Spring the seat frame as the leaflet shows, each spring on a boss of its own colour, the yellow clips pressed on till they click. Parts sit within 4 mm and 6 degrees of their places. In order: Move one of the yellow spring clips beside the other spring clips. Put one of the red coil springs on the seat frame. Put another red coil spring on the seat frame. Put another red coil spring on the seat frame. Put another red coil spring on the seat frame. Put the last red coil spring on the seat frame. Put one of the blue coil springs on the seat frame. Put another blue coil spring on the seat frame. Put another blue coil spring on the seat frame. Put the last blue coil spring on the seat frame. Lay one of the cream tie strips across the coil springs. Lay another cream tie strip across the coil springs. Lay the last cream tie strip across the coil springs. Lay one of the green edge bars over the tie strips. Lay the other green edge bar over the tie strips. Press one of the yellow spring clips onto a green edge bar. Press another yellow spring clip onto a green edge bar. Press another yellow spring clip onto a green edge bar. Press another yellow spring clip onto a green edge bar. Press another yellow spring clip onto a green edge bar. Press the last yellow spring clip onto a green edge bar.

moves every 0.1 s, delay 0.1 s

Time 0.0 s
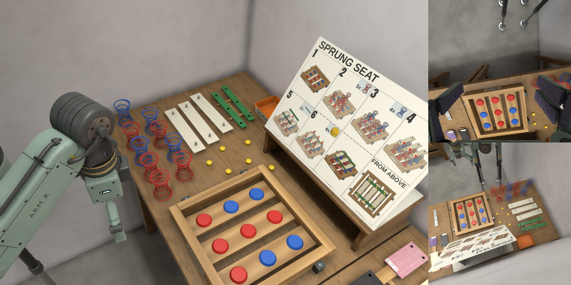C546 R451651347500600500467500595120e400632286

hold
B503499505
B510498518
B520496535
B530495551
B537493561
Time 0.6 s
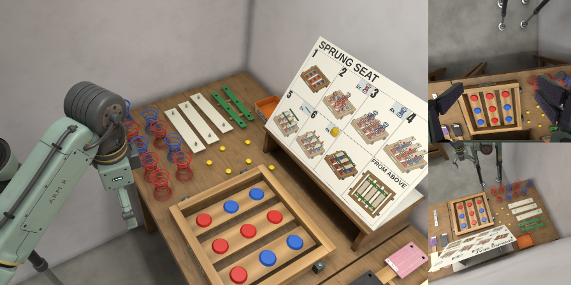C546 R458650359500600500459500591120e412632294

B539493566
B537493564
B533495557
B526496545
B516497528
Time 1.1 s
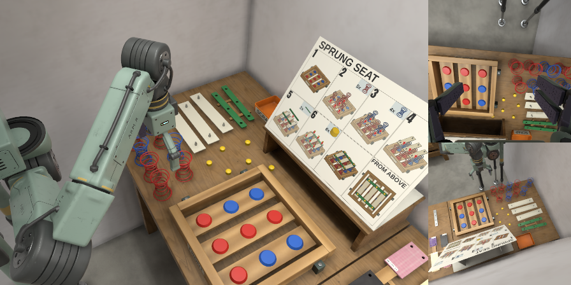C546 R470651390500600500442500581120e436632314

hold
hold
hold
hold
hold
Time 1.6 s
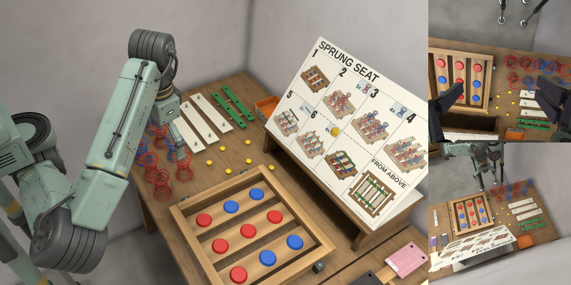C546 R471651394500600500439500580120e441632321

hold
R507504503e497493501
R516509507500500500493e497489503
R527515511501501499500e505494507
R535519515502501497477e515504509
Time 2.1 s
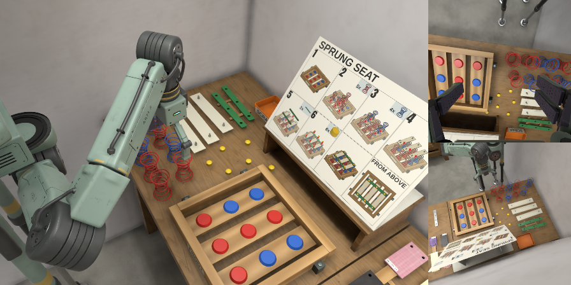C546 R476653396500600500440500580118e441629321

R541523517504502495500e519510510
R544524519505502493472e519513509
R547525520505503492500e519515509
R546524519505503492474e518515509
R546525519506503492500e518516510
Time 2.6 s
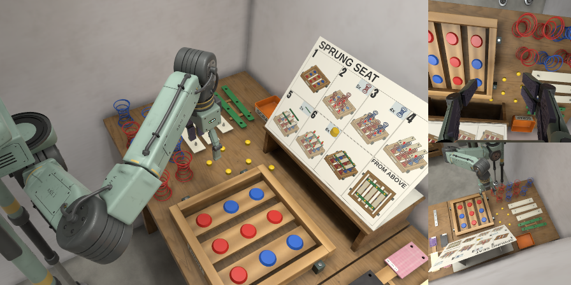C546 R498665406509599506443500582076e450634326

R545524520506503492476e517517510
R546525520505503491500e518517512
R546525520505503491471e517517512
R545524520505502492500e517518513
R545524519505502492481e516517514
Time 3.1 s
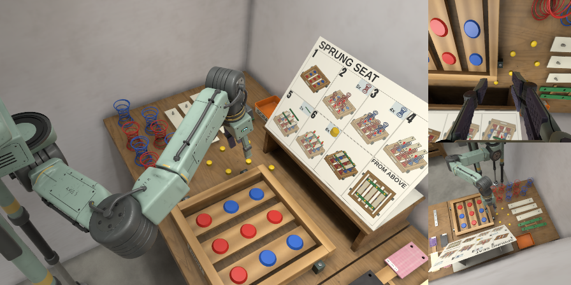C546 R522678416523596514447500585041e460642333

R542523518504502493500e516515516
R536522515e515512517
R526524512501501497500
R518527509
R512529508
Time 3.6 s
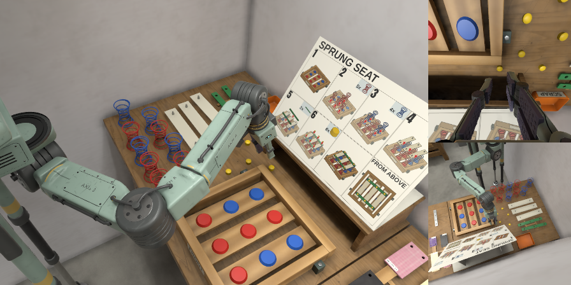C546 R541692424530594518449500586026e468651342

R510528506
R508524505
R506520504
R504511502
R501504501e500500500
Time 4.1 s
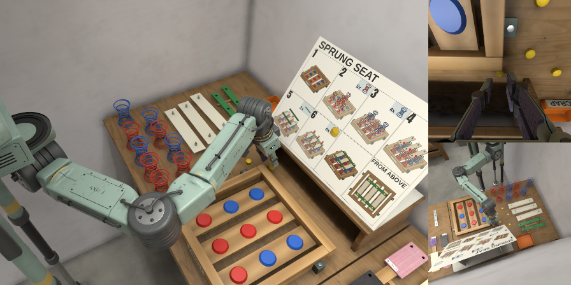C546 R544703426531594518449500586026e471657344

Re499497499
hold
hold
R502505500
R504511501
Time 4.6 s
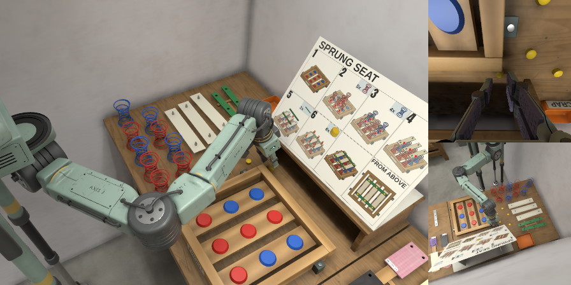C546 R544704426531593518449500586026e471657344

R504514502
R504513503
R503510502
R503508502500500500485
R502505501
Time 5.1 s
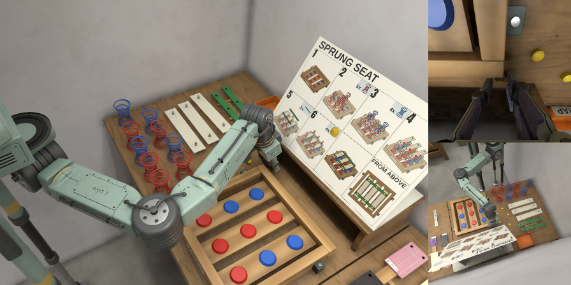C546 R546710427531594518449500586026e472660346

R501503500
hold
hold
R498495499
R494488499500500500494e498491497
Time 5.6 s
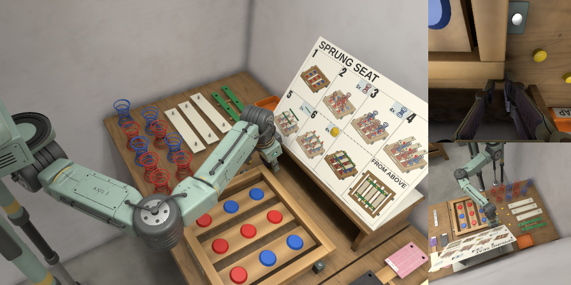C546 R547711427531594518450500586017e472661346

R487478501e497485496
R479472504e495483494
R470468508e495482495
R464467512e495481496
R461467515e495480497
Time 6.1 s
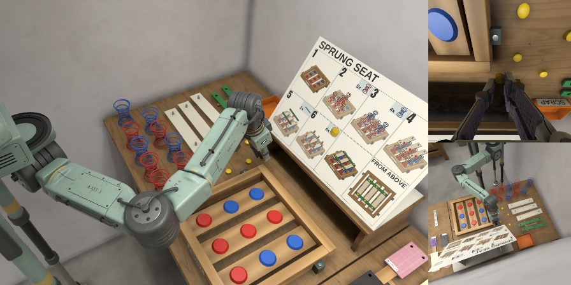C546 R536698429531593518450500586017e470655343

R462471515e496481499
R466481513e497486500
R472493511e498492500
R480509508
R488523506
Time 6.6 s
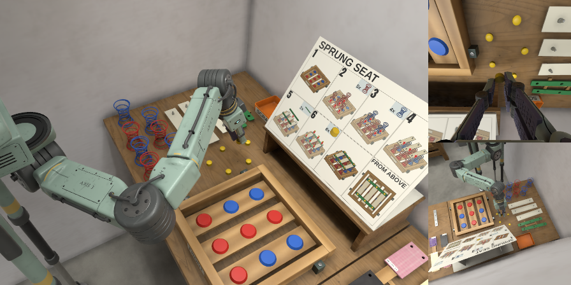C546 R519688436531593518450501586017e468646342

R494535503
R498541501e501518496
R500535500
R500525500
R500512500
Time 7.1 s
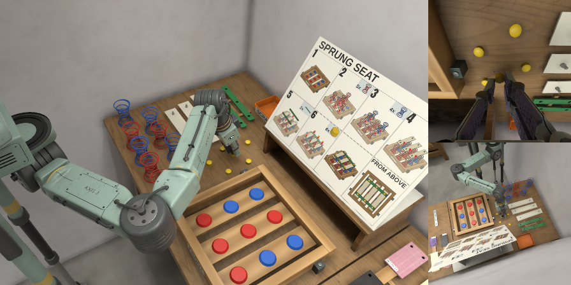C546 R517706437531593518450500586017e468655341

hold
hold
hold
R500504500
R499508499
R499509499
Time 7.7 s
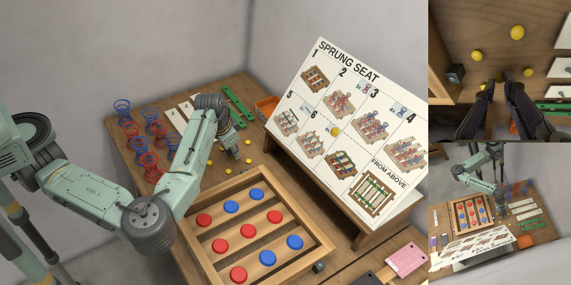C546 R517708437531593518449500586017e468656341

R500507500500500500510
R500504500
hold
R500500500
hold
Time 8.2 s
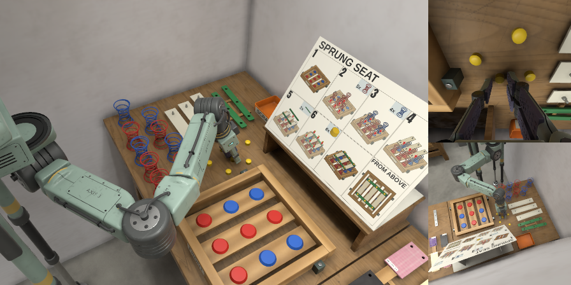C546 R517711437531593518449500586027e468658340

hold
R499491500
R498482499
R494473497500499500500e496484497
R489468495499497501509
R484470494498493503500
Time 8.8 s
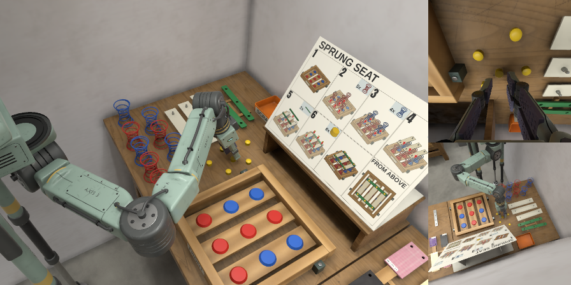C546 R516704436531593518449500586027e468654340

R480475493496488506518
R478481492495485507500
R477485492495485507516
R476489491494485506500e496491497
R475491490494485506511
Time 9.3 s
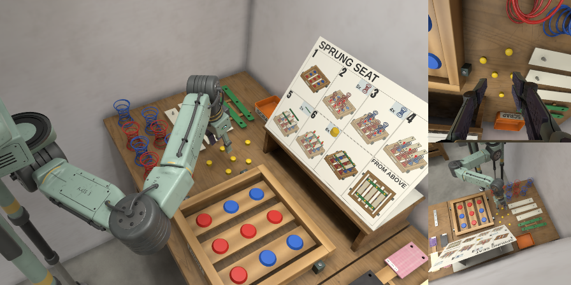C546 R505692432519597517433500574050e465649338

R474493489494485506500
R474494489493485506513
R474495490493485505500
R474495490493486504513e498493500
R473495489493486504500e497492499
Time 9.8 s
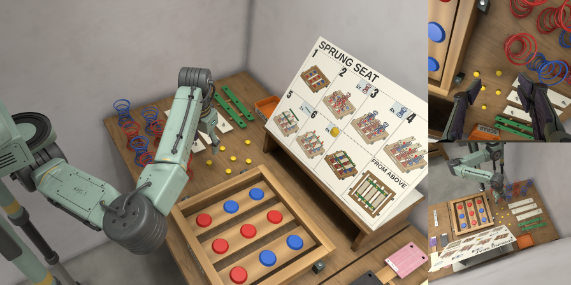C546 R492688427506599509415500553070e464646336

R473496489493487504505e497492499
R475498490495491503500
R480501492497495501500
R488502495
R496501498500500501500
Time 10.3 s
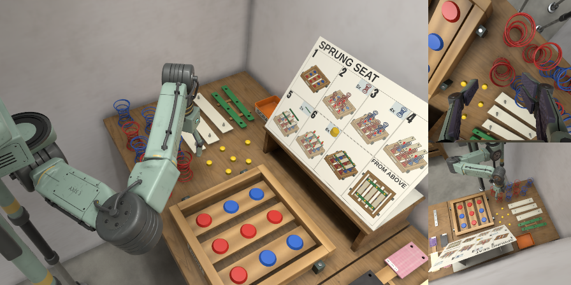C546 R479687422501600500407501536078e461643335

R500500500
hold
R500501500
R500509500
R500518501
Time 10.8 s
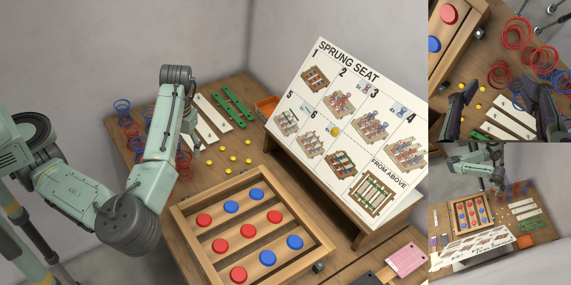C546 R478687421500600500407500536078e461644334

R501521501
R500518500500500500472
R500512500
R500505500
hold
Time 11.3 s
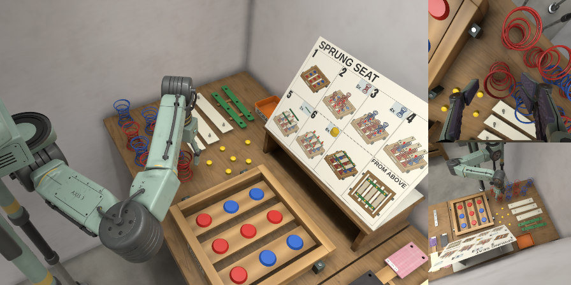C546 R478696421500600500407500536073e462649334

hold
hold
hold
hold
hold
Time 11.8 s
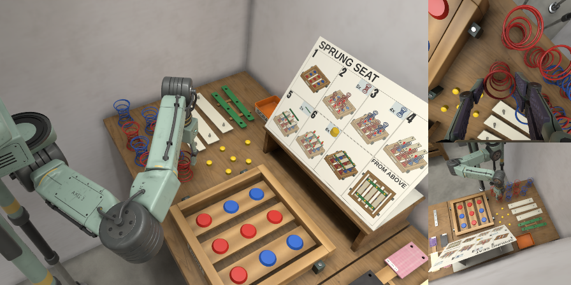C546 R478696421500600500407500536055e462649333

R501491499e497492498
R502481496
R504473490e491482496
R507472483e483474490
R512474473e478479484
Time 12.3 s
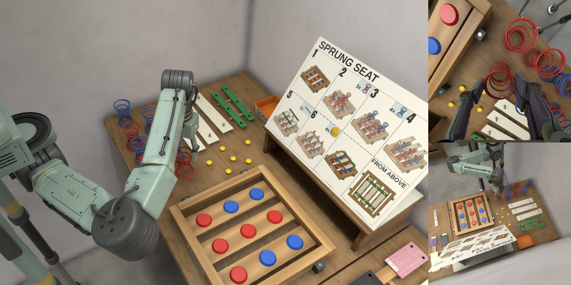C546 R479688419500600500407500536055e460644333

R516479465e478492481
R521485457e476500477
R523491452e470493477
R523496449e470494478
R524499448499500499500e474502480
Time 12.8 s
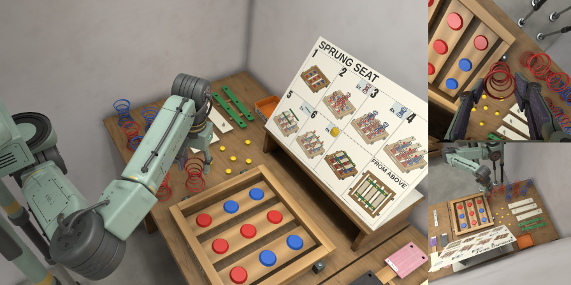C546 R489679398500600501407499536055e447638322

R525501448e479507483
R525502447e477496487
R525501447e479493490
R524501448e485500492
R525502447e490506493
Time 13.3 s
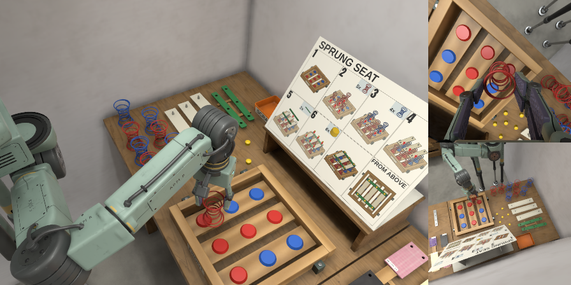C546 R502680370500600500407500536055e435638314

R525502447e494508494
R524502449e497507496
R521504455e499505498
R517505464e500504499
R512506475
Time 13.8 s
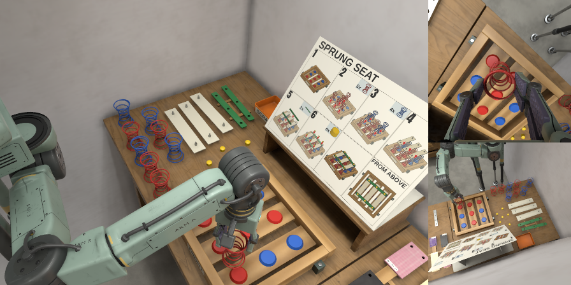C546 R514681344500600500407500536055e432641311

R507504488
hold
hold
hold
R499505501
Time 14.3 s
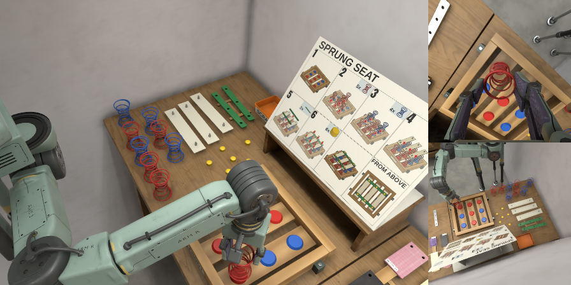C546 R516682340500600500407501536055e433643311

R499511501
R499515501500500501500
R500515500
R500513500
R500510500500500500515
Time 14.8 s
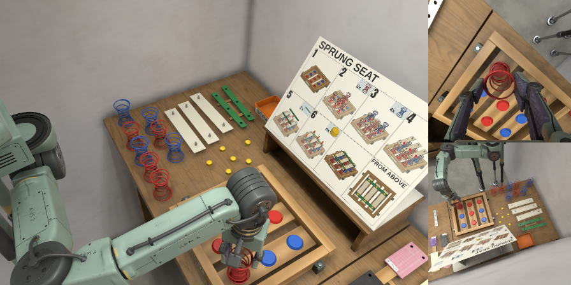C546 R516689340500600500407500536055e433646310

hold
hold
R500500500
hold
hold
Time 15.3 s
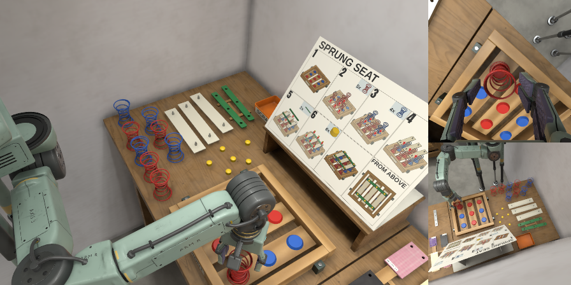C546 R516690340500600500407500536070e433647310

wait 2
R499491501e500491502
R497483503
R490480512
R482484522
R473490533500498500500e489492497
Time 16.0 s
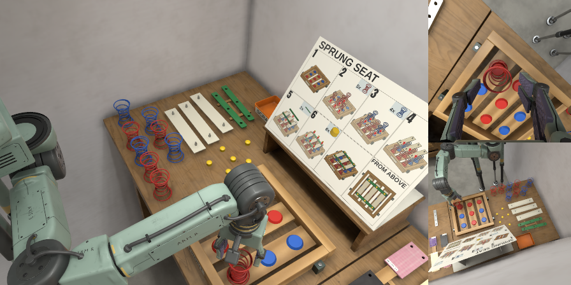C546 R514685342500600500407500536070e432644310

R467496540500496500503e490494497
R464500543500494500500e491496497
R463502544500493501504e494498498
R462502545501493501500e497499499
R463502545501493501500e500497501
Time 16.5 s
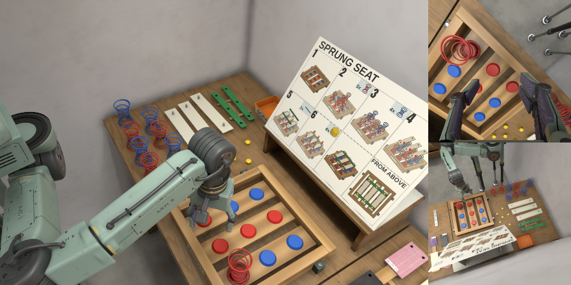C546 R497683362501600499404501528075e427641309

R464502544501493501500e504495503
R463503545501493501503e507494505
R463503545501494500500e510494507
R463503545501494500500e514494509
R465503543501494501500e517491511
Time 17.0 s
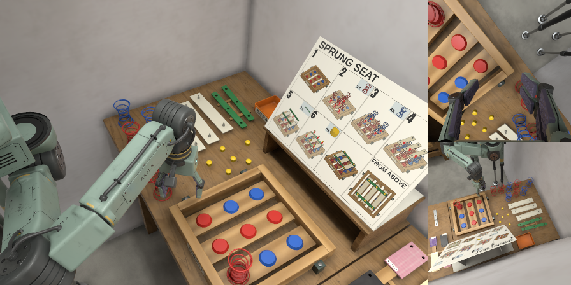C546 R476684387501600499401501516077e431637312

R468505540501495501500e518489513
R475506532e516492512
R483506522e512496509
R491504511e506499505
Re502501501
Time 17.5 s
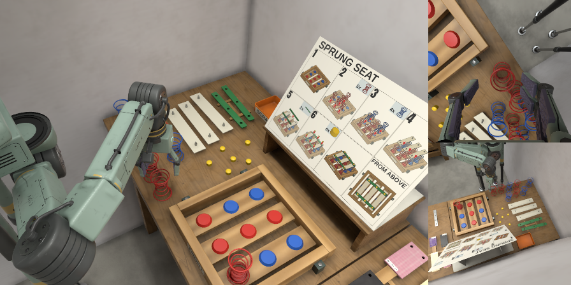C546 R463686403501600499401501511077e437633317

R500500501
hold
R500502501
R500509500
R501517500
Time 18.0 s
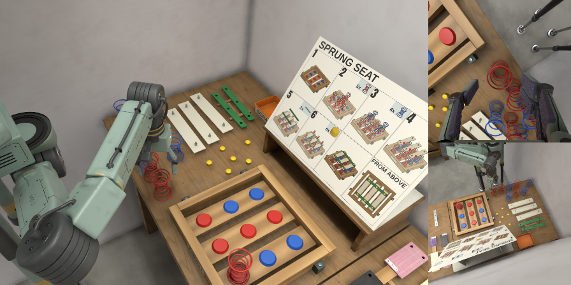C546 R463687404500600500401500511077e438633317

R501521501e503507499
R500519501500500500473e502505499
R499512500e500503499
hold
hold
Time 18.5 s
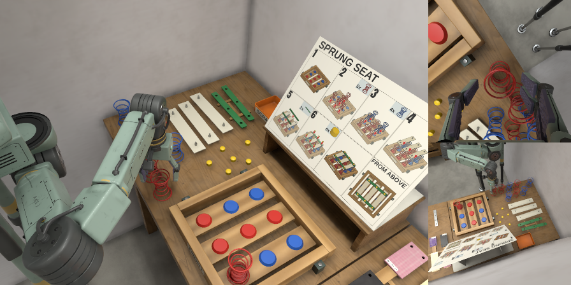C546 R463696404500600500401500511077e439636317

R500500500
hold
hold
hold
hold
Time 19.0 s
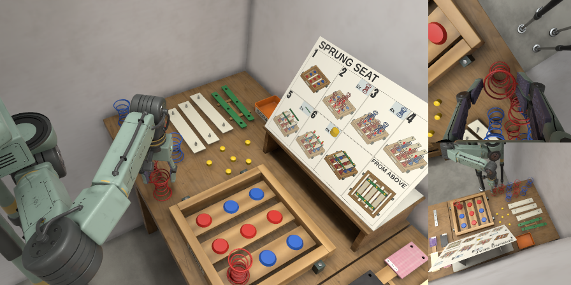C546 R463696404500600500401500511055e439636317

hold
R501491500
R504482499
R509475497
R516473495e498491502
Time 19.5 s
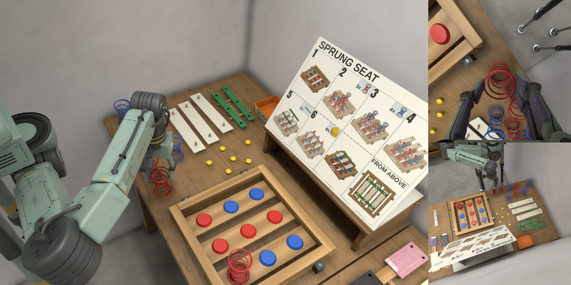C546 R463692404500600500401500511054e438636317

R525475493e501492504
R533479491e504496504
R541485488e508500506
R546490487e510501506
R550495486e513503508
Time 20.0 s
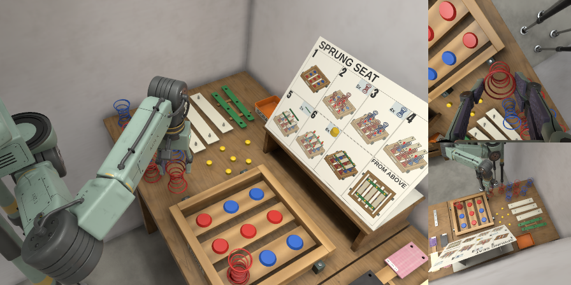C546 R477681400500600500401500511054e440633319

R552498485e515504509
R554500484e517505511
R554501484e518505512
R554502485e519505514
R553502485e520504516
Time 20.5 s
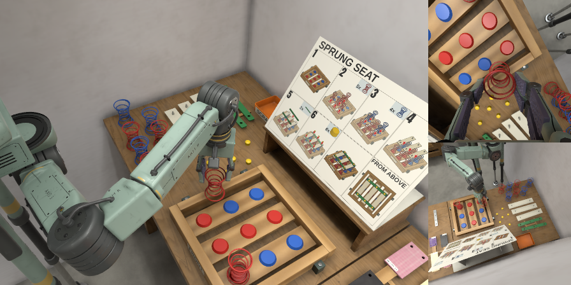C546 R504679392499600500401499511054e448636324

R555502484e521506518
R554503485e522505521
R552504486e522505523
R547504487e521504523
R537505490
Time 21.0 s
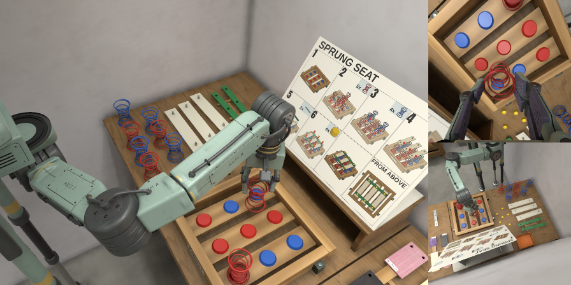C546 R532680384499600500401499511054e459638334

R525506493
R513504497
hold
hold
R500500500
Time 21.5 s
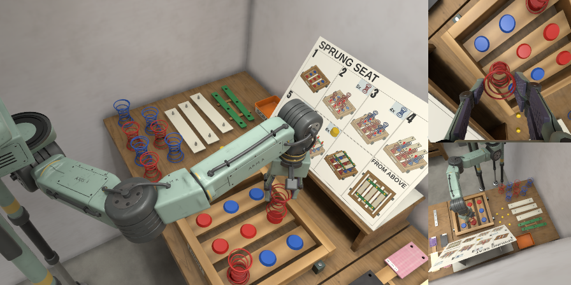C546 R543682381500600500401500511054e465640340

R500501500
R500506499
R500511499
R500515499
R500515500499500499500
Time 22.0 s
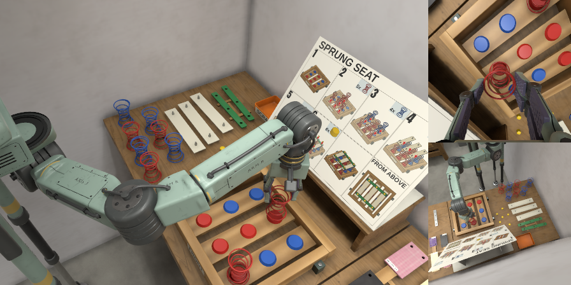C546 R543685381500600500401500511054e465641339

R500512500
R500509500500500500516
hold
R500502500
hold
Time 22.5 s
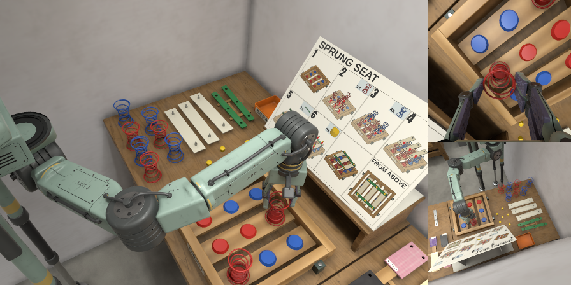C546 R543691380501600499401501511059e465645338

hold
hold
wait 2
R499492500e498492501
R497484501
R489481505
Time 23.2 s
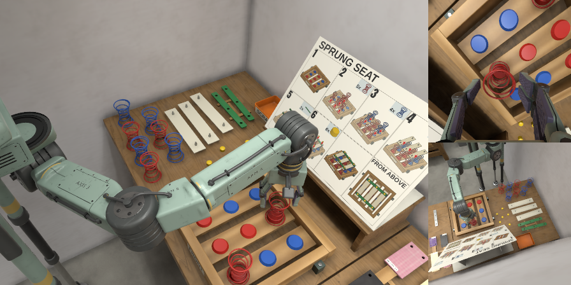C546 R543689381501600499401501511070e464642339

R479484510
R466489515
R457494519e482492482
R452498521e482491483
R450500522500500501503e483494484
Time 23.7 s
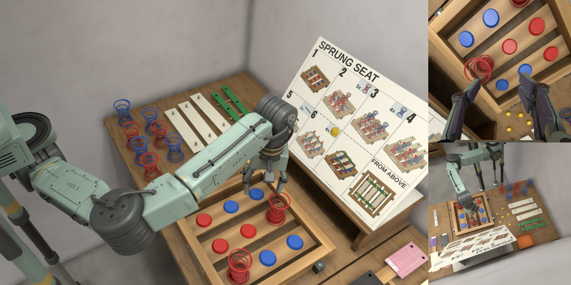C546 R530683386501600499401501511070e459639333

R450502522e485497486
R450503522501500501504e487498488
R451502522e489497491
R450501523e490495493
R450502523e492495495
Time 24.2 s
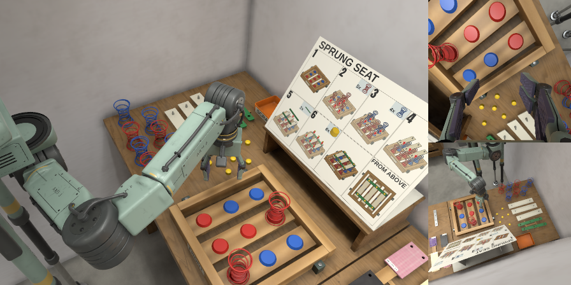C546 R504683398502600499401502511074e451636326

R451502522e494494497
R450502522e495493499
R451502522501500502503e497492502
R451502522e500493504
R452502522e502491506
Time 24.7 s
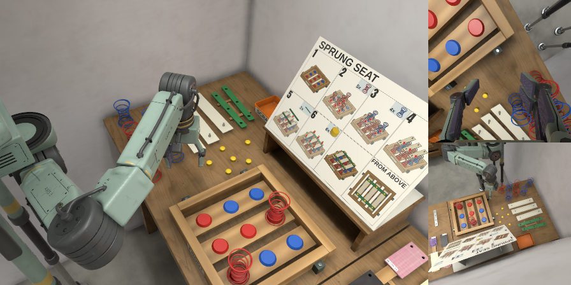C546 R476684410501600500401501511077e447632325

R453503521e510500509
R458504520e516508511
R467506516e514507510
R478506511
R489503505
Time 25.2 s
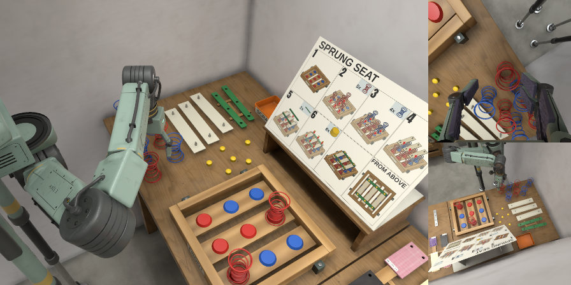C546 R455686419501600500401501511077e452632330

hold
hold
hold
R500509501
R500518501
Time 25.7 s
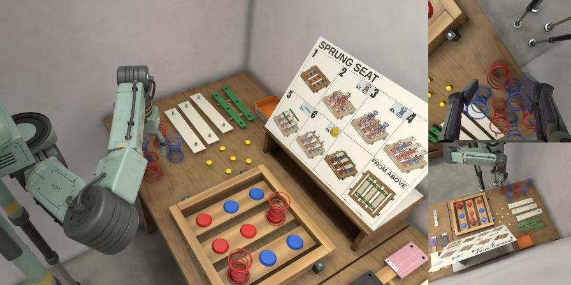C546 R453687420500600500401500511077e452632330

R500522501
R500518500500499500473
R500511500
R500505500
hold
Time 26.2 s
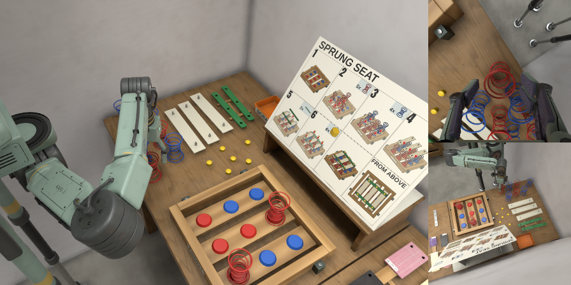C546 R453696420500600500401500510069e455636330

hold
hold
hold
hold
R502491499e496494499
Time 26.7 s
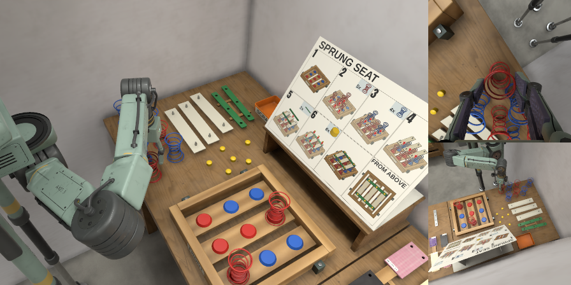C546 R453696420500600500401500510055e454636330

R504483497
R511477492
R519476486
R528477480
R534480475e487504486
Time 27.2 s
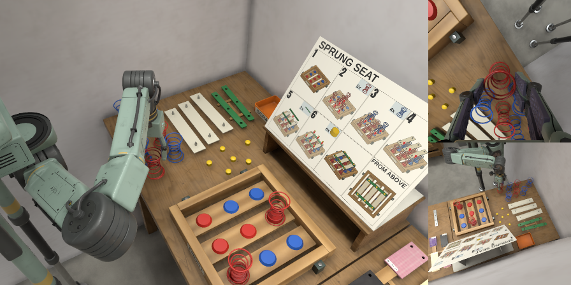C546 R458687417500600500401500510055e451634327

R540483472e487505486
R542486470e489505489
R543490469e492507491
R544492469e493503493
R544493468e490491496
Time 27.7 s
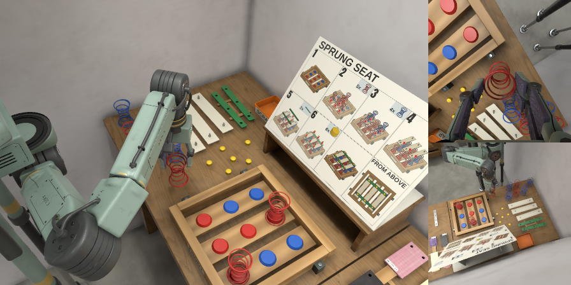C546 R478679403499600501401499510055e445638321

R544492468e492490498
R544492469e498495501
R544493469e504501503
R545493468e507501505
R544493469e509501506
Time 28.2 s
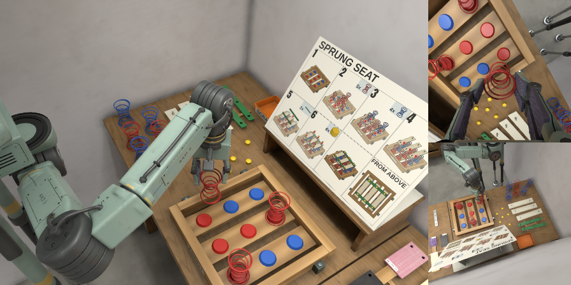C546 R503674384499600501401499510055e444637321

R543494470e511500508
R540496473e511500509
R531500479
R522502485
R511502493
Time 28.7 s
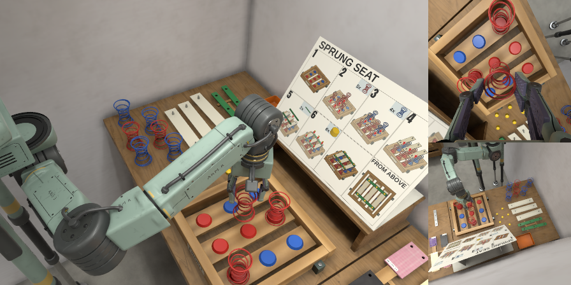C546 R521672371499600501401499510055e449637324

hold
hold
hold
R500507500
R500515500
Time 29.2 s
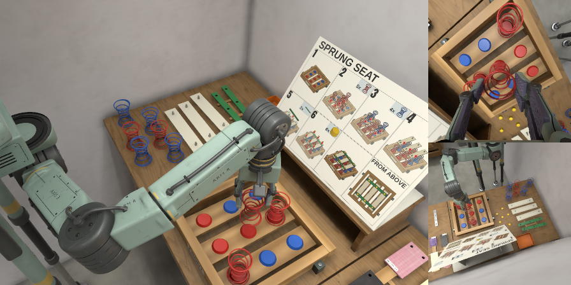C546 R524673370500600500401500510055e450638325

R500525500
R500530500e499514494
R500529500e497511494
R500523500
R500517500
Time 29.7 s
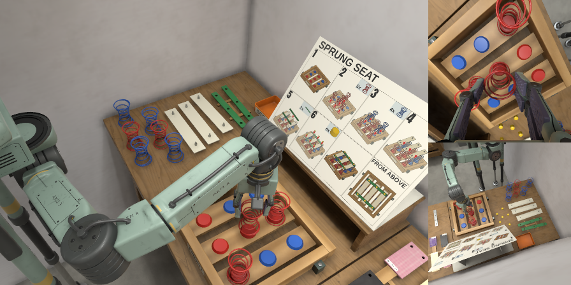C546 R524686369500600500401500510055e450644322

R500512500500500500515
R500506500
hold
hold
hold
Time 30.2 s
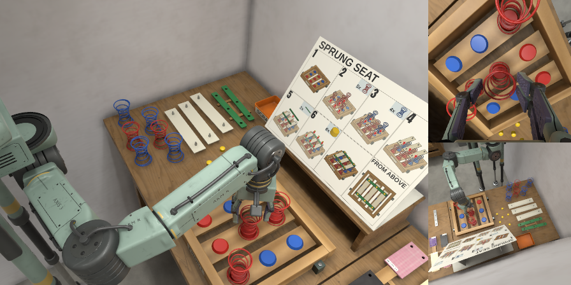C546 R524691370500600500401500510070e450646321

hold
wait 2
R499491501
R497483503
R491480512
R483483523e498488502
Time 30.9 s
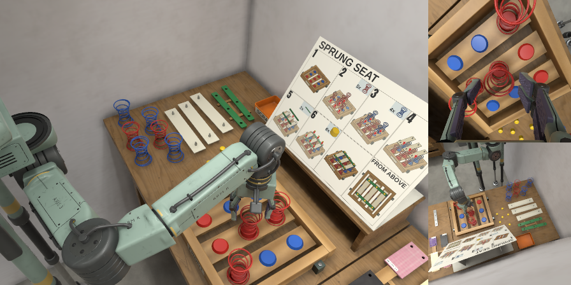C546 R523686371500600500401500510070e450644322

R473490535e498489502
R467495542500499500503e499492502
R465500545500499500503e502494504
R464501546501499500500e504493506
R464501546501498501500
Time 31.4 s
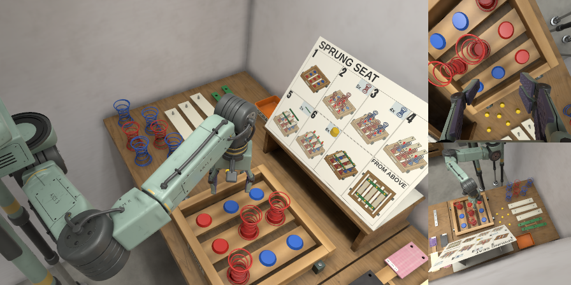C546 R510682388501600499400501509073e449640323

R463501548
R465502546500498501500e513493515
R464502547500498500500e514490519
R464502546501498500503e515489522
R464502547501498501500e517490525
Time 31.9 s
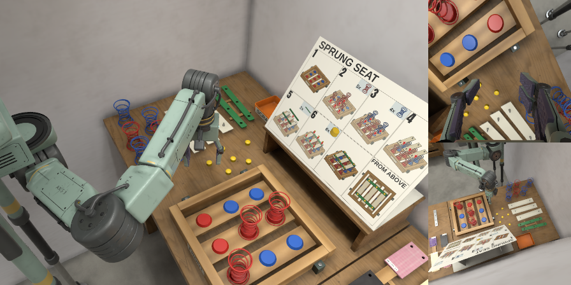C546 R489683414501600499400501506073e457635333

R464501546e518489529
R465502546500498500500e519489532
R464502547501498500500e523497537
R465502546e526506540
R466503543501499501500e522503542
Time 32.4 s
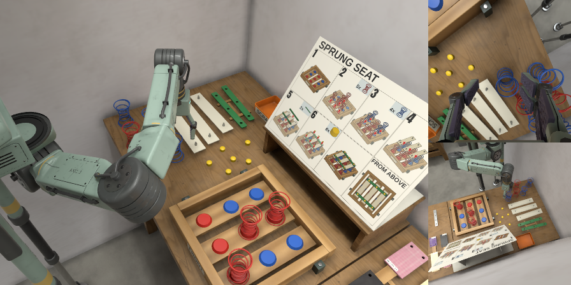C546 R472684436501600499400501503076e465631347

R468504541
R475505531500499500500e514503535
R484506521e513512526
R492504511e509513514
R498502504
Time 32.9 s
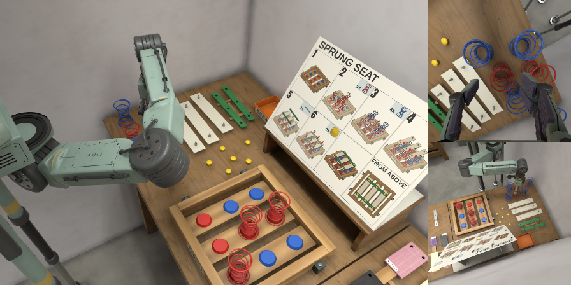C546 R457686454501600499400501502076e474633366

hold
R500500500
R500501500
R500509500
R500518500
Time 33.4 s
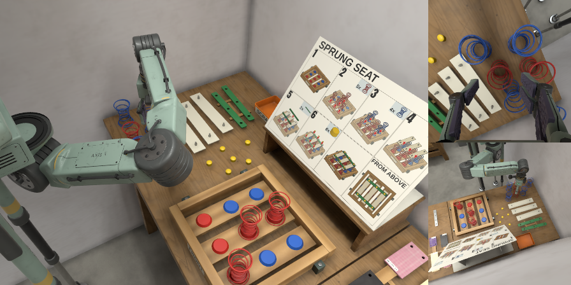C546 R457687455500600500400500502076e475635367

R500521500
R500518500500500500474
R499511500
R500505500
hold
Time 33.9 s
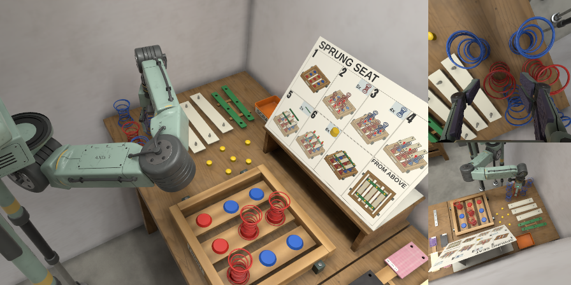C546 R457696455500600500400500502069e477639367

hold
hold
hold
hold
hold
R500491499
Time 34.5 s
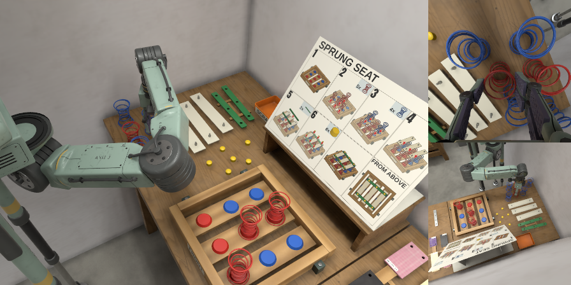C546 R457696455500600500400500502055e477639367

R500481499e496489499
R500468500e495484499
R500459499e494482500
R502455496e493482497
R504456491e491483494
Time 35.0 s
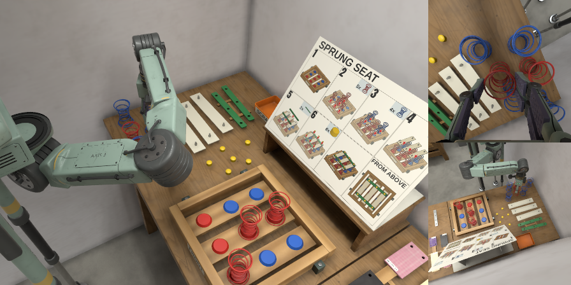C546 R457681455500600500400500502055e474632367

R507463486e492489488
R510470480e492494483
R513480475e492500477
R516488469e491505472
R519495463e490511467
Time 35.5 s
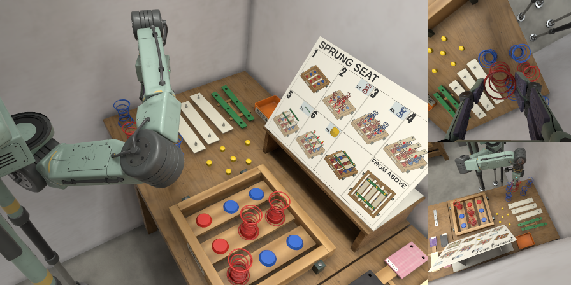C546 R461666447500600500400500502055e470629360

R521500458e487513462
R522504455e478504458
R524504452e473501457
R524504452e468497459
R525504452e470502464
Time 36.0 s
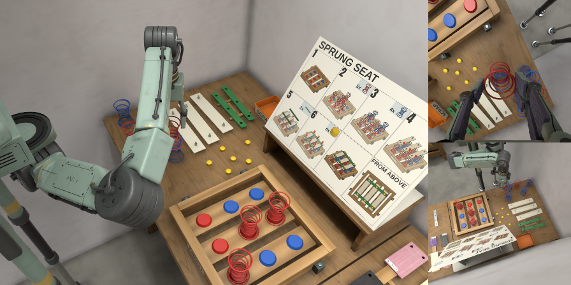C546 R473666422500600500400500502055e458633335

R524503452e470502468
R524503452e470500472
R524504451e471501475
R524504452e471497479
R524504452e474499482
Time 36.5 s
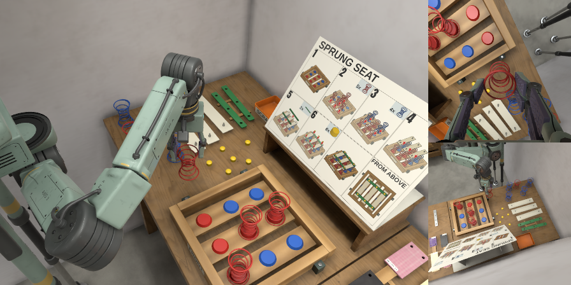C546 R485668399500600500400500502055e445634322

R525503451e480504485
R524504452e482502488
R524505453e481495491
R523504455e486498493
R521505459e492505494
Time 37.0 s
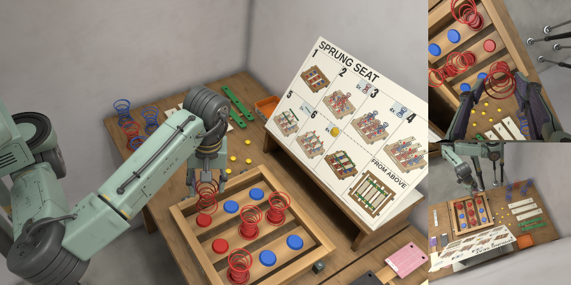C546 R498670374500600500400500502055e434634315

R516507469
R511507479
R505504490
R502501497
hold
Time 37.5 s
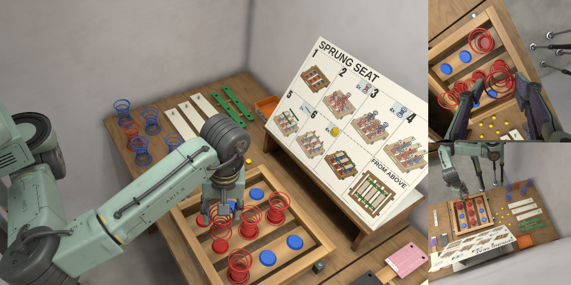C546 R505673359500600500400500502055e431637312

hold
hold
R500507501
R500515501
R500524500e499510496
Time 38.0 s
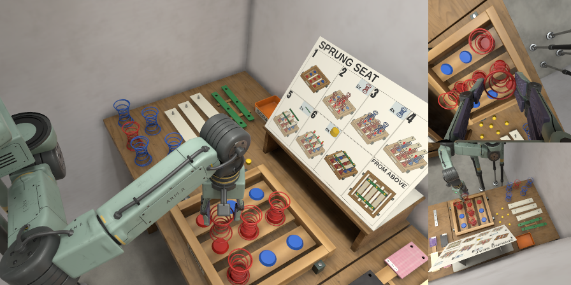C546 R505674359500600500400500502055e432637312

R500530500499500500500e499511496
R500530500e499512496
R500525500
R500516500
R500511500500500500515
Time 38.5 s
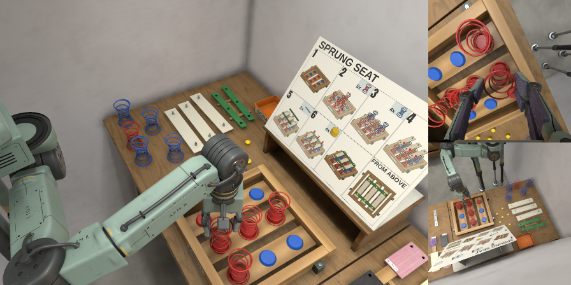C546 R505688359500600499400500502055e431644310

R500506500
hold
hold
hold
hold
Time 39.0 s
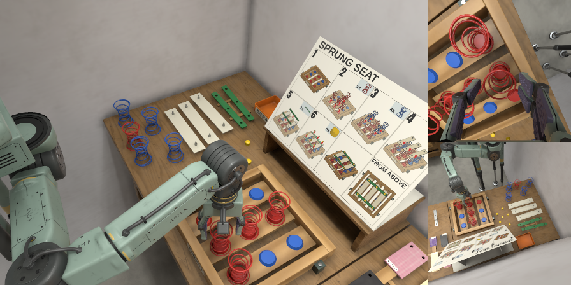C546 R505691359500600499400500502070e431645310

R499491501
R497483503
R491480512e499487503
R484484522e499487503
R475489534e499488503
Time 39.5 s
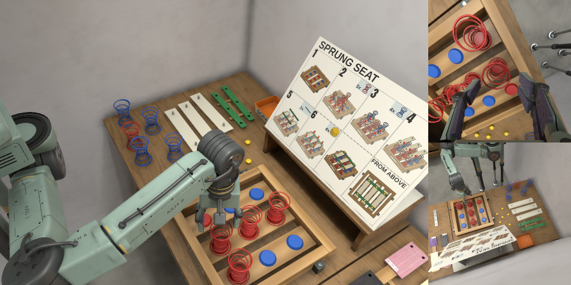C546 R502684362500600499400500502070e431642310

R469495541e501491503
R467499545e504491505
R466501546501500500503e506492506
R465502547e510491509
R465502546501500501504e513490511
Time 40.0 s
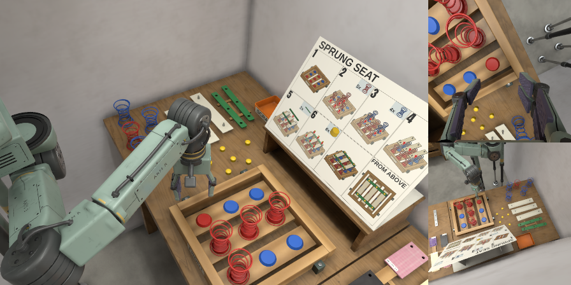C546 R486683384501600499400501502072e432637313

R466501546e516488514
R466501546e518486517
R465502547e526494520
R465502547e533501524
R466502547e534499528
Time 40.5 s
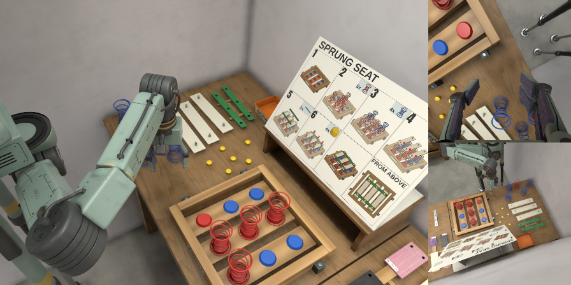C546 R468683408501600499400501502074e441631321

R467501546501500501503e538501534
R465501547e538499540
R466502547e540503546
R467502546501500500500e535499550
R467502546e535503556
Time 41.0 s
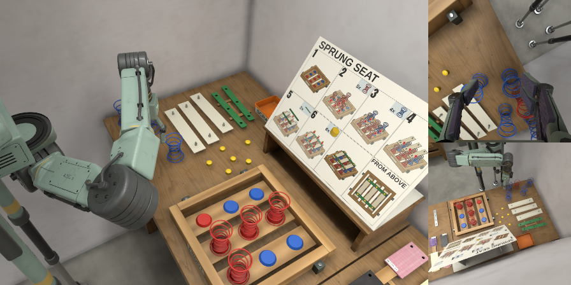C546 R450684432500600499400500502077e460630340

R467503544e529502558
R469504542e526507560
R477505532e518507545
R484505522
R492504511
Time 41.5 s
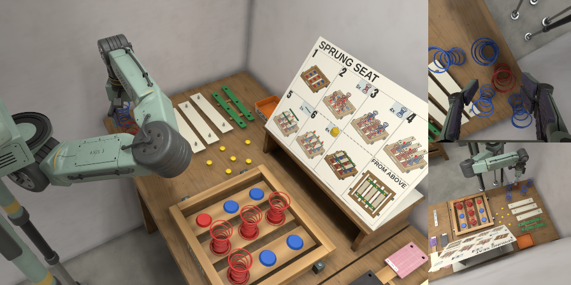C546 R436686452500600499400500502077e474631369

hold
hold
hold
hold
R500510499
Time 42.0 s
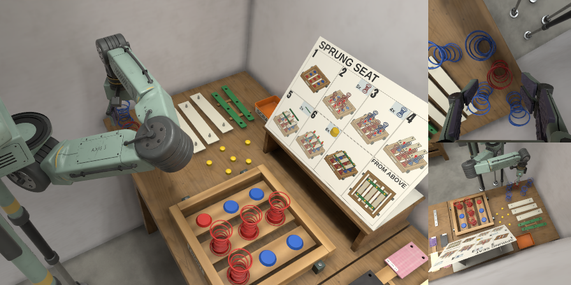C546 R434687453500600500400500502077e475631373

R500519499
R500522500
R500518500500500500473
R500512500
hold
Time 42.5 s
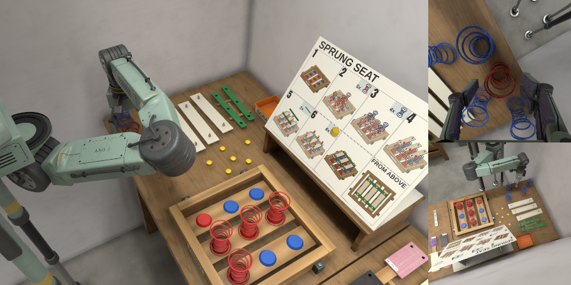C546 R434696453500600500400500502072e477635374

hold
hold
hold
hold
hold
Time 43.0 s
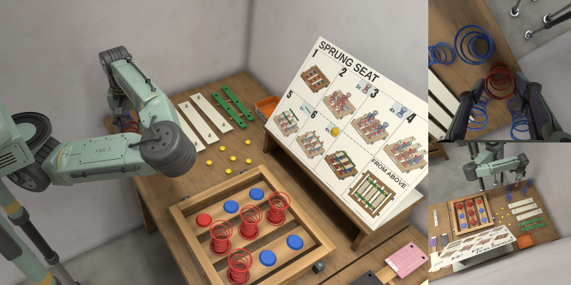C546 R434696453500600500400500502055e477635374

R500491500
R500480500e496490497
R500465500e494484495
R501456499e492482497
R502452498e493484496
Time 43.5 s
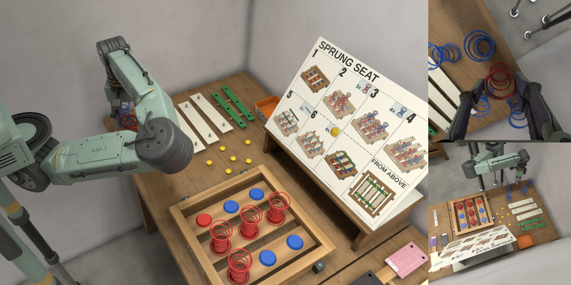C546 R434686453500600500400500502055e475632373

R505457494e493488493
R512468485e494496483
R519482475e496507471
R527493465e495518460
R533499459e491522453
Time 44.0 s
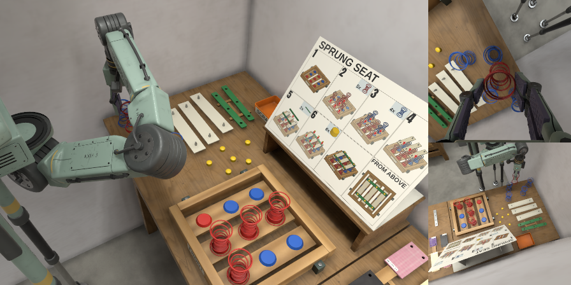C546 R440669445500600500400500502055e472628365

R536501456e481514446
R536501455e470502444
R535502455e465498448
R536502454e462497452
R536502455e466501461
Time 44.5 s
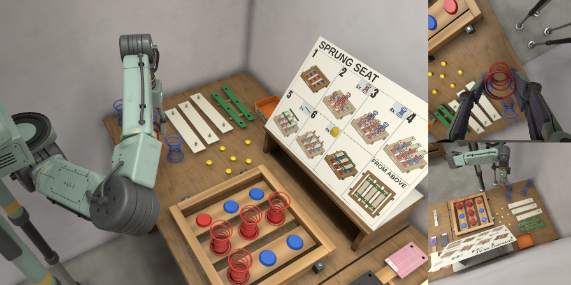C546 R459669422500600500400500502055e461634338

R535501455e466499467
R535501456e469501472
R535501456e469496477
R536502455e474500481
R536502454e476498485
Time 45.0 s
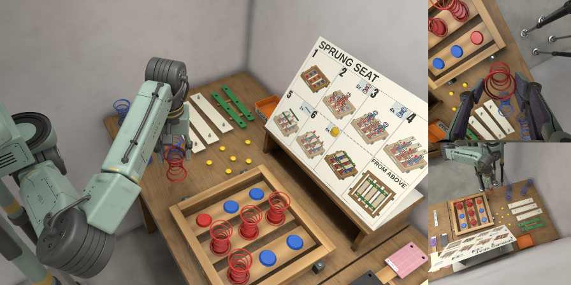C546 R477670399500600500400500502055e443634321

R535503457e479496489
R532504460499500499500e485498492
R525505469e494504495
R517506480e498507496
R509504490
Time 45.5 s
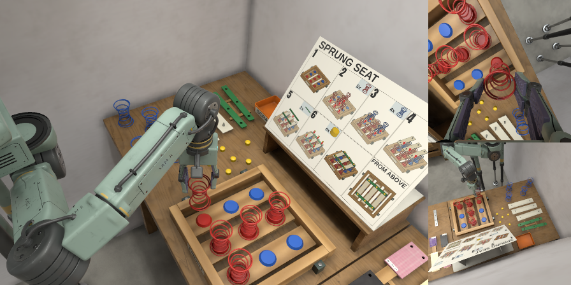C546 R493672379500600500400500502055e434636314

hold
hold
R500500501
R500501501
R500507501
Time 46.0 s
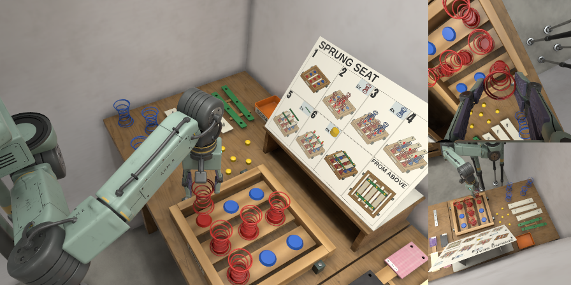C546 R494673378500600499400500502055e434636314

R500515500
R500524500
R500529501e500512496
R500529501e500510497
R500524500
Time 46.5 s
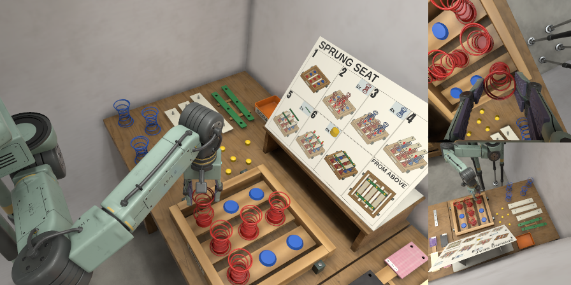C546 R494684378500600499400500502055e435641313

R500517500
R500511500500500500515
R500505500
hold
R500500500
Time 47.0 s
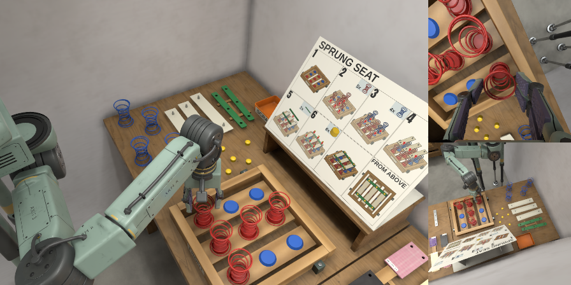C546 R494690378500600499400500502063e435645312

hold
hold
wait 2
R500492501
R499484503
R495481512
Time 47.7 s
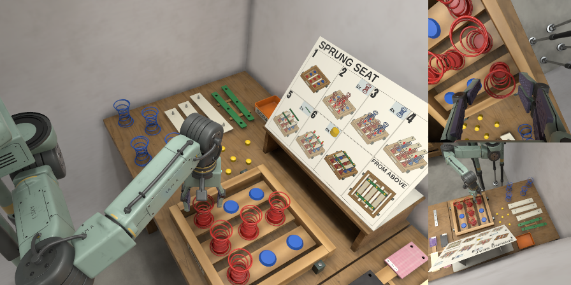C546 R494688378500600499400500502070e435644312

R491484524e508485509
R486490537e514483514
R482495546500500500503e520487517
R480500551e524489520
R480502551501500500505e524488523
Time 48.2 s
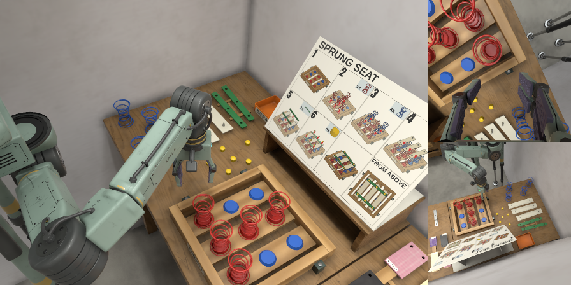C546 R487682395501600499400501502071e441637318

R480503552e526488527
R480503552e527488531
R481503551e528491533
R481503551501500501503e534504536
R481504550e534507538
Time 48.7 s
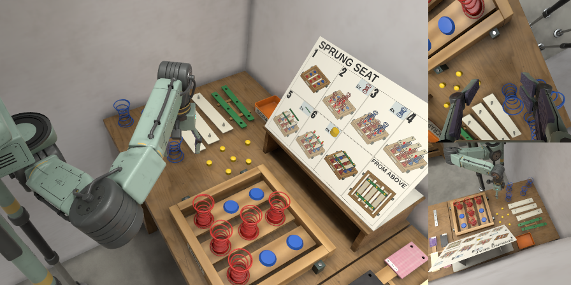C546 R477684422501600499400501502076e454631333

R482505546e527501538
R487506535e517496530
R491506523e510497520
R496504511
hold
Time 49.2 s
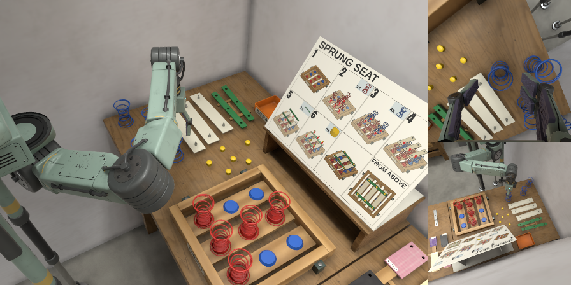C546 R470687440500600500400500502078e467631350

hold
hold
hold
R500509500
R500518500
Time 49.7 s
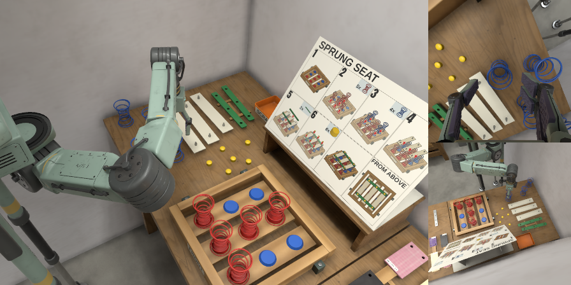C546 R470687441500600500400500502078e467631350

R500522500
R500519500500500500472
R500511500
R500504500
R500501500
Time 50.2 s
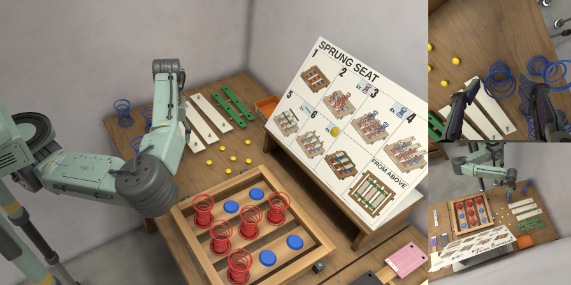C546 R470696441500600500400500502068e469635350

hold
hold
R501492499
R502482498e495490498
R506474494e493489495
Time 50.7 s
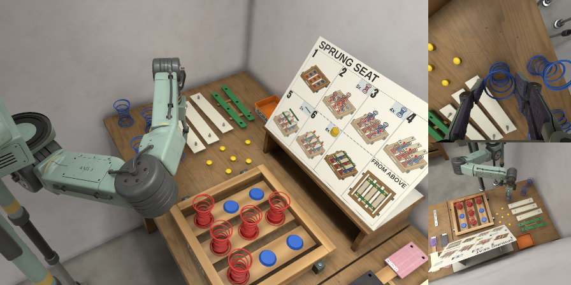C546 R470694440500600500400500502055e469635350

R512470489e491490491
R518471483e490493487
R523473478e489496485
R529477473e489500483
R534480469e489502482
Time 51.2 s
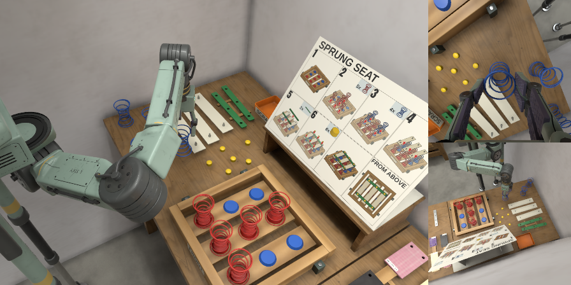C546 R478679432500600500400500502055e464631345

R536484466e490504483
R539487463e491505484
R539490464e492505486
R540491463e494504490
R539492463e495504492
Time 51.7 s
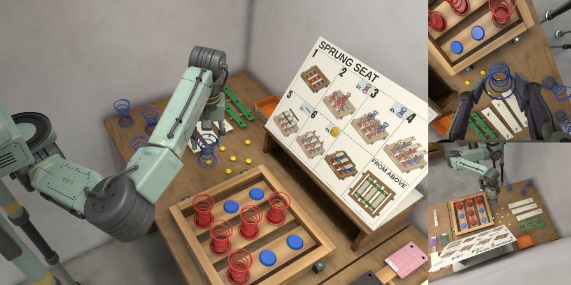C546 R498672414499600501400499502055e459633336

R539492463e497502495
R539491463e498501497
R539491464e501500501
R540491463e503499504
R540492464e505500506
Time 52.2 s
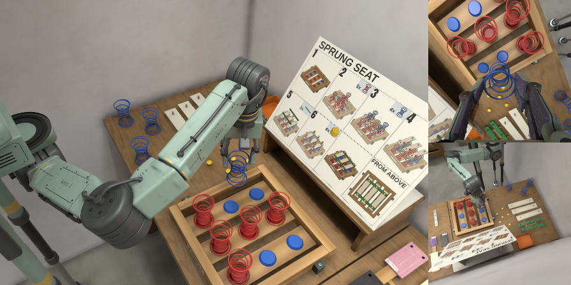C546 R518667394499600500400499502055e458635334

R540492464e506498509
R540492464e508497512
R541492463e510498516
R540495464e513498520
R537501467e514500521
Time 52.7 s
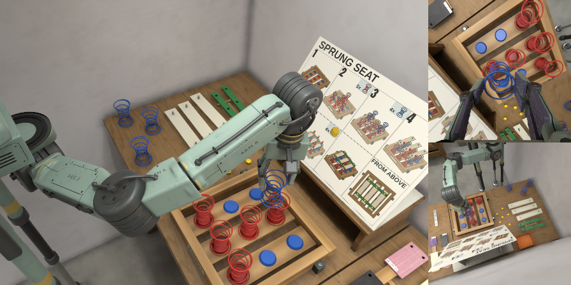C546 R539663375499600501400499502055e462634340

R533506471e514502521
R526513477e511505516
R520518483
R513521490
R507519496
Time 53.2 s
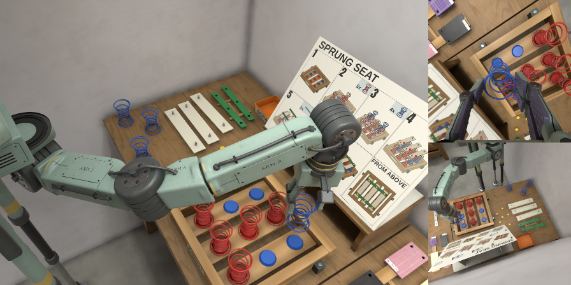C546 R553669362499600500400499502055e468636349

R503512499
hold
hold
hold
R500507500
R500515500
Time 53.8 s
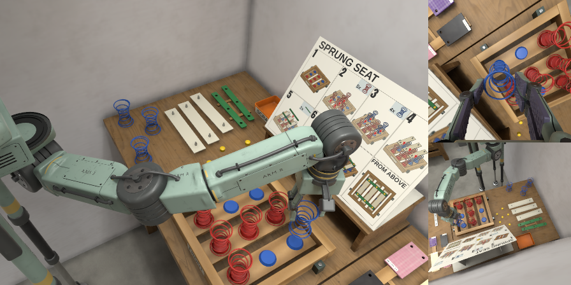C546 R554673362500600500400500502055e469639348

R500525500
R500530500
R499529500
R499523500e498508492
R500516501
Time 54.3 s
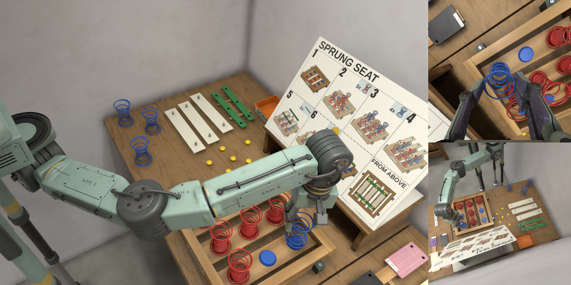C546 R554686361500600500400500502055e468646343

R500512500500500500515
hold
hold
hold
R500500500
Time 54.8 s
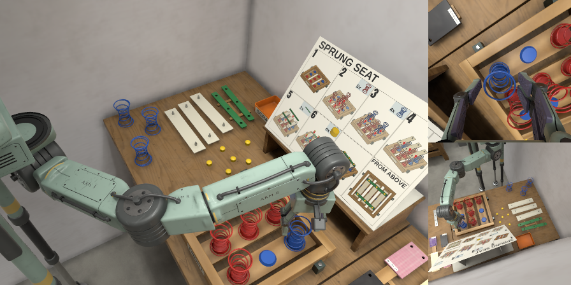C546 R554690361500600500400500502070e468647342

hold
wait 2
R499491501
R497483502
R487480509
R476483517
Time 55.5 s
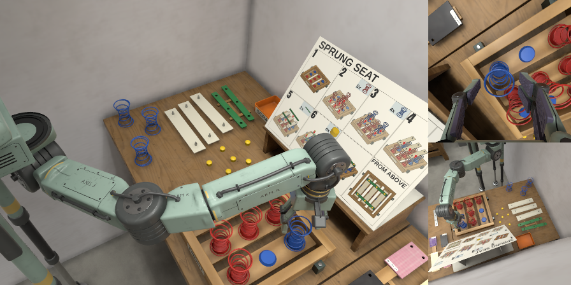C546 R553687362500600500400500502070e468646342

R464489525e482494477
R456495530e478495474
R451499533e477491476
R450501534501500501503e478486481
R451502534e481488485
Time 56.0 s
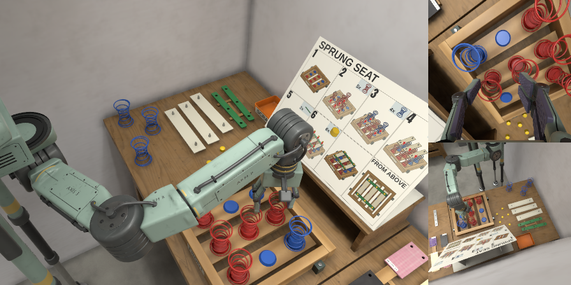C546 R535682374501600499400501502070e458642331

R451502533e486492489
R452502533e489496491
R451501534e492496494
R452501534e494496496
R452501533e496494499
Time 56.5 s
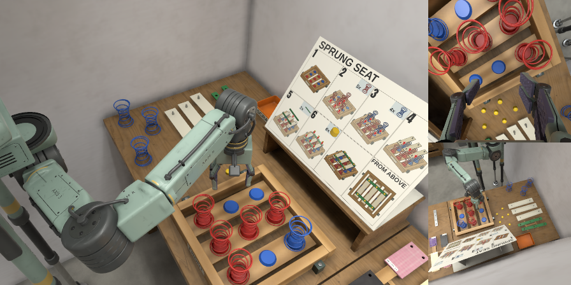C546 R509683392501600500400501502073e450638325

R451502534500500501503e498493501
R452502534e501492504
R451502534e503491507
R450501534e505490510
R451501534e508489513
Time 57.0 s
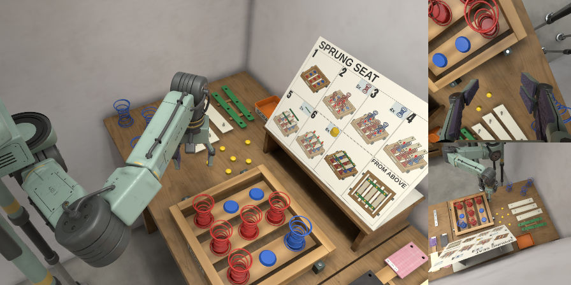C546 R484684409501600499400501502076e450633326

R451501535e514493517
R452502534e523505520
R452502534e527507526
R453503533e526502531
R458504529e526505533
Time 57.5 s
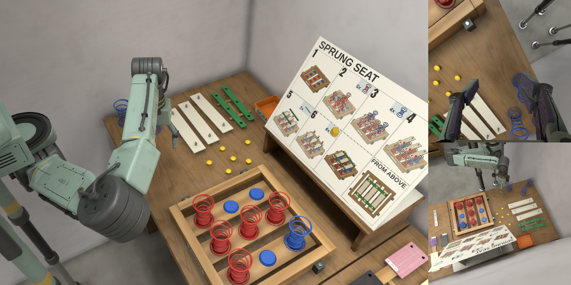C546 R459684426501600499400501502076e458631337

R465505524e522504530
R477506516e513501521
R489504508
hold
hold
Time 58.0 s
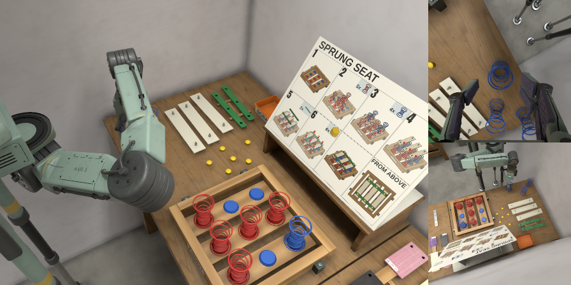C546 R444687437500600499400500502076e467631350

R500500500
R500501500
R500509500
R500518500
R499522500
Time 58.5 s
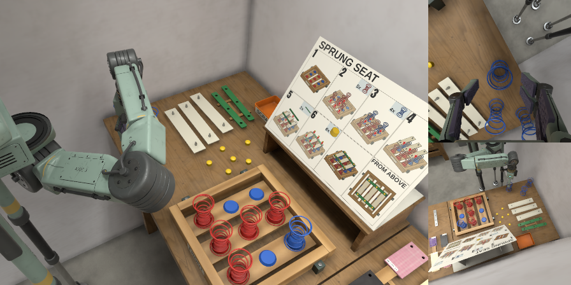C546 R444688437500600500400500502076e467632350

R500518501501500500474
R500511500
R500505500
hold
hold
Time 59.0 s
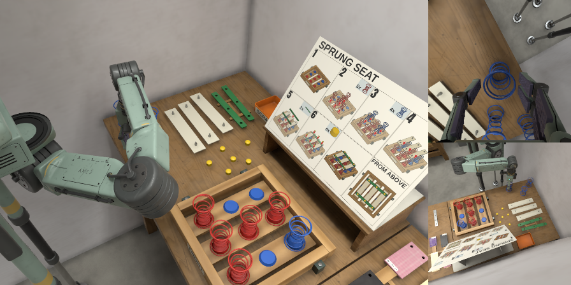C546 R444696437500600500400500502065e469636350

hold
hold
hold
hold
R500491500
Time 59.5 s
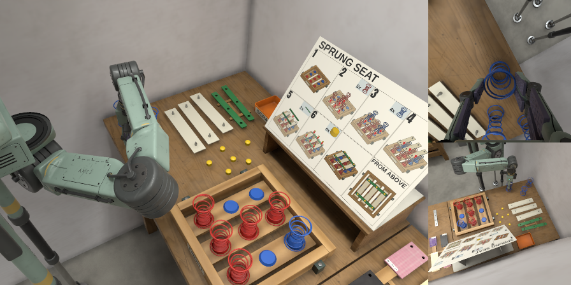C546 R444696437500600500400500502055e469636350

R501481499e495490499
R504471497
R506465494
R510464490
R514467486
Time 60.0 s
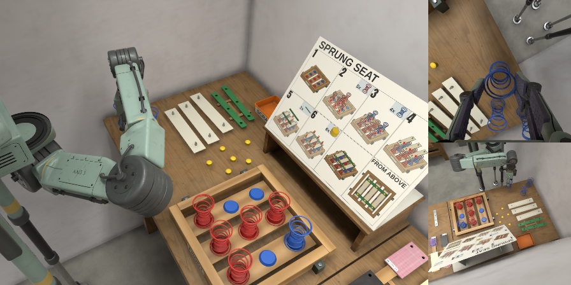C546 R446681434500600501400500502055e465632346

R519472482e488498484
R523475479
R528479474
R531484470e486509477
R536489466e477500473
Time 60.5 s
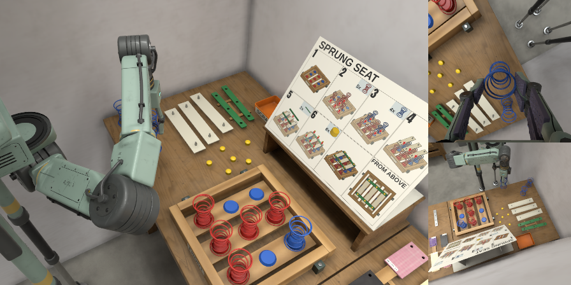C546 R459669422499600501400499502055e459634335

R537493465499500499500e475497474
R540496463e472493476
R541498462e477499479
R541498462e479497483
R541498462e481495487
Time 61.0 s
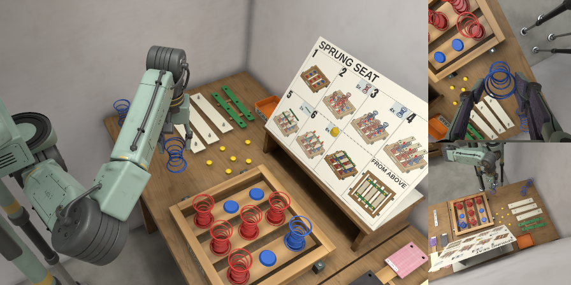C546 R477666405499600501400499502055e448633325

R541498462e487498491
R541498462e494505493
R541498462e494498496
R541499462e493491499
R541498462e498494501
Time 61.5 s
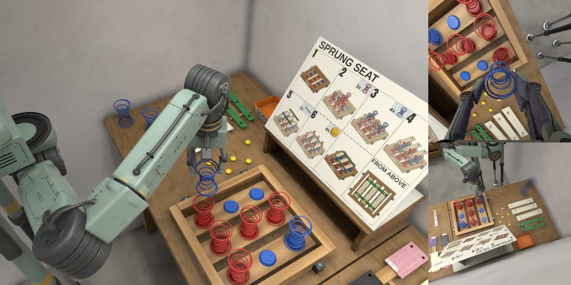C546 R498665385499600501400499502055e443633321

R542498462e504501503
R541498463e509503505
R540499463e511503507
R541501463e513503509
R540505464e515506510
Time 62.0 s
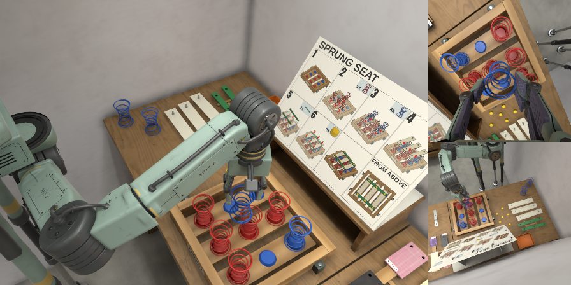C546 R521664363499600501400499502055e446633323

R537510467e515507510
R530515474e513508508
R520518483e509508504
R511518492
R505512498
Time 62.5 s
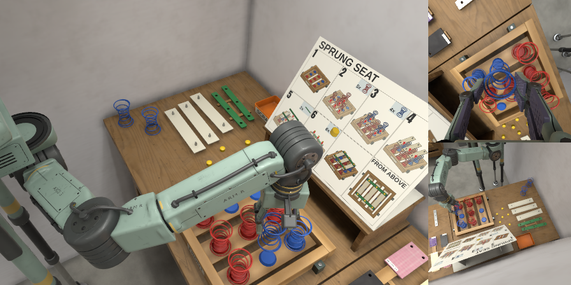C546 R534671351500600500400500502055e452637327

hold
hold
hold
R500506500
R500515500
R500525499
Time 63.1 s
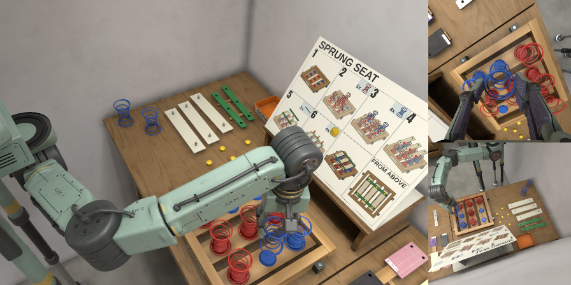C546 R535674351500600500400500502055e452639326

R500530500
R500529500e498512494
R500524500
R500516500
R500511500500500500515
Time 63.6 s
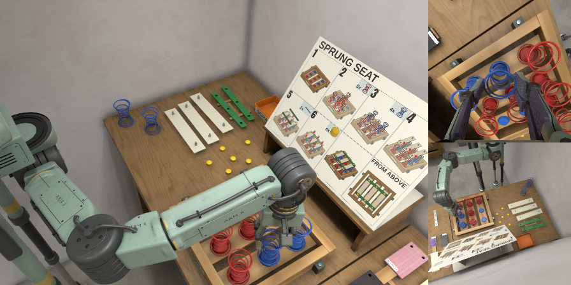C546 R535687351500600500400500502055e451645323

R500506500
hold
hold
hold
hold
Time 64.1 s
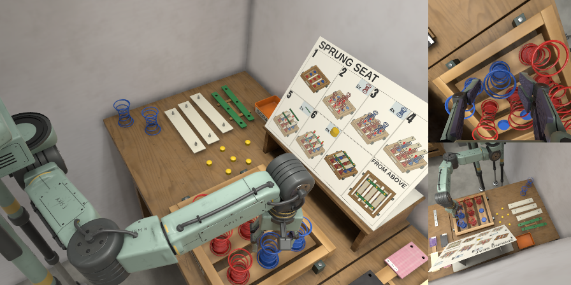C546 R535690351500600500400500502070e451647322

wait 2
R499491500
R498483503
R492480511
R485484521e495489499
R476489532e492490496
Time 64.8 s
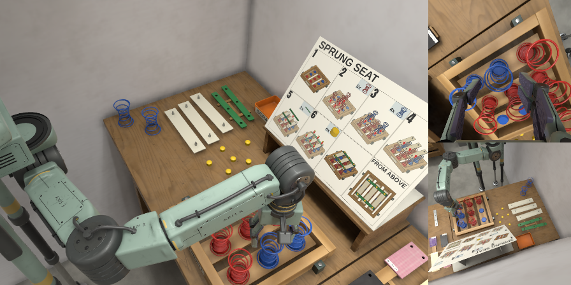C546 R534685353500600500400500502070e451645323

R471494541e493494496
R468498545e495496497
R467500546501500501503e498498499
R467501546e499497500
R467502545e502496503
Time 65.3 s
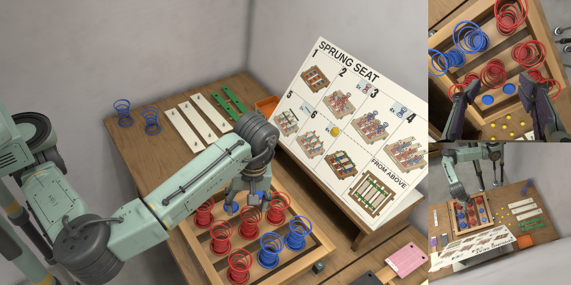C546 R519682373501600500400501502071e448641321

R468502545e504495505
R468501546e507495508
R467501546e509494510
R467501546e511493513
R468501545e513493515
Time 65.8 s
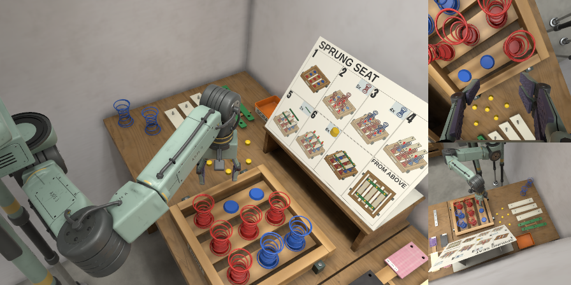C546 R502683396500600500400500502073e450638324

R467501546500500500503e515492518
R467501546e516490521
R467501546e517489525
R468501546e517488527
R467501546e520492532
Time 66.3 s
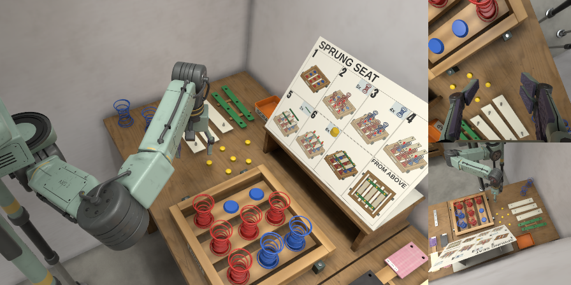C546 R485683420501600499400501502076e457633335

R467501545e526505535
R468501545
R468502546
R467502546501500501503
R467501546e518500548
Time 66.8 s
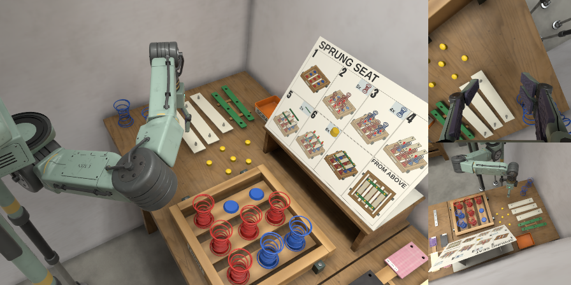C546 R468684443501600499400501502076e469631354

R468501545e520511552
R469503543e516510553
R471504540e508501548
R478504530
R486505520
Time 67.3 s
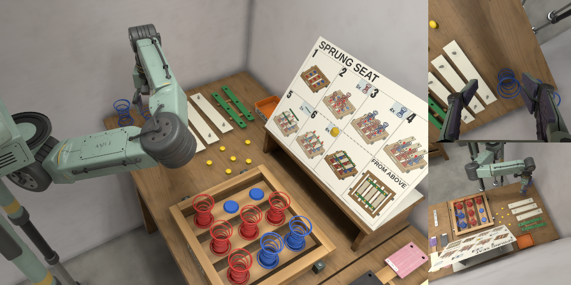C546 R450686468500600500400500502079e477632384

R494504510
hold
R500500500500499500500
hold
R500500500
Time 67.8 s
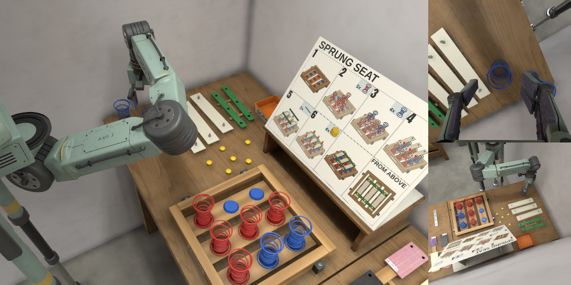C546 R447687472500600500400500502079e477632387

R500501500
R500505500
R500511500
R499515500
R500517500
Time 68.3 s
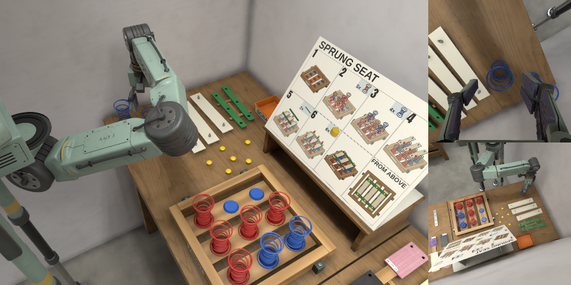C546 R447690472500600500400500501079e477633387

R500515500
R500512499500500500471
R500506500
R500503500e499497499
R500501500e499497499
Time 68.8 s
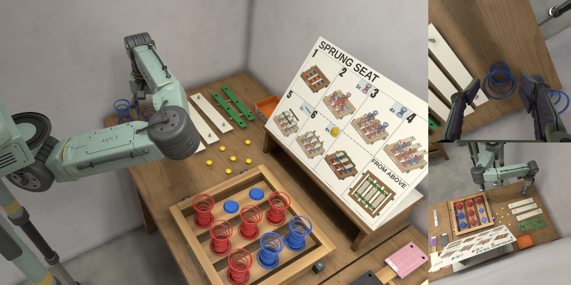C546 R447696472500600500400500501069e479637387

hold
hold
R502491499
R504483496
R511477491
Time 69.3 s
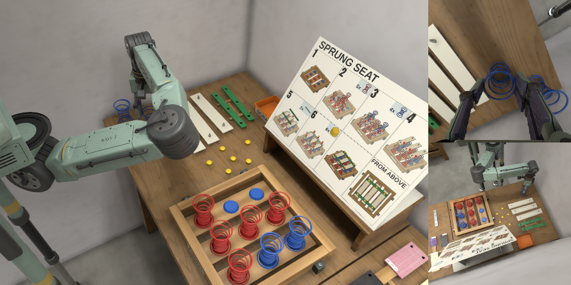C546 R448694471500600500400500501055e478636387

R518476485
R527477477e495495470
R533480471e494498464
R537485468e494502463
R540489466e494506464
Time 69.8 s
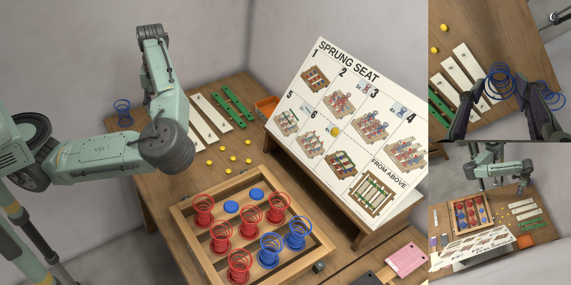C546 R460682460500600500400500501055e476634374

R541492465e493508465
R542493465e492508467
R542493465e491507470
R541494465e491507473
R541494465e490503476
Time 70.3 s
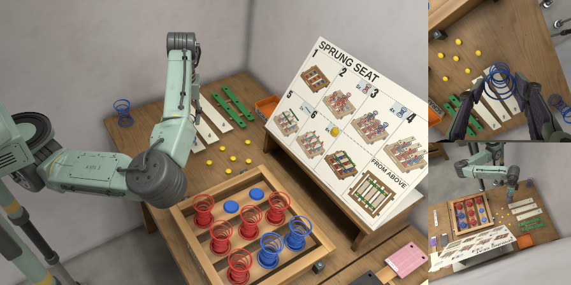C546 R482678442499600500400499501055e472638356

R542494465e485490477
R542494464e485488480
R541494465e490497485
R542494465e494503488
R542494465e496503492
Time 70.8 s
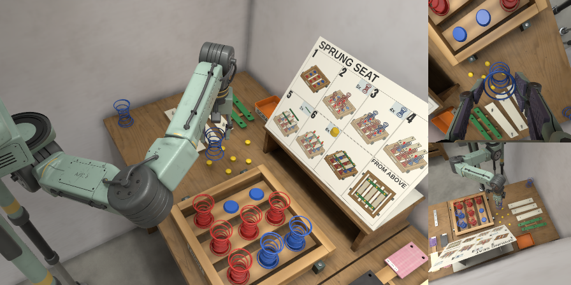C546 R504675424499600500400499501055e466636345

R542494465e497502494
R542494464e499502497
R540496467e501503500
R537497469e502502502
R528500477e501501502
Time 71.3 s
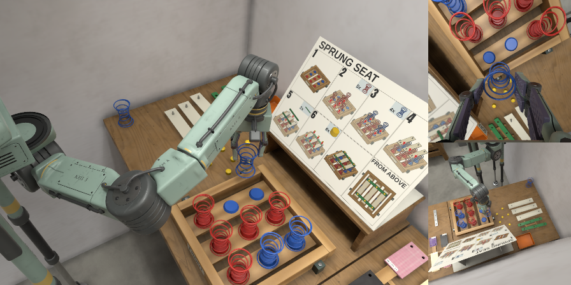C546 R527672404499600500400499501055e466638343

R519502485
R510502493
R504501498
hold
hold
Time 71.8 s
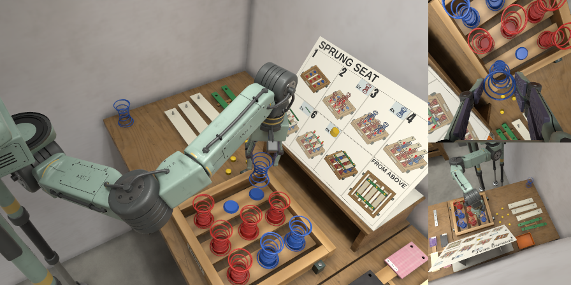C546 R532673399500600500400500501055e466639344

R500507500
R500515500
R500524500
R499530500e500514493
R499530500e500512494
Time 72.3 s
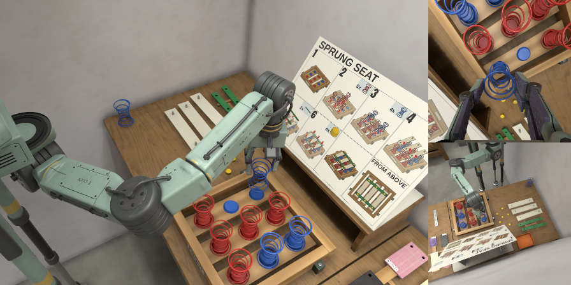C546 R532680400500600500400500501055e467642342

R500525500
R500516501
R500511500500500500515
R500505500
R500502500
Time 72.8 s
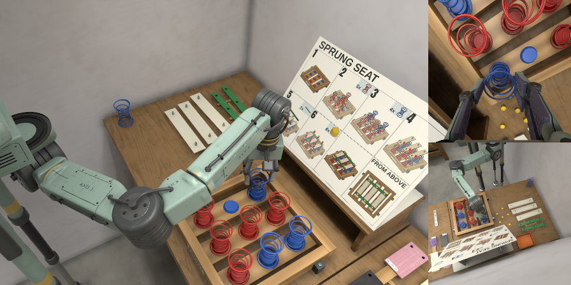C546 R532690400500600500400500501057e467647340

hold
hold
hold
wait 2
R500491500
R499481501
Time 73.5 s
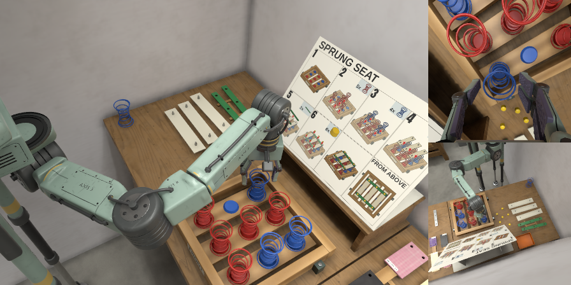C546 R532691400500600500400500501070e467648340

R493475505
R484476511e497485502
R474482520e496486500
R465489526e496489499
R459496531
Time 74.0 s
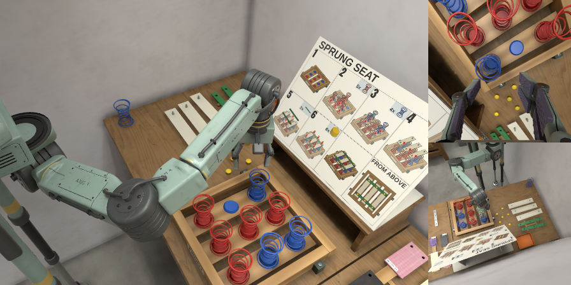C546 R522679407500600500400500501070e465641341

R455501533
R454503534e501497503
R453503535500500501503e503495507
R455503534e504494509
R454503535e506495512
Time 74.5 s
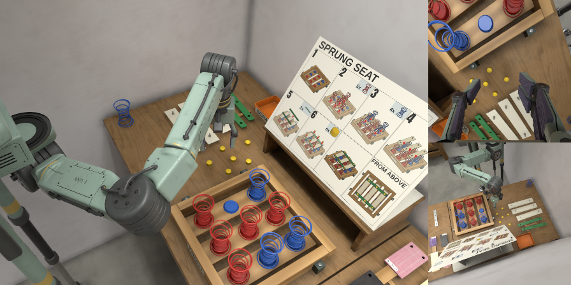C546 R498680425501600499400501501073e466638343

R455503534e507494515
R454503534e508492519
R455503534e508491522
R454503535e509490526
R455503534501500500503e509490528
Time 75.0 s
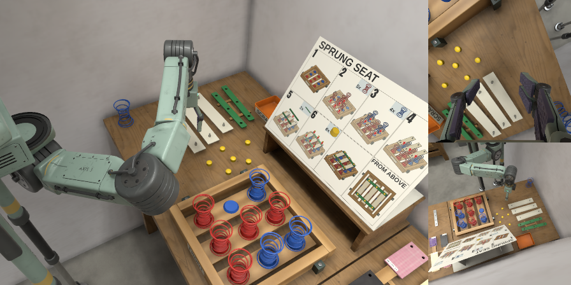C546 R477682441501600499400501501073e469635351

R454502535e509489532
R455502535
R455503534e514504542
R454503535e513505546
R455503534e508500548
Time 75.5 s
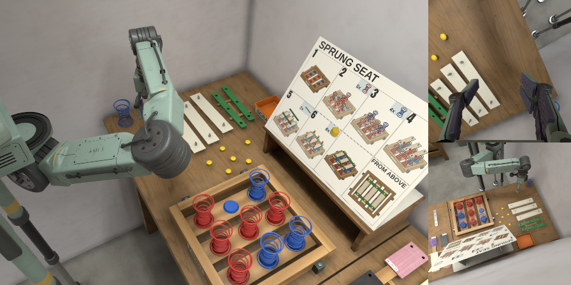C546 R453683458501600499400501502076e474631369

R454503535e508505553
R455503533501500501500e504506554
R457504533e498500551
R461505530e496502548
R469506523e499512541
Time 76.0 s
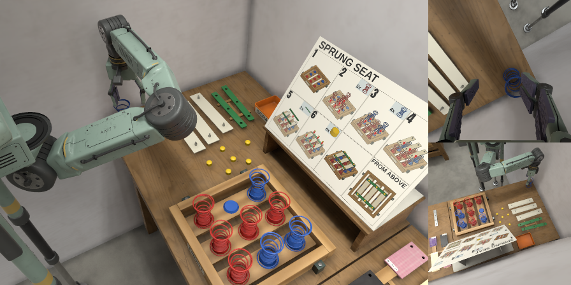C546 R430685476501600500400501502076e476631396

R479507515e499512528
R490505508
hold
hold
hold
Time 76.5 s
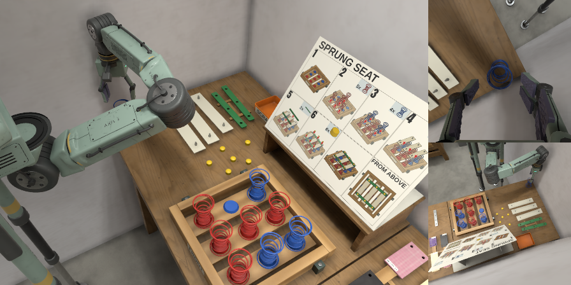C546 R422687482500600500400500502076e475635409

R500509500
R500518499
R500522499
R500519500500500500474
R499511500
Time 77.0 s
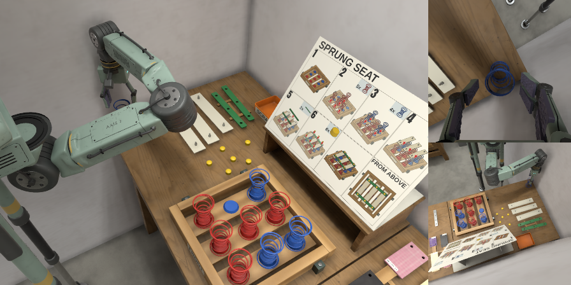C546 R422695481500600500400500502076e477639410

R500505500
hold
hold
hold
hold
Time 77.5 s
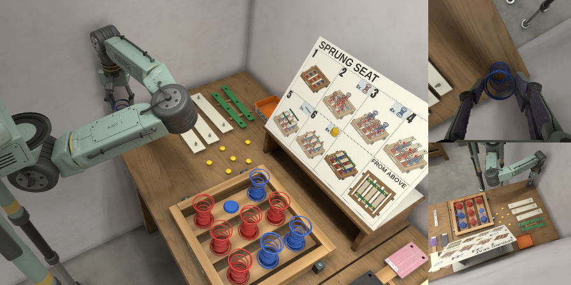C546 R422696481500600500400500502055e477639410

hold
R501491498
R504482495
R511476488e501489481
R519475481
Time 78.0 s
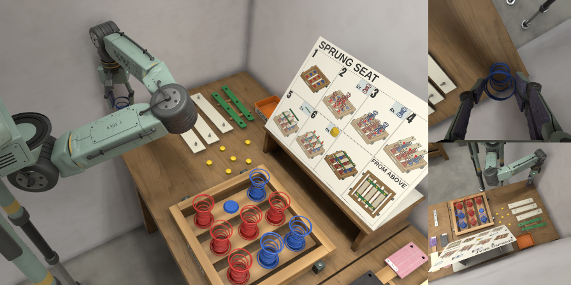C546 R424690479500600500400500501055e477637406

R528477472
R534481465499501500500
R538486461e503505447
R539490460499501500500e500507446
R540493459499502500500e494502442
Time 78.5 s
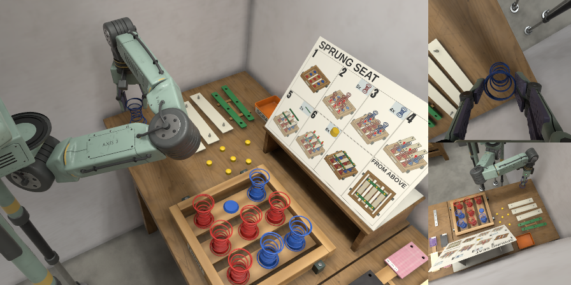C546 R439681464500600500400500502055e479638387

R541494459e489498440
R540494459500501499500e485498445
R539495459500501499500e480494447
R540495459499502500500e479496451
R540494460499502500500e477494457
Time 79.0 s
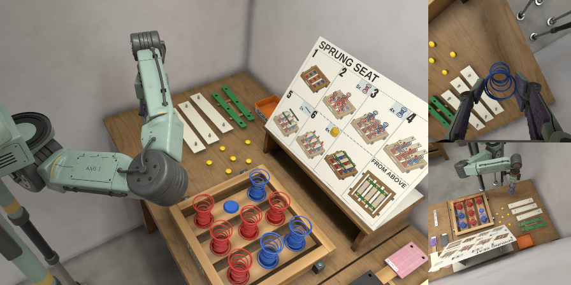C546 R460678442500600501400500505055e473638357

R540495460e476494462
R540495459500501499500e478500466
R541494458500502499500e477497470
R540494460e477492475
R540494460499502500500e482496480
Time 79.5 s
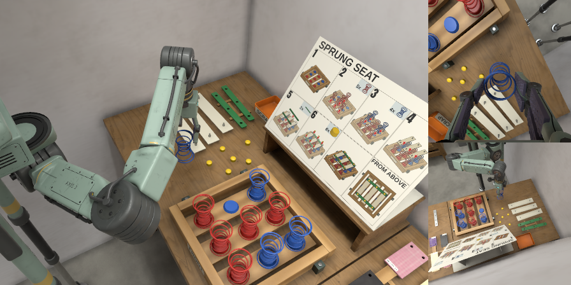C546 R482675421500600501400500508055e461637337

R540495460e488504484
R541495459e489503487
R541495459500501499500e485492489
R539496460e488492492
R536497463499501499500e494497495
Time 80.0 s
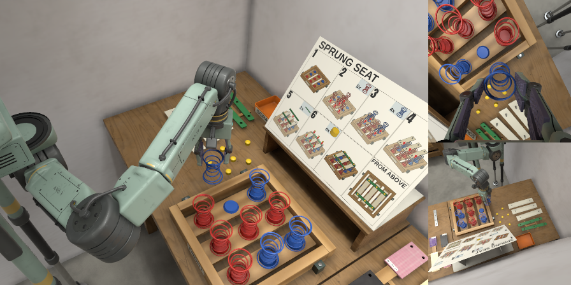C546 R502673399499600500400499510055e453635328

R528501473e499503498
R520503481e500503499
R510503491
hold
hold
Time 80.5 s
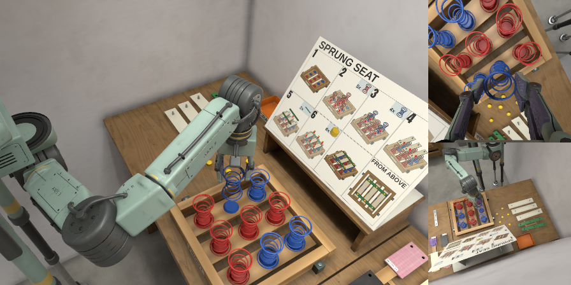C546 R513673388500600500401500510055e451636327

hold
R500499500
hold
hold
R500499500
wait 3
R499507500
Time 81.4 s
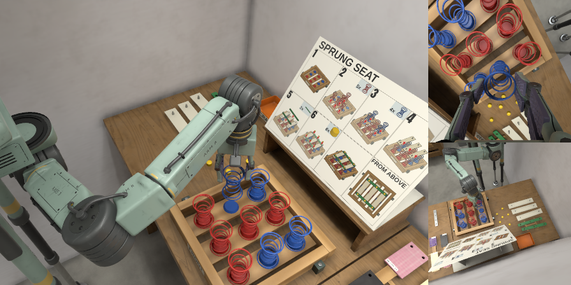C546 R513673388500600500401500510055e451636327

R499515500
R500525500
R500531500e500514494
R500530500e499513494
R500525500e500511496
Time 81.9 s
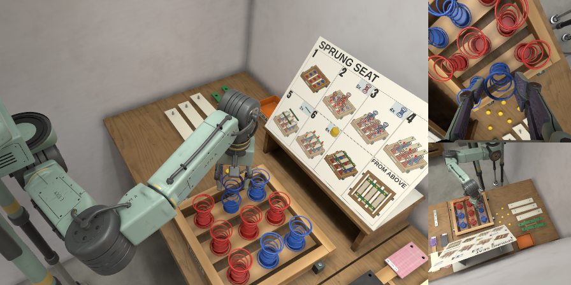C546 R513684388500600500401500510055e452640325

R500517500
R500511500500500500515
R500506500
hold
hold
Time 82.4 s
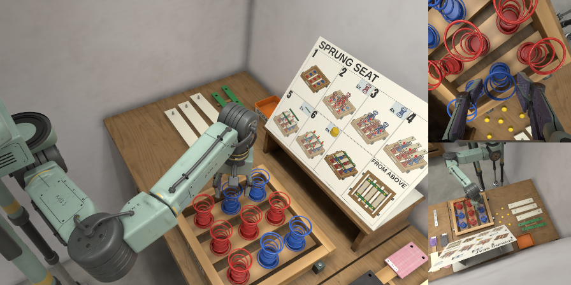C546 R513691388500600500401500510070e452645324

hold
hold
R500491500
R499482501
R499477508
R498478516e506485511
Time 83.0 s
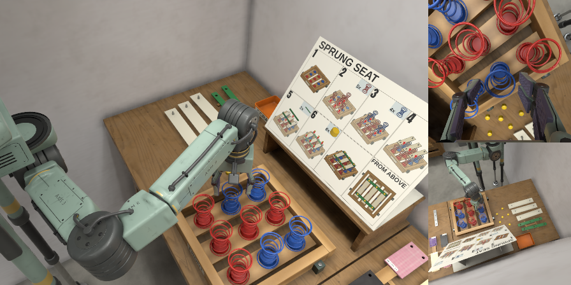C546 R513687388500600500401500510070e452643324

R496485529500499500500e511487516
R495493540500497500497e516490521
R494503548500493500500
R494507551500491500495
R493510553500489500500e524503530
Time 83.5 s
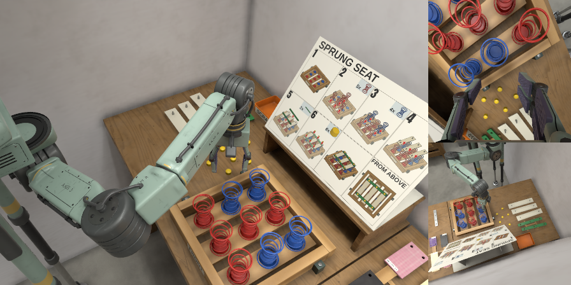C546 R511681405500600499400500505067e459638333

R493510555500488500497e523501533
R493510553501487500500e522502535
R493510553501487500497e521504536
R493510553501488500500e520504539
R493510553500488500497e517504539
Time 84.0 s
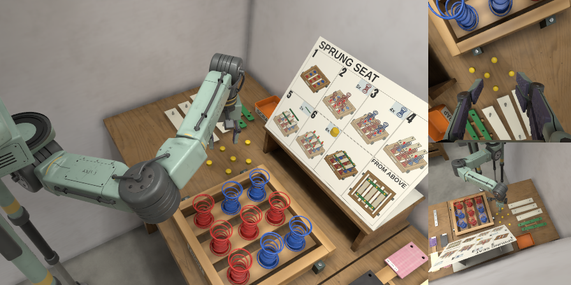C546 R507686433500600499401500484058e471639351

R493510554501487499500e516505543
R493509553501488499497e514506543
R493509552500488500500e512506546
R493510552500488500500e509506546
R493512553501488500500e506506546
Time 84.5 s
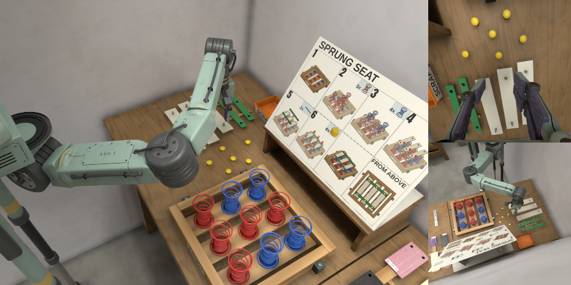C546 R503692463500600499408499460052e480642380

R494512551501489500497
R494514548501492499500
R494517544501495499500
R497517531
R498515518
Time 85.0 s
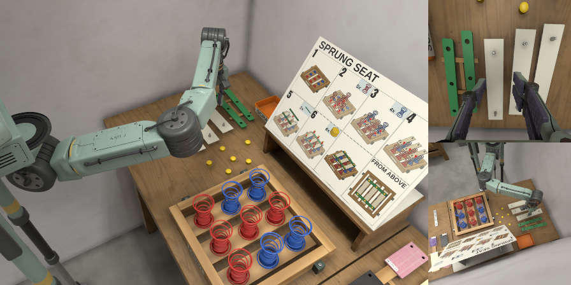C546 R500699486500600500415500447049e481646399

R500509507
hold
R500500500
hold
hold
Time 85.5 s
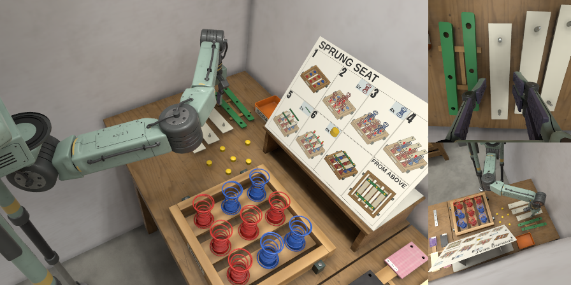C546 R499703491500600500415500447049e481649403

hold
R500509500e500499500
R500518500e501505500
R500521500e502510501
R500518500500500500488e502510500
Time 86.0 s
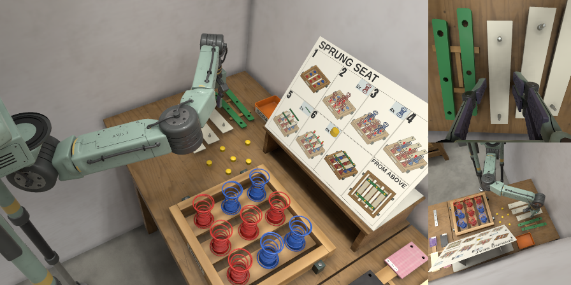C546 R499707491500600500415500447049e481650403

R500512500e501505500
hold
hold
hold
hold
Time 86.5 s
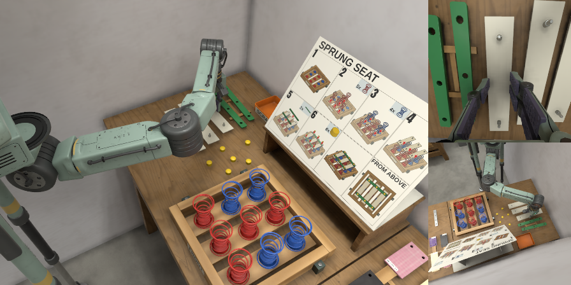C546 R499711491500600500415500447037e481652403

hold
R500499500
R500496500
hold
hold
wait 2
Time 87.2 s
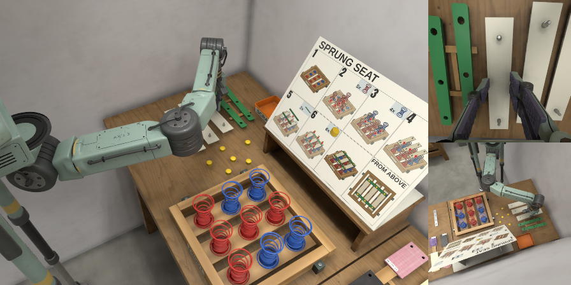C546 R499710491500600500415500447037e481651403

R500499500
R500498500500500500506
R500493500
R500488500500500500510
R500484500
R500485500
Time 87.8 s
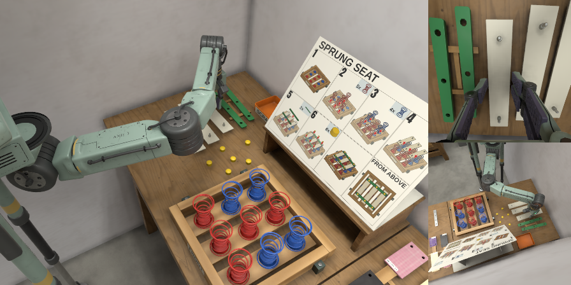C546 R499707491500600500415500447047e481650403

R500490500
hold
hold
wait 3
R500501500
hold
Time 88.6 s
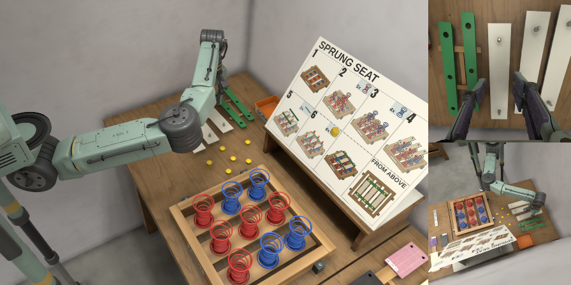C546 R499703491500600500415500447049e481649403

hold
hold
R501509500
R501518501e501506500
R501521500
R500517500500500500488
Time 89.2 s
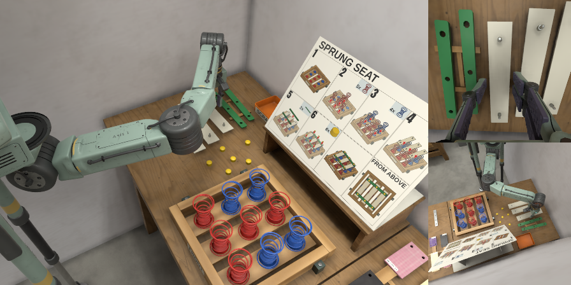C546 R500707492500600500415500447049e481650403

R500511500
R500505500
R500502500
hold
hold
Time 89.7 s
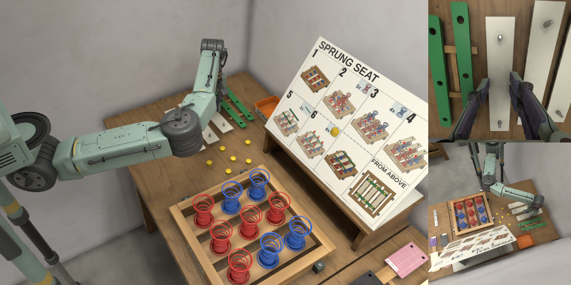C546 R500711492500600500415500447037e481652403

hold
hold
R500500500
R500497500
hold
R500497500
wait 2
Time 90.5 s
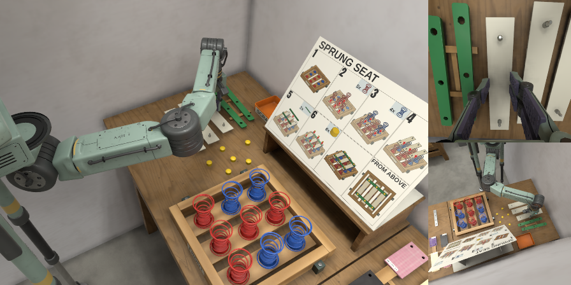C546 R500710492500600500415500447037e481652403

R500493500500500500506
R500487500500500500512
R500483500
R500485500
R500490500
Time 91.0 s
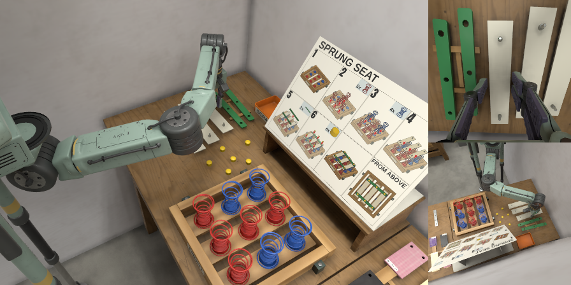C546 R500705492500600500415500447049e481650403

Re499495501
hold
hold
R500510499
R500519499
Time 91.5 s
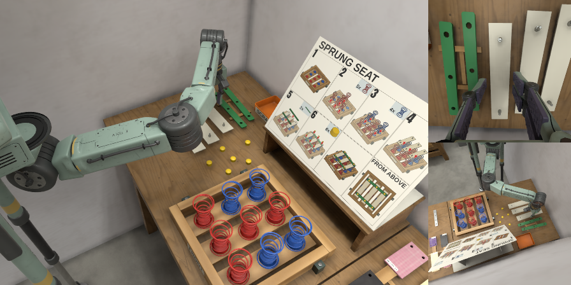C546 R500703492500600500415500447049e480648403

R500522499
R500517500500500500488
R500511500
R500505501
hold
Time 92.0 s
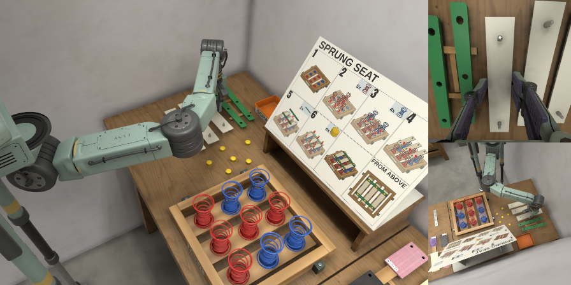C546 R500711491500600500415500447040e481653403

hold
R500504500
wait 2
R500500500
R500497500
hold
R500497500
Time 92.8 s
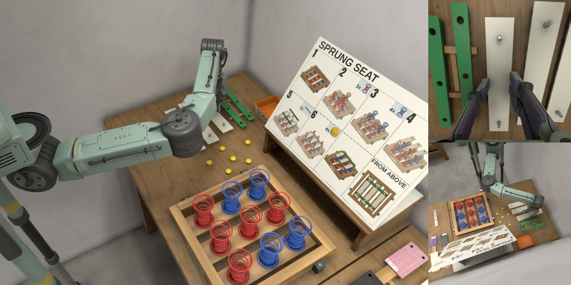C546 R500710491500600500415500447037e481653403

Re499495499
hold
R500500500
R500499500500500500506
R500494500
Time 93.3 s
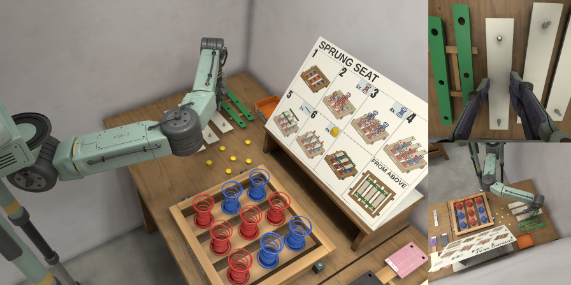C546 R500710491500600500415500447037e481651403

R500487500500500500512
R500484500
R500485500
R500490500
R500496500
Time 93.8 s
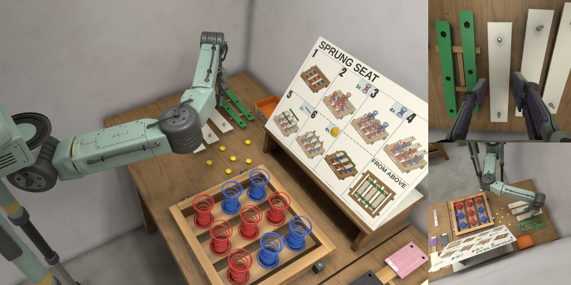C546 R500704491500600500415500447049e481649403

hold
hold
R500510501500500500505
R500518501
R500522501e502509501
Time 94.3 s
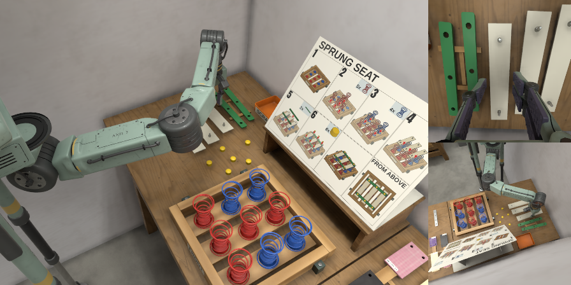C546 R500704492500600500415500447049e481649403

R500518500e501505499
R500511500
R501504499500500500483
R501500500
R500500500
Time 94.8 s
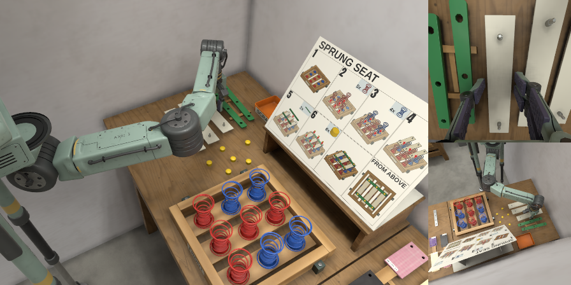C546 R500712492500600500415500447054e481652403

hold
R500501500
hold
hold
hold
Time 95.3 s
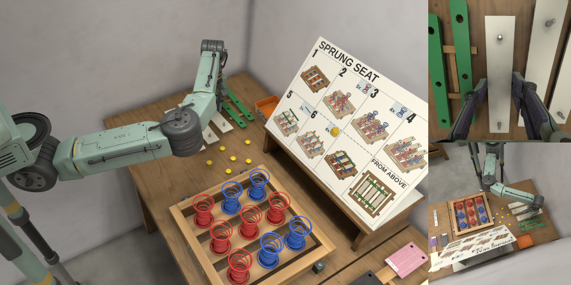C546 R500712492500600500415500447044e481652403

hold
R500492500
R500481498
R501468495
R502462491
R504463485e498481490
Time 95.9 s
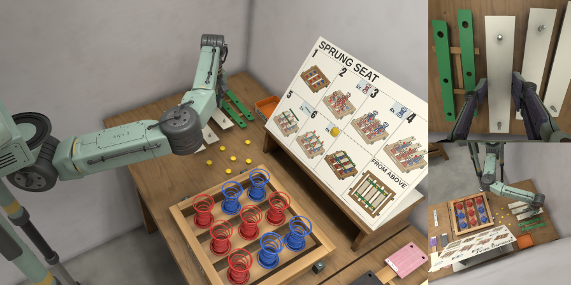C546 R500702490500600500415500447044e481648402

R505466479500501500500e498480483
R506469472500503500500e498482476
R507474467500505500500e498486472
R509480461500509501500e498490467
R511484456500514501500e497492463
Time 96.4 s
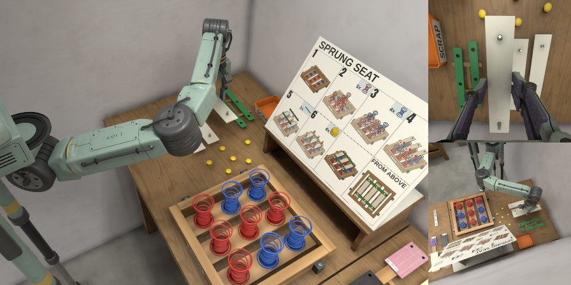C546 R503687477501600500412501452044e480639388

R511489451499517501500e495493459
R511494450499519500500e493494458
R511497451500520500500e492496460
R511497452500519500500e490497461
R511497451499519501500e488497463
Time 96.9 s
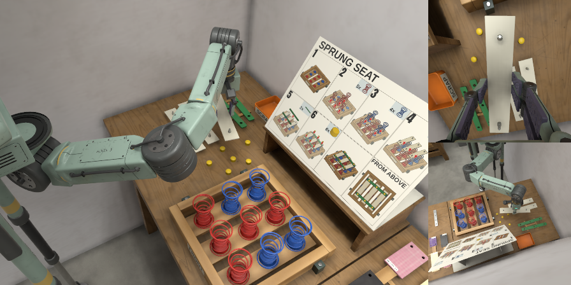C546 R508682454501600501402501479044e477637370

R512497450499520501500e487497464
R512497451500520500500e485497465
R511497452500519500500e484497467
R511497450500520500500e483498468
R511497451499520500500e483498471
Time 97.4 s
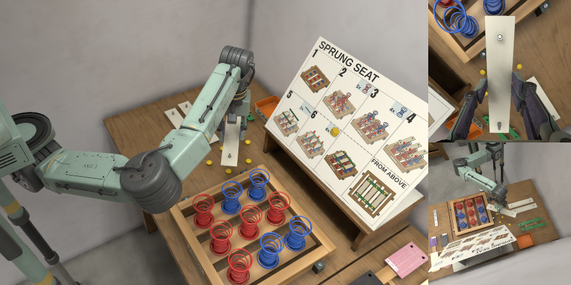C546 R514681428500600500401500514044e469636351

R512498451499519500500e482497473
R512497451500519500500
R512497450500520500500
R511497451500520500500e483499479
R511498451499520500500e483497481
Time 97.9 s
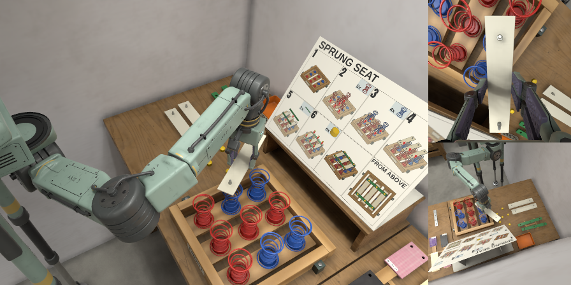C546 R520679403500600501412500548044e460635337

R511497451499519500500e484497484
R511497451500519500500e485498485
R512497450500520500500e485499486
R512498450500518500500e488500488
R512499448499516500500e490501490
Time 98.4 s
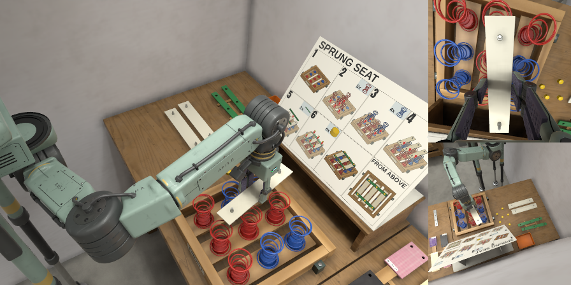C546 R526678376500600501435500576044e452635328

R512502447499511500500e491503491
R511505452500506500500e494505493
R508509465
R505512478
R502509491
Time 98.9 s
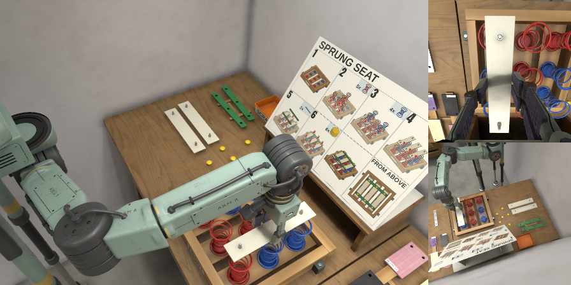C546 R532680352499600501450499586044e448637323

hold
hold
hold
hold
R500504500500501500500
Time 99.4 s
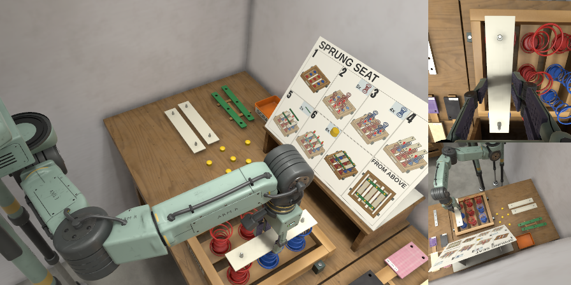C546 R533682349500600500449500586044e448638323

R500509500
R500511500
R501508500500500500510
R500504500
hold
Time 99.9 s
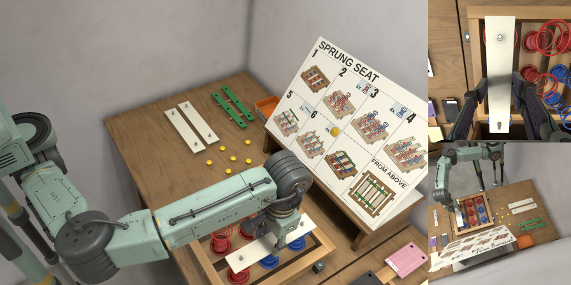C546 R533686349500600500450500587046e448640322

hold
hold
hold
R498493504
R495486510
R490484522e497487503
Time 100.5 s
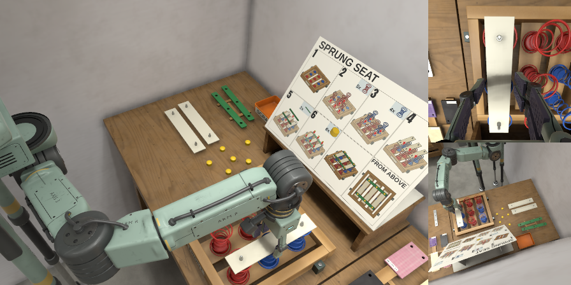C546 R532685350500600500450500587054e448640322

R484487533500498500500
R480492543500493500500
R477496548500488500500e501496502
R477500548500484500500e502496503
R478502545500481500500e504498504
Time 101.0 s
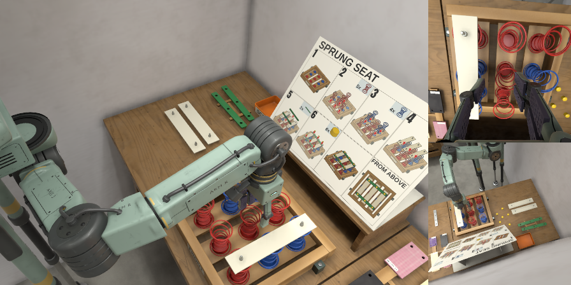C546 R524680367500600500443500582054e447635323

R480504543501480501500e508502506
R480504542501480501500e510503507
R480504541500480501500e511502509
R479504543500480500500e512501511
R480504542501481500500e513502512
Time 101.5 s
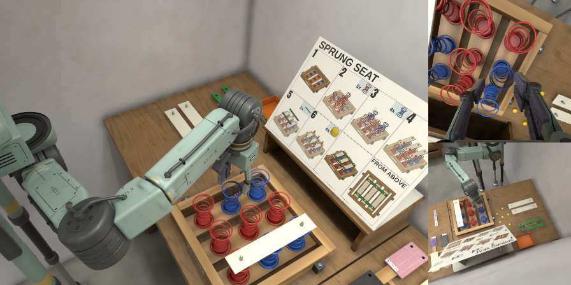C546 R513681390500600499418501557054e451635326

R480504542501481500500e515502514
R480504543501480501500e517502517
R480504542500480501500e517501519
R480504542500480500500e518502521
R480503541500481500500e518502522
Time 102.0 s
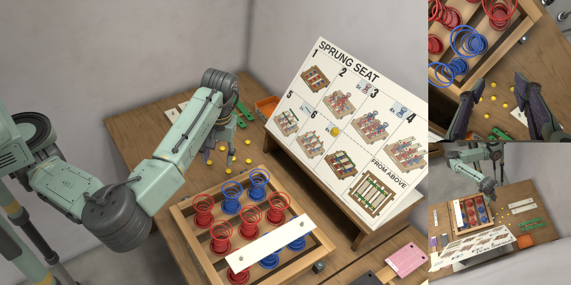C546 R501684415500600499402500521054e461636337

R480503542501481500500e518502524
R480504542501480500500e518502527
R480504542500480500500e518502529
R479504543500480500500e518502532
R479505543500480500500e517502534
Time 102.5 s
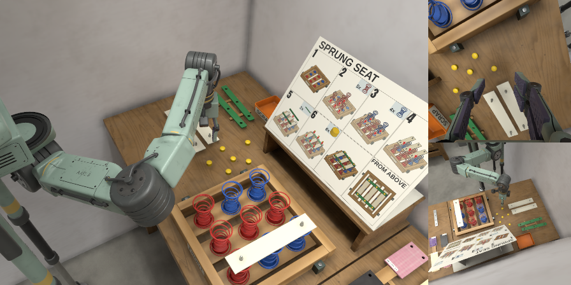C546 R490685437500600499401500485054e470637352

R480505542501481501500e515503534
R479508543501482501500e515505537
R479512544501483500500e514506539
R481518541500487500500e512507537
R483524535500492500500e510510533
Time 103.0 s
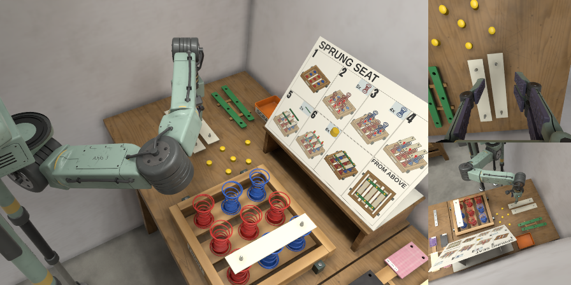C546 R479690459500600500411500454054e478639371

R487530526e508513524
R491532519e506514516
R495530511e504512509
R498524505
R499513501
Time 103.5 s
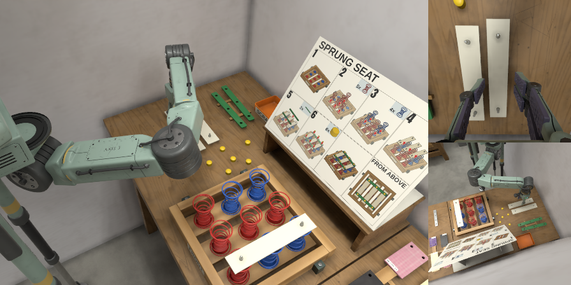C546 R474704470500600499413500450055e480644380

hold
hold
hold
hold
R501505500
R501509500
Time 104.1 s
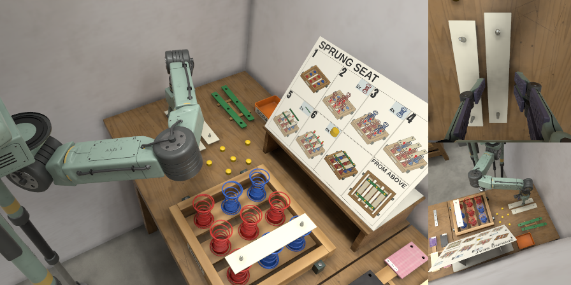C546 R474707470500600500413500450054e481646380

R500510500
R500507500
R500504500
R500502500500500500483
hold
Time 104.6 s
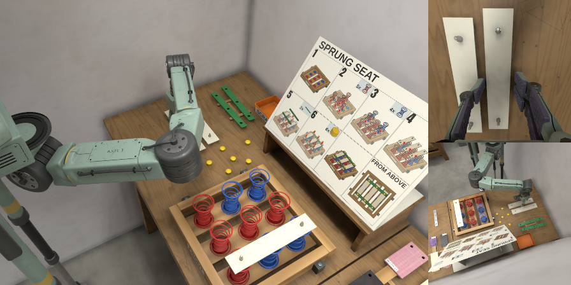C546 R474711470500600500413500450054e481648380

R500501500
R500501500
hold
hold
R500501500500500500492
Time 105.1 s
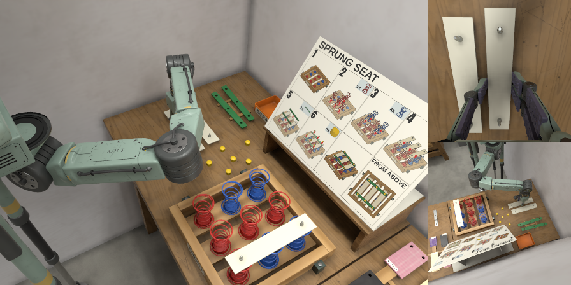C546 R474711470500600500413500450045e481648380

hold
hold
R500492500
R500481499
R502470495e496484495
R504464491e495482491
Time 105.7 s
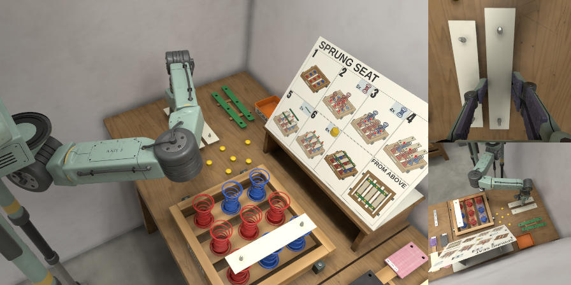C546 R474706470500600500413500450044e481647380

R507461486e494483486
R509465482500501500500e493485483
R512469476500505500500e492487478
R514475472500509500500e491488475
R516480468500514500500e489489471
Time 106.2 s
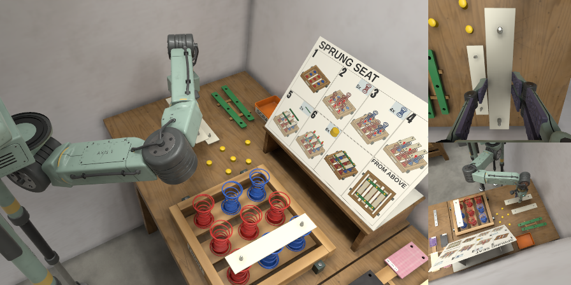C546 R479688460500600500411500454044e477639372

R516485467499517500500e489492471
R517489465499519500500e488494471
R518492465500520500500e487495470
R517496465500520500500e486496471
R517497464500520500500e486497474
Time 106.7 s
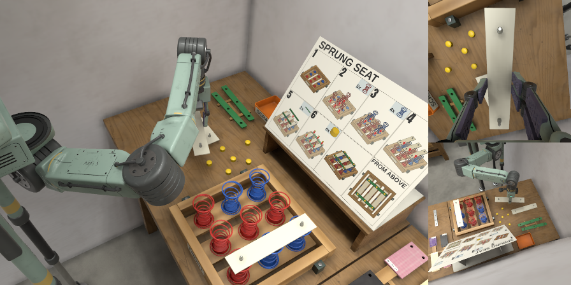C546 R488682443500600501401500485044e471635356

R518497464499519500500e485498473
R518497465499519500500e485497476
R518497464499520500500e485497477
R517497465500519500500e485498479
R518497464500520500500e484498479
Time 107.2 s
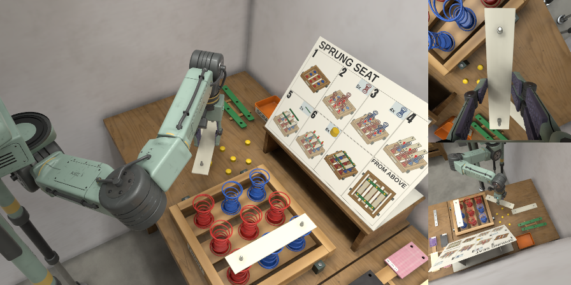C546 R497681424500600500402500520044e464633343

R518497464500519500500e485498482
R517497465499519500500e486497484
R517497464499519500500e486497485
R518497464500520500500e486498486
R518497464500520500500e487499487
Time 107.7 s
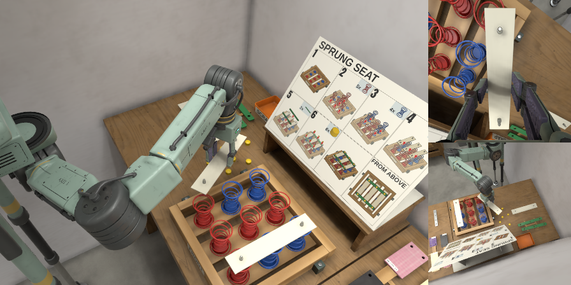C546 R506679405500600500415500553044e456632333

R518497464500520500500e488498489
R518497464499519500500e489497491
R518498463499519500500e490498492
R519499462500518499500e491500492
R521501458500515499500e492502492
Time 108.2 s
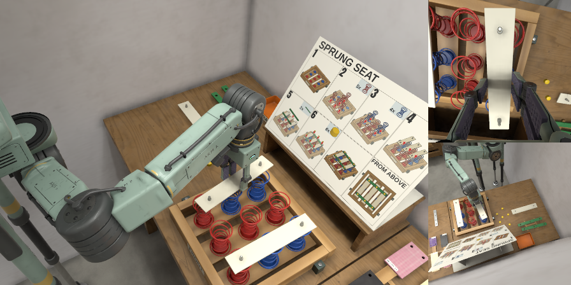C546 R516678386499600500439500579044e450632327

R521505458500510500500e495505493
R516509468500505500500
R510511479
R504508491
hold
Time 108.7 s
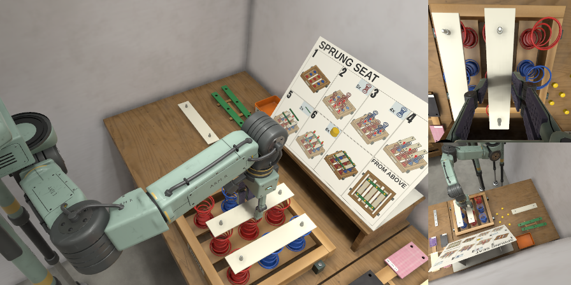C546 R524682369500600501450499586044e447635324

hold
hold
hold
R500505500
R500510500499501500500
R499511500
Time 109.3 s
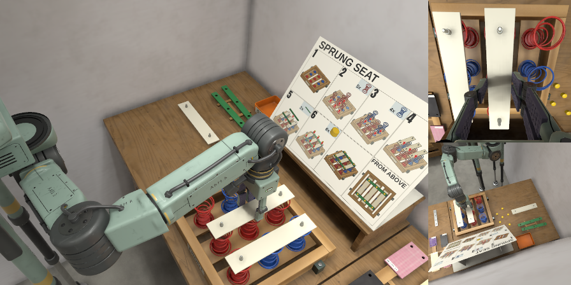C546 R524683370500600500450500586044e448636324

R499508501500500500510
hold
hold
hold
hold
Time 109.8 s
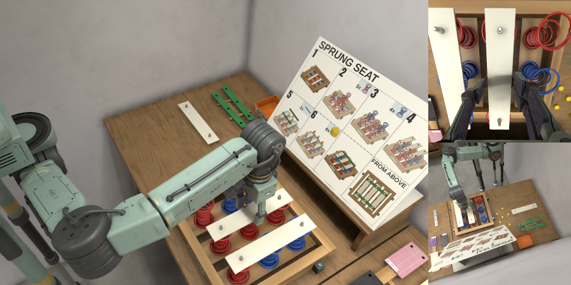C546 R524686370500600500450500587054e448637323

hold
R499493503
R497487509
R493486521500499500500e503489507
R489491532500498500500e505489509
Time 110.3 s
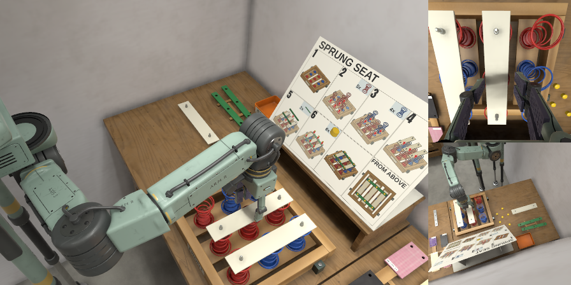C546 R523683372500600500450500587054e448636324

R487496541500493500500e509493511
R485500545500487500500e512498512
R485503544500483500500e514501513
R486505540500481500500e513503512
R487506538501481501500e514504513
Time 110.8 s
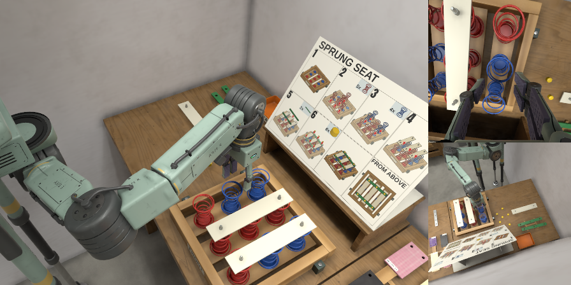C546 R516682393500600499434501575054e452633329

R488507537501481501500e514504513
R488507538500481500500e515504515
R488507537500481500500e515504516
R487506538501480500500e516505518
R487507538501480500503e516505519
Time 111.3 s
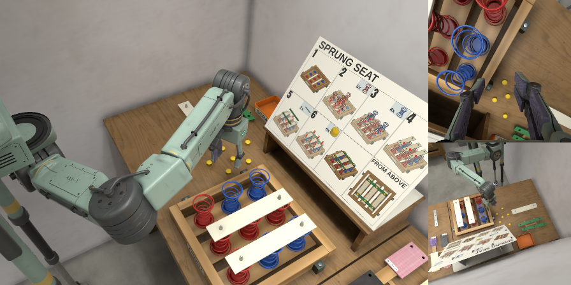C546 R509685413500600499412500548054e460635337

R488507537500481500500e516506520
R488507537500481500500e516505522
R488506537500481500500e515504523
R487506537501481500500e514504524
R487507537501481500500e514505526
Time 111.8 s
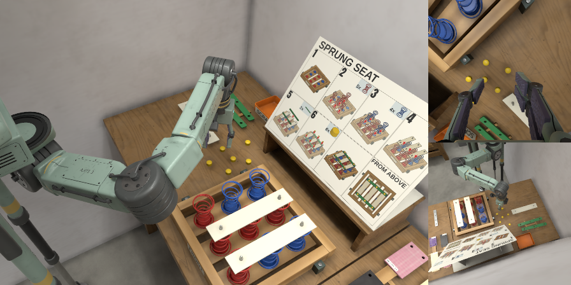C546 R502689435500600500401500511057e470638351

R488507537500481500500e514505528
R488507537500481500500e513505528
R487507538500481500500e512505529
R488507537501481500500e511506530
R487507538501481500503e510505532
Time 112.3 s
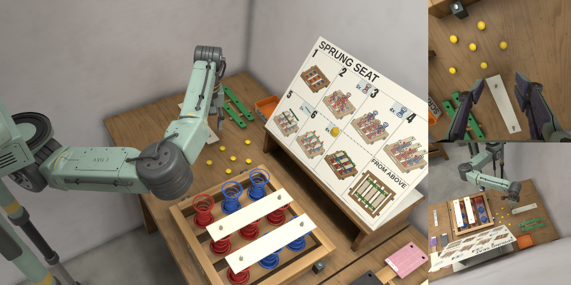C546 R496692452500600499402500480057e475640363

R487508539500481500500
R486509541500482500500
R485513543501486500500
R486516542501492500500e505508538
R490517532e503506530
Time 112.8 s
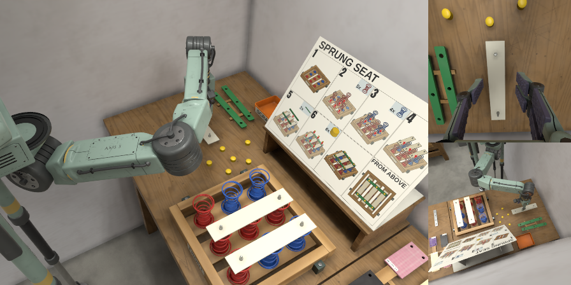C546 R489698473500600500412500452060e480644382

R494515519e501504516
R497509507501500500500e501504506
hold
R500500500
hold
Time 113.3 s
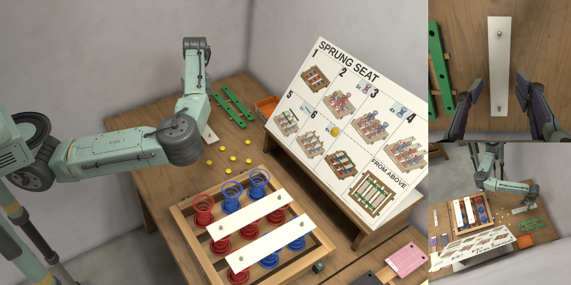C546 R486703481500600500413500450061e481646390

R501502500
R501509499
R501517499
R500520500
R500518500500500500477
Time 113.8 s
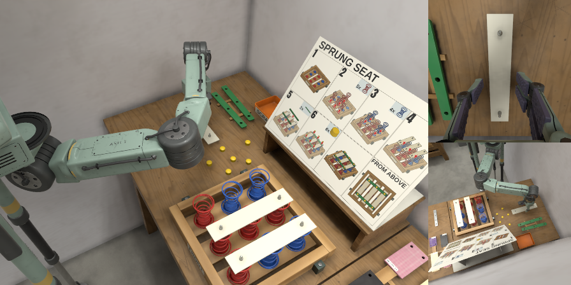C546 R487708481500600500413500451060e482648390

R500511500
R500505500
R500501500
hold
hold
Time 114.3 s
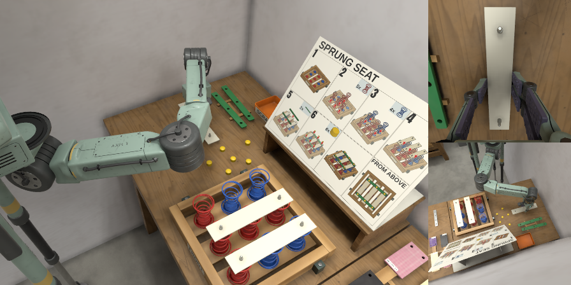C546 R487712481500600500413500451045e482651390

hold
R500500500500500500492
hold
hold
R500492498
R501483495e498488495
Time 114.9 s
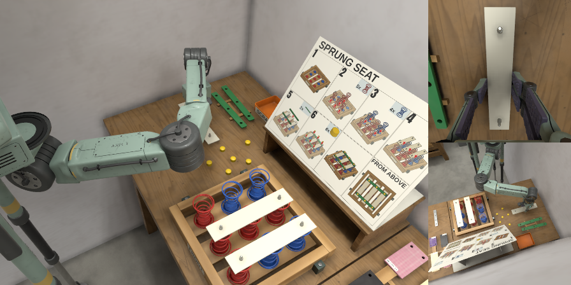C546 R487712481500600500413500451044e482651390

R504475487
R507472478500502500500
R509474470500507500500
R510478465499512500500e494488468
R509483466499516500500e493488469
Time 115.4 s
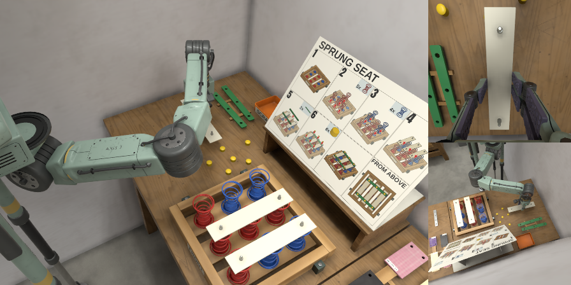C546 R490699470500600501410501456044e481645382

R509487468500518501500e492489471
R509489470500518501500
R509491469499519500500
R508492469499519500500
R509492470500519500500
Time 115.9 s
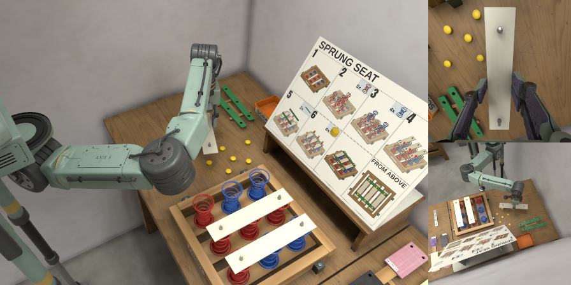C546 R495692452500600500400500491044e476639364

R509492469500519500500e489493475
R509492469500519500500e487491475
R509492470500518500500e487492477
R509492469500519500500e487493478
R509492469499519500500e487493479
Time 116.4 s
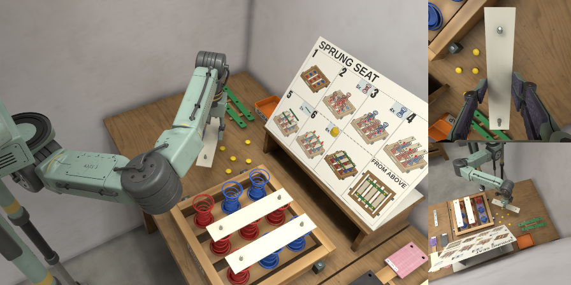C546 R499689437500600501402500522044e471637353

R509492469500519500500e486494479
R509493469500519500500e486495480
R509493469500519500500e485494481
R508492470499518500500e486494483
R509492469500518501500e485494483
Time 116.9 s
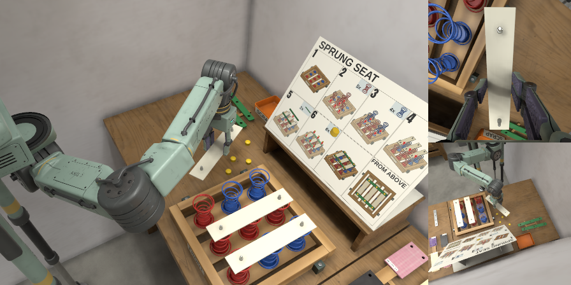C546 R504685421501600500416500554044e463634342

R509492468500519501500
R509493468500519500500
R509493469499519500500
R510494467499518500500e485495487
R511495462500515500500e483496485
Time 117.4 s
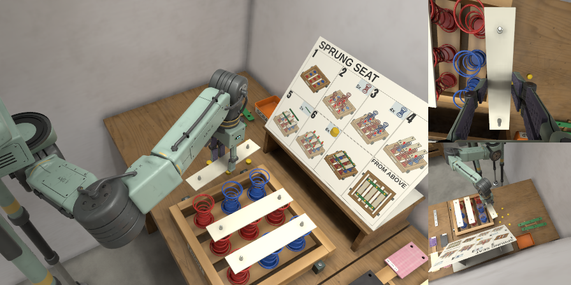C546 R508681405500600500439500579044e455631333

R511498460500511500500e483500483
R509503468500506500500e489504487
R506508479e494505491
R503507491
hold
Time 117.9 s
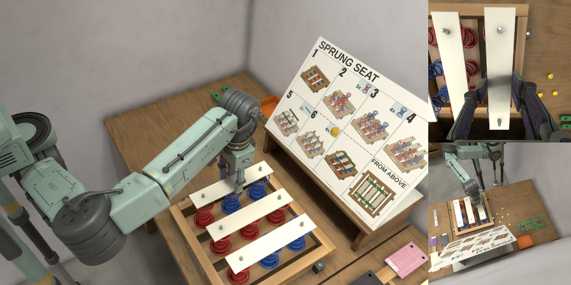C546 R513682389500600500450500587044e449632326

R500500500
hold
R500500500
R499504500
R499509500
R499510500
R500509500500500500510
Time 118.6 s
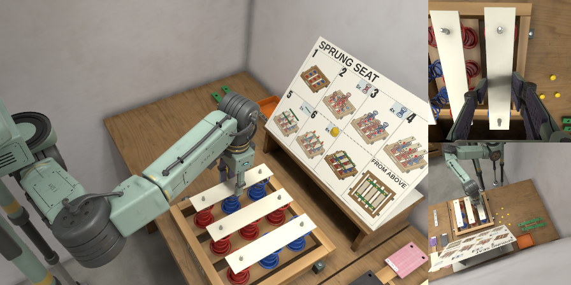C546 R513685389500600500450500586044e449634325

hold
hold
hold
hold
hold
R501493505
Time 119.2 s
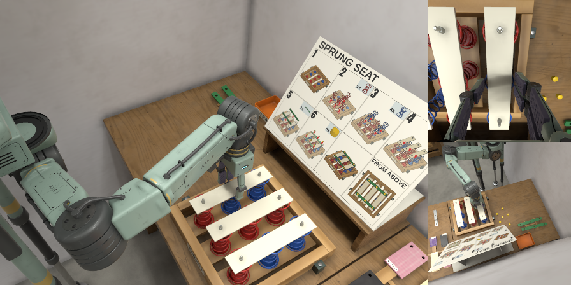C546 R513686389500600500450500586054e449634325

R501487511
R502486524
R503491536500498500497e517490523
R504497546500492500500
R504501550500486500497
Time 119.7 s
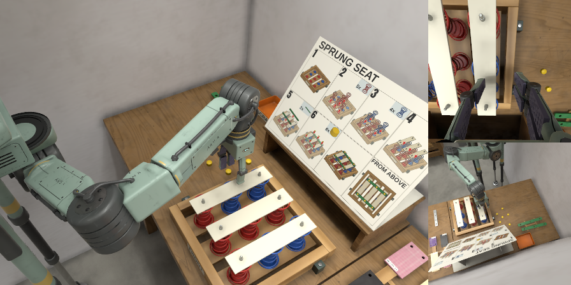C546 R514682400500600500448500585052e453631331

R504505548500482500500
R504507544500481500500
R504508543500480500500e521505530
R504508543500480499496e519504531
R504508543501480499500e518506531
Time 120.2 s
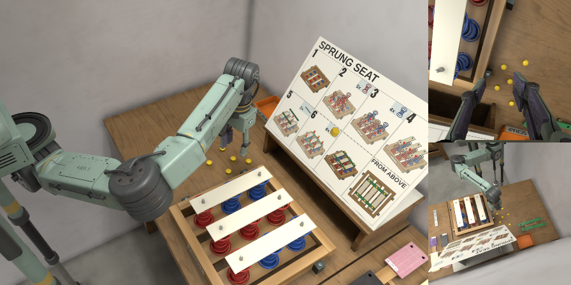C546 R516685427500600499420500561047e469634351

R503508542501480500497e517508532
R504507541500481500500
R504508543500480499500
R504508543501480499500
R504508543501480500496
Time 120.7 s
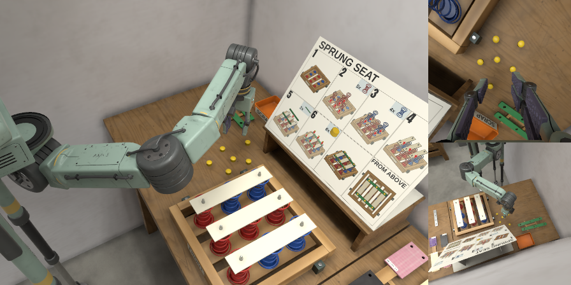C546 R518689447500600500405500532044e476637366

R503508542500480500500e509506539
R503508543500480499497e506504539
R504507542501481499500
R504508542501481499500
R504509543500480499500
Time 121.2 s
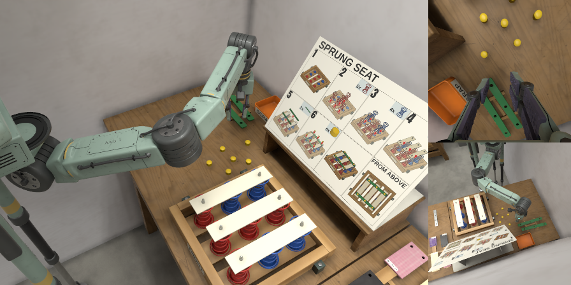C546 R520693471500600500400500493038e480643391

R504508544500480499496
R504508543500481500500
R504509545501481500500e492507550
R504511546501485499500e488506553
R504510547501489499500
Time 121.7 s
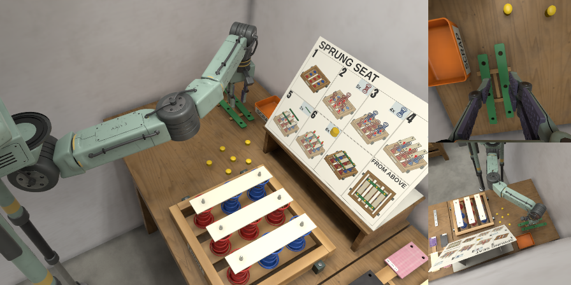C546 R522697492499600500407499462034e478647411

R503511538500494499500
R503510527
R503506512
hold
R501500500
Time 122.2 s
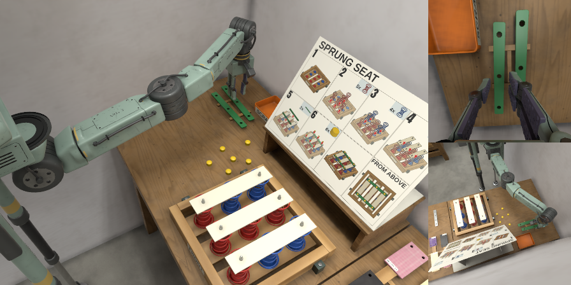C546 R523702506500600500410500455034e470651434

hold
hold
R500505500
R500511500
R500516501
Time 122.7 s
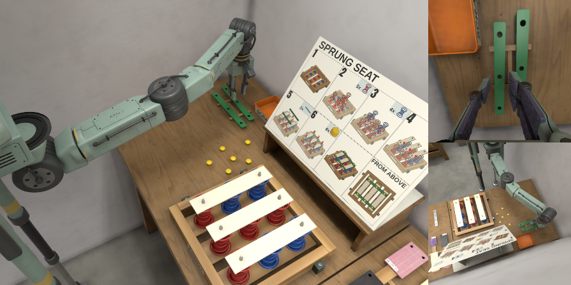C546 R523703506500600500410500455034e470651434

R500517501
R500515500
R500512499
R500506500
R500502500500500500482
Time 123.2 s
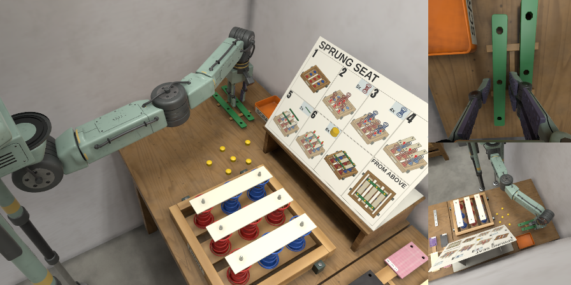C546 R523710506500600500410500456034e471655433

hold
R500501500
hold
hold
R500492499
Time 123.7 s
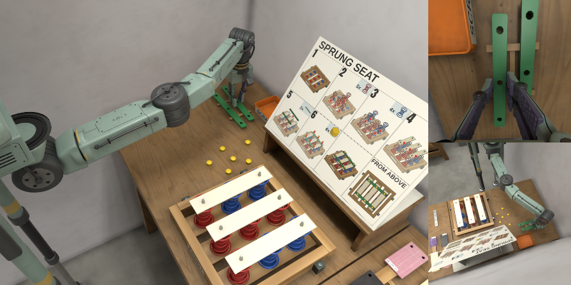C546 R523711507500600500410500456024e471655433

R500481498500500500492
R500468495
R499462491e500478491
R498462484
R497465478
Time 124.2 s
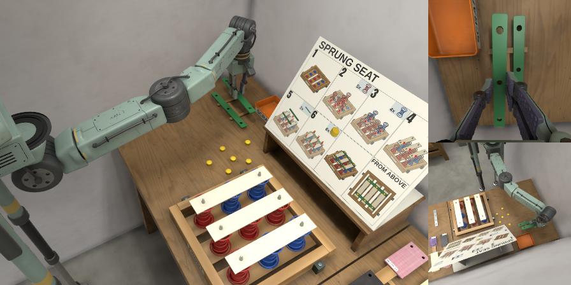C546 R523698504500600500410500456023e472650431

R496470471
R496474466
R495480458e511485450
R494485453500499501500e509487446
R493490448e507491442
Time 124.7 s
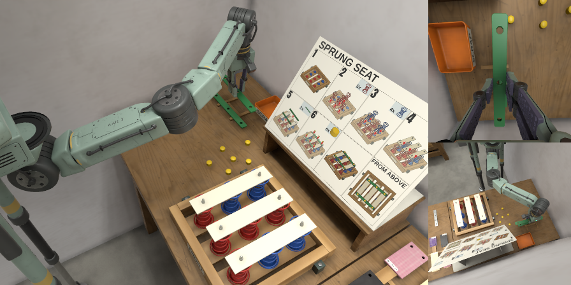C546 R521684486501600500410501455023e477641412

R493493446500499501500e504495442
R493497445e501496444
R493497444500499501500e497497444
R493497442e493498444
R493497441499499501500e490499446
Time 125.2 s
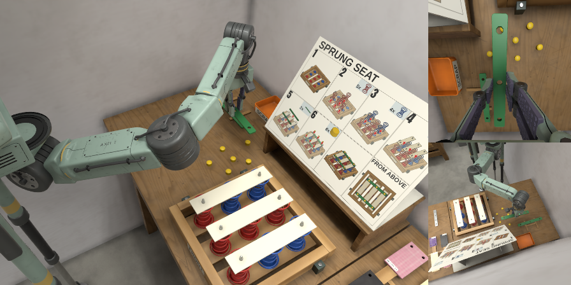C546 R516681455501600501411501454023e477637374

R493498443499499501500e487499450
R493498444e484501451
R494498443500499501500e481502452
R494497443e479503454
R493497443500499500500e477504455
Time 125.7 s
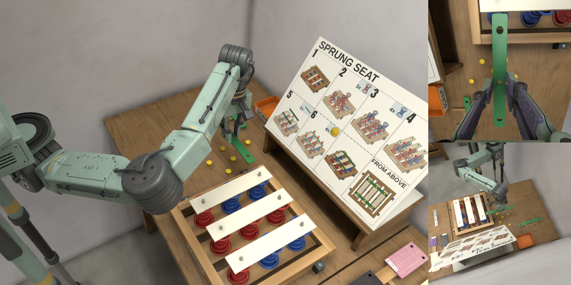C546 R513680428501600500412501452023e471637353

R493498443499499500500e475504458
R493498442499499501500e472504460
R493497443500499501500e471505463
R493497443500499500500e466497465
R493497442499499500500e462490468
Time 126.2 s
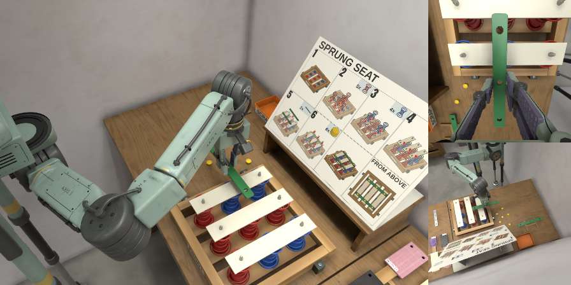C546 R509678395501600500413501451023e453639327

R493498444e464494472
R494498444500499501500e467502474
R494499446e470507477
R494500450e470499482
R495502461499500500500e472490488
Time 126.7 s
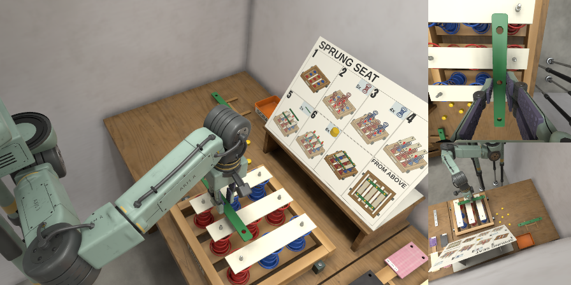C546 R506678366500600501414500449023e435639314

R496503473e480490493
R498503487
hold
R500500500
hold
hold
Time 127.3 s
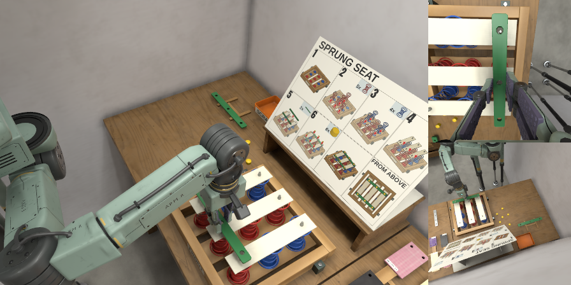C546 R505679359500600500414500449023e430637312

hold
R500505500
R500509499
R500511499
R500509500
R500508500
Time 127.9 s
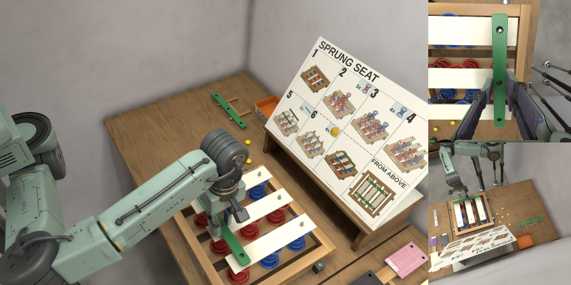C546 R505682359500600500414500449023e430638311

R500508500
R500505500
hold
hold
R500501500500501500510
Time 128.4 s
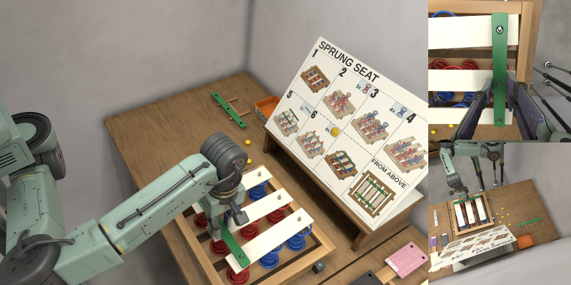C546 R505685359500600500414500449024e430640311

R500500500500501499509
R500500500
hold
hold
hold
R500492501
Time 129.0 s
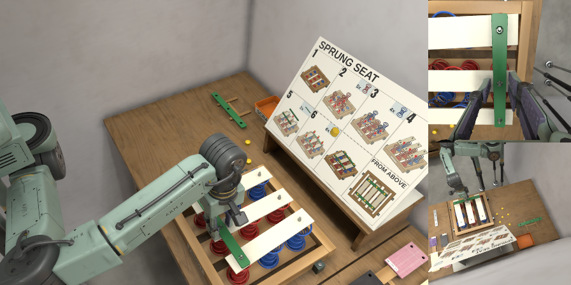C546 R505685359501600500413501450033e430640310

R500484504e502488505
R501482514
R502486526
R503494541
R504501551e528492520
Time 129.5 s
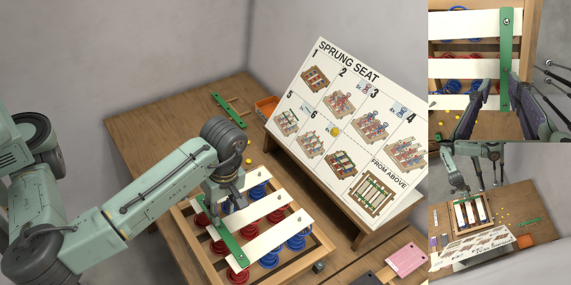C546 R505678366501600500413501450033e432636313

R504506555e530492523
R504507556500500500503e532495525
R504508557e533497527
R504508556e532498529
R504508556e531497532
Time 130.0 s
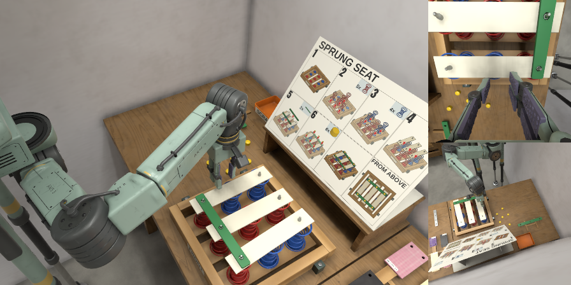C546 R507682396501600499413500450036e448633325

R504508556e530499534
R504508556e529499537
R504508556e527500539
R504508556501500500500e526501541
R504508556501500500503e524502543
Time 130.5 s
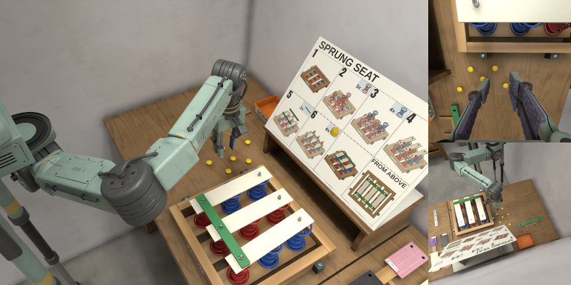C546 R509686428500600499413500450036e467632349

R505509557e522503546
R505508555e519504547
R504508555e516505547
R504508556e514506550
R504508556e511508551
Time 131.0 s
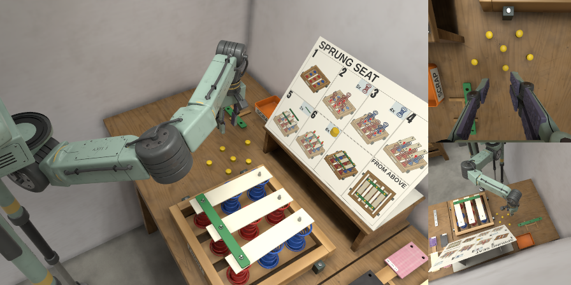C546 R511690454500600499413499450039e475634369

R504508557e508509553
R505509556e505510554
R505511556e502512555
R504514553e498512553
R504516548
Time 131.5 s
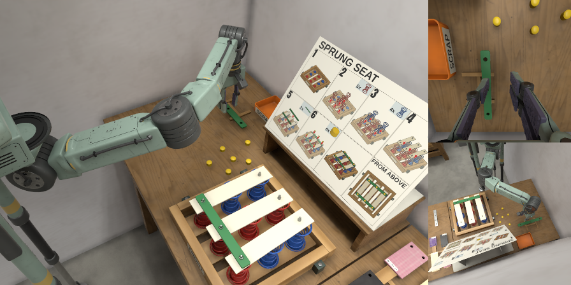C546 R513695484499600499413499450039e479639398

R504516534
R503516521
R502510509
R501504502
hold
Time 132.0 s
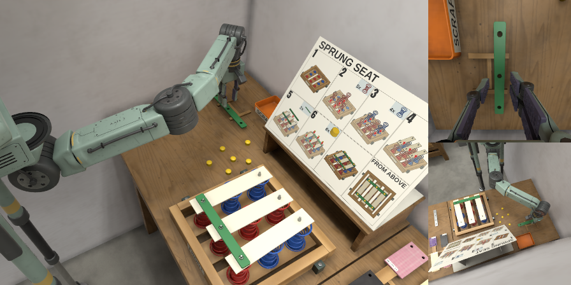C546 R514702497500600500413500450039e477645415

hold
hold
hold
R500509500
R500518500
R500522500
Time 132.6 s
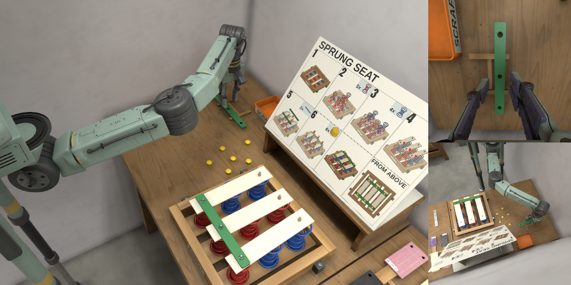C546 R515703497500600500413500450039e477645414

R500519500500500500477
R500511500
R500505500
R500501500
hold
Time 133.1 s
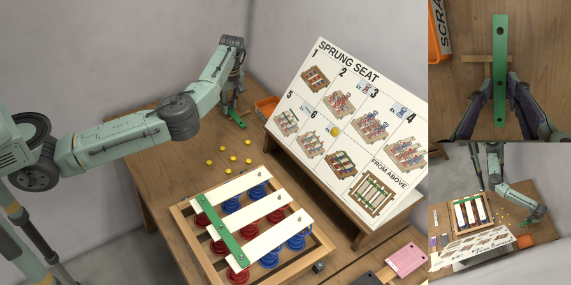C546 R515711497500600500413500450025e478649414

hold
hold
hold
R500491500e498492500
R500480499e497486500
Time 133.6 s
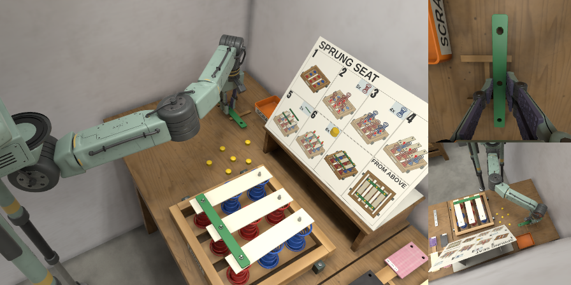C546 R515711497500600500413500450023e478649414

R500466497
R501458495
R503456491
R503459487e496479493
R504461482e497479489
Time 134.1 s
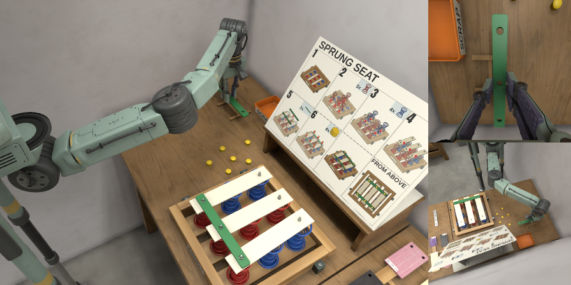C546 R515694494500600500413500450023e477641413

R505466478e498482486
R507472475e499486482
R507477472e499488477
R508483467e500490473
R509486463
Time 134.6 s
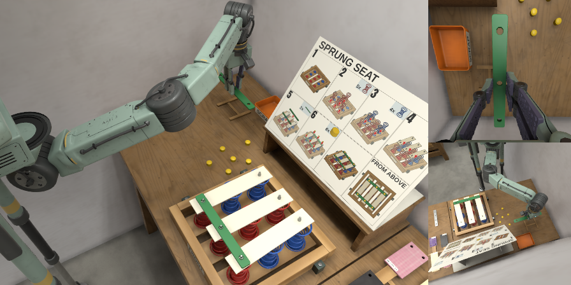C546 R518677483500600500413500450023e476632404

R510491459
R510496457
R512500452e499497461
R513502447e496497458
R514502444e495499458
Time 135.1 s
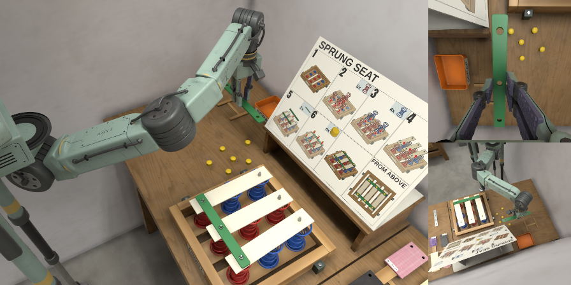C546 R523674461500600500413500450023e476630386

R513502446e494502460
R513502446e493502463
R513502445e492502465
R514502445e491502468
R514502445500499500500e490503469
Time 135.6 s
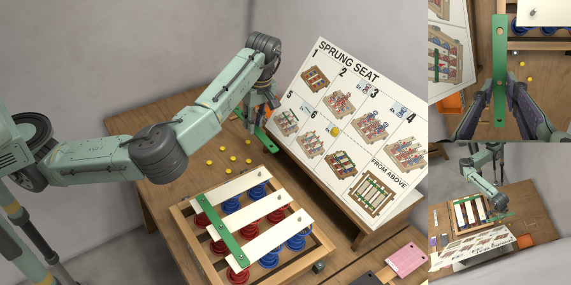C546 R530675432500600500413500450023e473630364

R513503446e490504471
R513503446e490504473
R513503445499500500500e490504476
R514503445e490504479
R513503448e490504481
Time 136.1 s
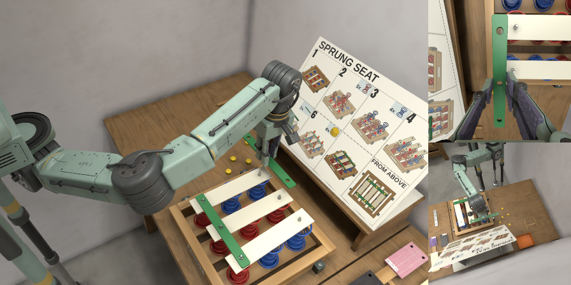C546 R537676403500600500414500449023e467632349

R512504452e492505484
R509505463e494505488
R506506474e496504492
R503504487
hold
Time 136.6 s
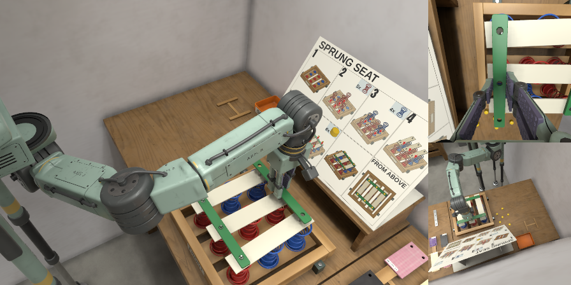C546 R543679382500600500414500449023e463635342

hold
hold
hold
R500503500
R500507500
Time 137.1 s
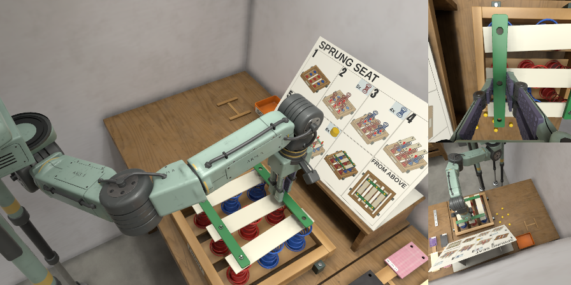C546 R543679381500600500414500449023e463635341

R500509500
R500507501
R500505499
R500504498
R500502498
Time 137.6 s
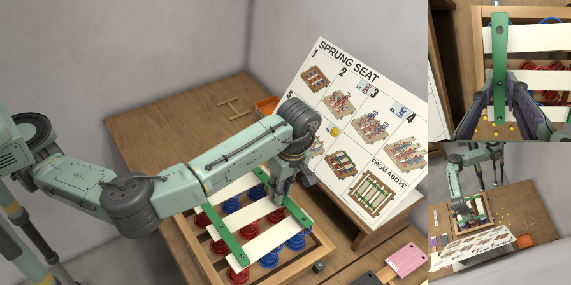C546 R543682380501600499414500449023e463636340

R500502499501501501500
R500502500
R499503501
R499504501
R500505501
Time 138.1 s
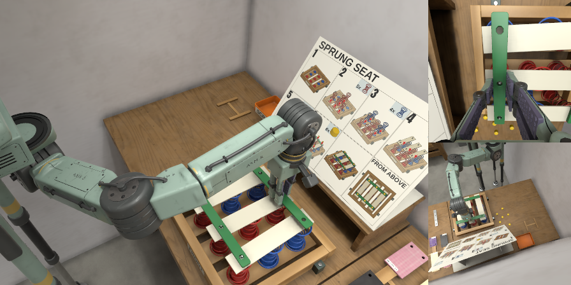C546 R543682380501600500413500450023e463637340

R500506500
R500507500
R500508500
R500510500
hold
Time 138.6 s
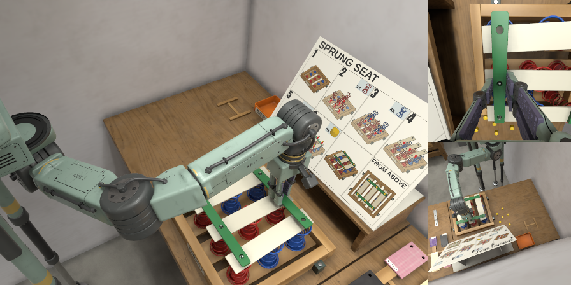C546 R543683380501600500413501450023e464637340

hold
R500506500
R500502500
R500500500
R500497500
R500494500
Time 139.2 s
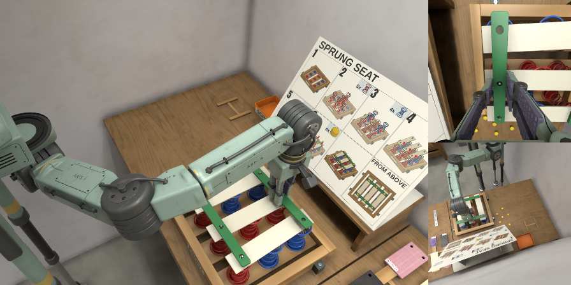C546 R543683380500600500413500450023e464637340

R500493500e500494502
R500493501e499493502
R500493501
R500494500
R500495500
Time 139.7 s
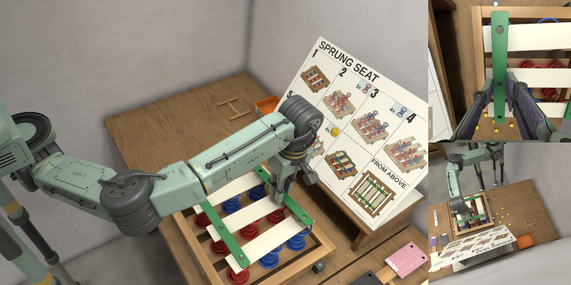C546 R543679381500600500413500450023e463635341

R500497500
hold
hold
R499499501504500502500
R498499502507500504500
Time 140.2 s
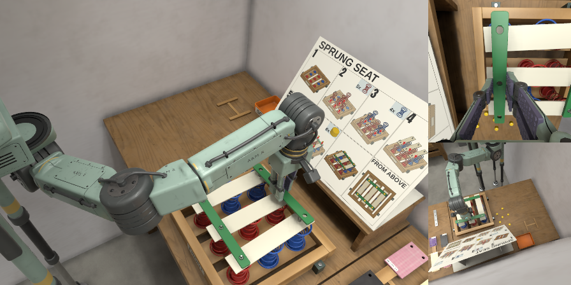C546 R543678381500600500413500450023e464635342

R498500502509500505500
R498500503508500505500
R498500502505500504500
hold
hold
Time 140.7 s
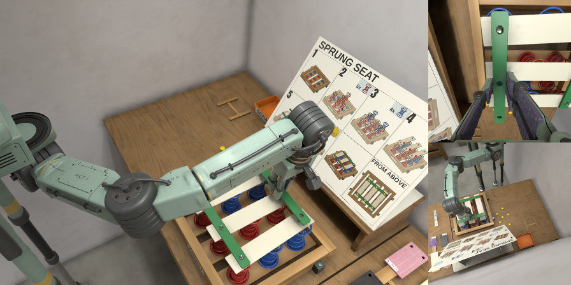C546 R542678382492599512413500450023e465638342

hold
R501503500501501499500
R501507501
R500507500
R500505500
R501502499
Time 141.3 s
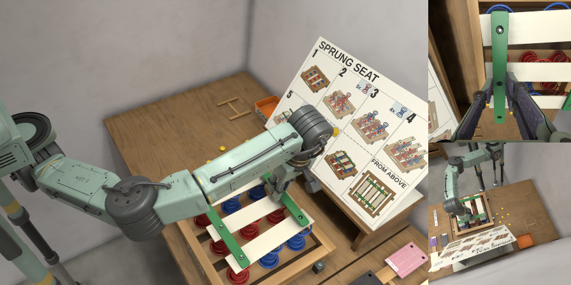C546 R542680382493599514413501451023e465640341

R501501498
R502500496
R502500496
R502500496
R502500497
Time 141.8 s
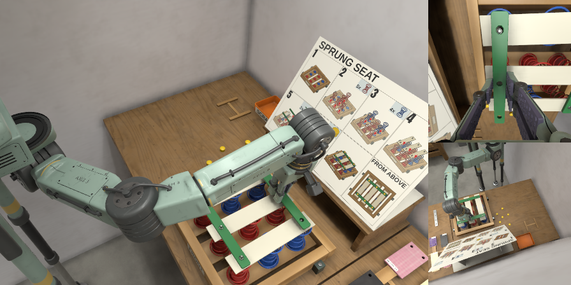C546 R543681381493599514413501451023e465640341

R501500497
R501500498
hold
hold
hold
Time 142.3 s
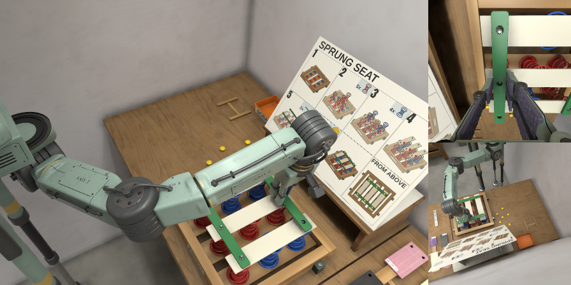C546 R544681379493599514413501451023e465641341

R499501501498499500500e498495501
R499502502497499499500
R499502502496499498500
R500503500497500498500
R500504500498500499500
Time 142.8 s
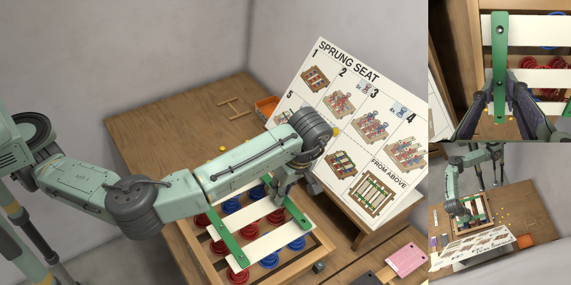C546 R543682380495599509414500450023e465639341

R500504500
hold
hold
hold
R499500500
R499501500500500499500
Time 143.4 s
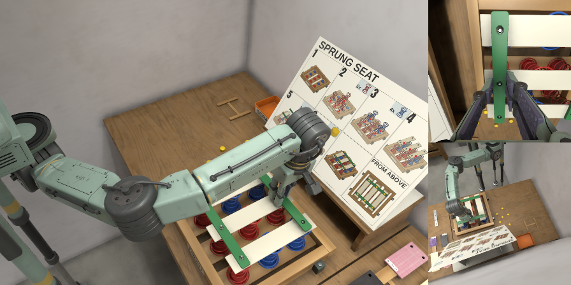C546 R543683380495600508414500450023e465639340

R499502500
R500503501
R500503501
R500503500
hold
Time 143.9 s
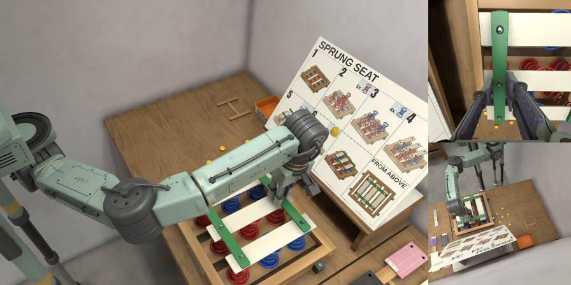C546 R543685380496600508414500450023e464640340

hold
hold
R500500500500500500510
hold
hold
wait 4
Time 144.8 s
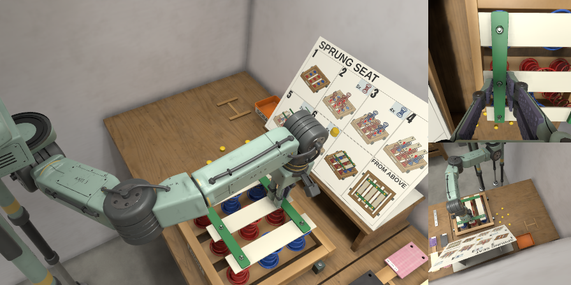C546 R543685380496600508414500450027e464640339

hold
hold
hold
R500492501
R498484503
R493481511
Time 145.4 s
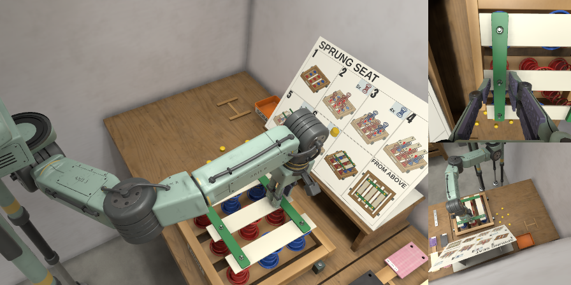C546 R543683380496600508414501450034e464640340

R486485519499501500500e496488501
R479491531498503500500e493487499
R473496538498504499500e495489499
R469501543498505499500e497492500
R469503543498506499500e498491503
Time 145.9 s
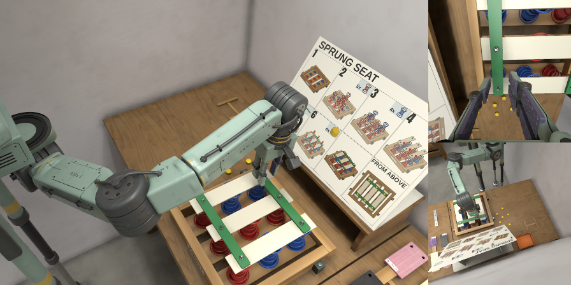C546 R533677394498600505412500453034e462634340

R470507543498507500500e501493506
R472511540498506500500e503495508
R476516535498505499500e504498508
R479520531499505499500
R483525524499505500500e510517504
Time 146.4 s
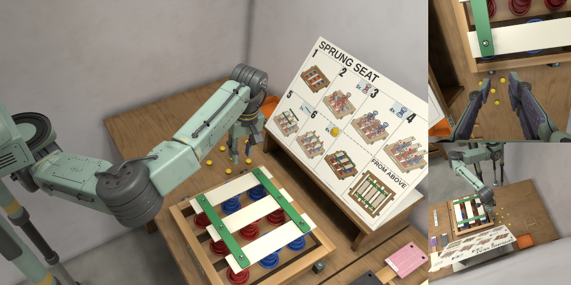C546 R519683415500600501407500463034e463631343

R486531520499504500500e512523503
R490536515
R493537510
R496533505
R498524503
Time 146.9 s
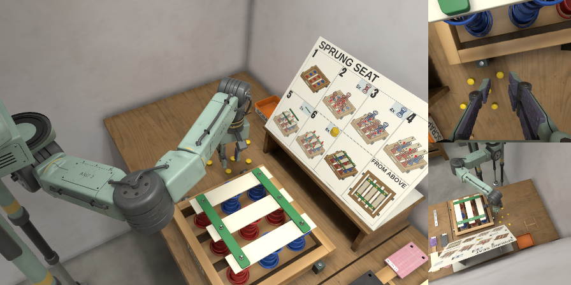C546 R513700423500600500405500468034e467640345

R500513501e501504500
hold
hold
hold
R500508499
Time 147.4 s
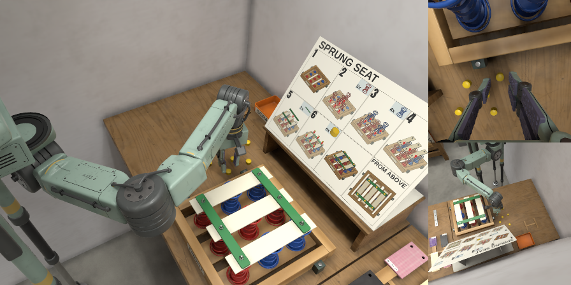C546 R513705424500600500405500467034e468643345

R499516499
R499520499
R500517500500500500467
R500510500
R500504500
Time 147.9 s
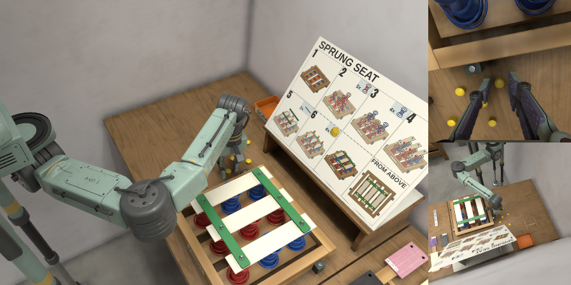C546 R512712423500600500405500467030e469647344

R500501500
hold
hold
R500491500e499492501
R500480499e497487500
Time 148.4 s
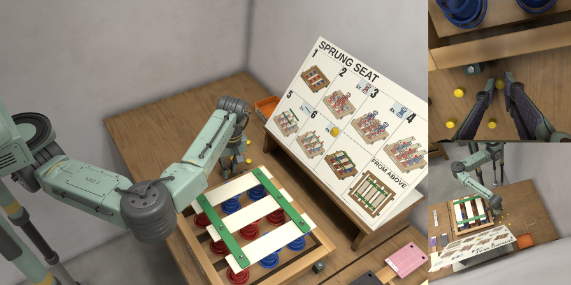C546 R512713423500600500405500467016e469647344

R500467496e495483499
R500460492e493482497
R501456486e490480494
R501459481e488482492
R501464476e486485488
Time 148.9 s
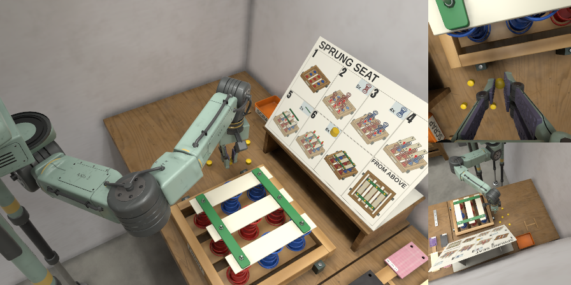C546 R513694419501600500405501467016e466639342

R501469471e485488486
R502475466e483491483
R502480461e482495481
R502484456e480498478
R502488450e478500477
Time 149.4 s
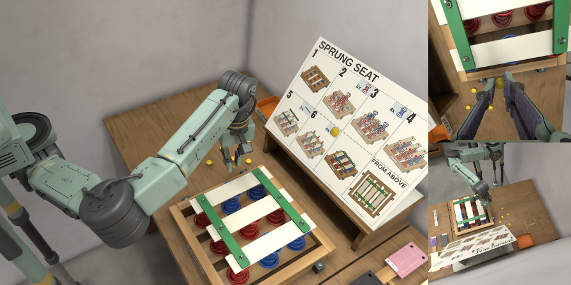C546 R513680402501600500405501467016e457633334

R503492446e476502476
R503495443e476503477
R502495444e477504479
R502495443e478504481
R502495441e478503483
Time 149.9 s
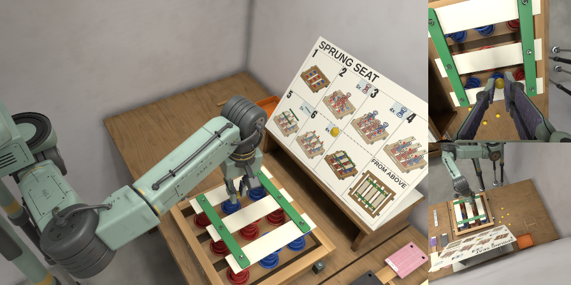C546 R515676373500600501405501467016e445634322

R503496442e479503485
R503497446e483504488
R503498448e486504490
R502501459e490504493
R501503472e492503495
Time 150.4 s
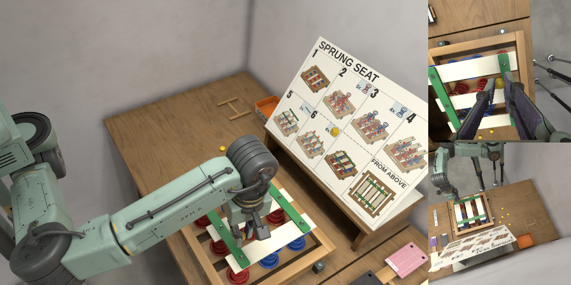C546 R516674345500600501405500467016e435637314

R500503486
R500501496
hold
hold
R500506500
R500512500
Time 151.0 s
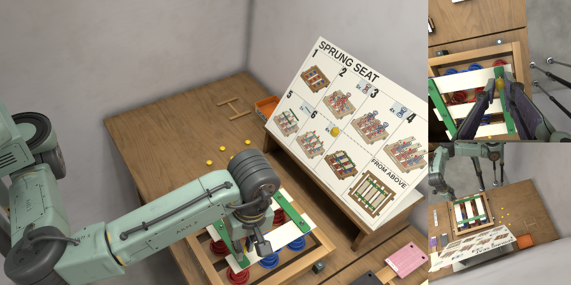C546 R516675340500600500405500467016e433638313

R500515500
R501514500
R500513500
R500511500
R500510500
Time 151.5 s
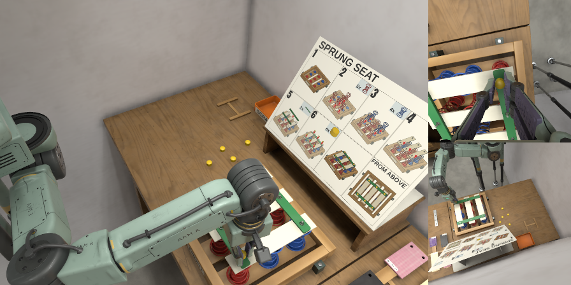C546 R516682340500600500405500467016e433642311

R500510500
R500511500e499502499
R500514500
hold
hold
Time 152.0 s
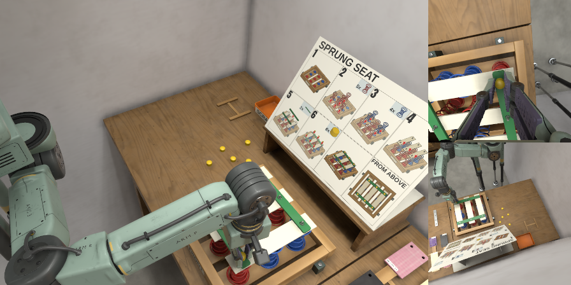C546 R516683340501600500405501468016e432642311

R500508500
R500503500
R500500500
R500497500
R500496500
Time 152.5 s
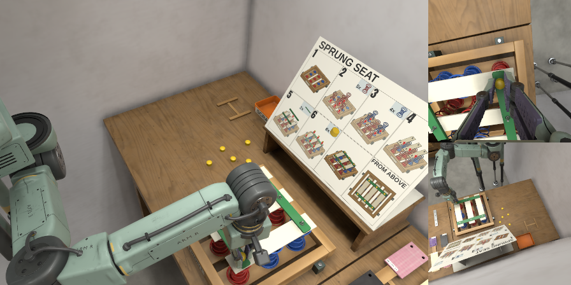C546 R516684340501600500405501468016e432642311

hold
hold
hold
R500501500
R500502500500500500511
R500502500
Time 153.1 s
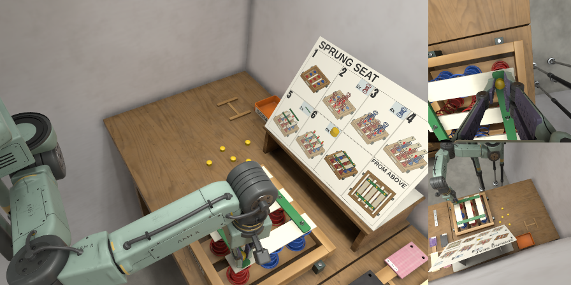C546 R516683340500600500405500467016e432642311

hold
hold
hold
hold
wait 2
R500492501
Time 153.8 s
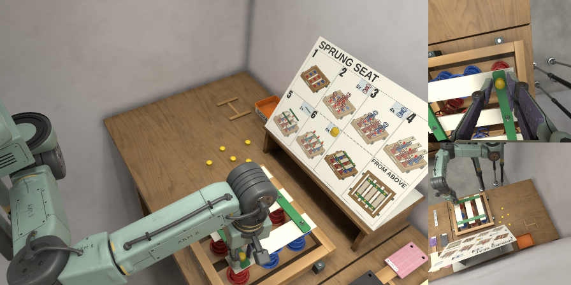C546 R516684340500600500405500467027e433642311

R501483504
R502480514e508487508
R504484527e511487510
R506492542e517490513
R507497553500501500503e522493516
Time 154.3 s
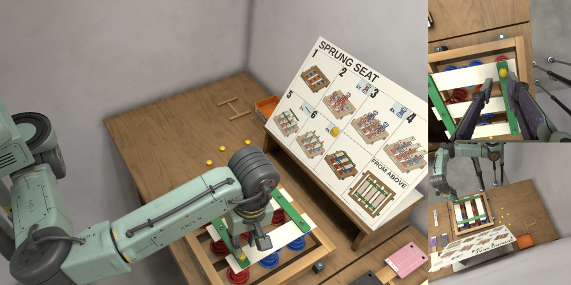C546 R517677345500600500405500468027e435638314

R508501557e524496518
R508502556500502500500e526496521
R507503556e527496523
R507503556501502500500e527498524
R508503557501502500500e527497527
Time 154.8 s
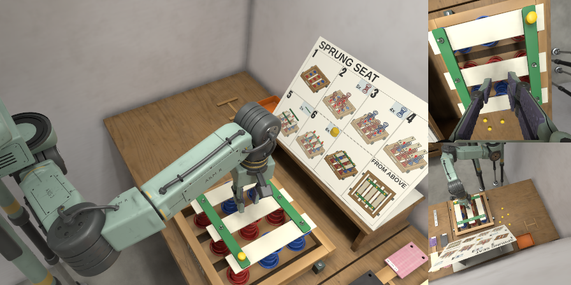C546 R521677377500600499405500470030e451635327

R508503557501502500500e527497530
R508503557500502500503e527497533
R508504556e526498535
R508505556500502499500e525500536
R507508554e522502535
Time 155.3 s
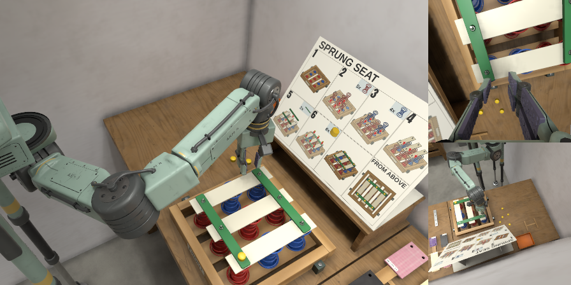C546 R525678404500600500404499473033e463633341

R507513549501501500500e520505533
R506519540501501500500e516508527
R505525533
R504531528500501499500
R503536520
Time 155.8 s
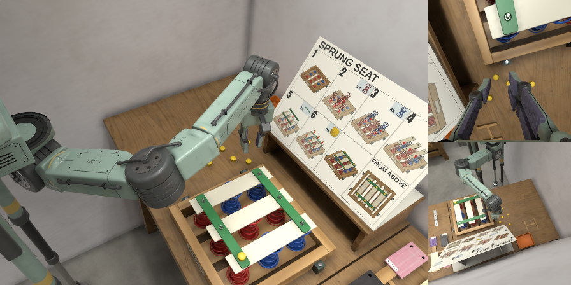C546 R528686427500600500403500475033e473637357

R501538513e507517506
R501533507e503513500
R500525503
R500513501
R500505500
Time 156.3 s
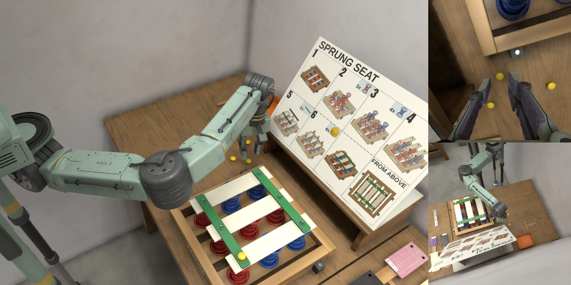C546 R529703434500600500403500476033e476645361

hold
hold
R500508500
R500516500
R500520500
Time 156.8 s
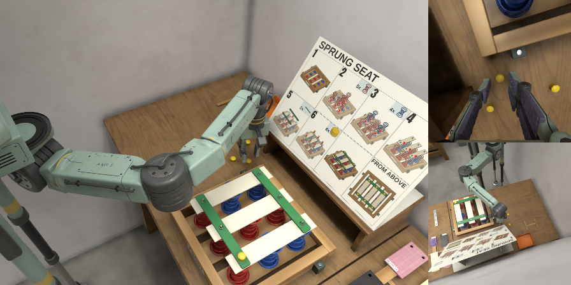C546 R529707434500600500403500476033e476646361

R500516499500500500467
R499510499
R500504500
hold
hold
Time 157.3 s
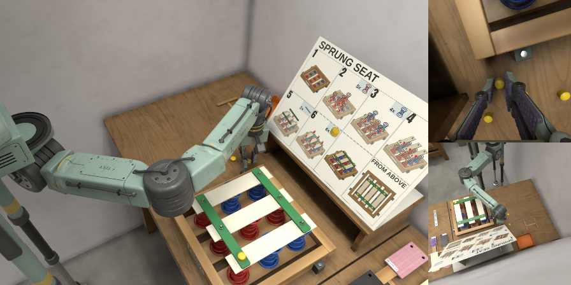C546 R529713434500600500403500476017e477650360

hold
hold
hold
R500492500e499493501
R500481500e498488501
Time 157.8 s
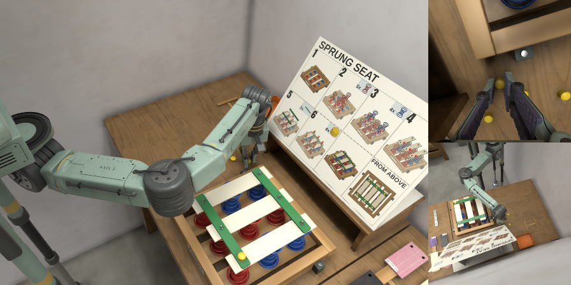C546 R529712434500600500403500476016e477649360

R500468499e497484501
R501459497e497481503
R503456493e495479501
R504458488e494481498
R506465480e493484494
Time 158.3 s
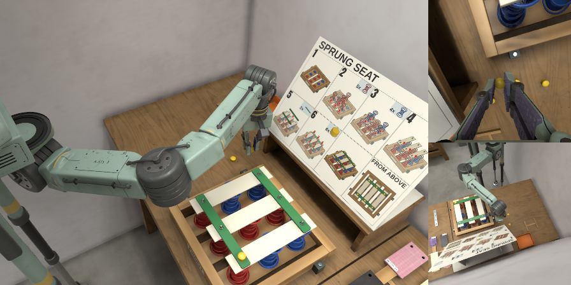C546 R530692431500600500403500476016e475639360

R509472474e493489491
R512478467e492492488
R514483461e492494485
R515487456e491497483
R517489452e491498483
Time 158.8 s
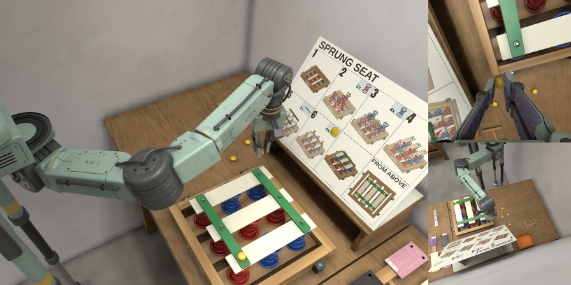C546 R536680413500600500403500476016e470635353

R518490450e491498485
R518489449e493497488
R518489449e494498490
R517490450e496499493
R518490450e498499497
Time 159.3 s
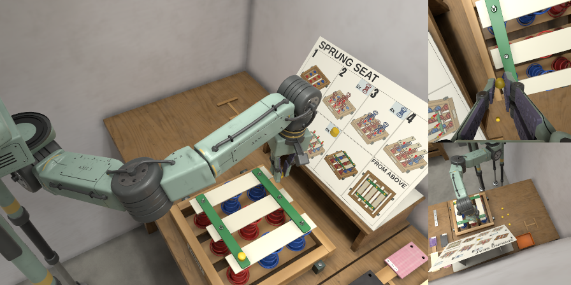C546 R545675389500600500403500476016e467635348

R517492451
R517494452
R515499456
R512505468
R508509481e502502501
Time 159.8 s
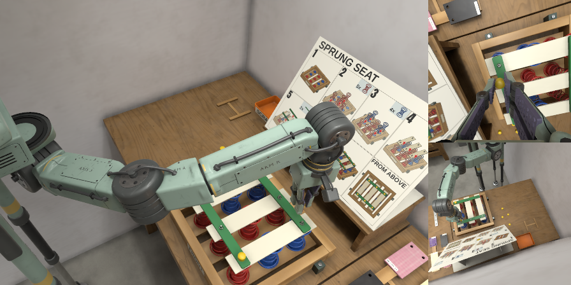C546 R553673365500600501403500476016e468636348

R504507492
hold
hold
hold
R500507500
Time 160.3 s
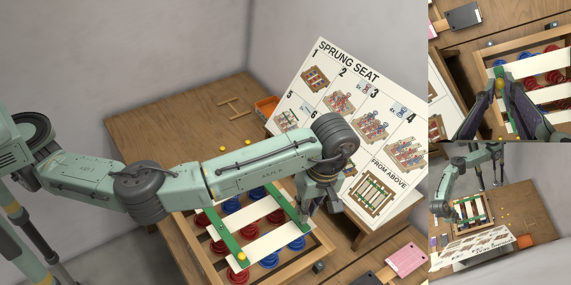C546 R554675362500600500403500476016e468636348

R500513500
R500516500
R500514500
R499512499
R499511500
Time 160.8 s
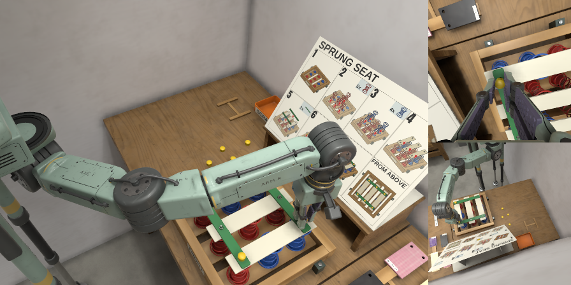C546 R554681362500600500403500476016e468639345

R500510500
R501509500
R501512500
R501514500
R501515500
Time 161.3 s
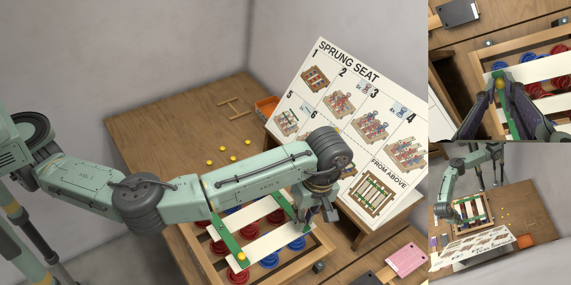C546 R554683361501600500403501476016e467641344

R500513500
R500509500
R500505500
R500501500
R500499500
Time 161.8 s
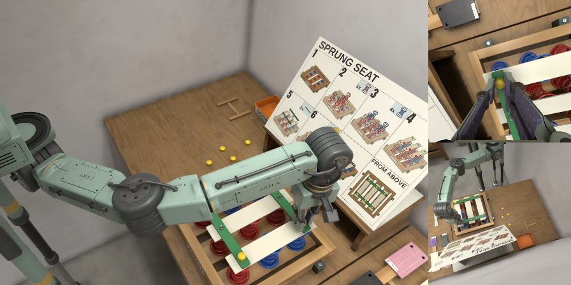C546 R554683361501600500403501476016e467641344

R500498500
hold
hold
hold
R500500500500500501511
hold
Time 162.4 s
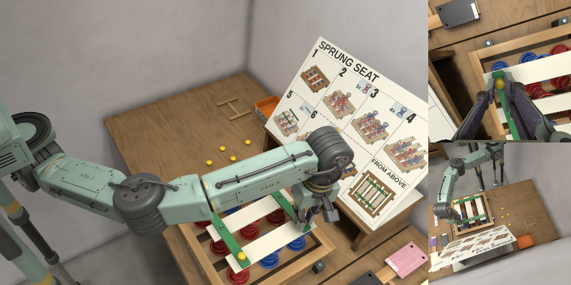C546 R554683361501600500403501476016e467641344

hold
hold
hold
hold
hold
R499492501e499493502
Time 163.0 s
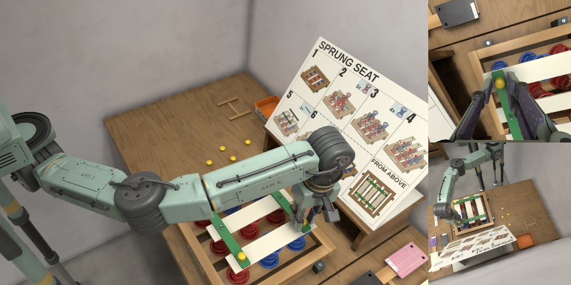C546 R554683361500600500403500476027e468641344

R498483503e499488505
R496477508
R493477514
R489480522
R486486528
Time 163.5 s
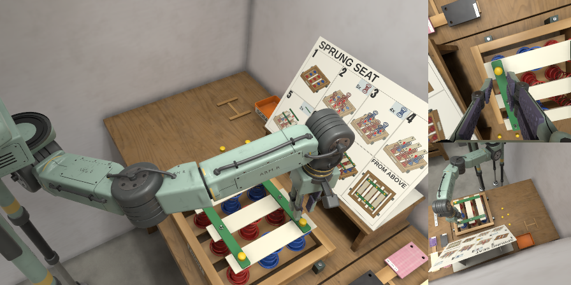C546 R552674366500600500403500476027e467636346

R483494535e494492496
R480499541500500500503e495493496
R478504544e497497497
R477509546e499501499
R477512547e501501501
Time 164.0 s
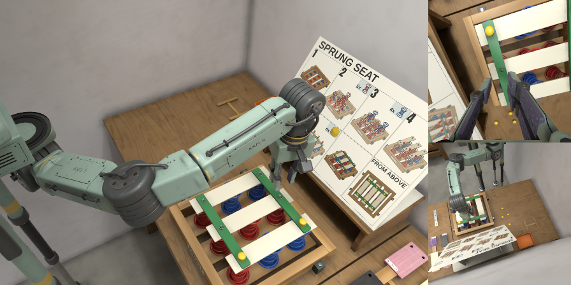C546 R542672386501600499403500476030e465633345

R476512548e503502504
R477512547e505501507
R477513546501500501503e506502509
R477514547e508502512
R477515546501500500504e509503514
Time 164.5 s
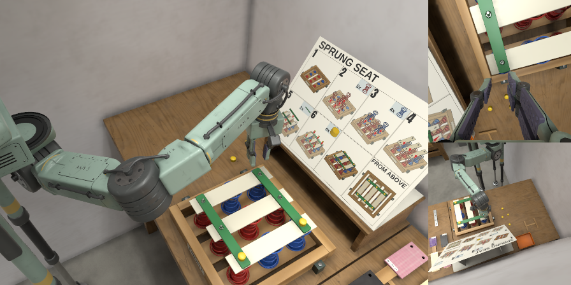C546 R530679411500600500403500476031e466633347

R479518543e509504514
R481521539e509506514
R484524533e509509512
R486527528e509511511
R490531521e508513508
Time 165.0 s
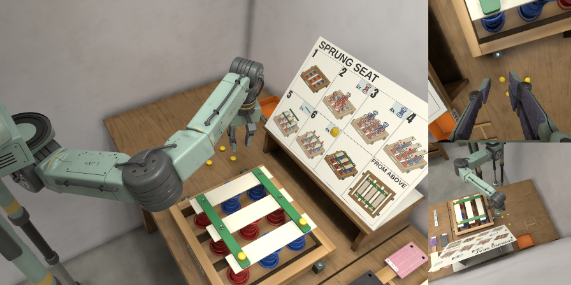C546 R520690431501600500403501476034e471636354

R492534515e507515505
R496531509e506515503
R498524504e504511501
R500512501
hold
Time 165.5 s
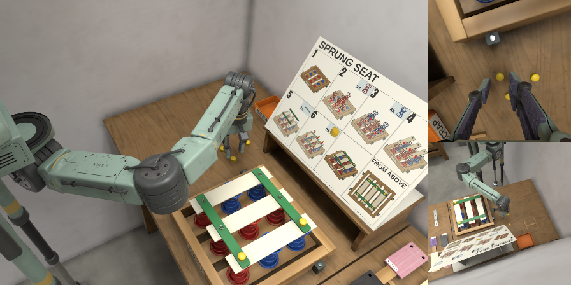C546 R517705437500600500403500476034e474642357

hold
hold
R499508499
R499516499
R500519499
R500516500500500500466
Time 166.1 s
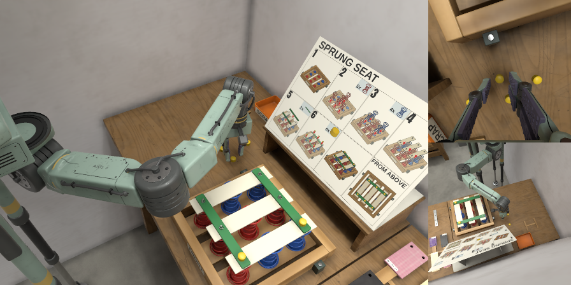C546 R517708437500600500403500476034e475645356

R500511500
hold
hold
hold
hold
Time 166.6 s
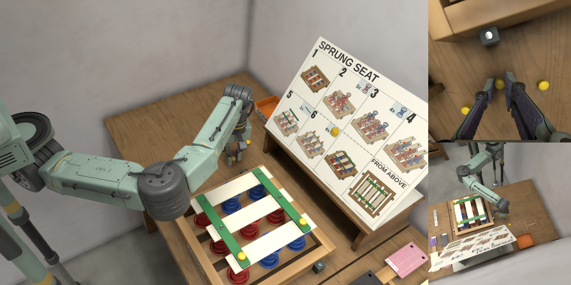C546 R517713437500600500403500476017e475647356

hold
hold
R499492497
R497483493e495488495
R493474483e489483485
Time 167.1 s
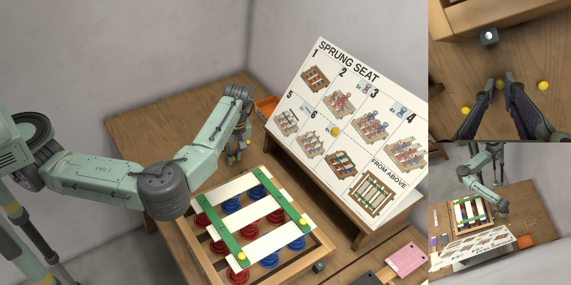C546 R517712436500600500403500476016e475647356

R489470473e484483476
R486468463e479484469
R484469458e475485466
R483472456e472487465
R483474455e471490466
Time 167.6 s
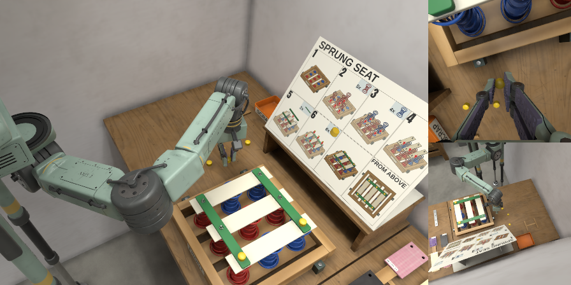C546 R510695419501600501403501476016e462637339

R483475454e468490467
R482476454e467492469
R482476453e465493470
R483477454e465495473
R483478455e465497475
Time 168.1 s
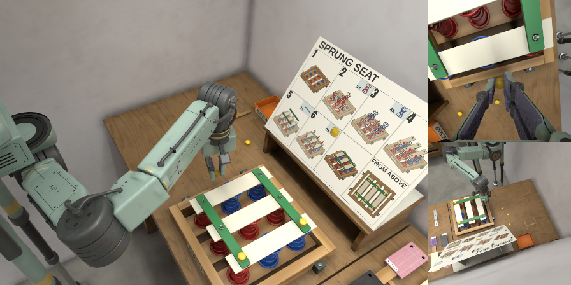C546 R502683398501600501403501476016e448634325

R483481458e466498478
R487487467
R491493476
R496498488
hold
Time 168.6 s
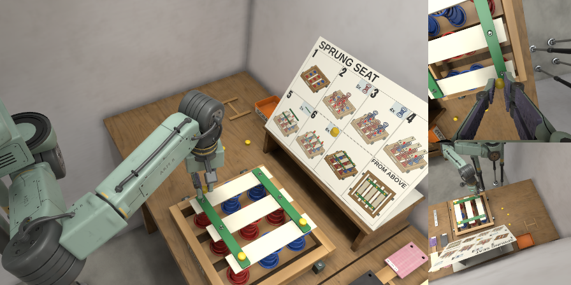C546 R494675378501600501403501476016e432634314

hold
hold
R500506500
R500512500
R500515500
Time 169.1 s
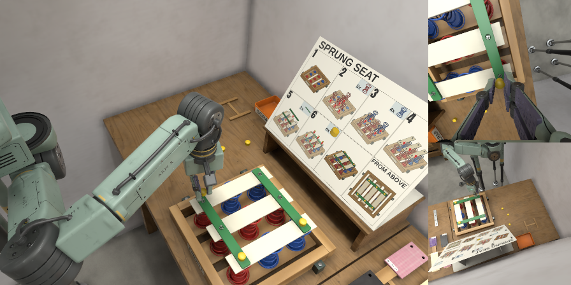C546 R494676377500600500403500476016e432634314

R500514499e499505498
R500513500e498503498
R500511500
R500510500
R500510500
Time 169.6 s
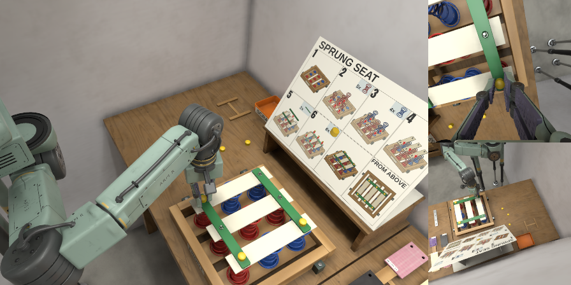C546 R494683377500600500403500476016e432637313

R500511500
R500513500
hold
hold
R500507499
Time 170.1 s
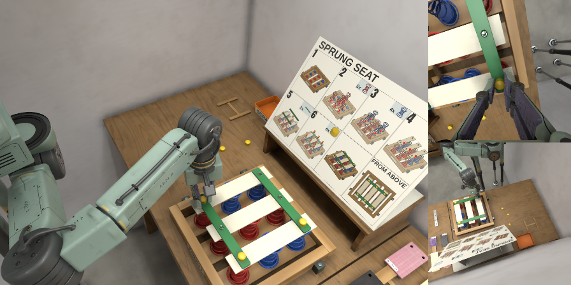C546 R494684378501600501403501476016e432638312

R500502499
R500499499
R500496499
R500495500
hold
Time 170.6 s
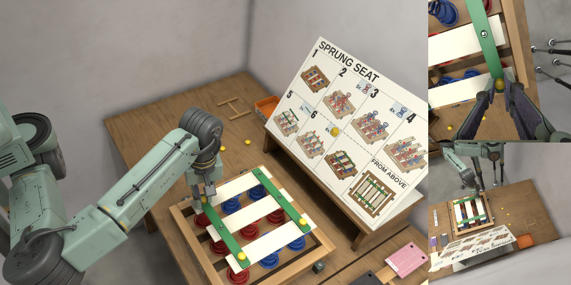C546 R494684377500600500403500476015e432638312

hold
hold
R500500500
R500502500500500499511
hold
hold
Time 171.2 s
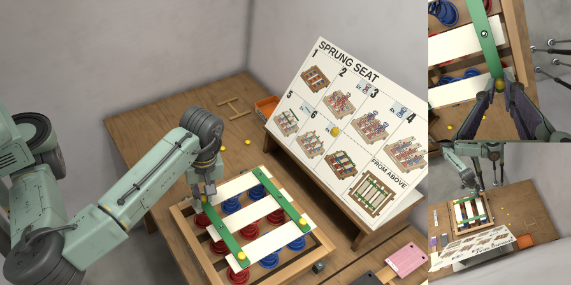C546 R494683377500600501403500476018e433638313

hold
hold
hold
R500492502e500492503
R501485506
R501484515
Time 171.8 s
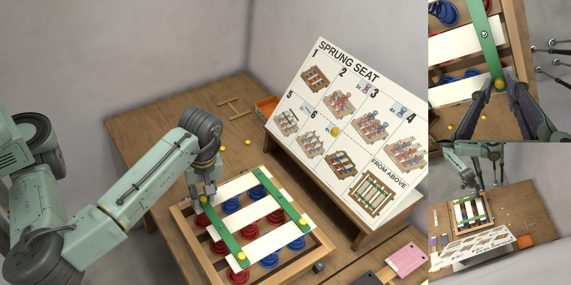C546 R494681378501600500403501476027e433636313

R501489524500500500503
R502497534500500500503e522491517
R503505542e526491521
R503512547e530494524
R503517550e533498527
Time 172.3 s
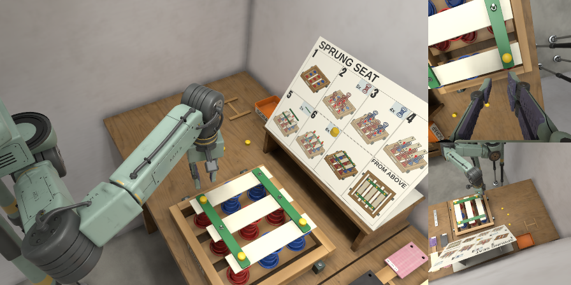C546 R495679392501600500403501476030e441632320

R504521551500500500500e534501530
R504523550500500500504e533502532
R503525548e531505532
R502527546e529507531
R502530540e525510528
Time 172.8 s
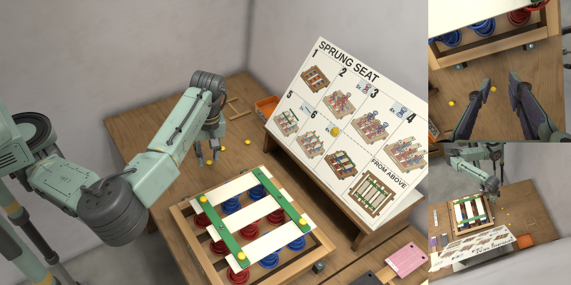C546 R496689418500600499403500476034e458632336

R502531533e521512524
R502528521e514512516
R501521510
R500512503
hold
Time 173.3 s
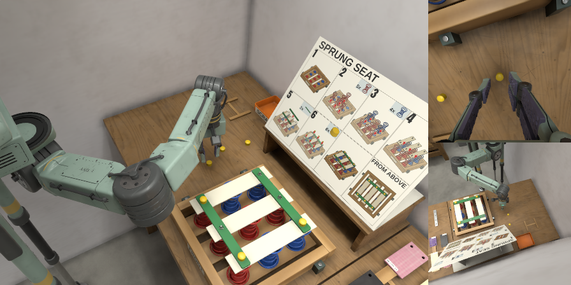C546 R497704432500600500403500476034e468637347

hold
hold
R500508500
R500516500
R500519500
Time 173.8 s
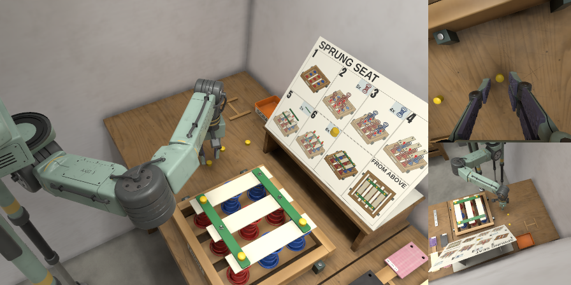C546 R497707432500600500403500476034e468639347

R500516500500499500466
R500510500
R500504500500500500500
R500501500
hold
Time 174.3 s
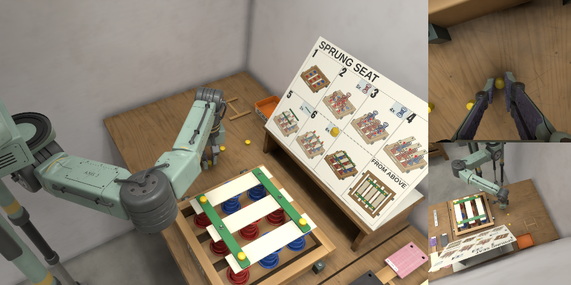C546 R497713432500600500403500476017e469642347

hold
R502492498e498493500
R504483496e496489499
R511473490e493488495
R518468483e491488492
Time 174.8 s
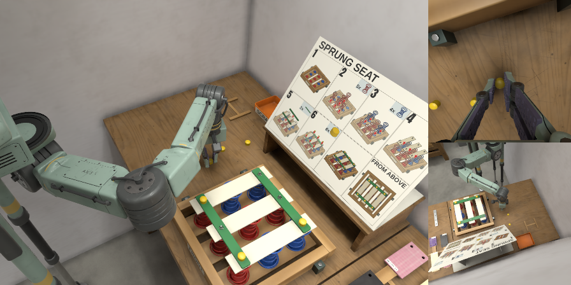C546 R499706430500600500403500476016e468639346

R525465476e491490491
R529466473e491490492
R531467470e492491493
R533469469e493491495
R533470469e495492498
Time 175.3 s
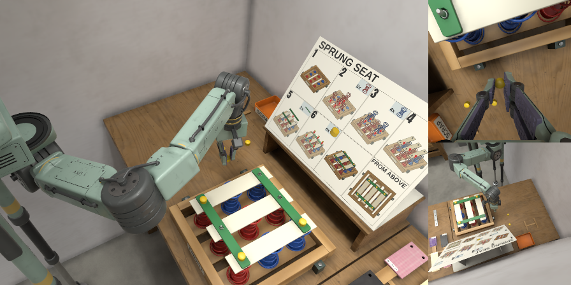C546 R513690418500600500403500476016e464635342

R532472470e497492501
R532473470
R530476472
R524483477
R517491484
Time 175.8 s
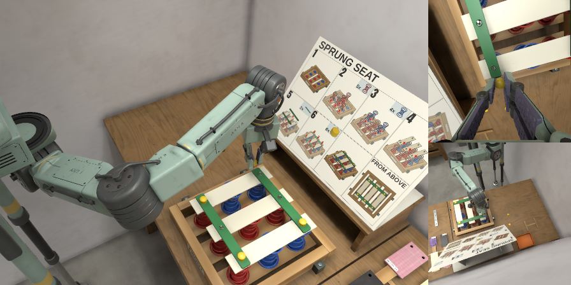C546 R530676402500600501403500476016e463632343

R509496492
R503499498
hold
hold
R500507500e499499499
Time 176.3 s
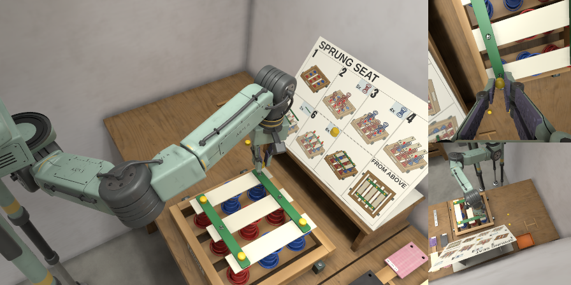C546 R532675400500600500403500476016e464632344

R500513500
R500516500
R499515500
R500512500
R500511500
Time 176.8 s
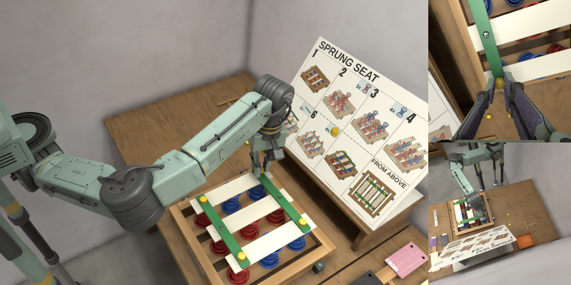C546 R532681400500600500403500476016e464634342

R500510500
R500510500
R500512500
R500514500
R500515500
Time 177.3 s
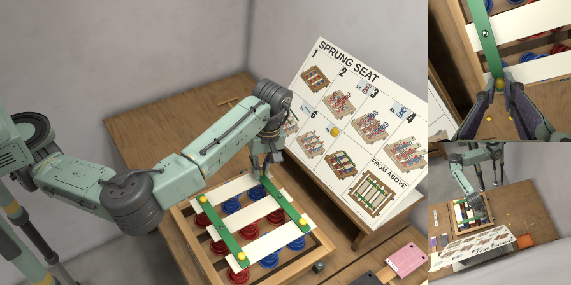C546 R532683400501600500403501476016e464636342

R500513500
R500509500e500500500
R500504500
R500501500
R500499500
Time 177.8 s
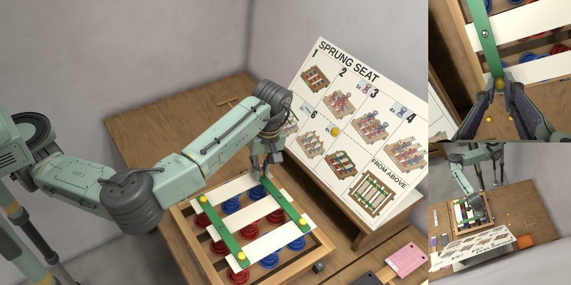C546 R532684400501600500403501476016e464635342

R500498500
hold
hold
hold
R500500500500500500511
hold
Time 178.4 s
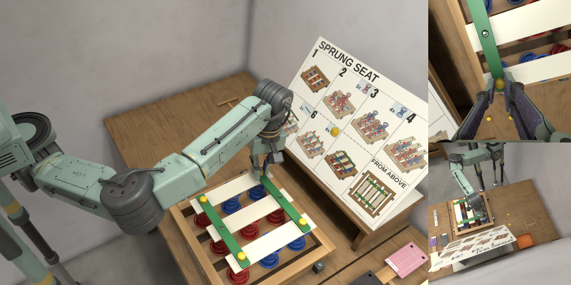C546 R532683400500600500403500476016e464635342

R500501500
hold
hold
hold
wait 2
R499492501
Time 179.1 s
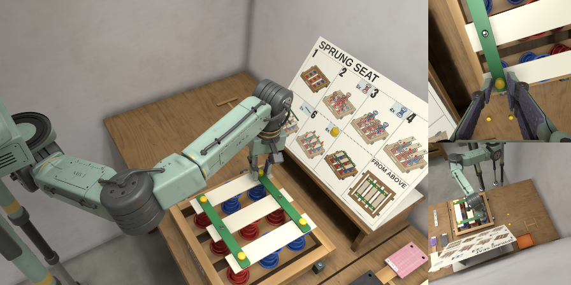C546 R532684400500600500403500476027e464635342

R499485503
R495485509
R491491518e502492508
R486501529e504494510
R481508539500500500503e507498512
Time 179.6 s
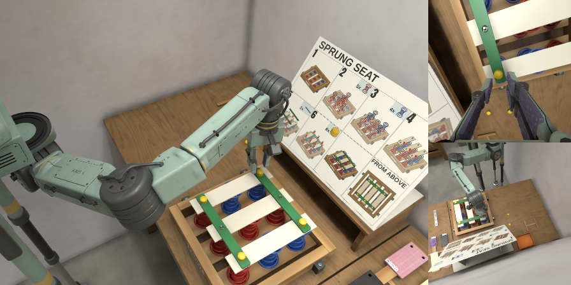C546 R530678403500600500403501476027e464633343

R478515544e509502514
R478518545500500500505e510503516
R478520545e511504518
R479520544e512504520
R479523544e513506522
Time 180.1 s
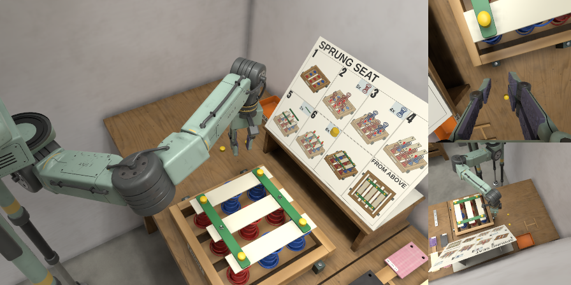C546 R520686425501600500403501476032e468633351

R479525542e513508522
R481528536e512510521
R485528529e510511517
R491526519e508512512
R496521510e505510506
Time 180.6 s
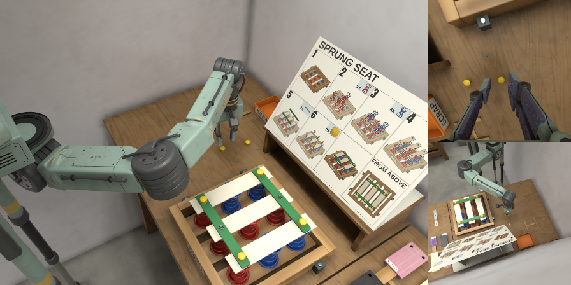C546 R509699445500600499403500476032e474637362

R498512503
hold
hold
hold
R501508500
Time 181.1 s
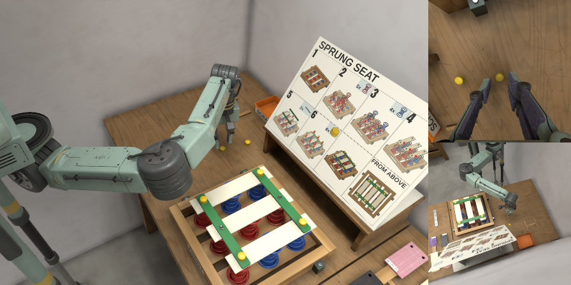C546 R508705448501600500403501476032e476640363

R501516500
R500520500
R500516500500500500468
R500510500
hold
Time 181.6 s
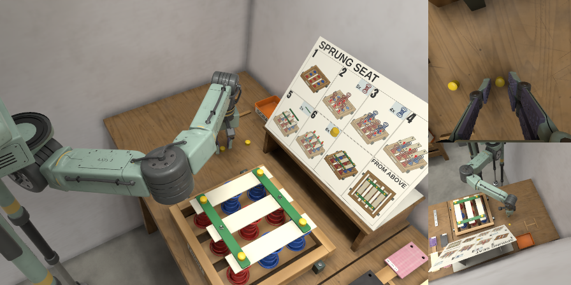C546 R508712448500600500403500476032e477644363

R500501499
hold
hold
hold
hold
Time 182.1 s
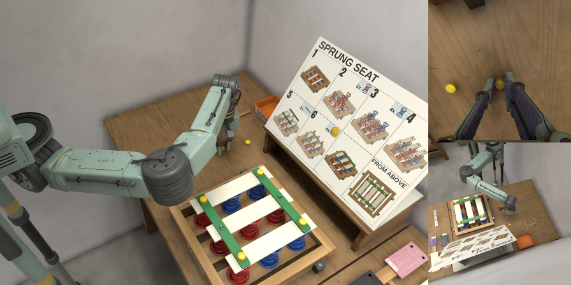C546 R508713448500600500403500476017e477644363

hold
R500491500e498492500
R500481498e497488500
R500470493e494484495
R499466488e492484490
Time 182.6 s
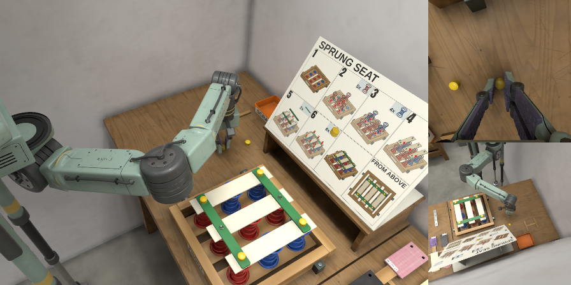C546 R508709447501600500403501476016e476642363

R499465481e489483485
R499468475e487485481
R499472468e485488476
R499473461e482489471
R498478455e479492467
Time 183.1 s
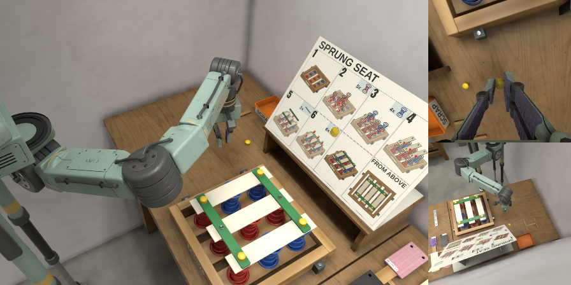C546 R508692436501600500403501476016e470634354

R498483452e477494466
R498486447e474496464
R498488445e472499464
R498490445e472502466
R498490445e471502468
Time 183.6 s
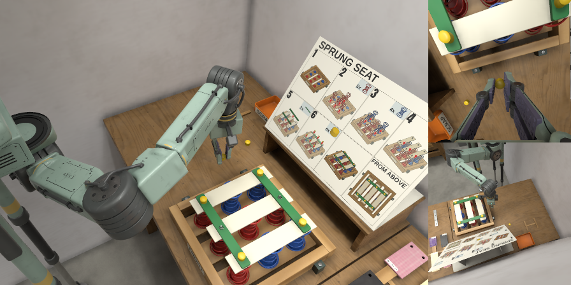C546 R507683408501600501403501476016e454631332

R498489445e470501471
R498489445e470502474
R498490445e470503476
R498491446e472503479
R499491447e474504482
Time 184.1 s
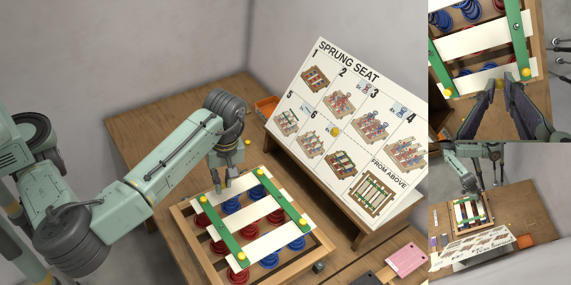C546 R506677382501600501403501476016e441633320

R499493451e477504485
R499497461e482504489
R499500474e487503492
R499501488
R500501496
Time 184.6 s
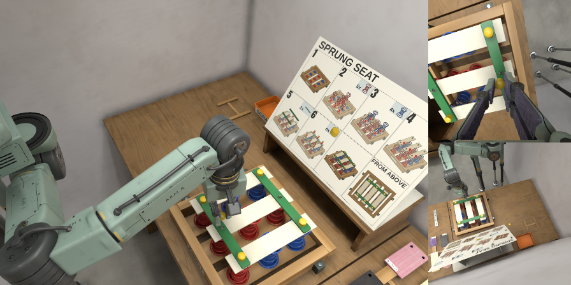C546 R505675359501600500403501476016e430635313

hold
hold
R500506501
R500512501
R500515500
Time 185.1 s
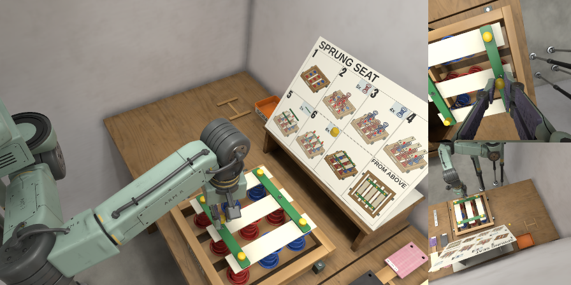C546 R505677359500600500403500476016e430636312

R500514500
R499512500
R500511500
R500510499e498503498
R500510500e498500499
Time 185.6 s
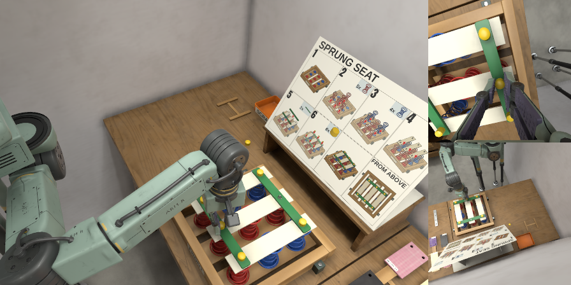C546 R505683358500600500403500476016e430639311

R500511500e498503498
R500513500
R500513500
hold
R500508500
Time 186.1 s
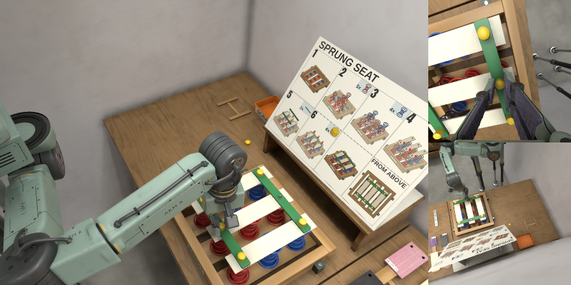C546 R505684358501600500403501476016e430639311

R500504500
R500500500
R500498500
R500497500
hold
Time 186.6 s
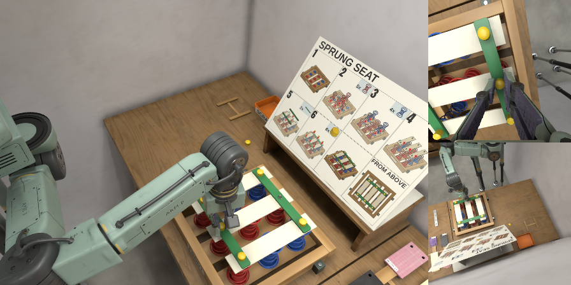C546 R505683358501600500403501476016e430639311

hold
hold
R500500500500500500511
R500501500
hold
hold
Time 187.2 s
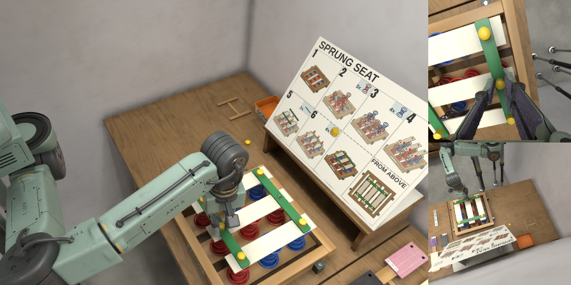C546 R505683358500600500403500476022e430639311

hold
hold
hold
R501492502
R502483507e504488506
R504480517
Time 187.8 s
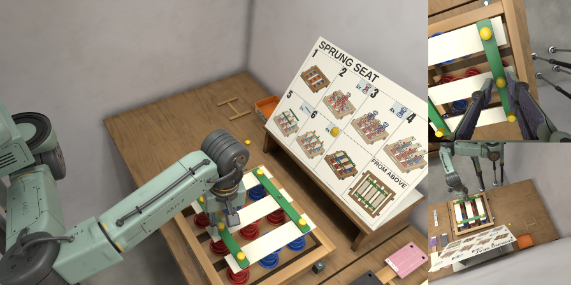C546 R505680360500600500403500476027e431637312

R507482527
R510488539
R512494546500500500503e529491522
R513500551e531492525
R514503554e533494528
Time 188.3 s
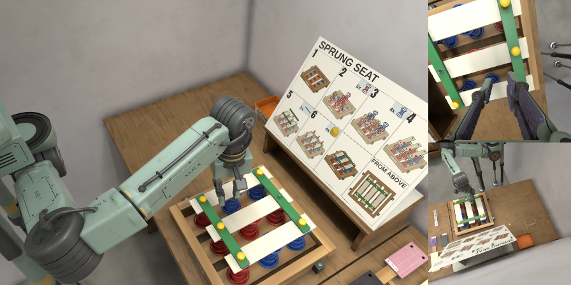C546 R511675380500600500403500476030e444632322

R514507554e532496530
R514508554e532499532
R514509555e532501535
R514508555e531501537
R514509553501500500503e528502538
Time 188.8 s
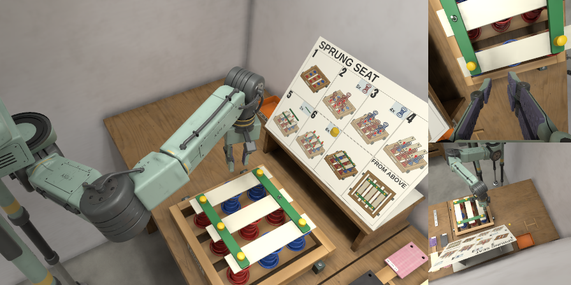C546 R517678406500600499403500476030e458631336

R514508553e526503540
R514509553e525504543
R514510554500500499500e523505545
R513513551e520508543
R513516549e517510542
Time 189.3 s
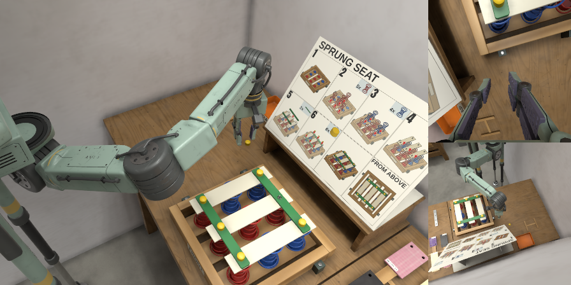C546 R525684436500600500403499476033e474634363

R512522543e514513537
R510527537e512515533
R507532527e509517523
R506535519e507517515
R504531510
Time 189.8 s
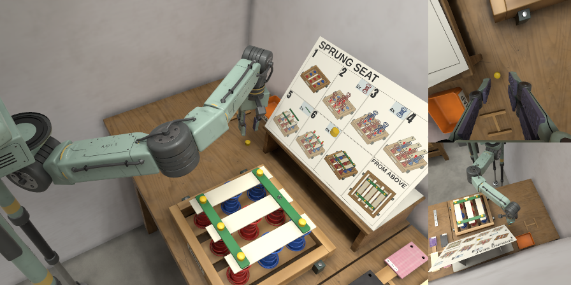C546 R529696453500600500403500476033e479639378

R502524505
R500513501
hold
R500500500
R500500500
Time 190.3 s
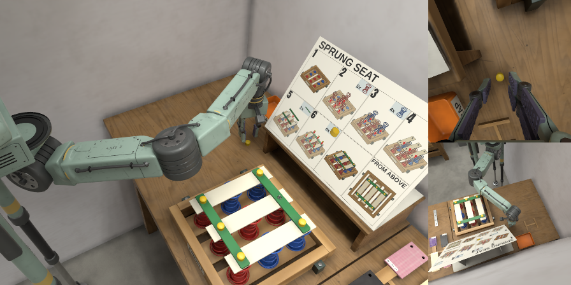C546 R530705455500600500403500476033e480645380

R500502500
R500508499
R500516499
R500519499
R500517500500500500467
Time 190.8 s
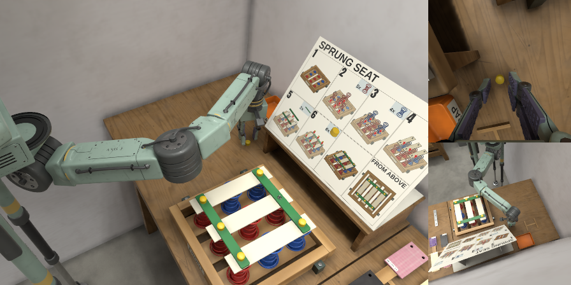C546 R530709455500600500403500476033e481647379

R500510500
hold
R500501500
hold
hold
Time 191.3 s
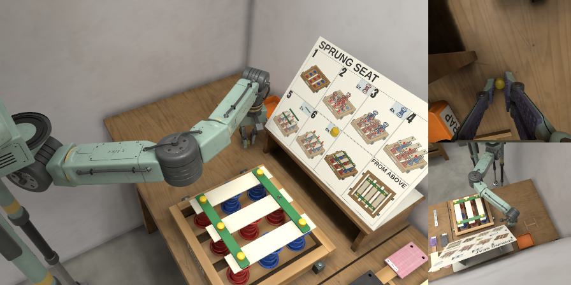C546 R530713455500600500403500476016e481649379

R500492500e499493501
R499482499e498488500
R499471495e497486497
R498466491e495483493
R497464487e494481490
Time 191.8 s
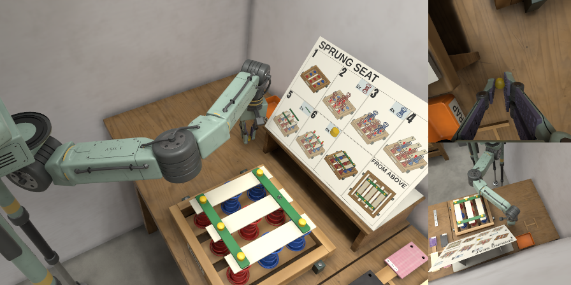C546 R529702453500600500403500476015e480643377

R496465483e493483486
R495468476e492484481
R495471470e490485476
R494475464e488486471
R494479460e487488469
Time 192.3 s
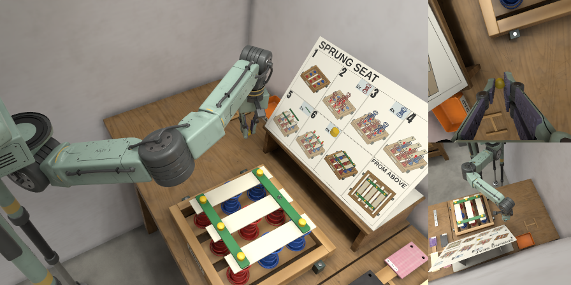C546 R527687442501600500403501476015e476636369

R496483456e485491467
R499486453e485495467
R503489451e485497469
R506490449e485497471
R511492449e486499475
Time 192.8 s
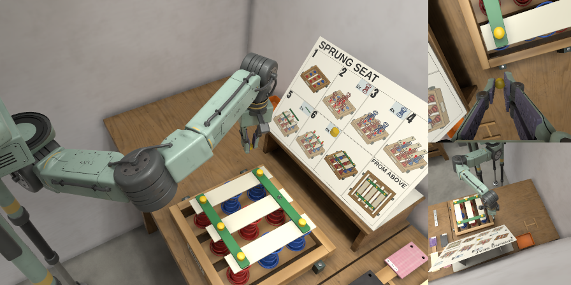C546 R527679418500600500403501476015e468632352

R515492451e489500481
R520493452e492501487
R522493453e495502491
R523494457e498502496
R523496461e500502499
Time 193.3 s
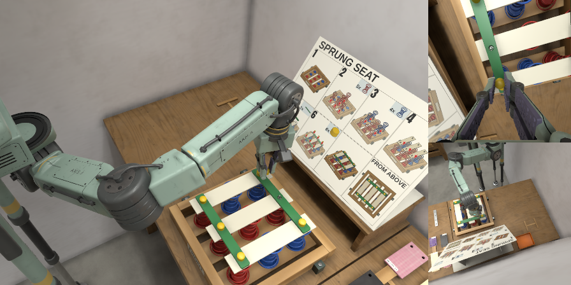C546 R536675392500600501403500476015e463633342

R518499470e501503500
R513502479e502503501
R507502490
hold
hold
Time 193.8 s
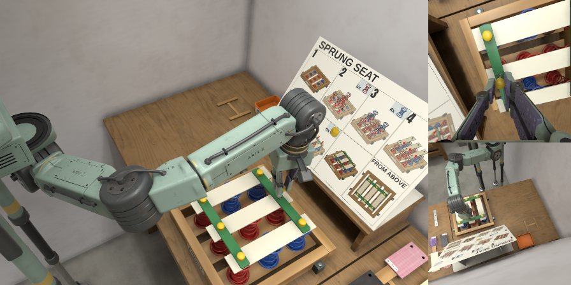C546 R543675380500600500403500476015e463634342

hold
R500506500
R499512500
R499515500
R499514500
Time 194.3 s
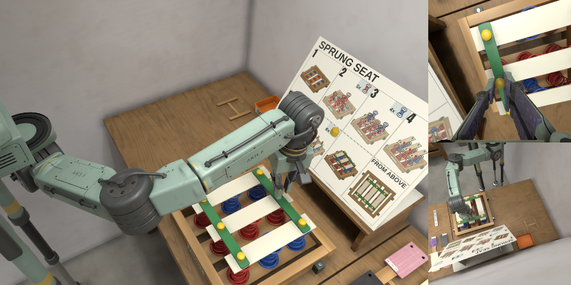C546 R543678380500600500403500476015e463635342

R500513500
R500512500
R500511500
R500509500e499501498
R500511500
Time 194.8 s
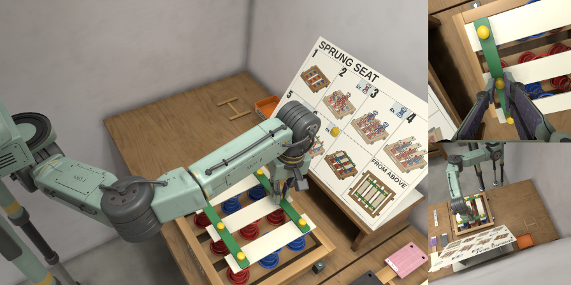C546 R543683380501600500403501476015e464638340

R500514500
hold
hold
R500509500
R500504500
R500501500
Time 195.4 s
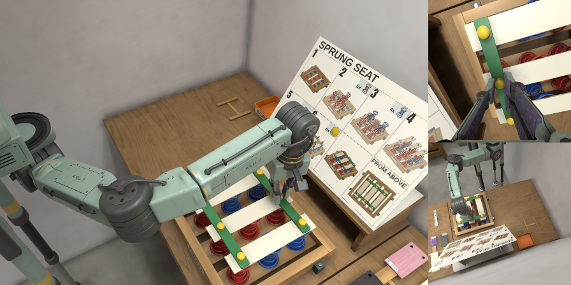C546 R543684380501600500403501476015e463638340

R500498500
R500497500
hold
hold
hold
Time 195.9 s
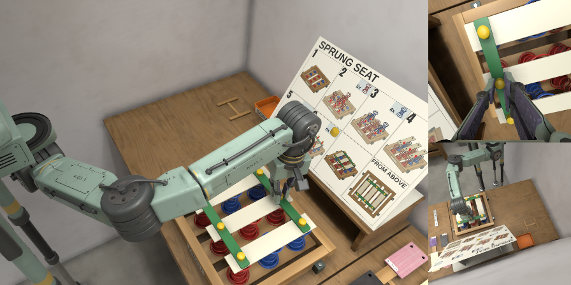C546 R543683380500600500403500476015e463638340

R500500500500500500511
hold
hold
R500501500
hold
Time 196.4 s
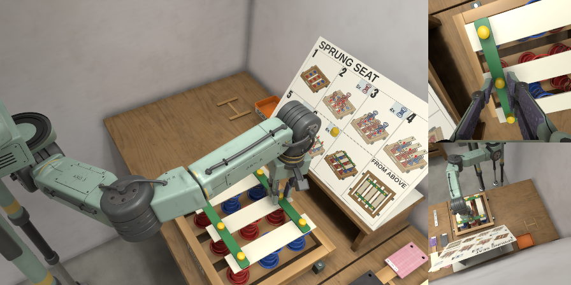C546 R543683380500600500403500476027e463638340

hold
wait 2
R500493500
R499484500
R496474500e498486504
R492470501500500500514e495482503
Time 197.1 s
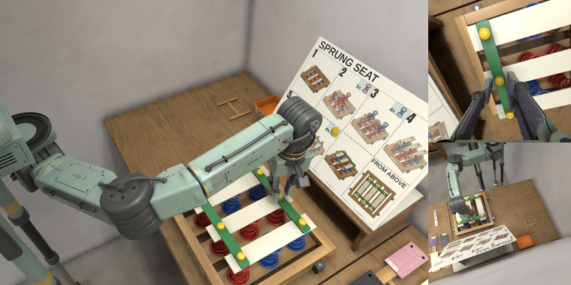C546 R543679380500600500403500476027e463637340

R481471501
R471476502500500500529
R465478501
R466482502500500501522
R472486502
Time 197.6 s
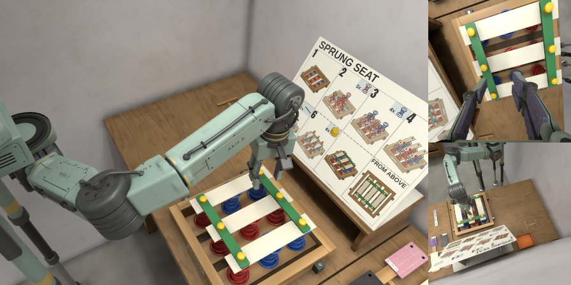C546 R530665381501600500403501476051e456629336

R480491501
R490496500
hold
R500500500
hold
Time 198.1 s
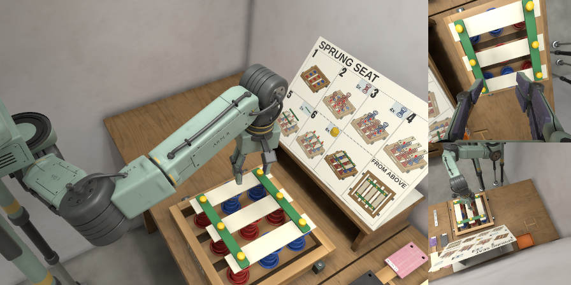C546 R523662382500600500403500476060e452627332

hold
hold
hold
hold
hold
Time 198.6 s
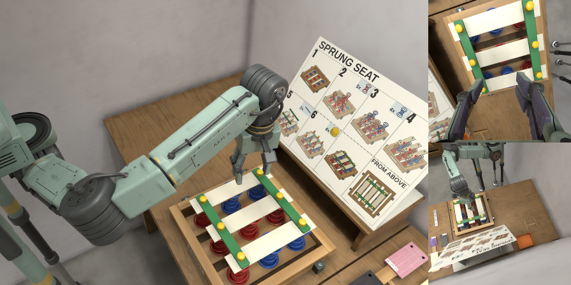C546 R523662382500600500403500476060e452627332

hold
hold
hold
hold
hold
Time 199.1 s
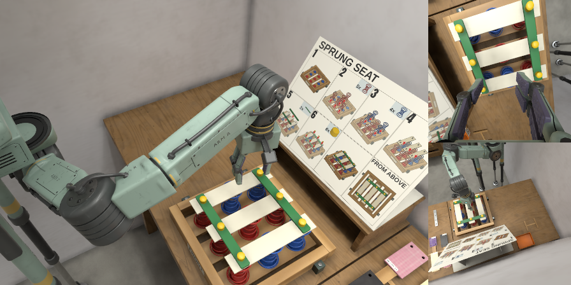C546 R523662381500600500403500476060e452627332

done
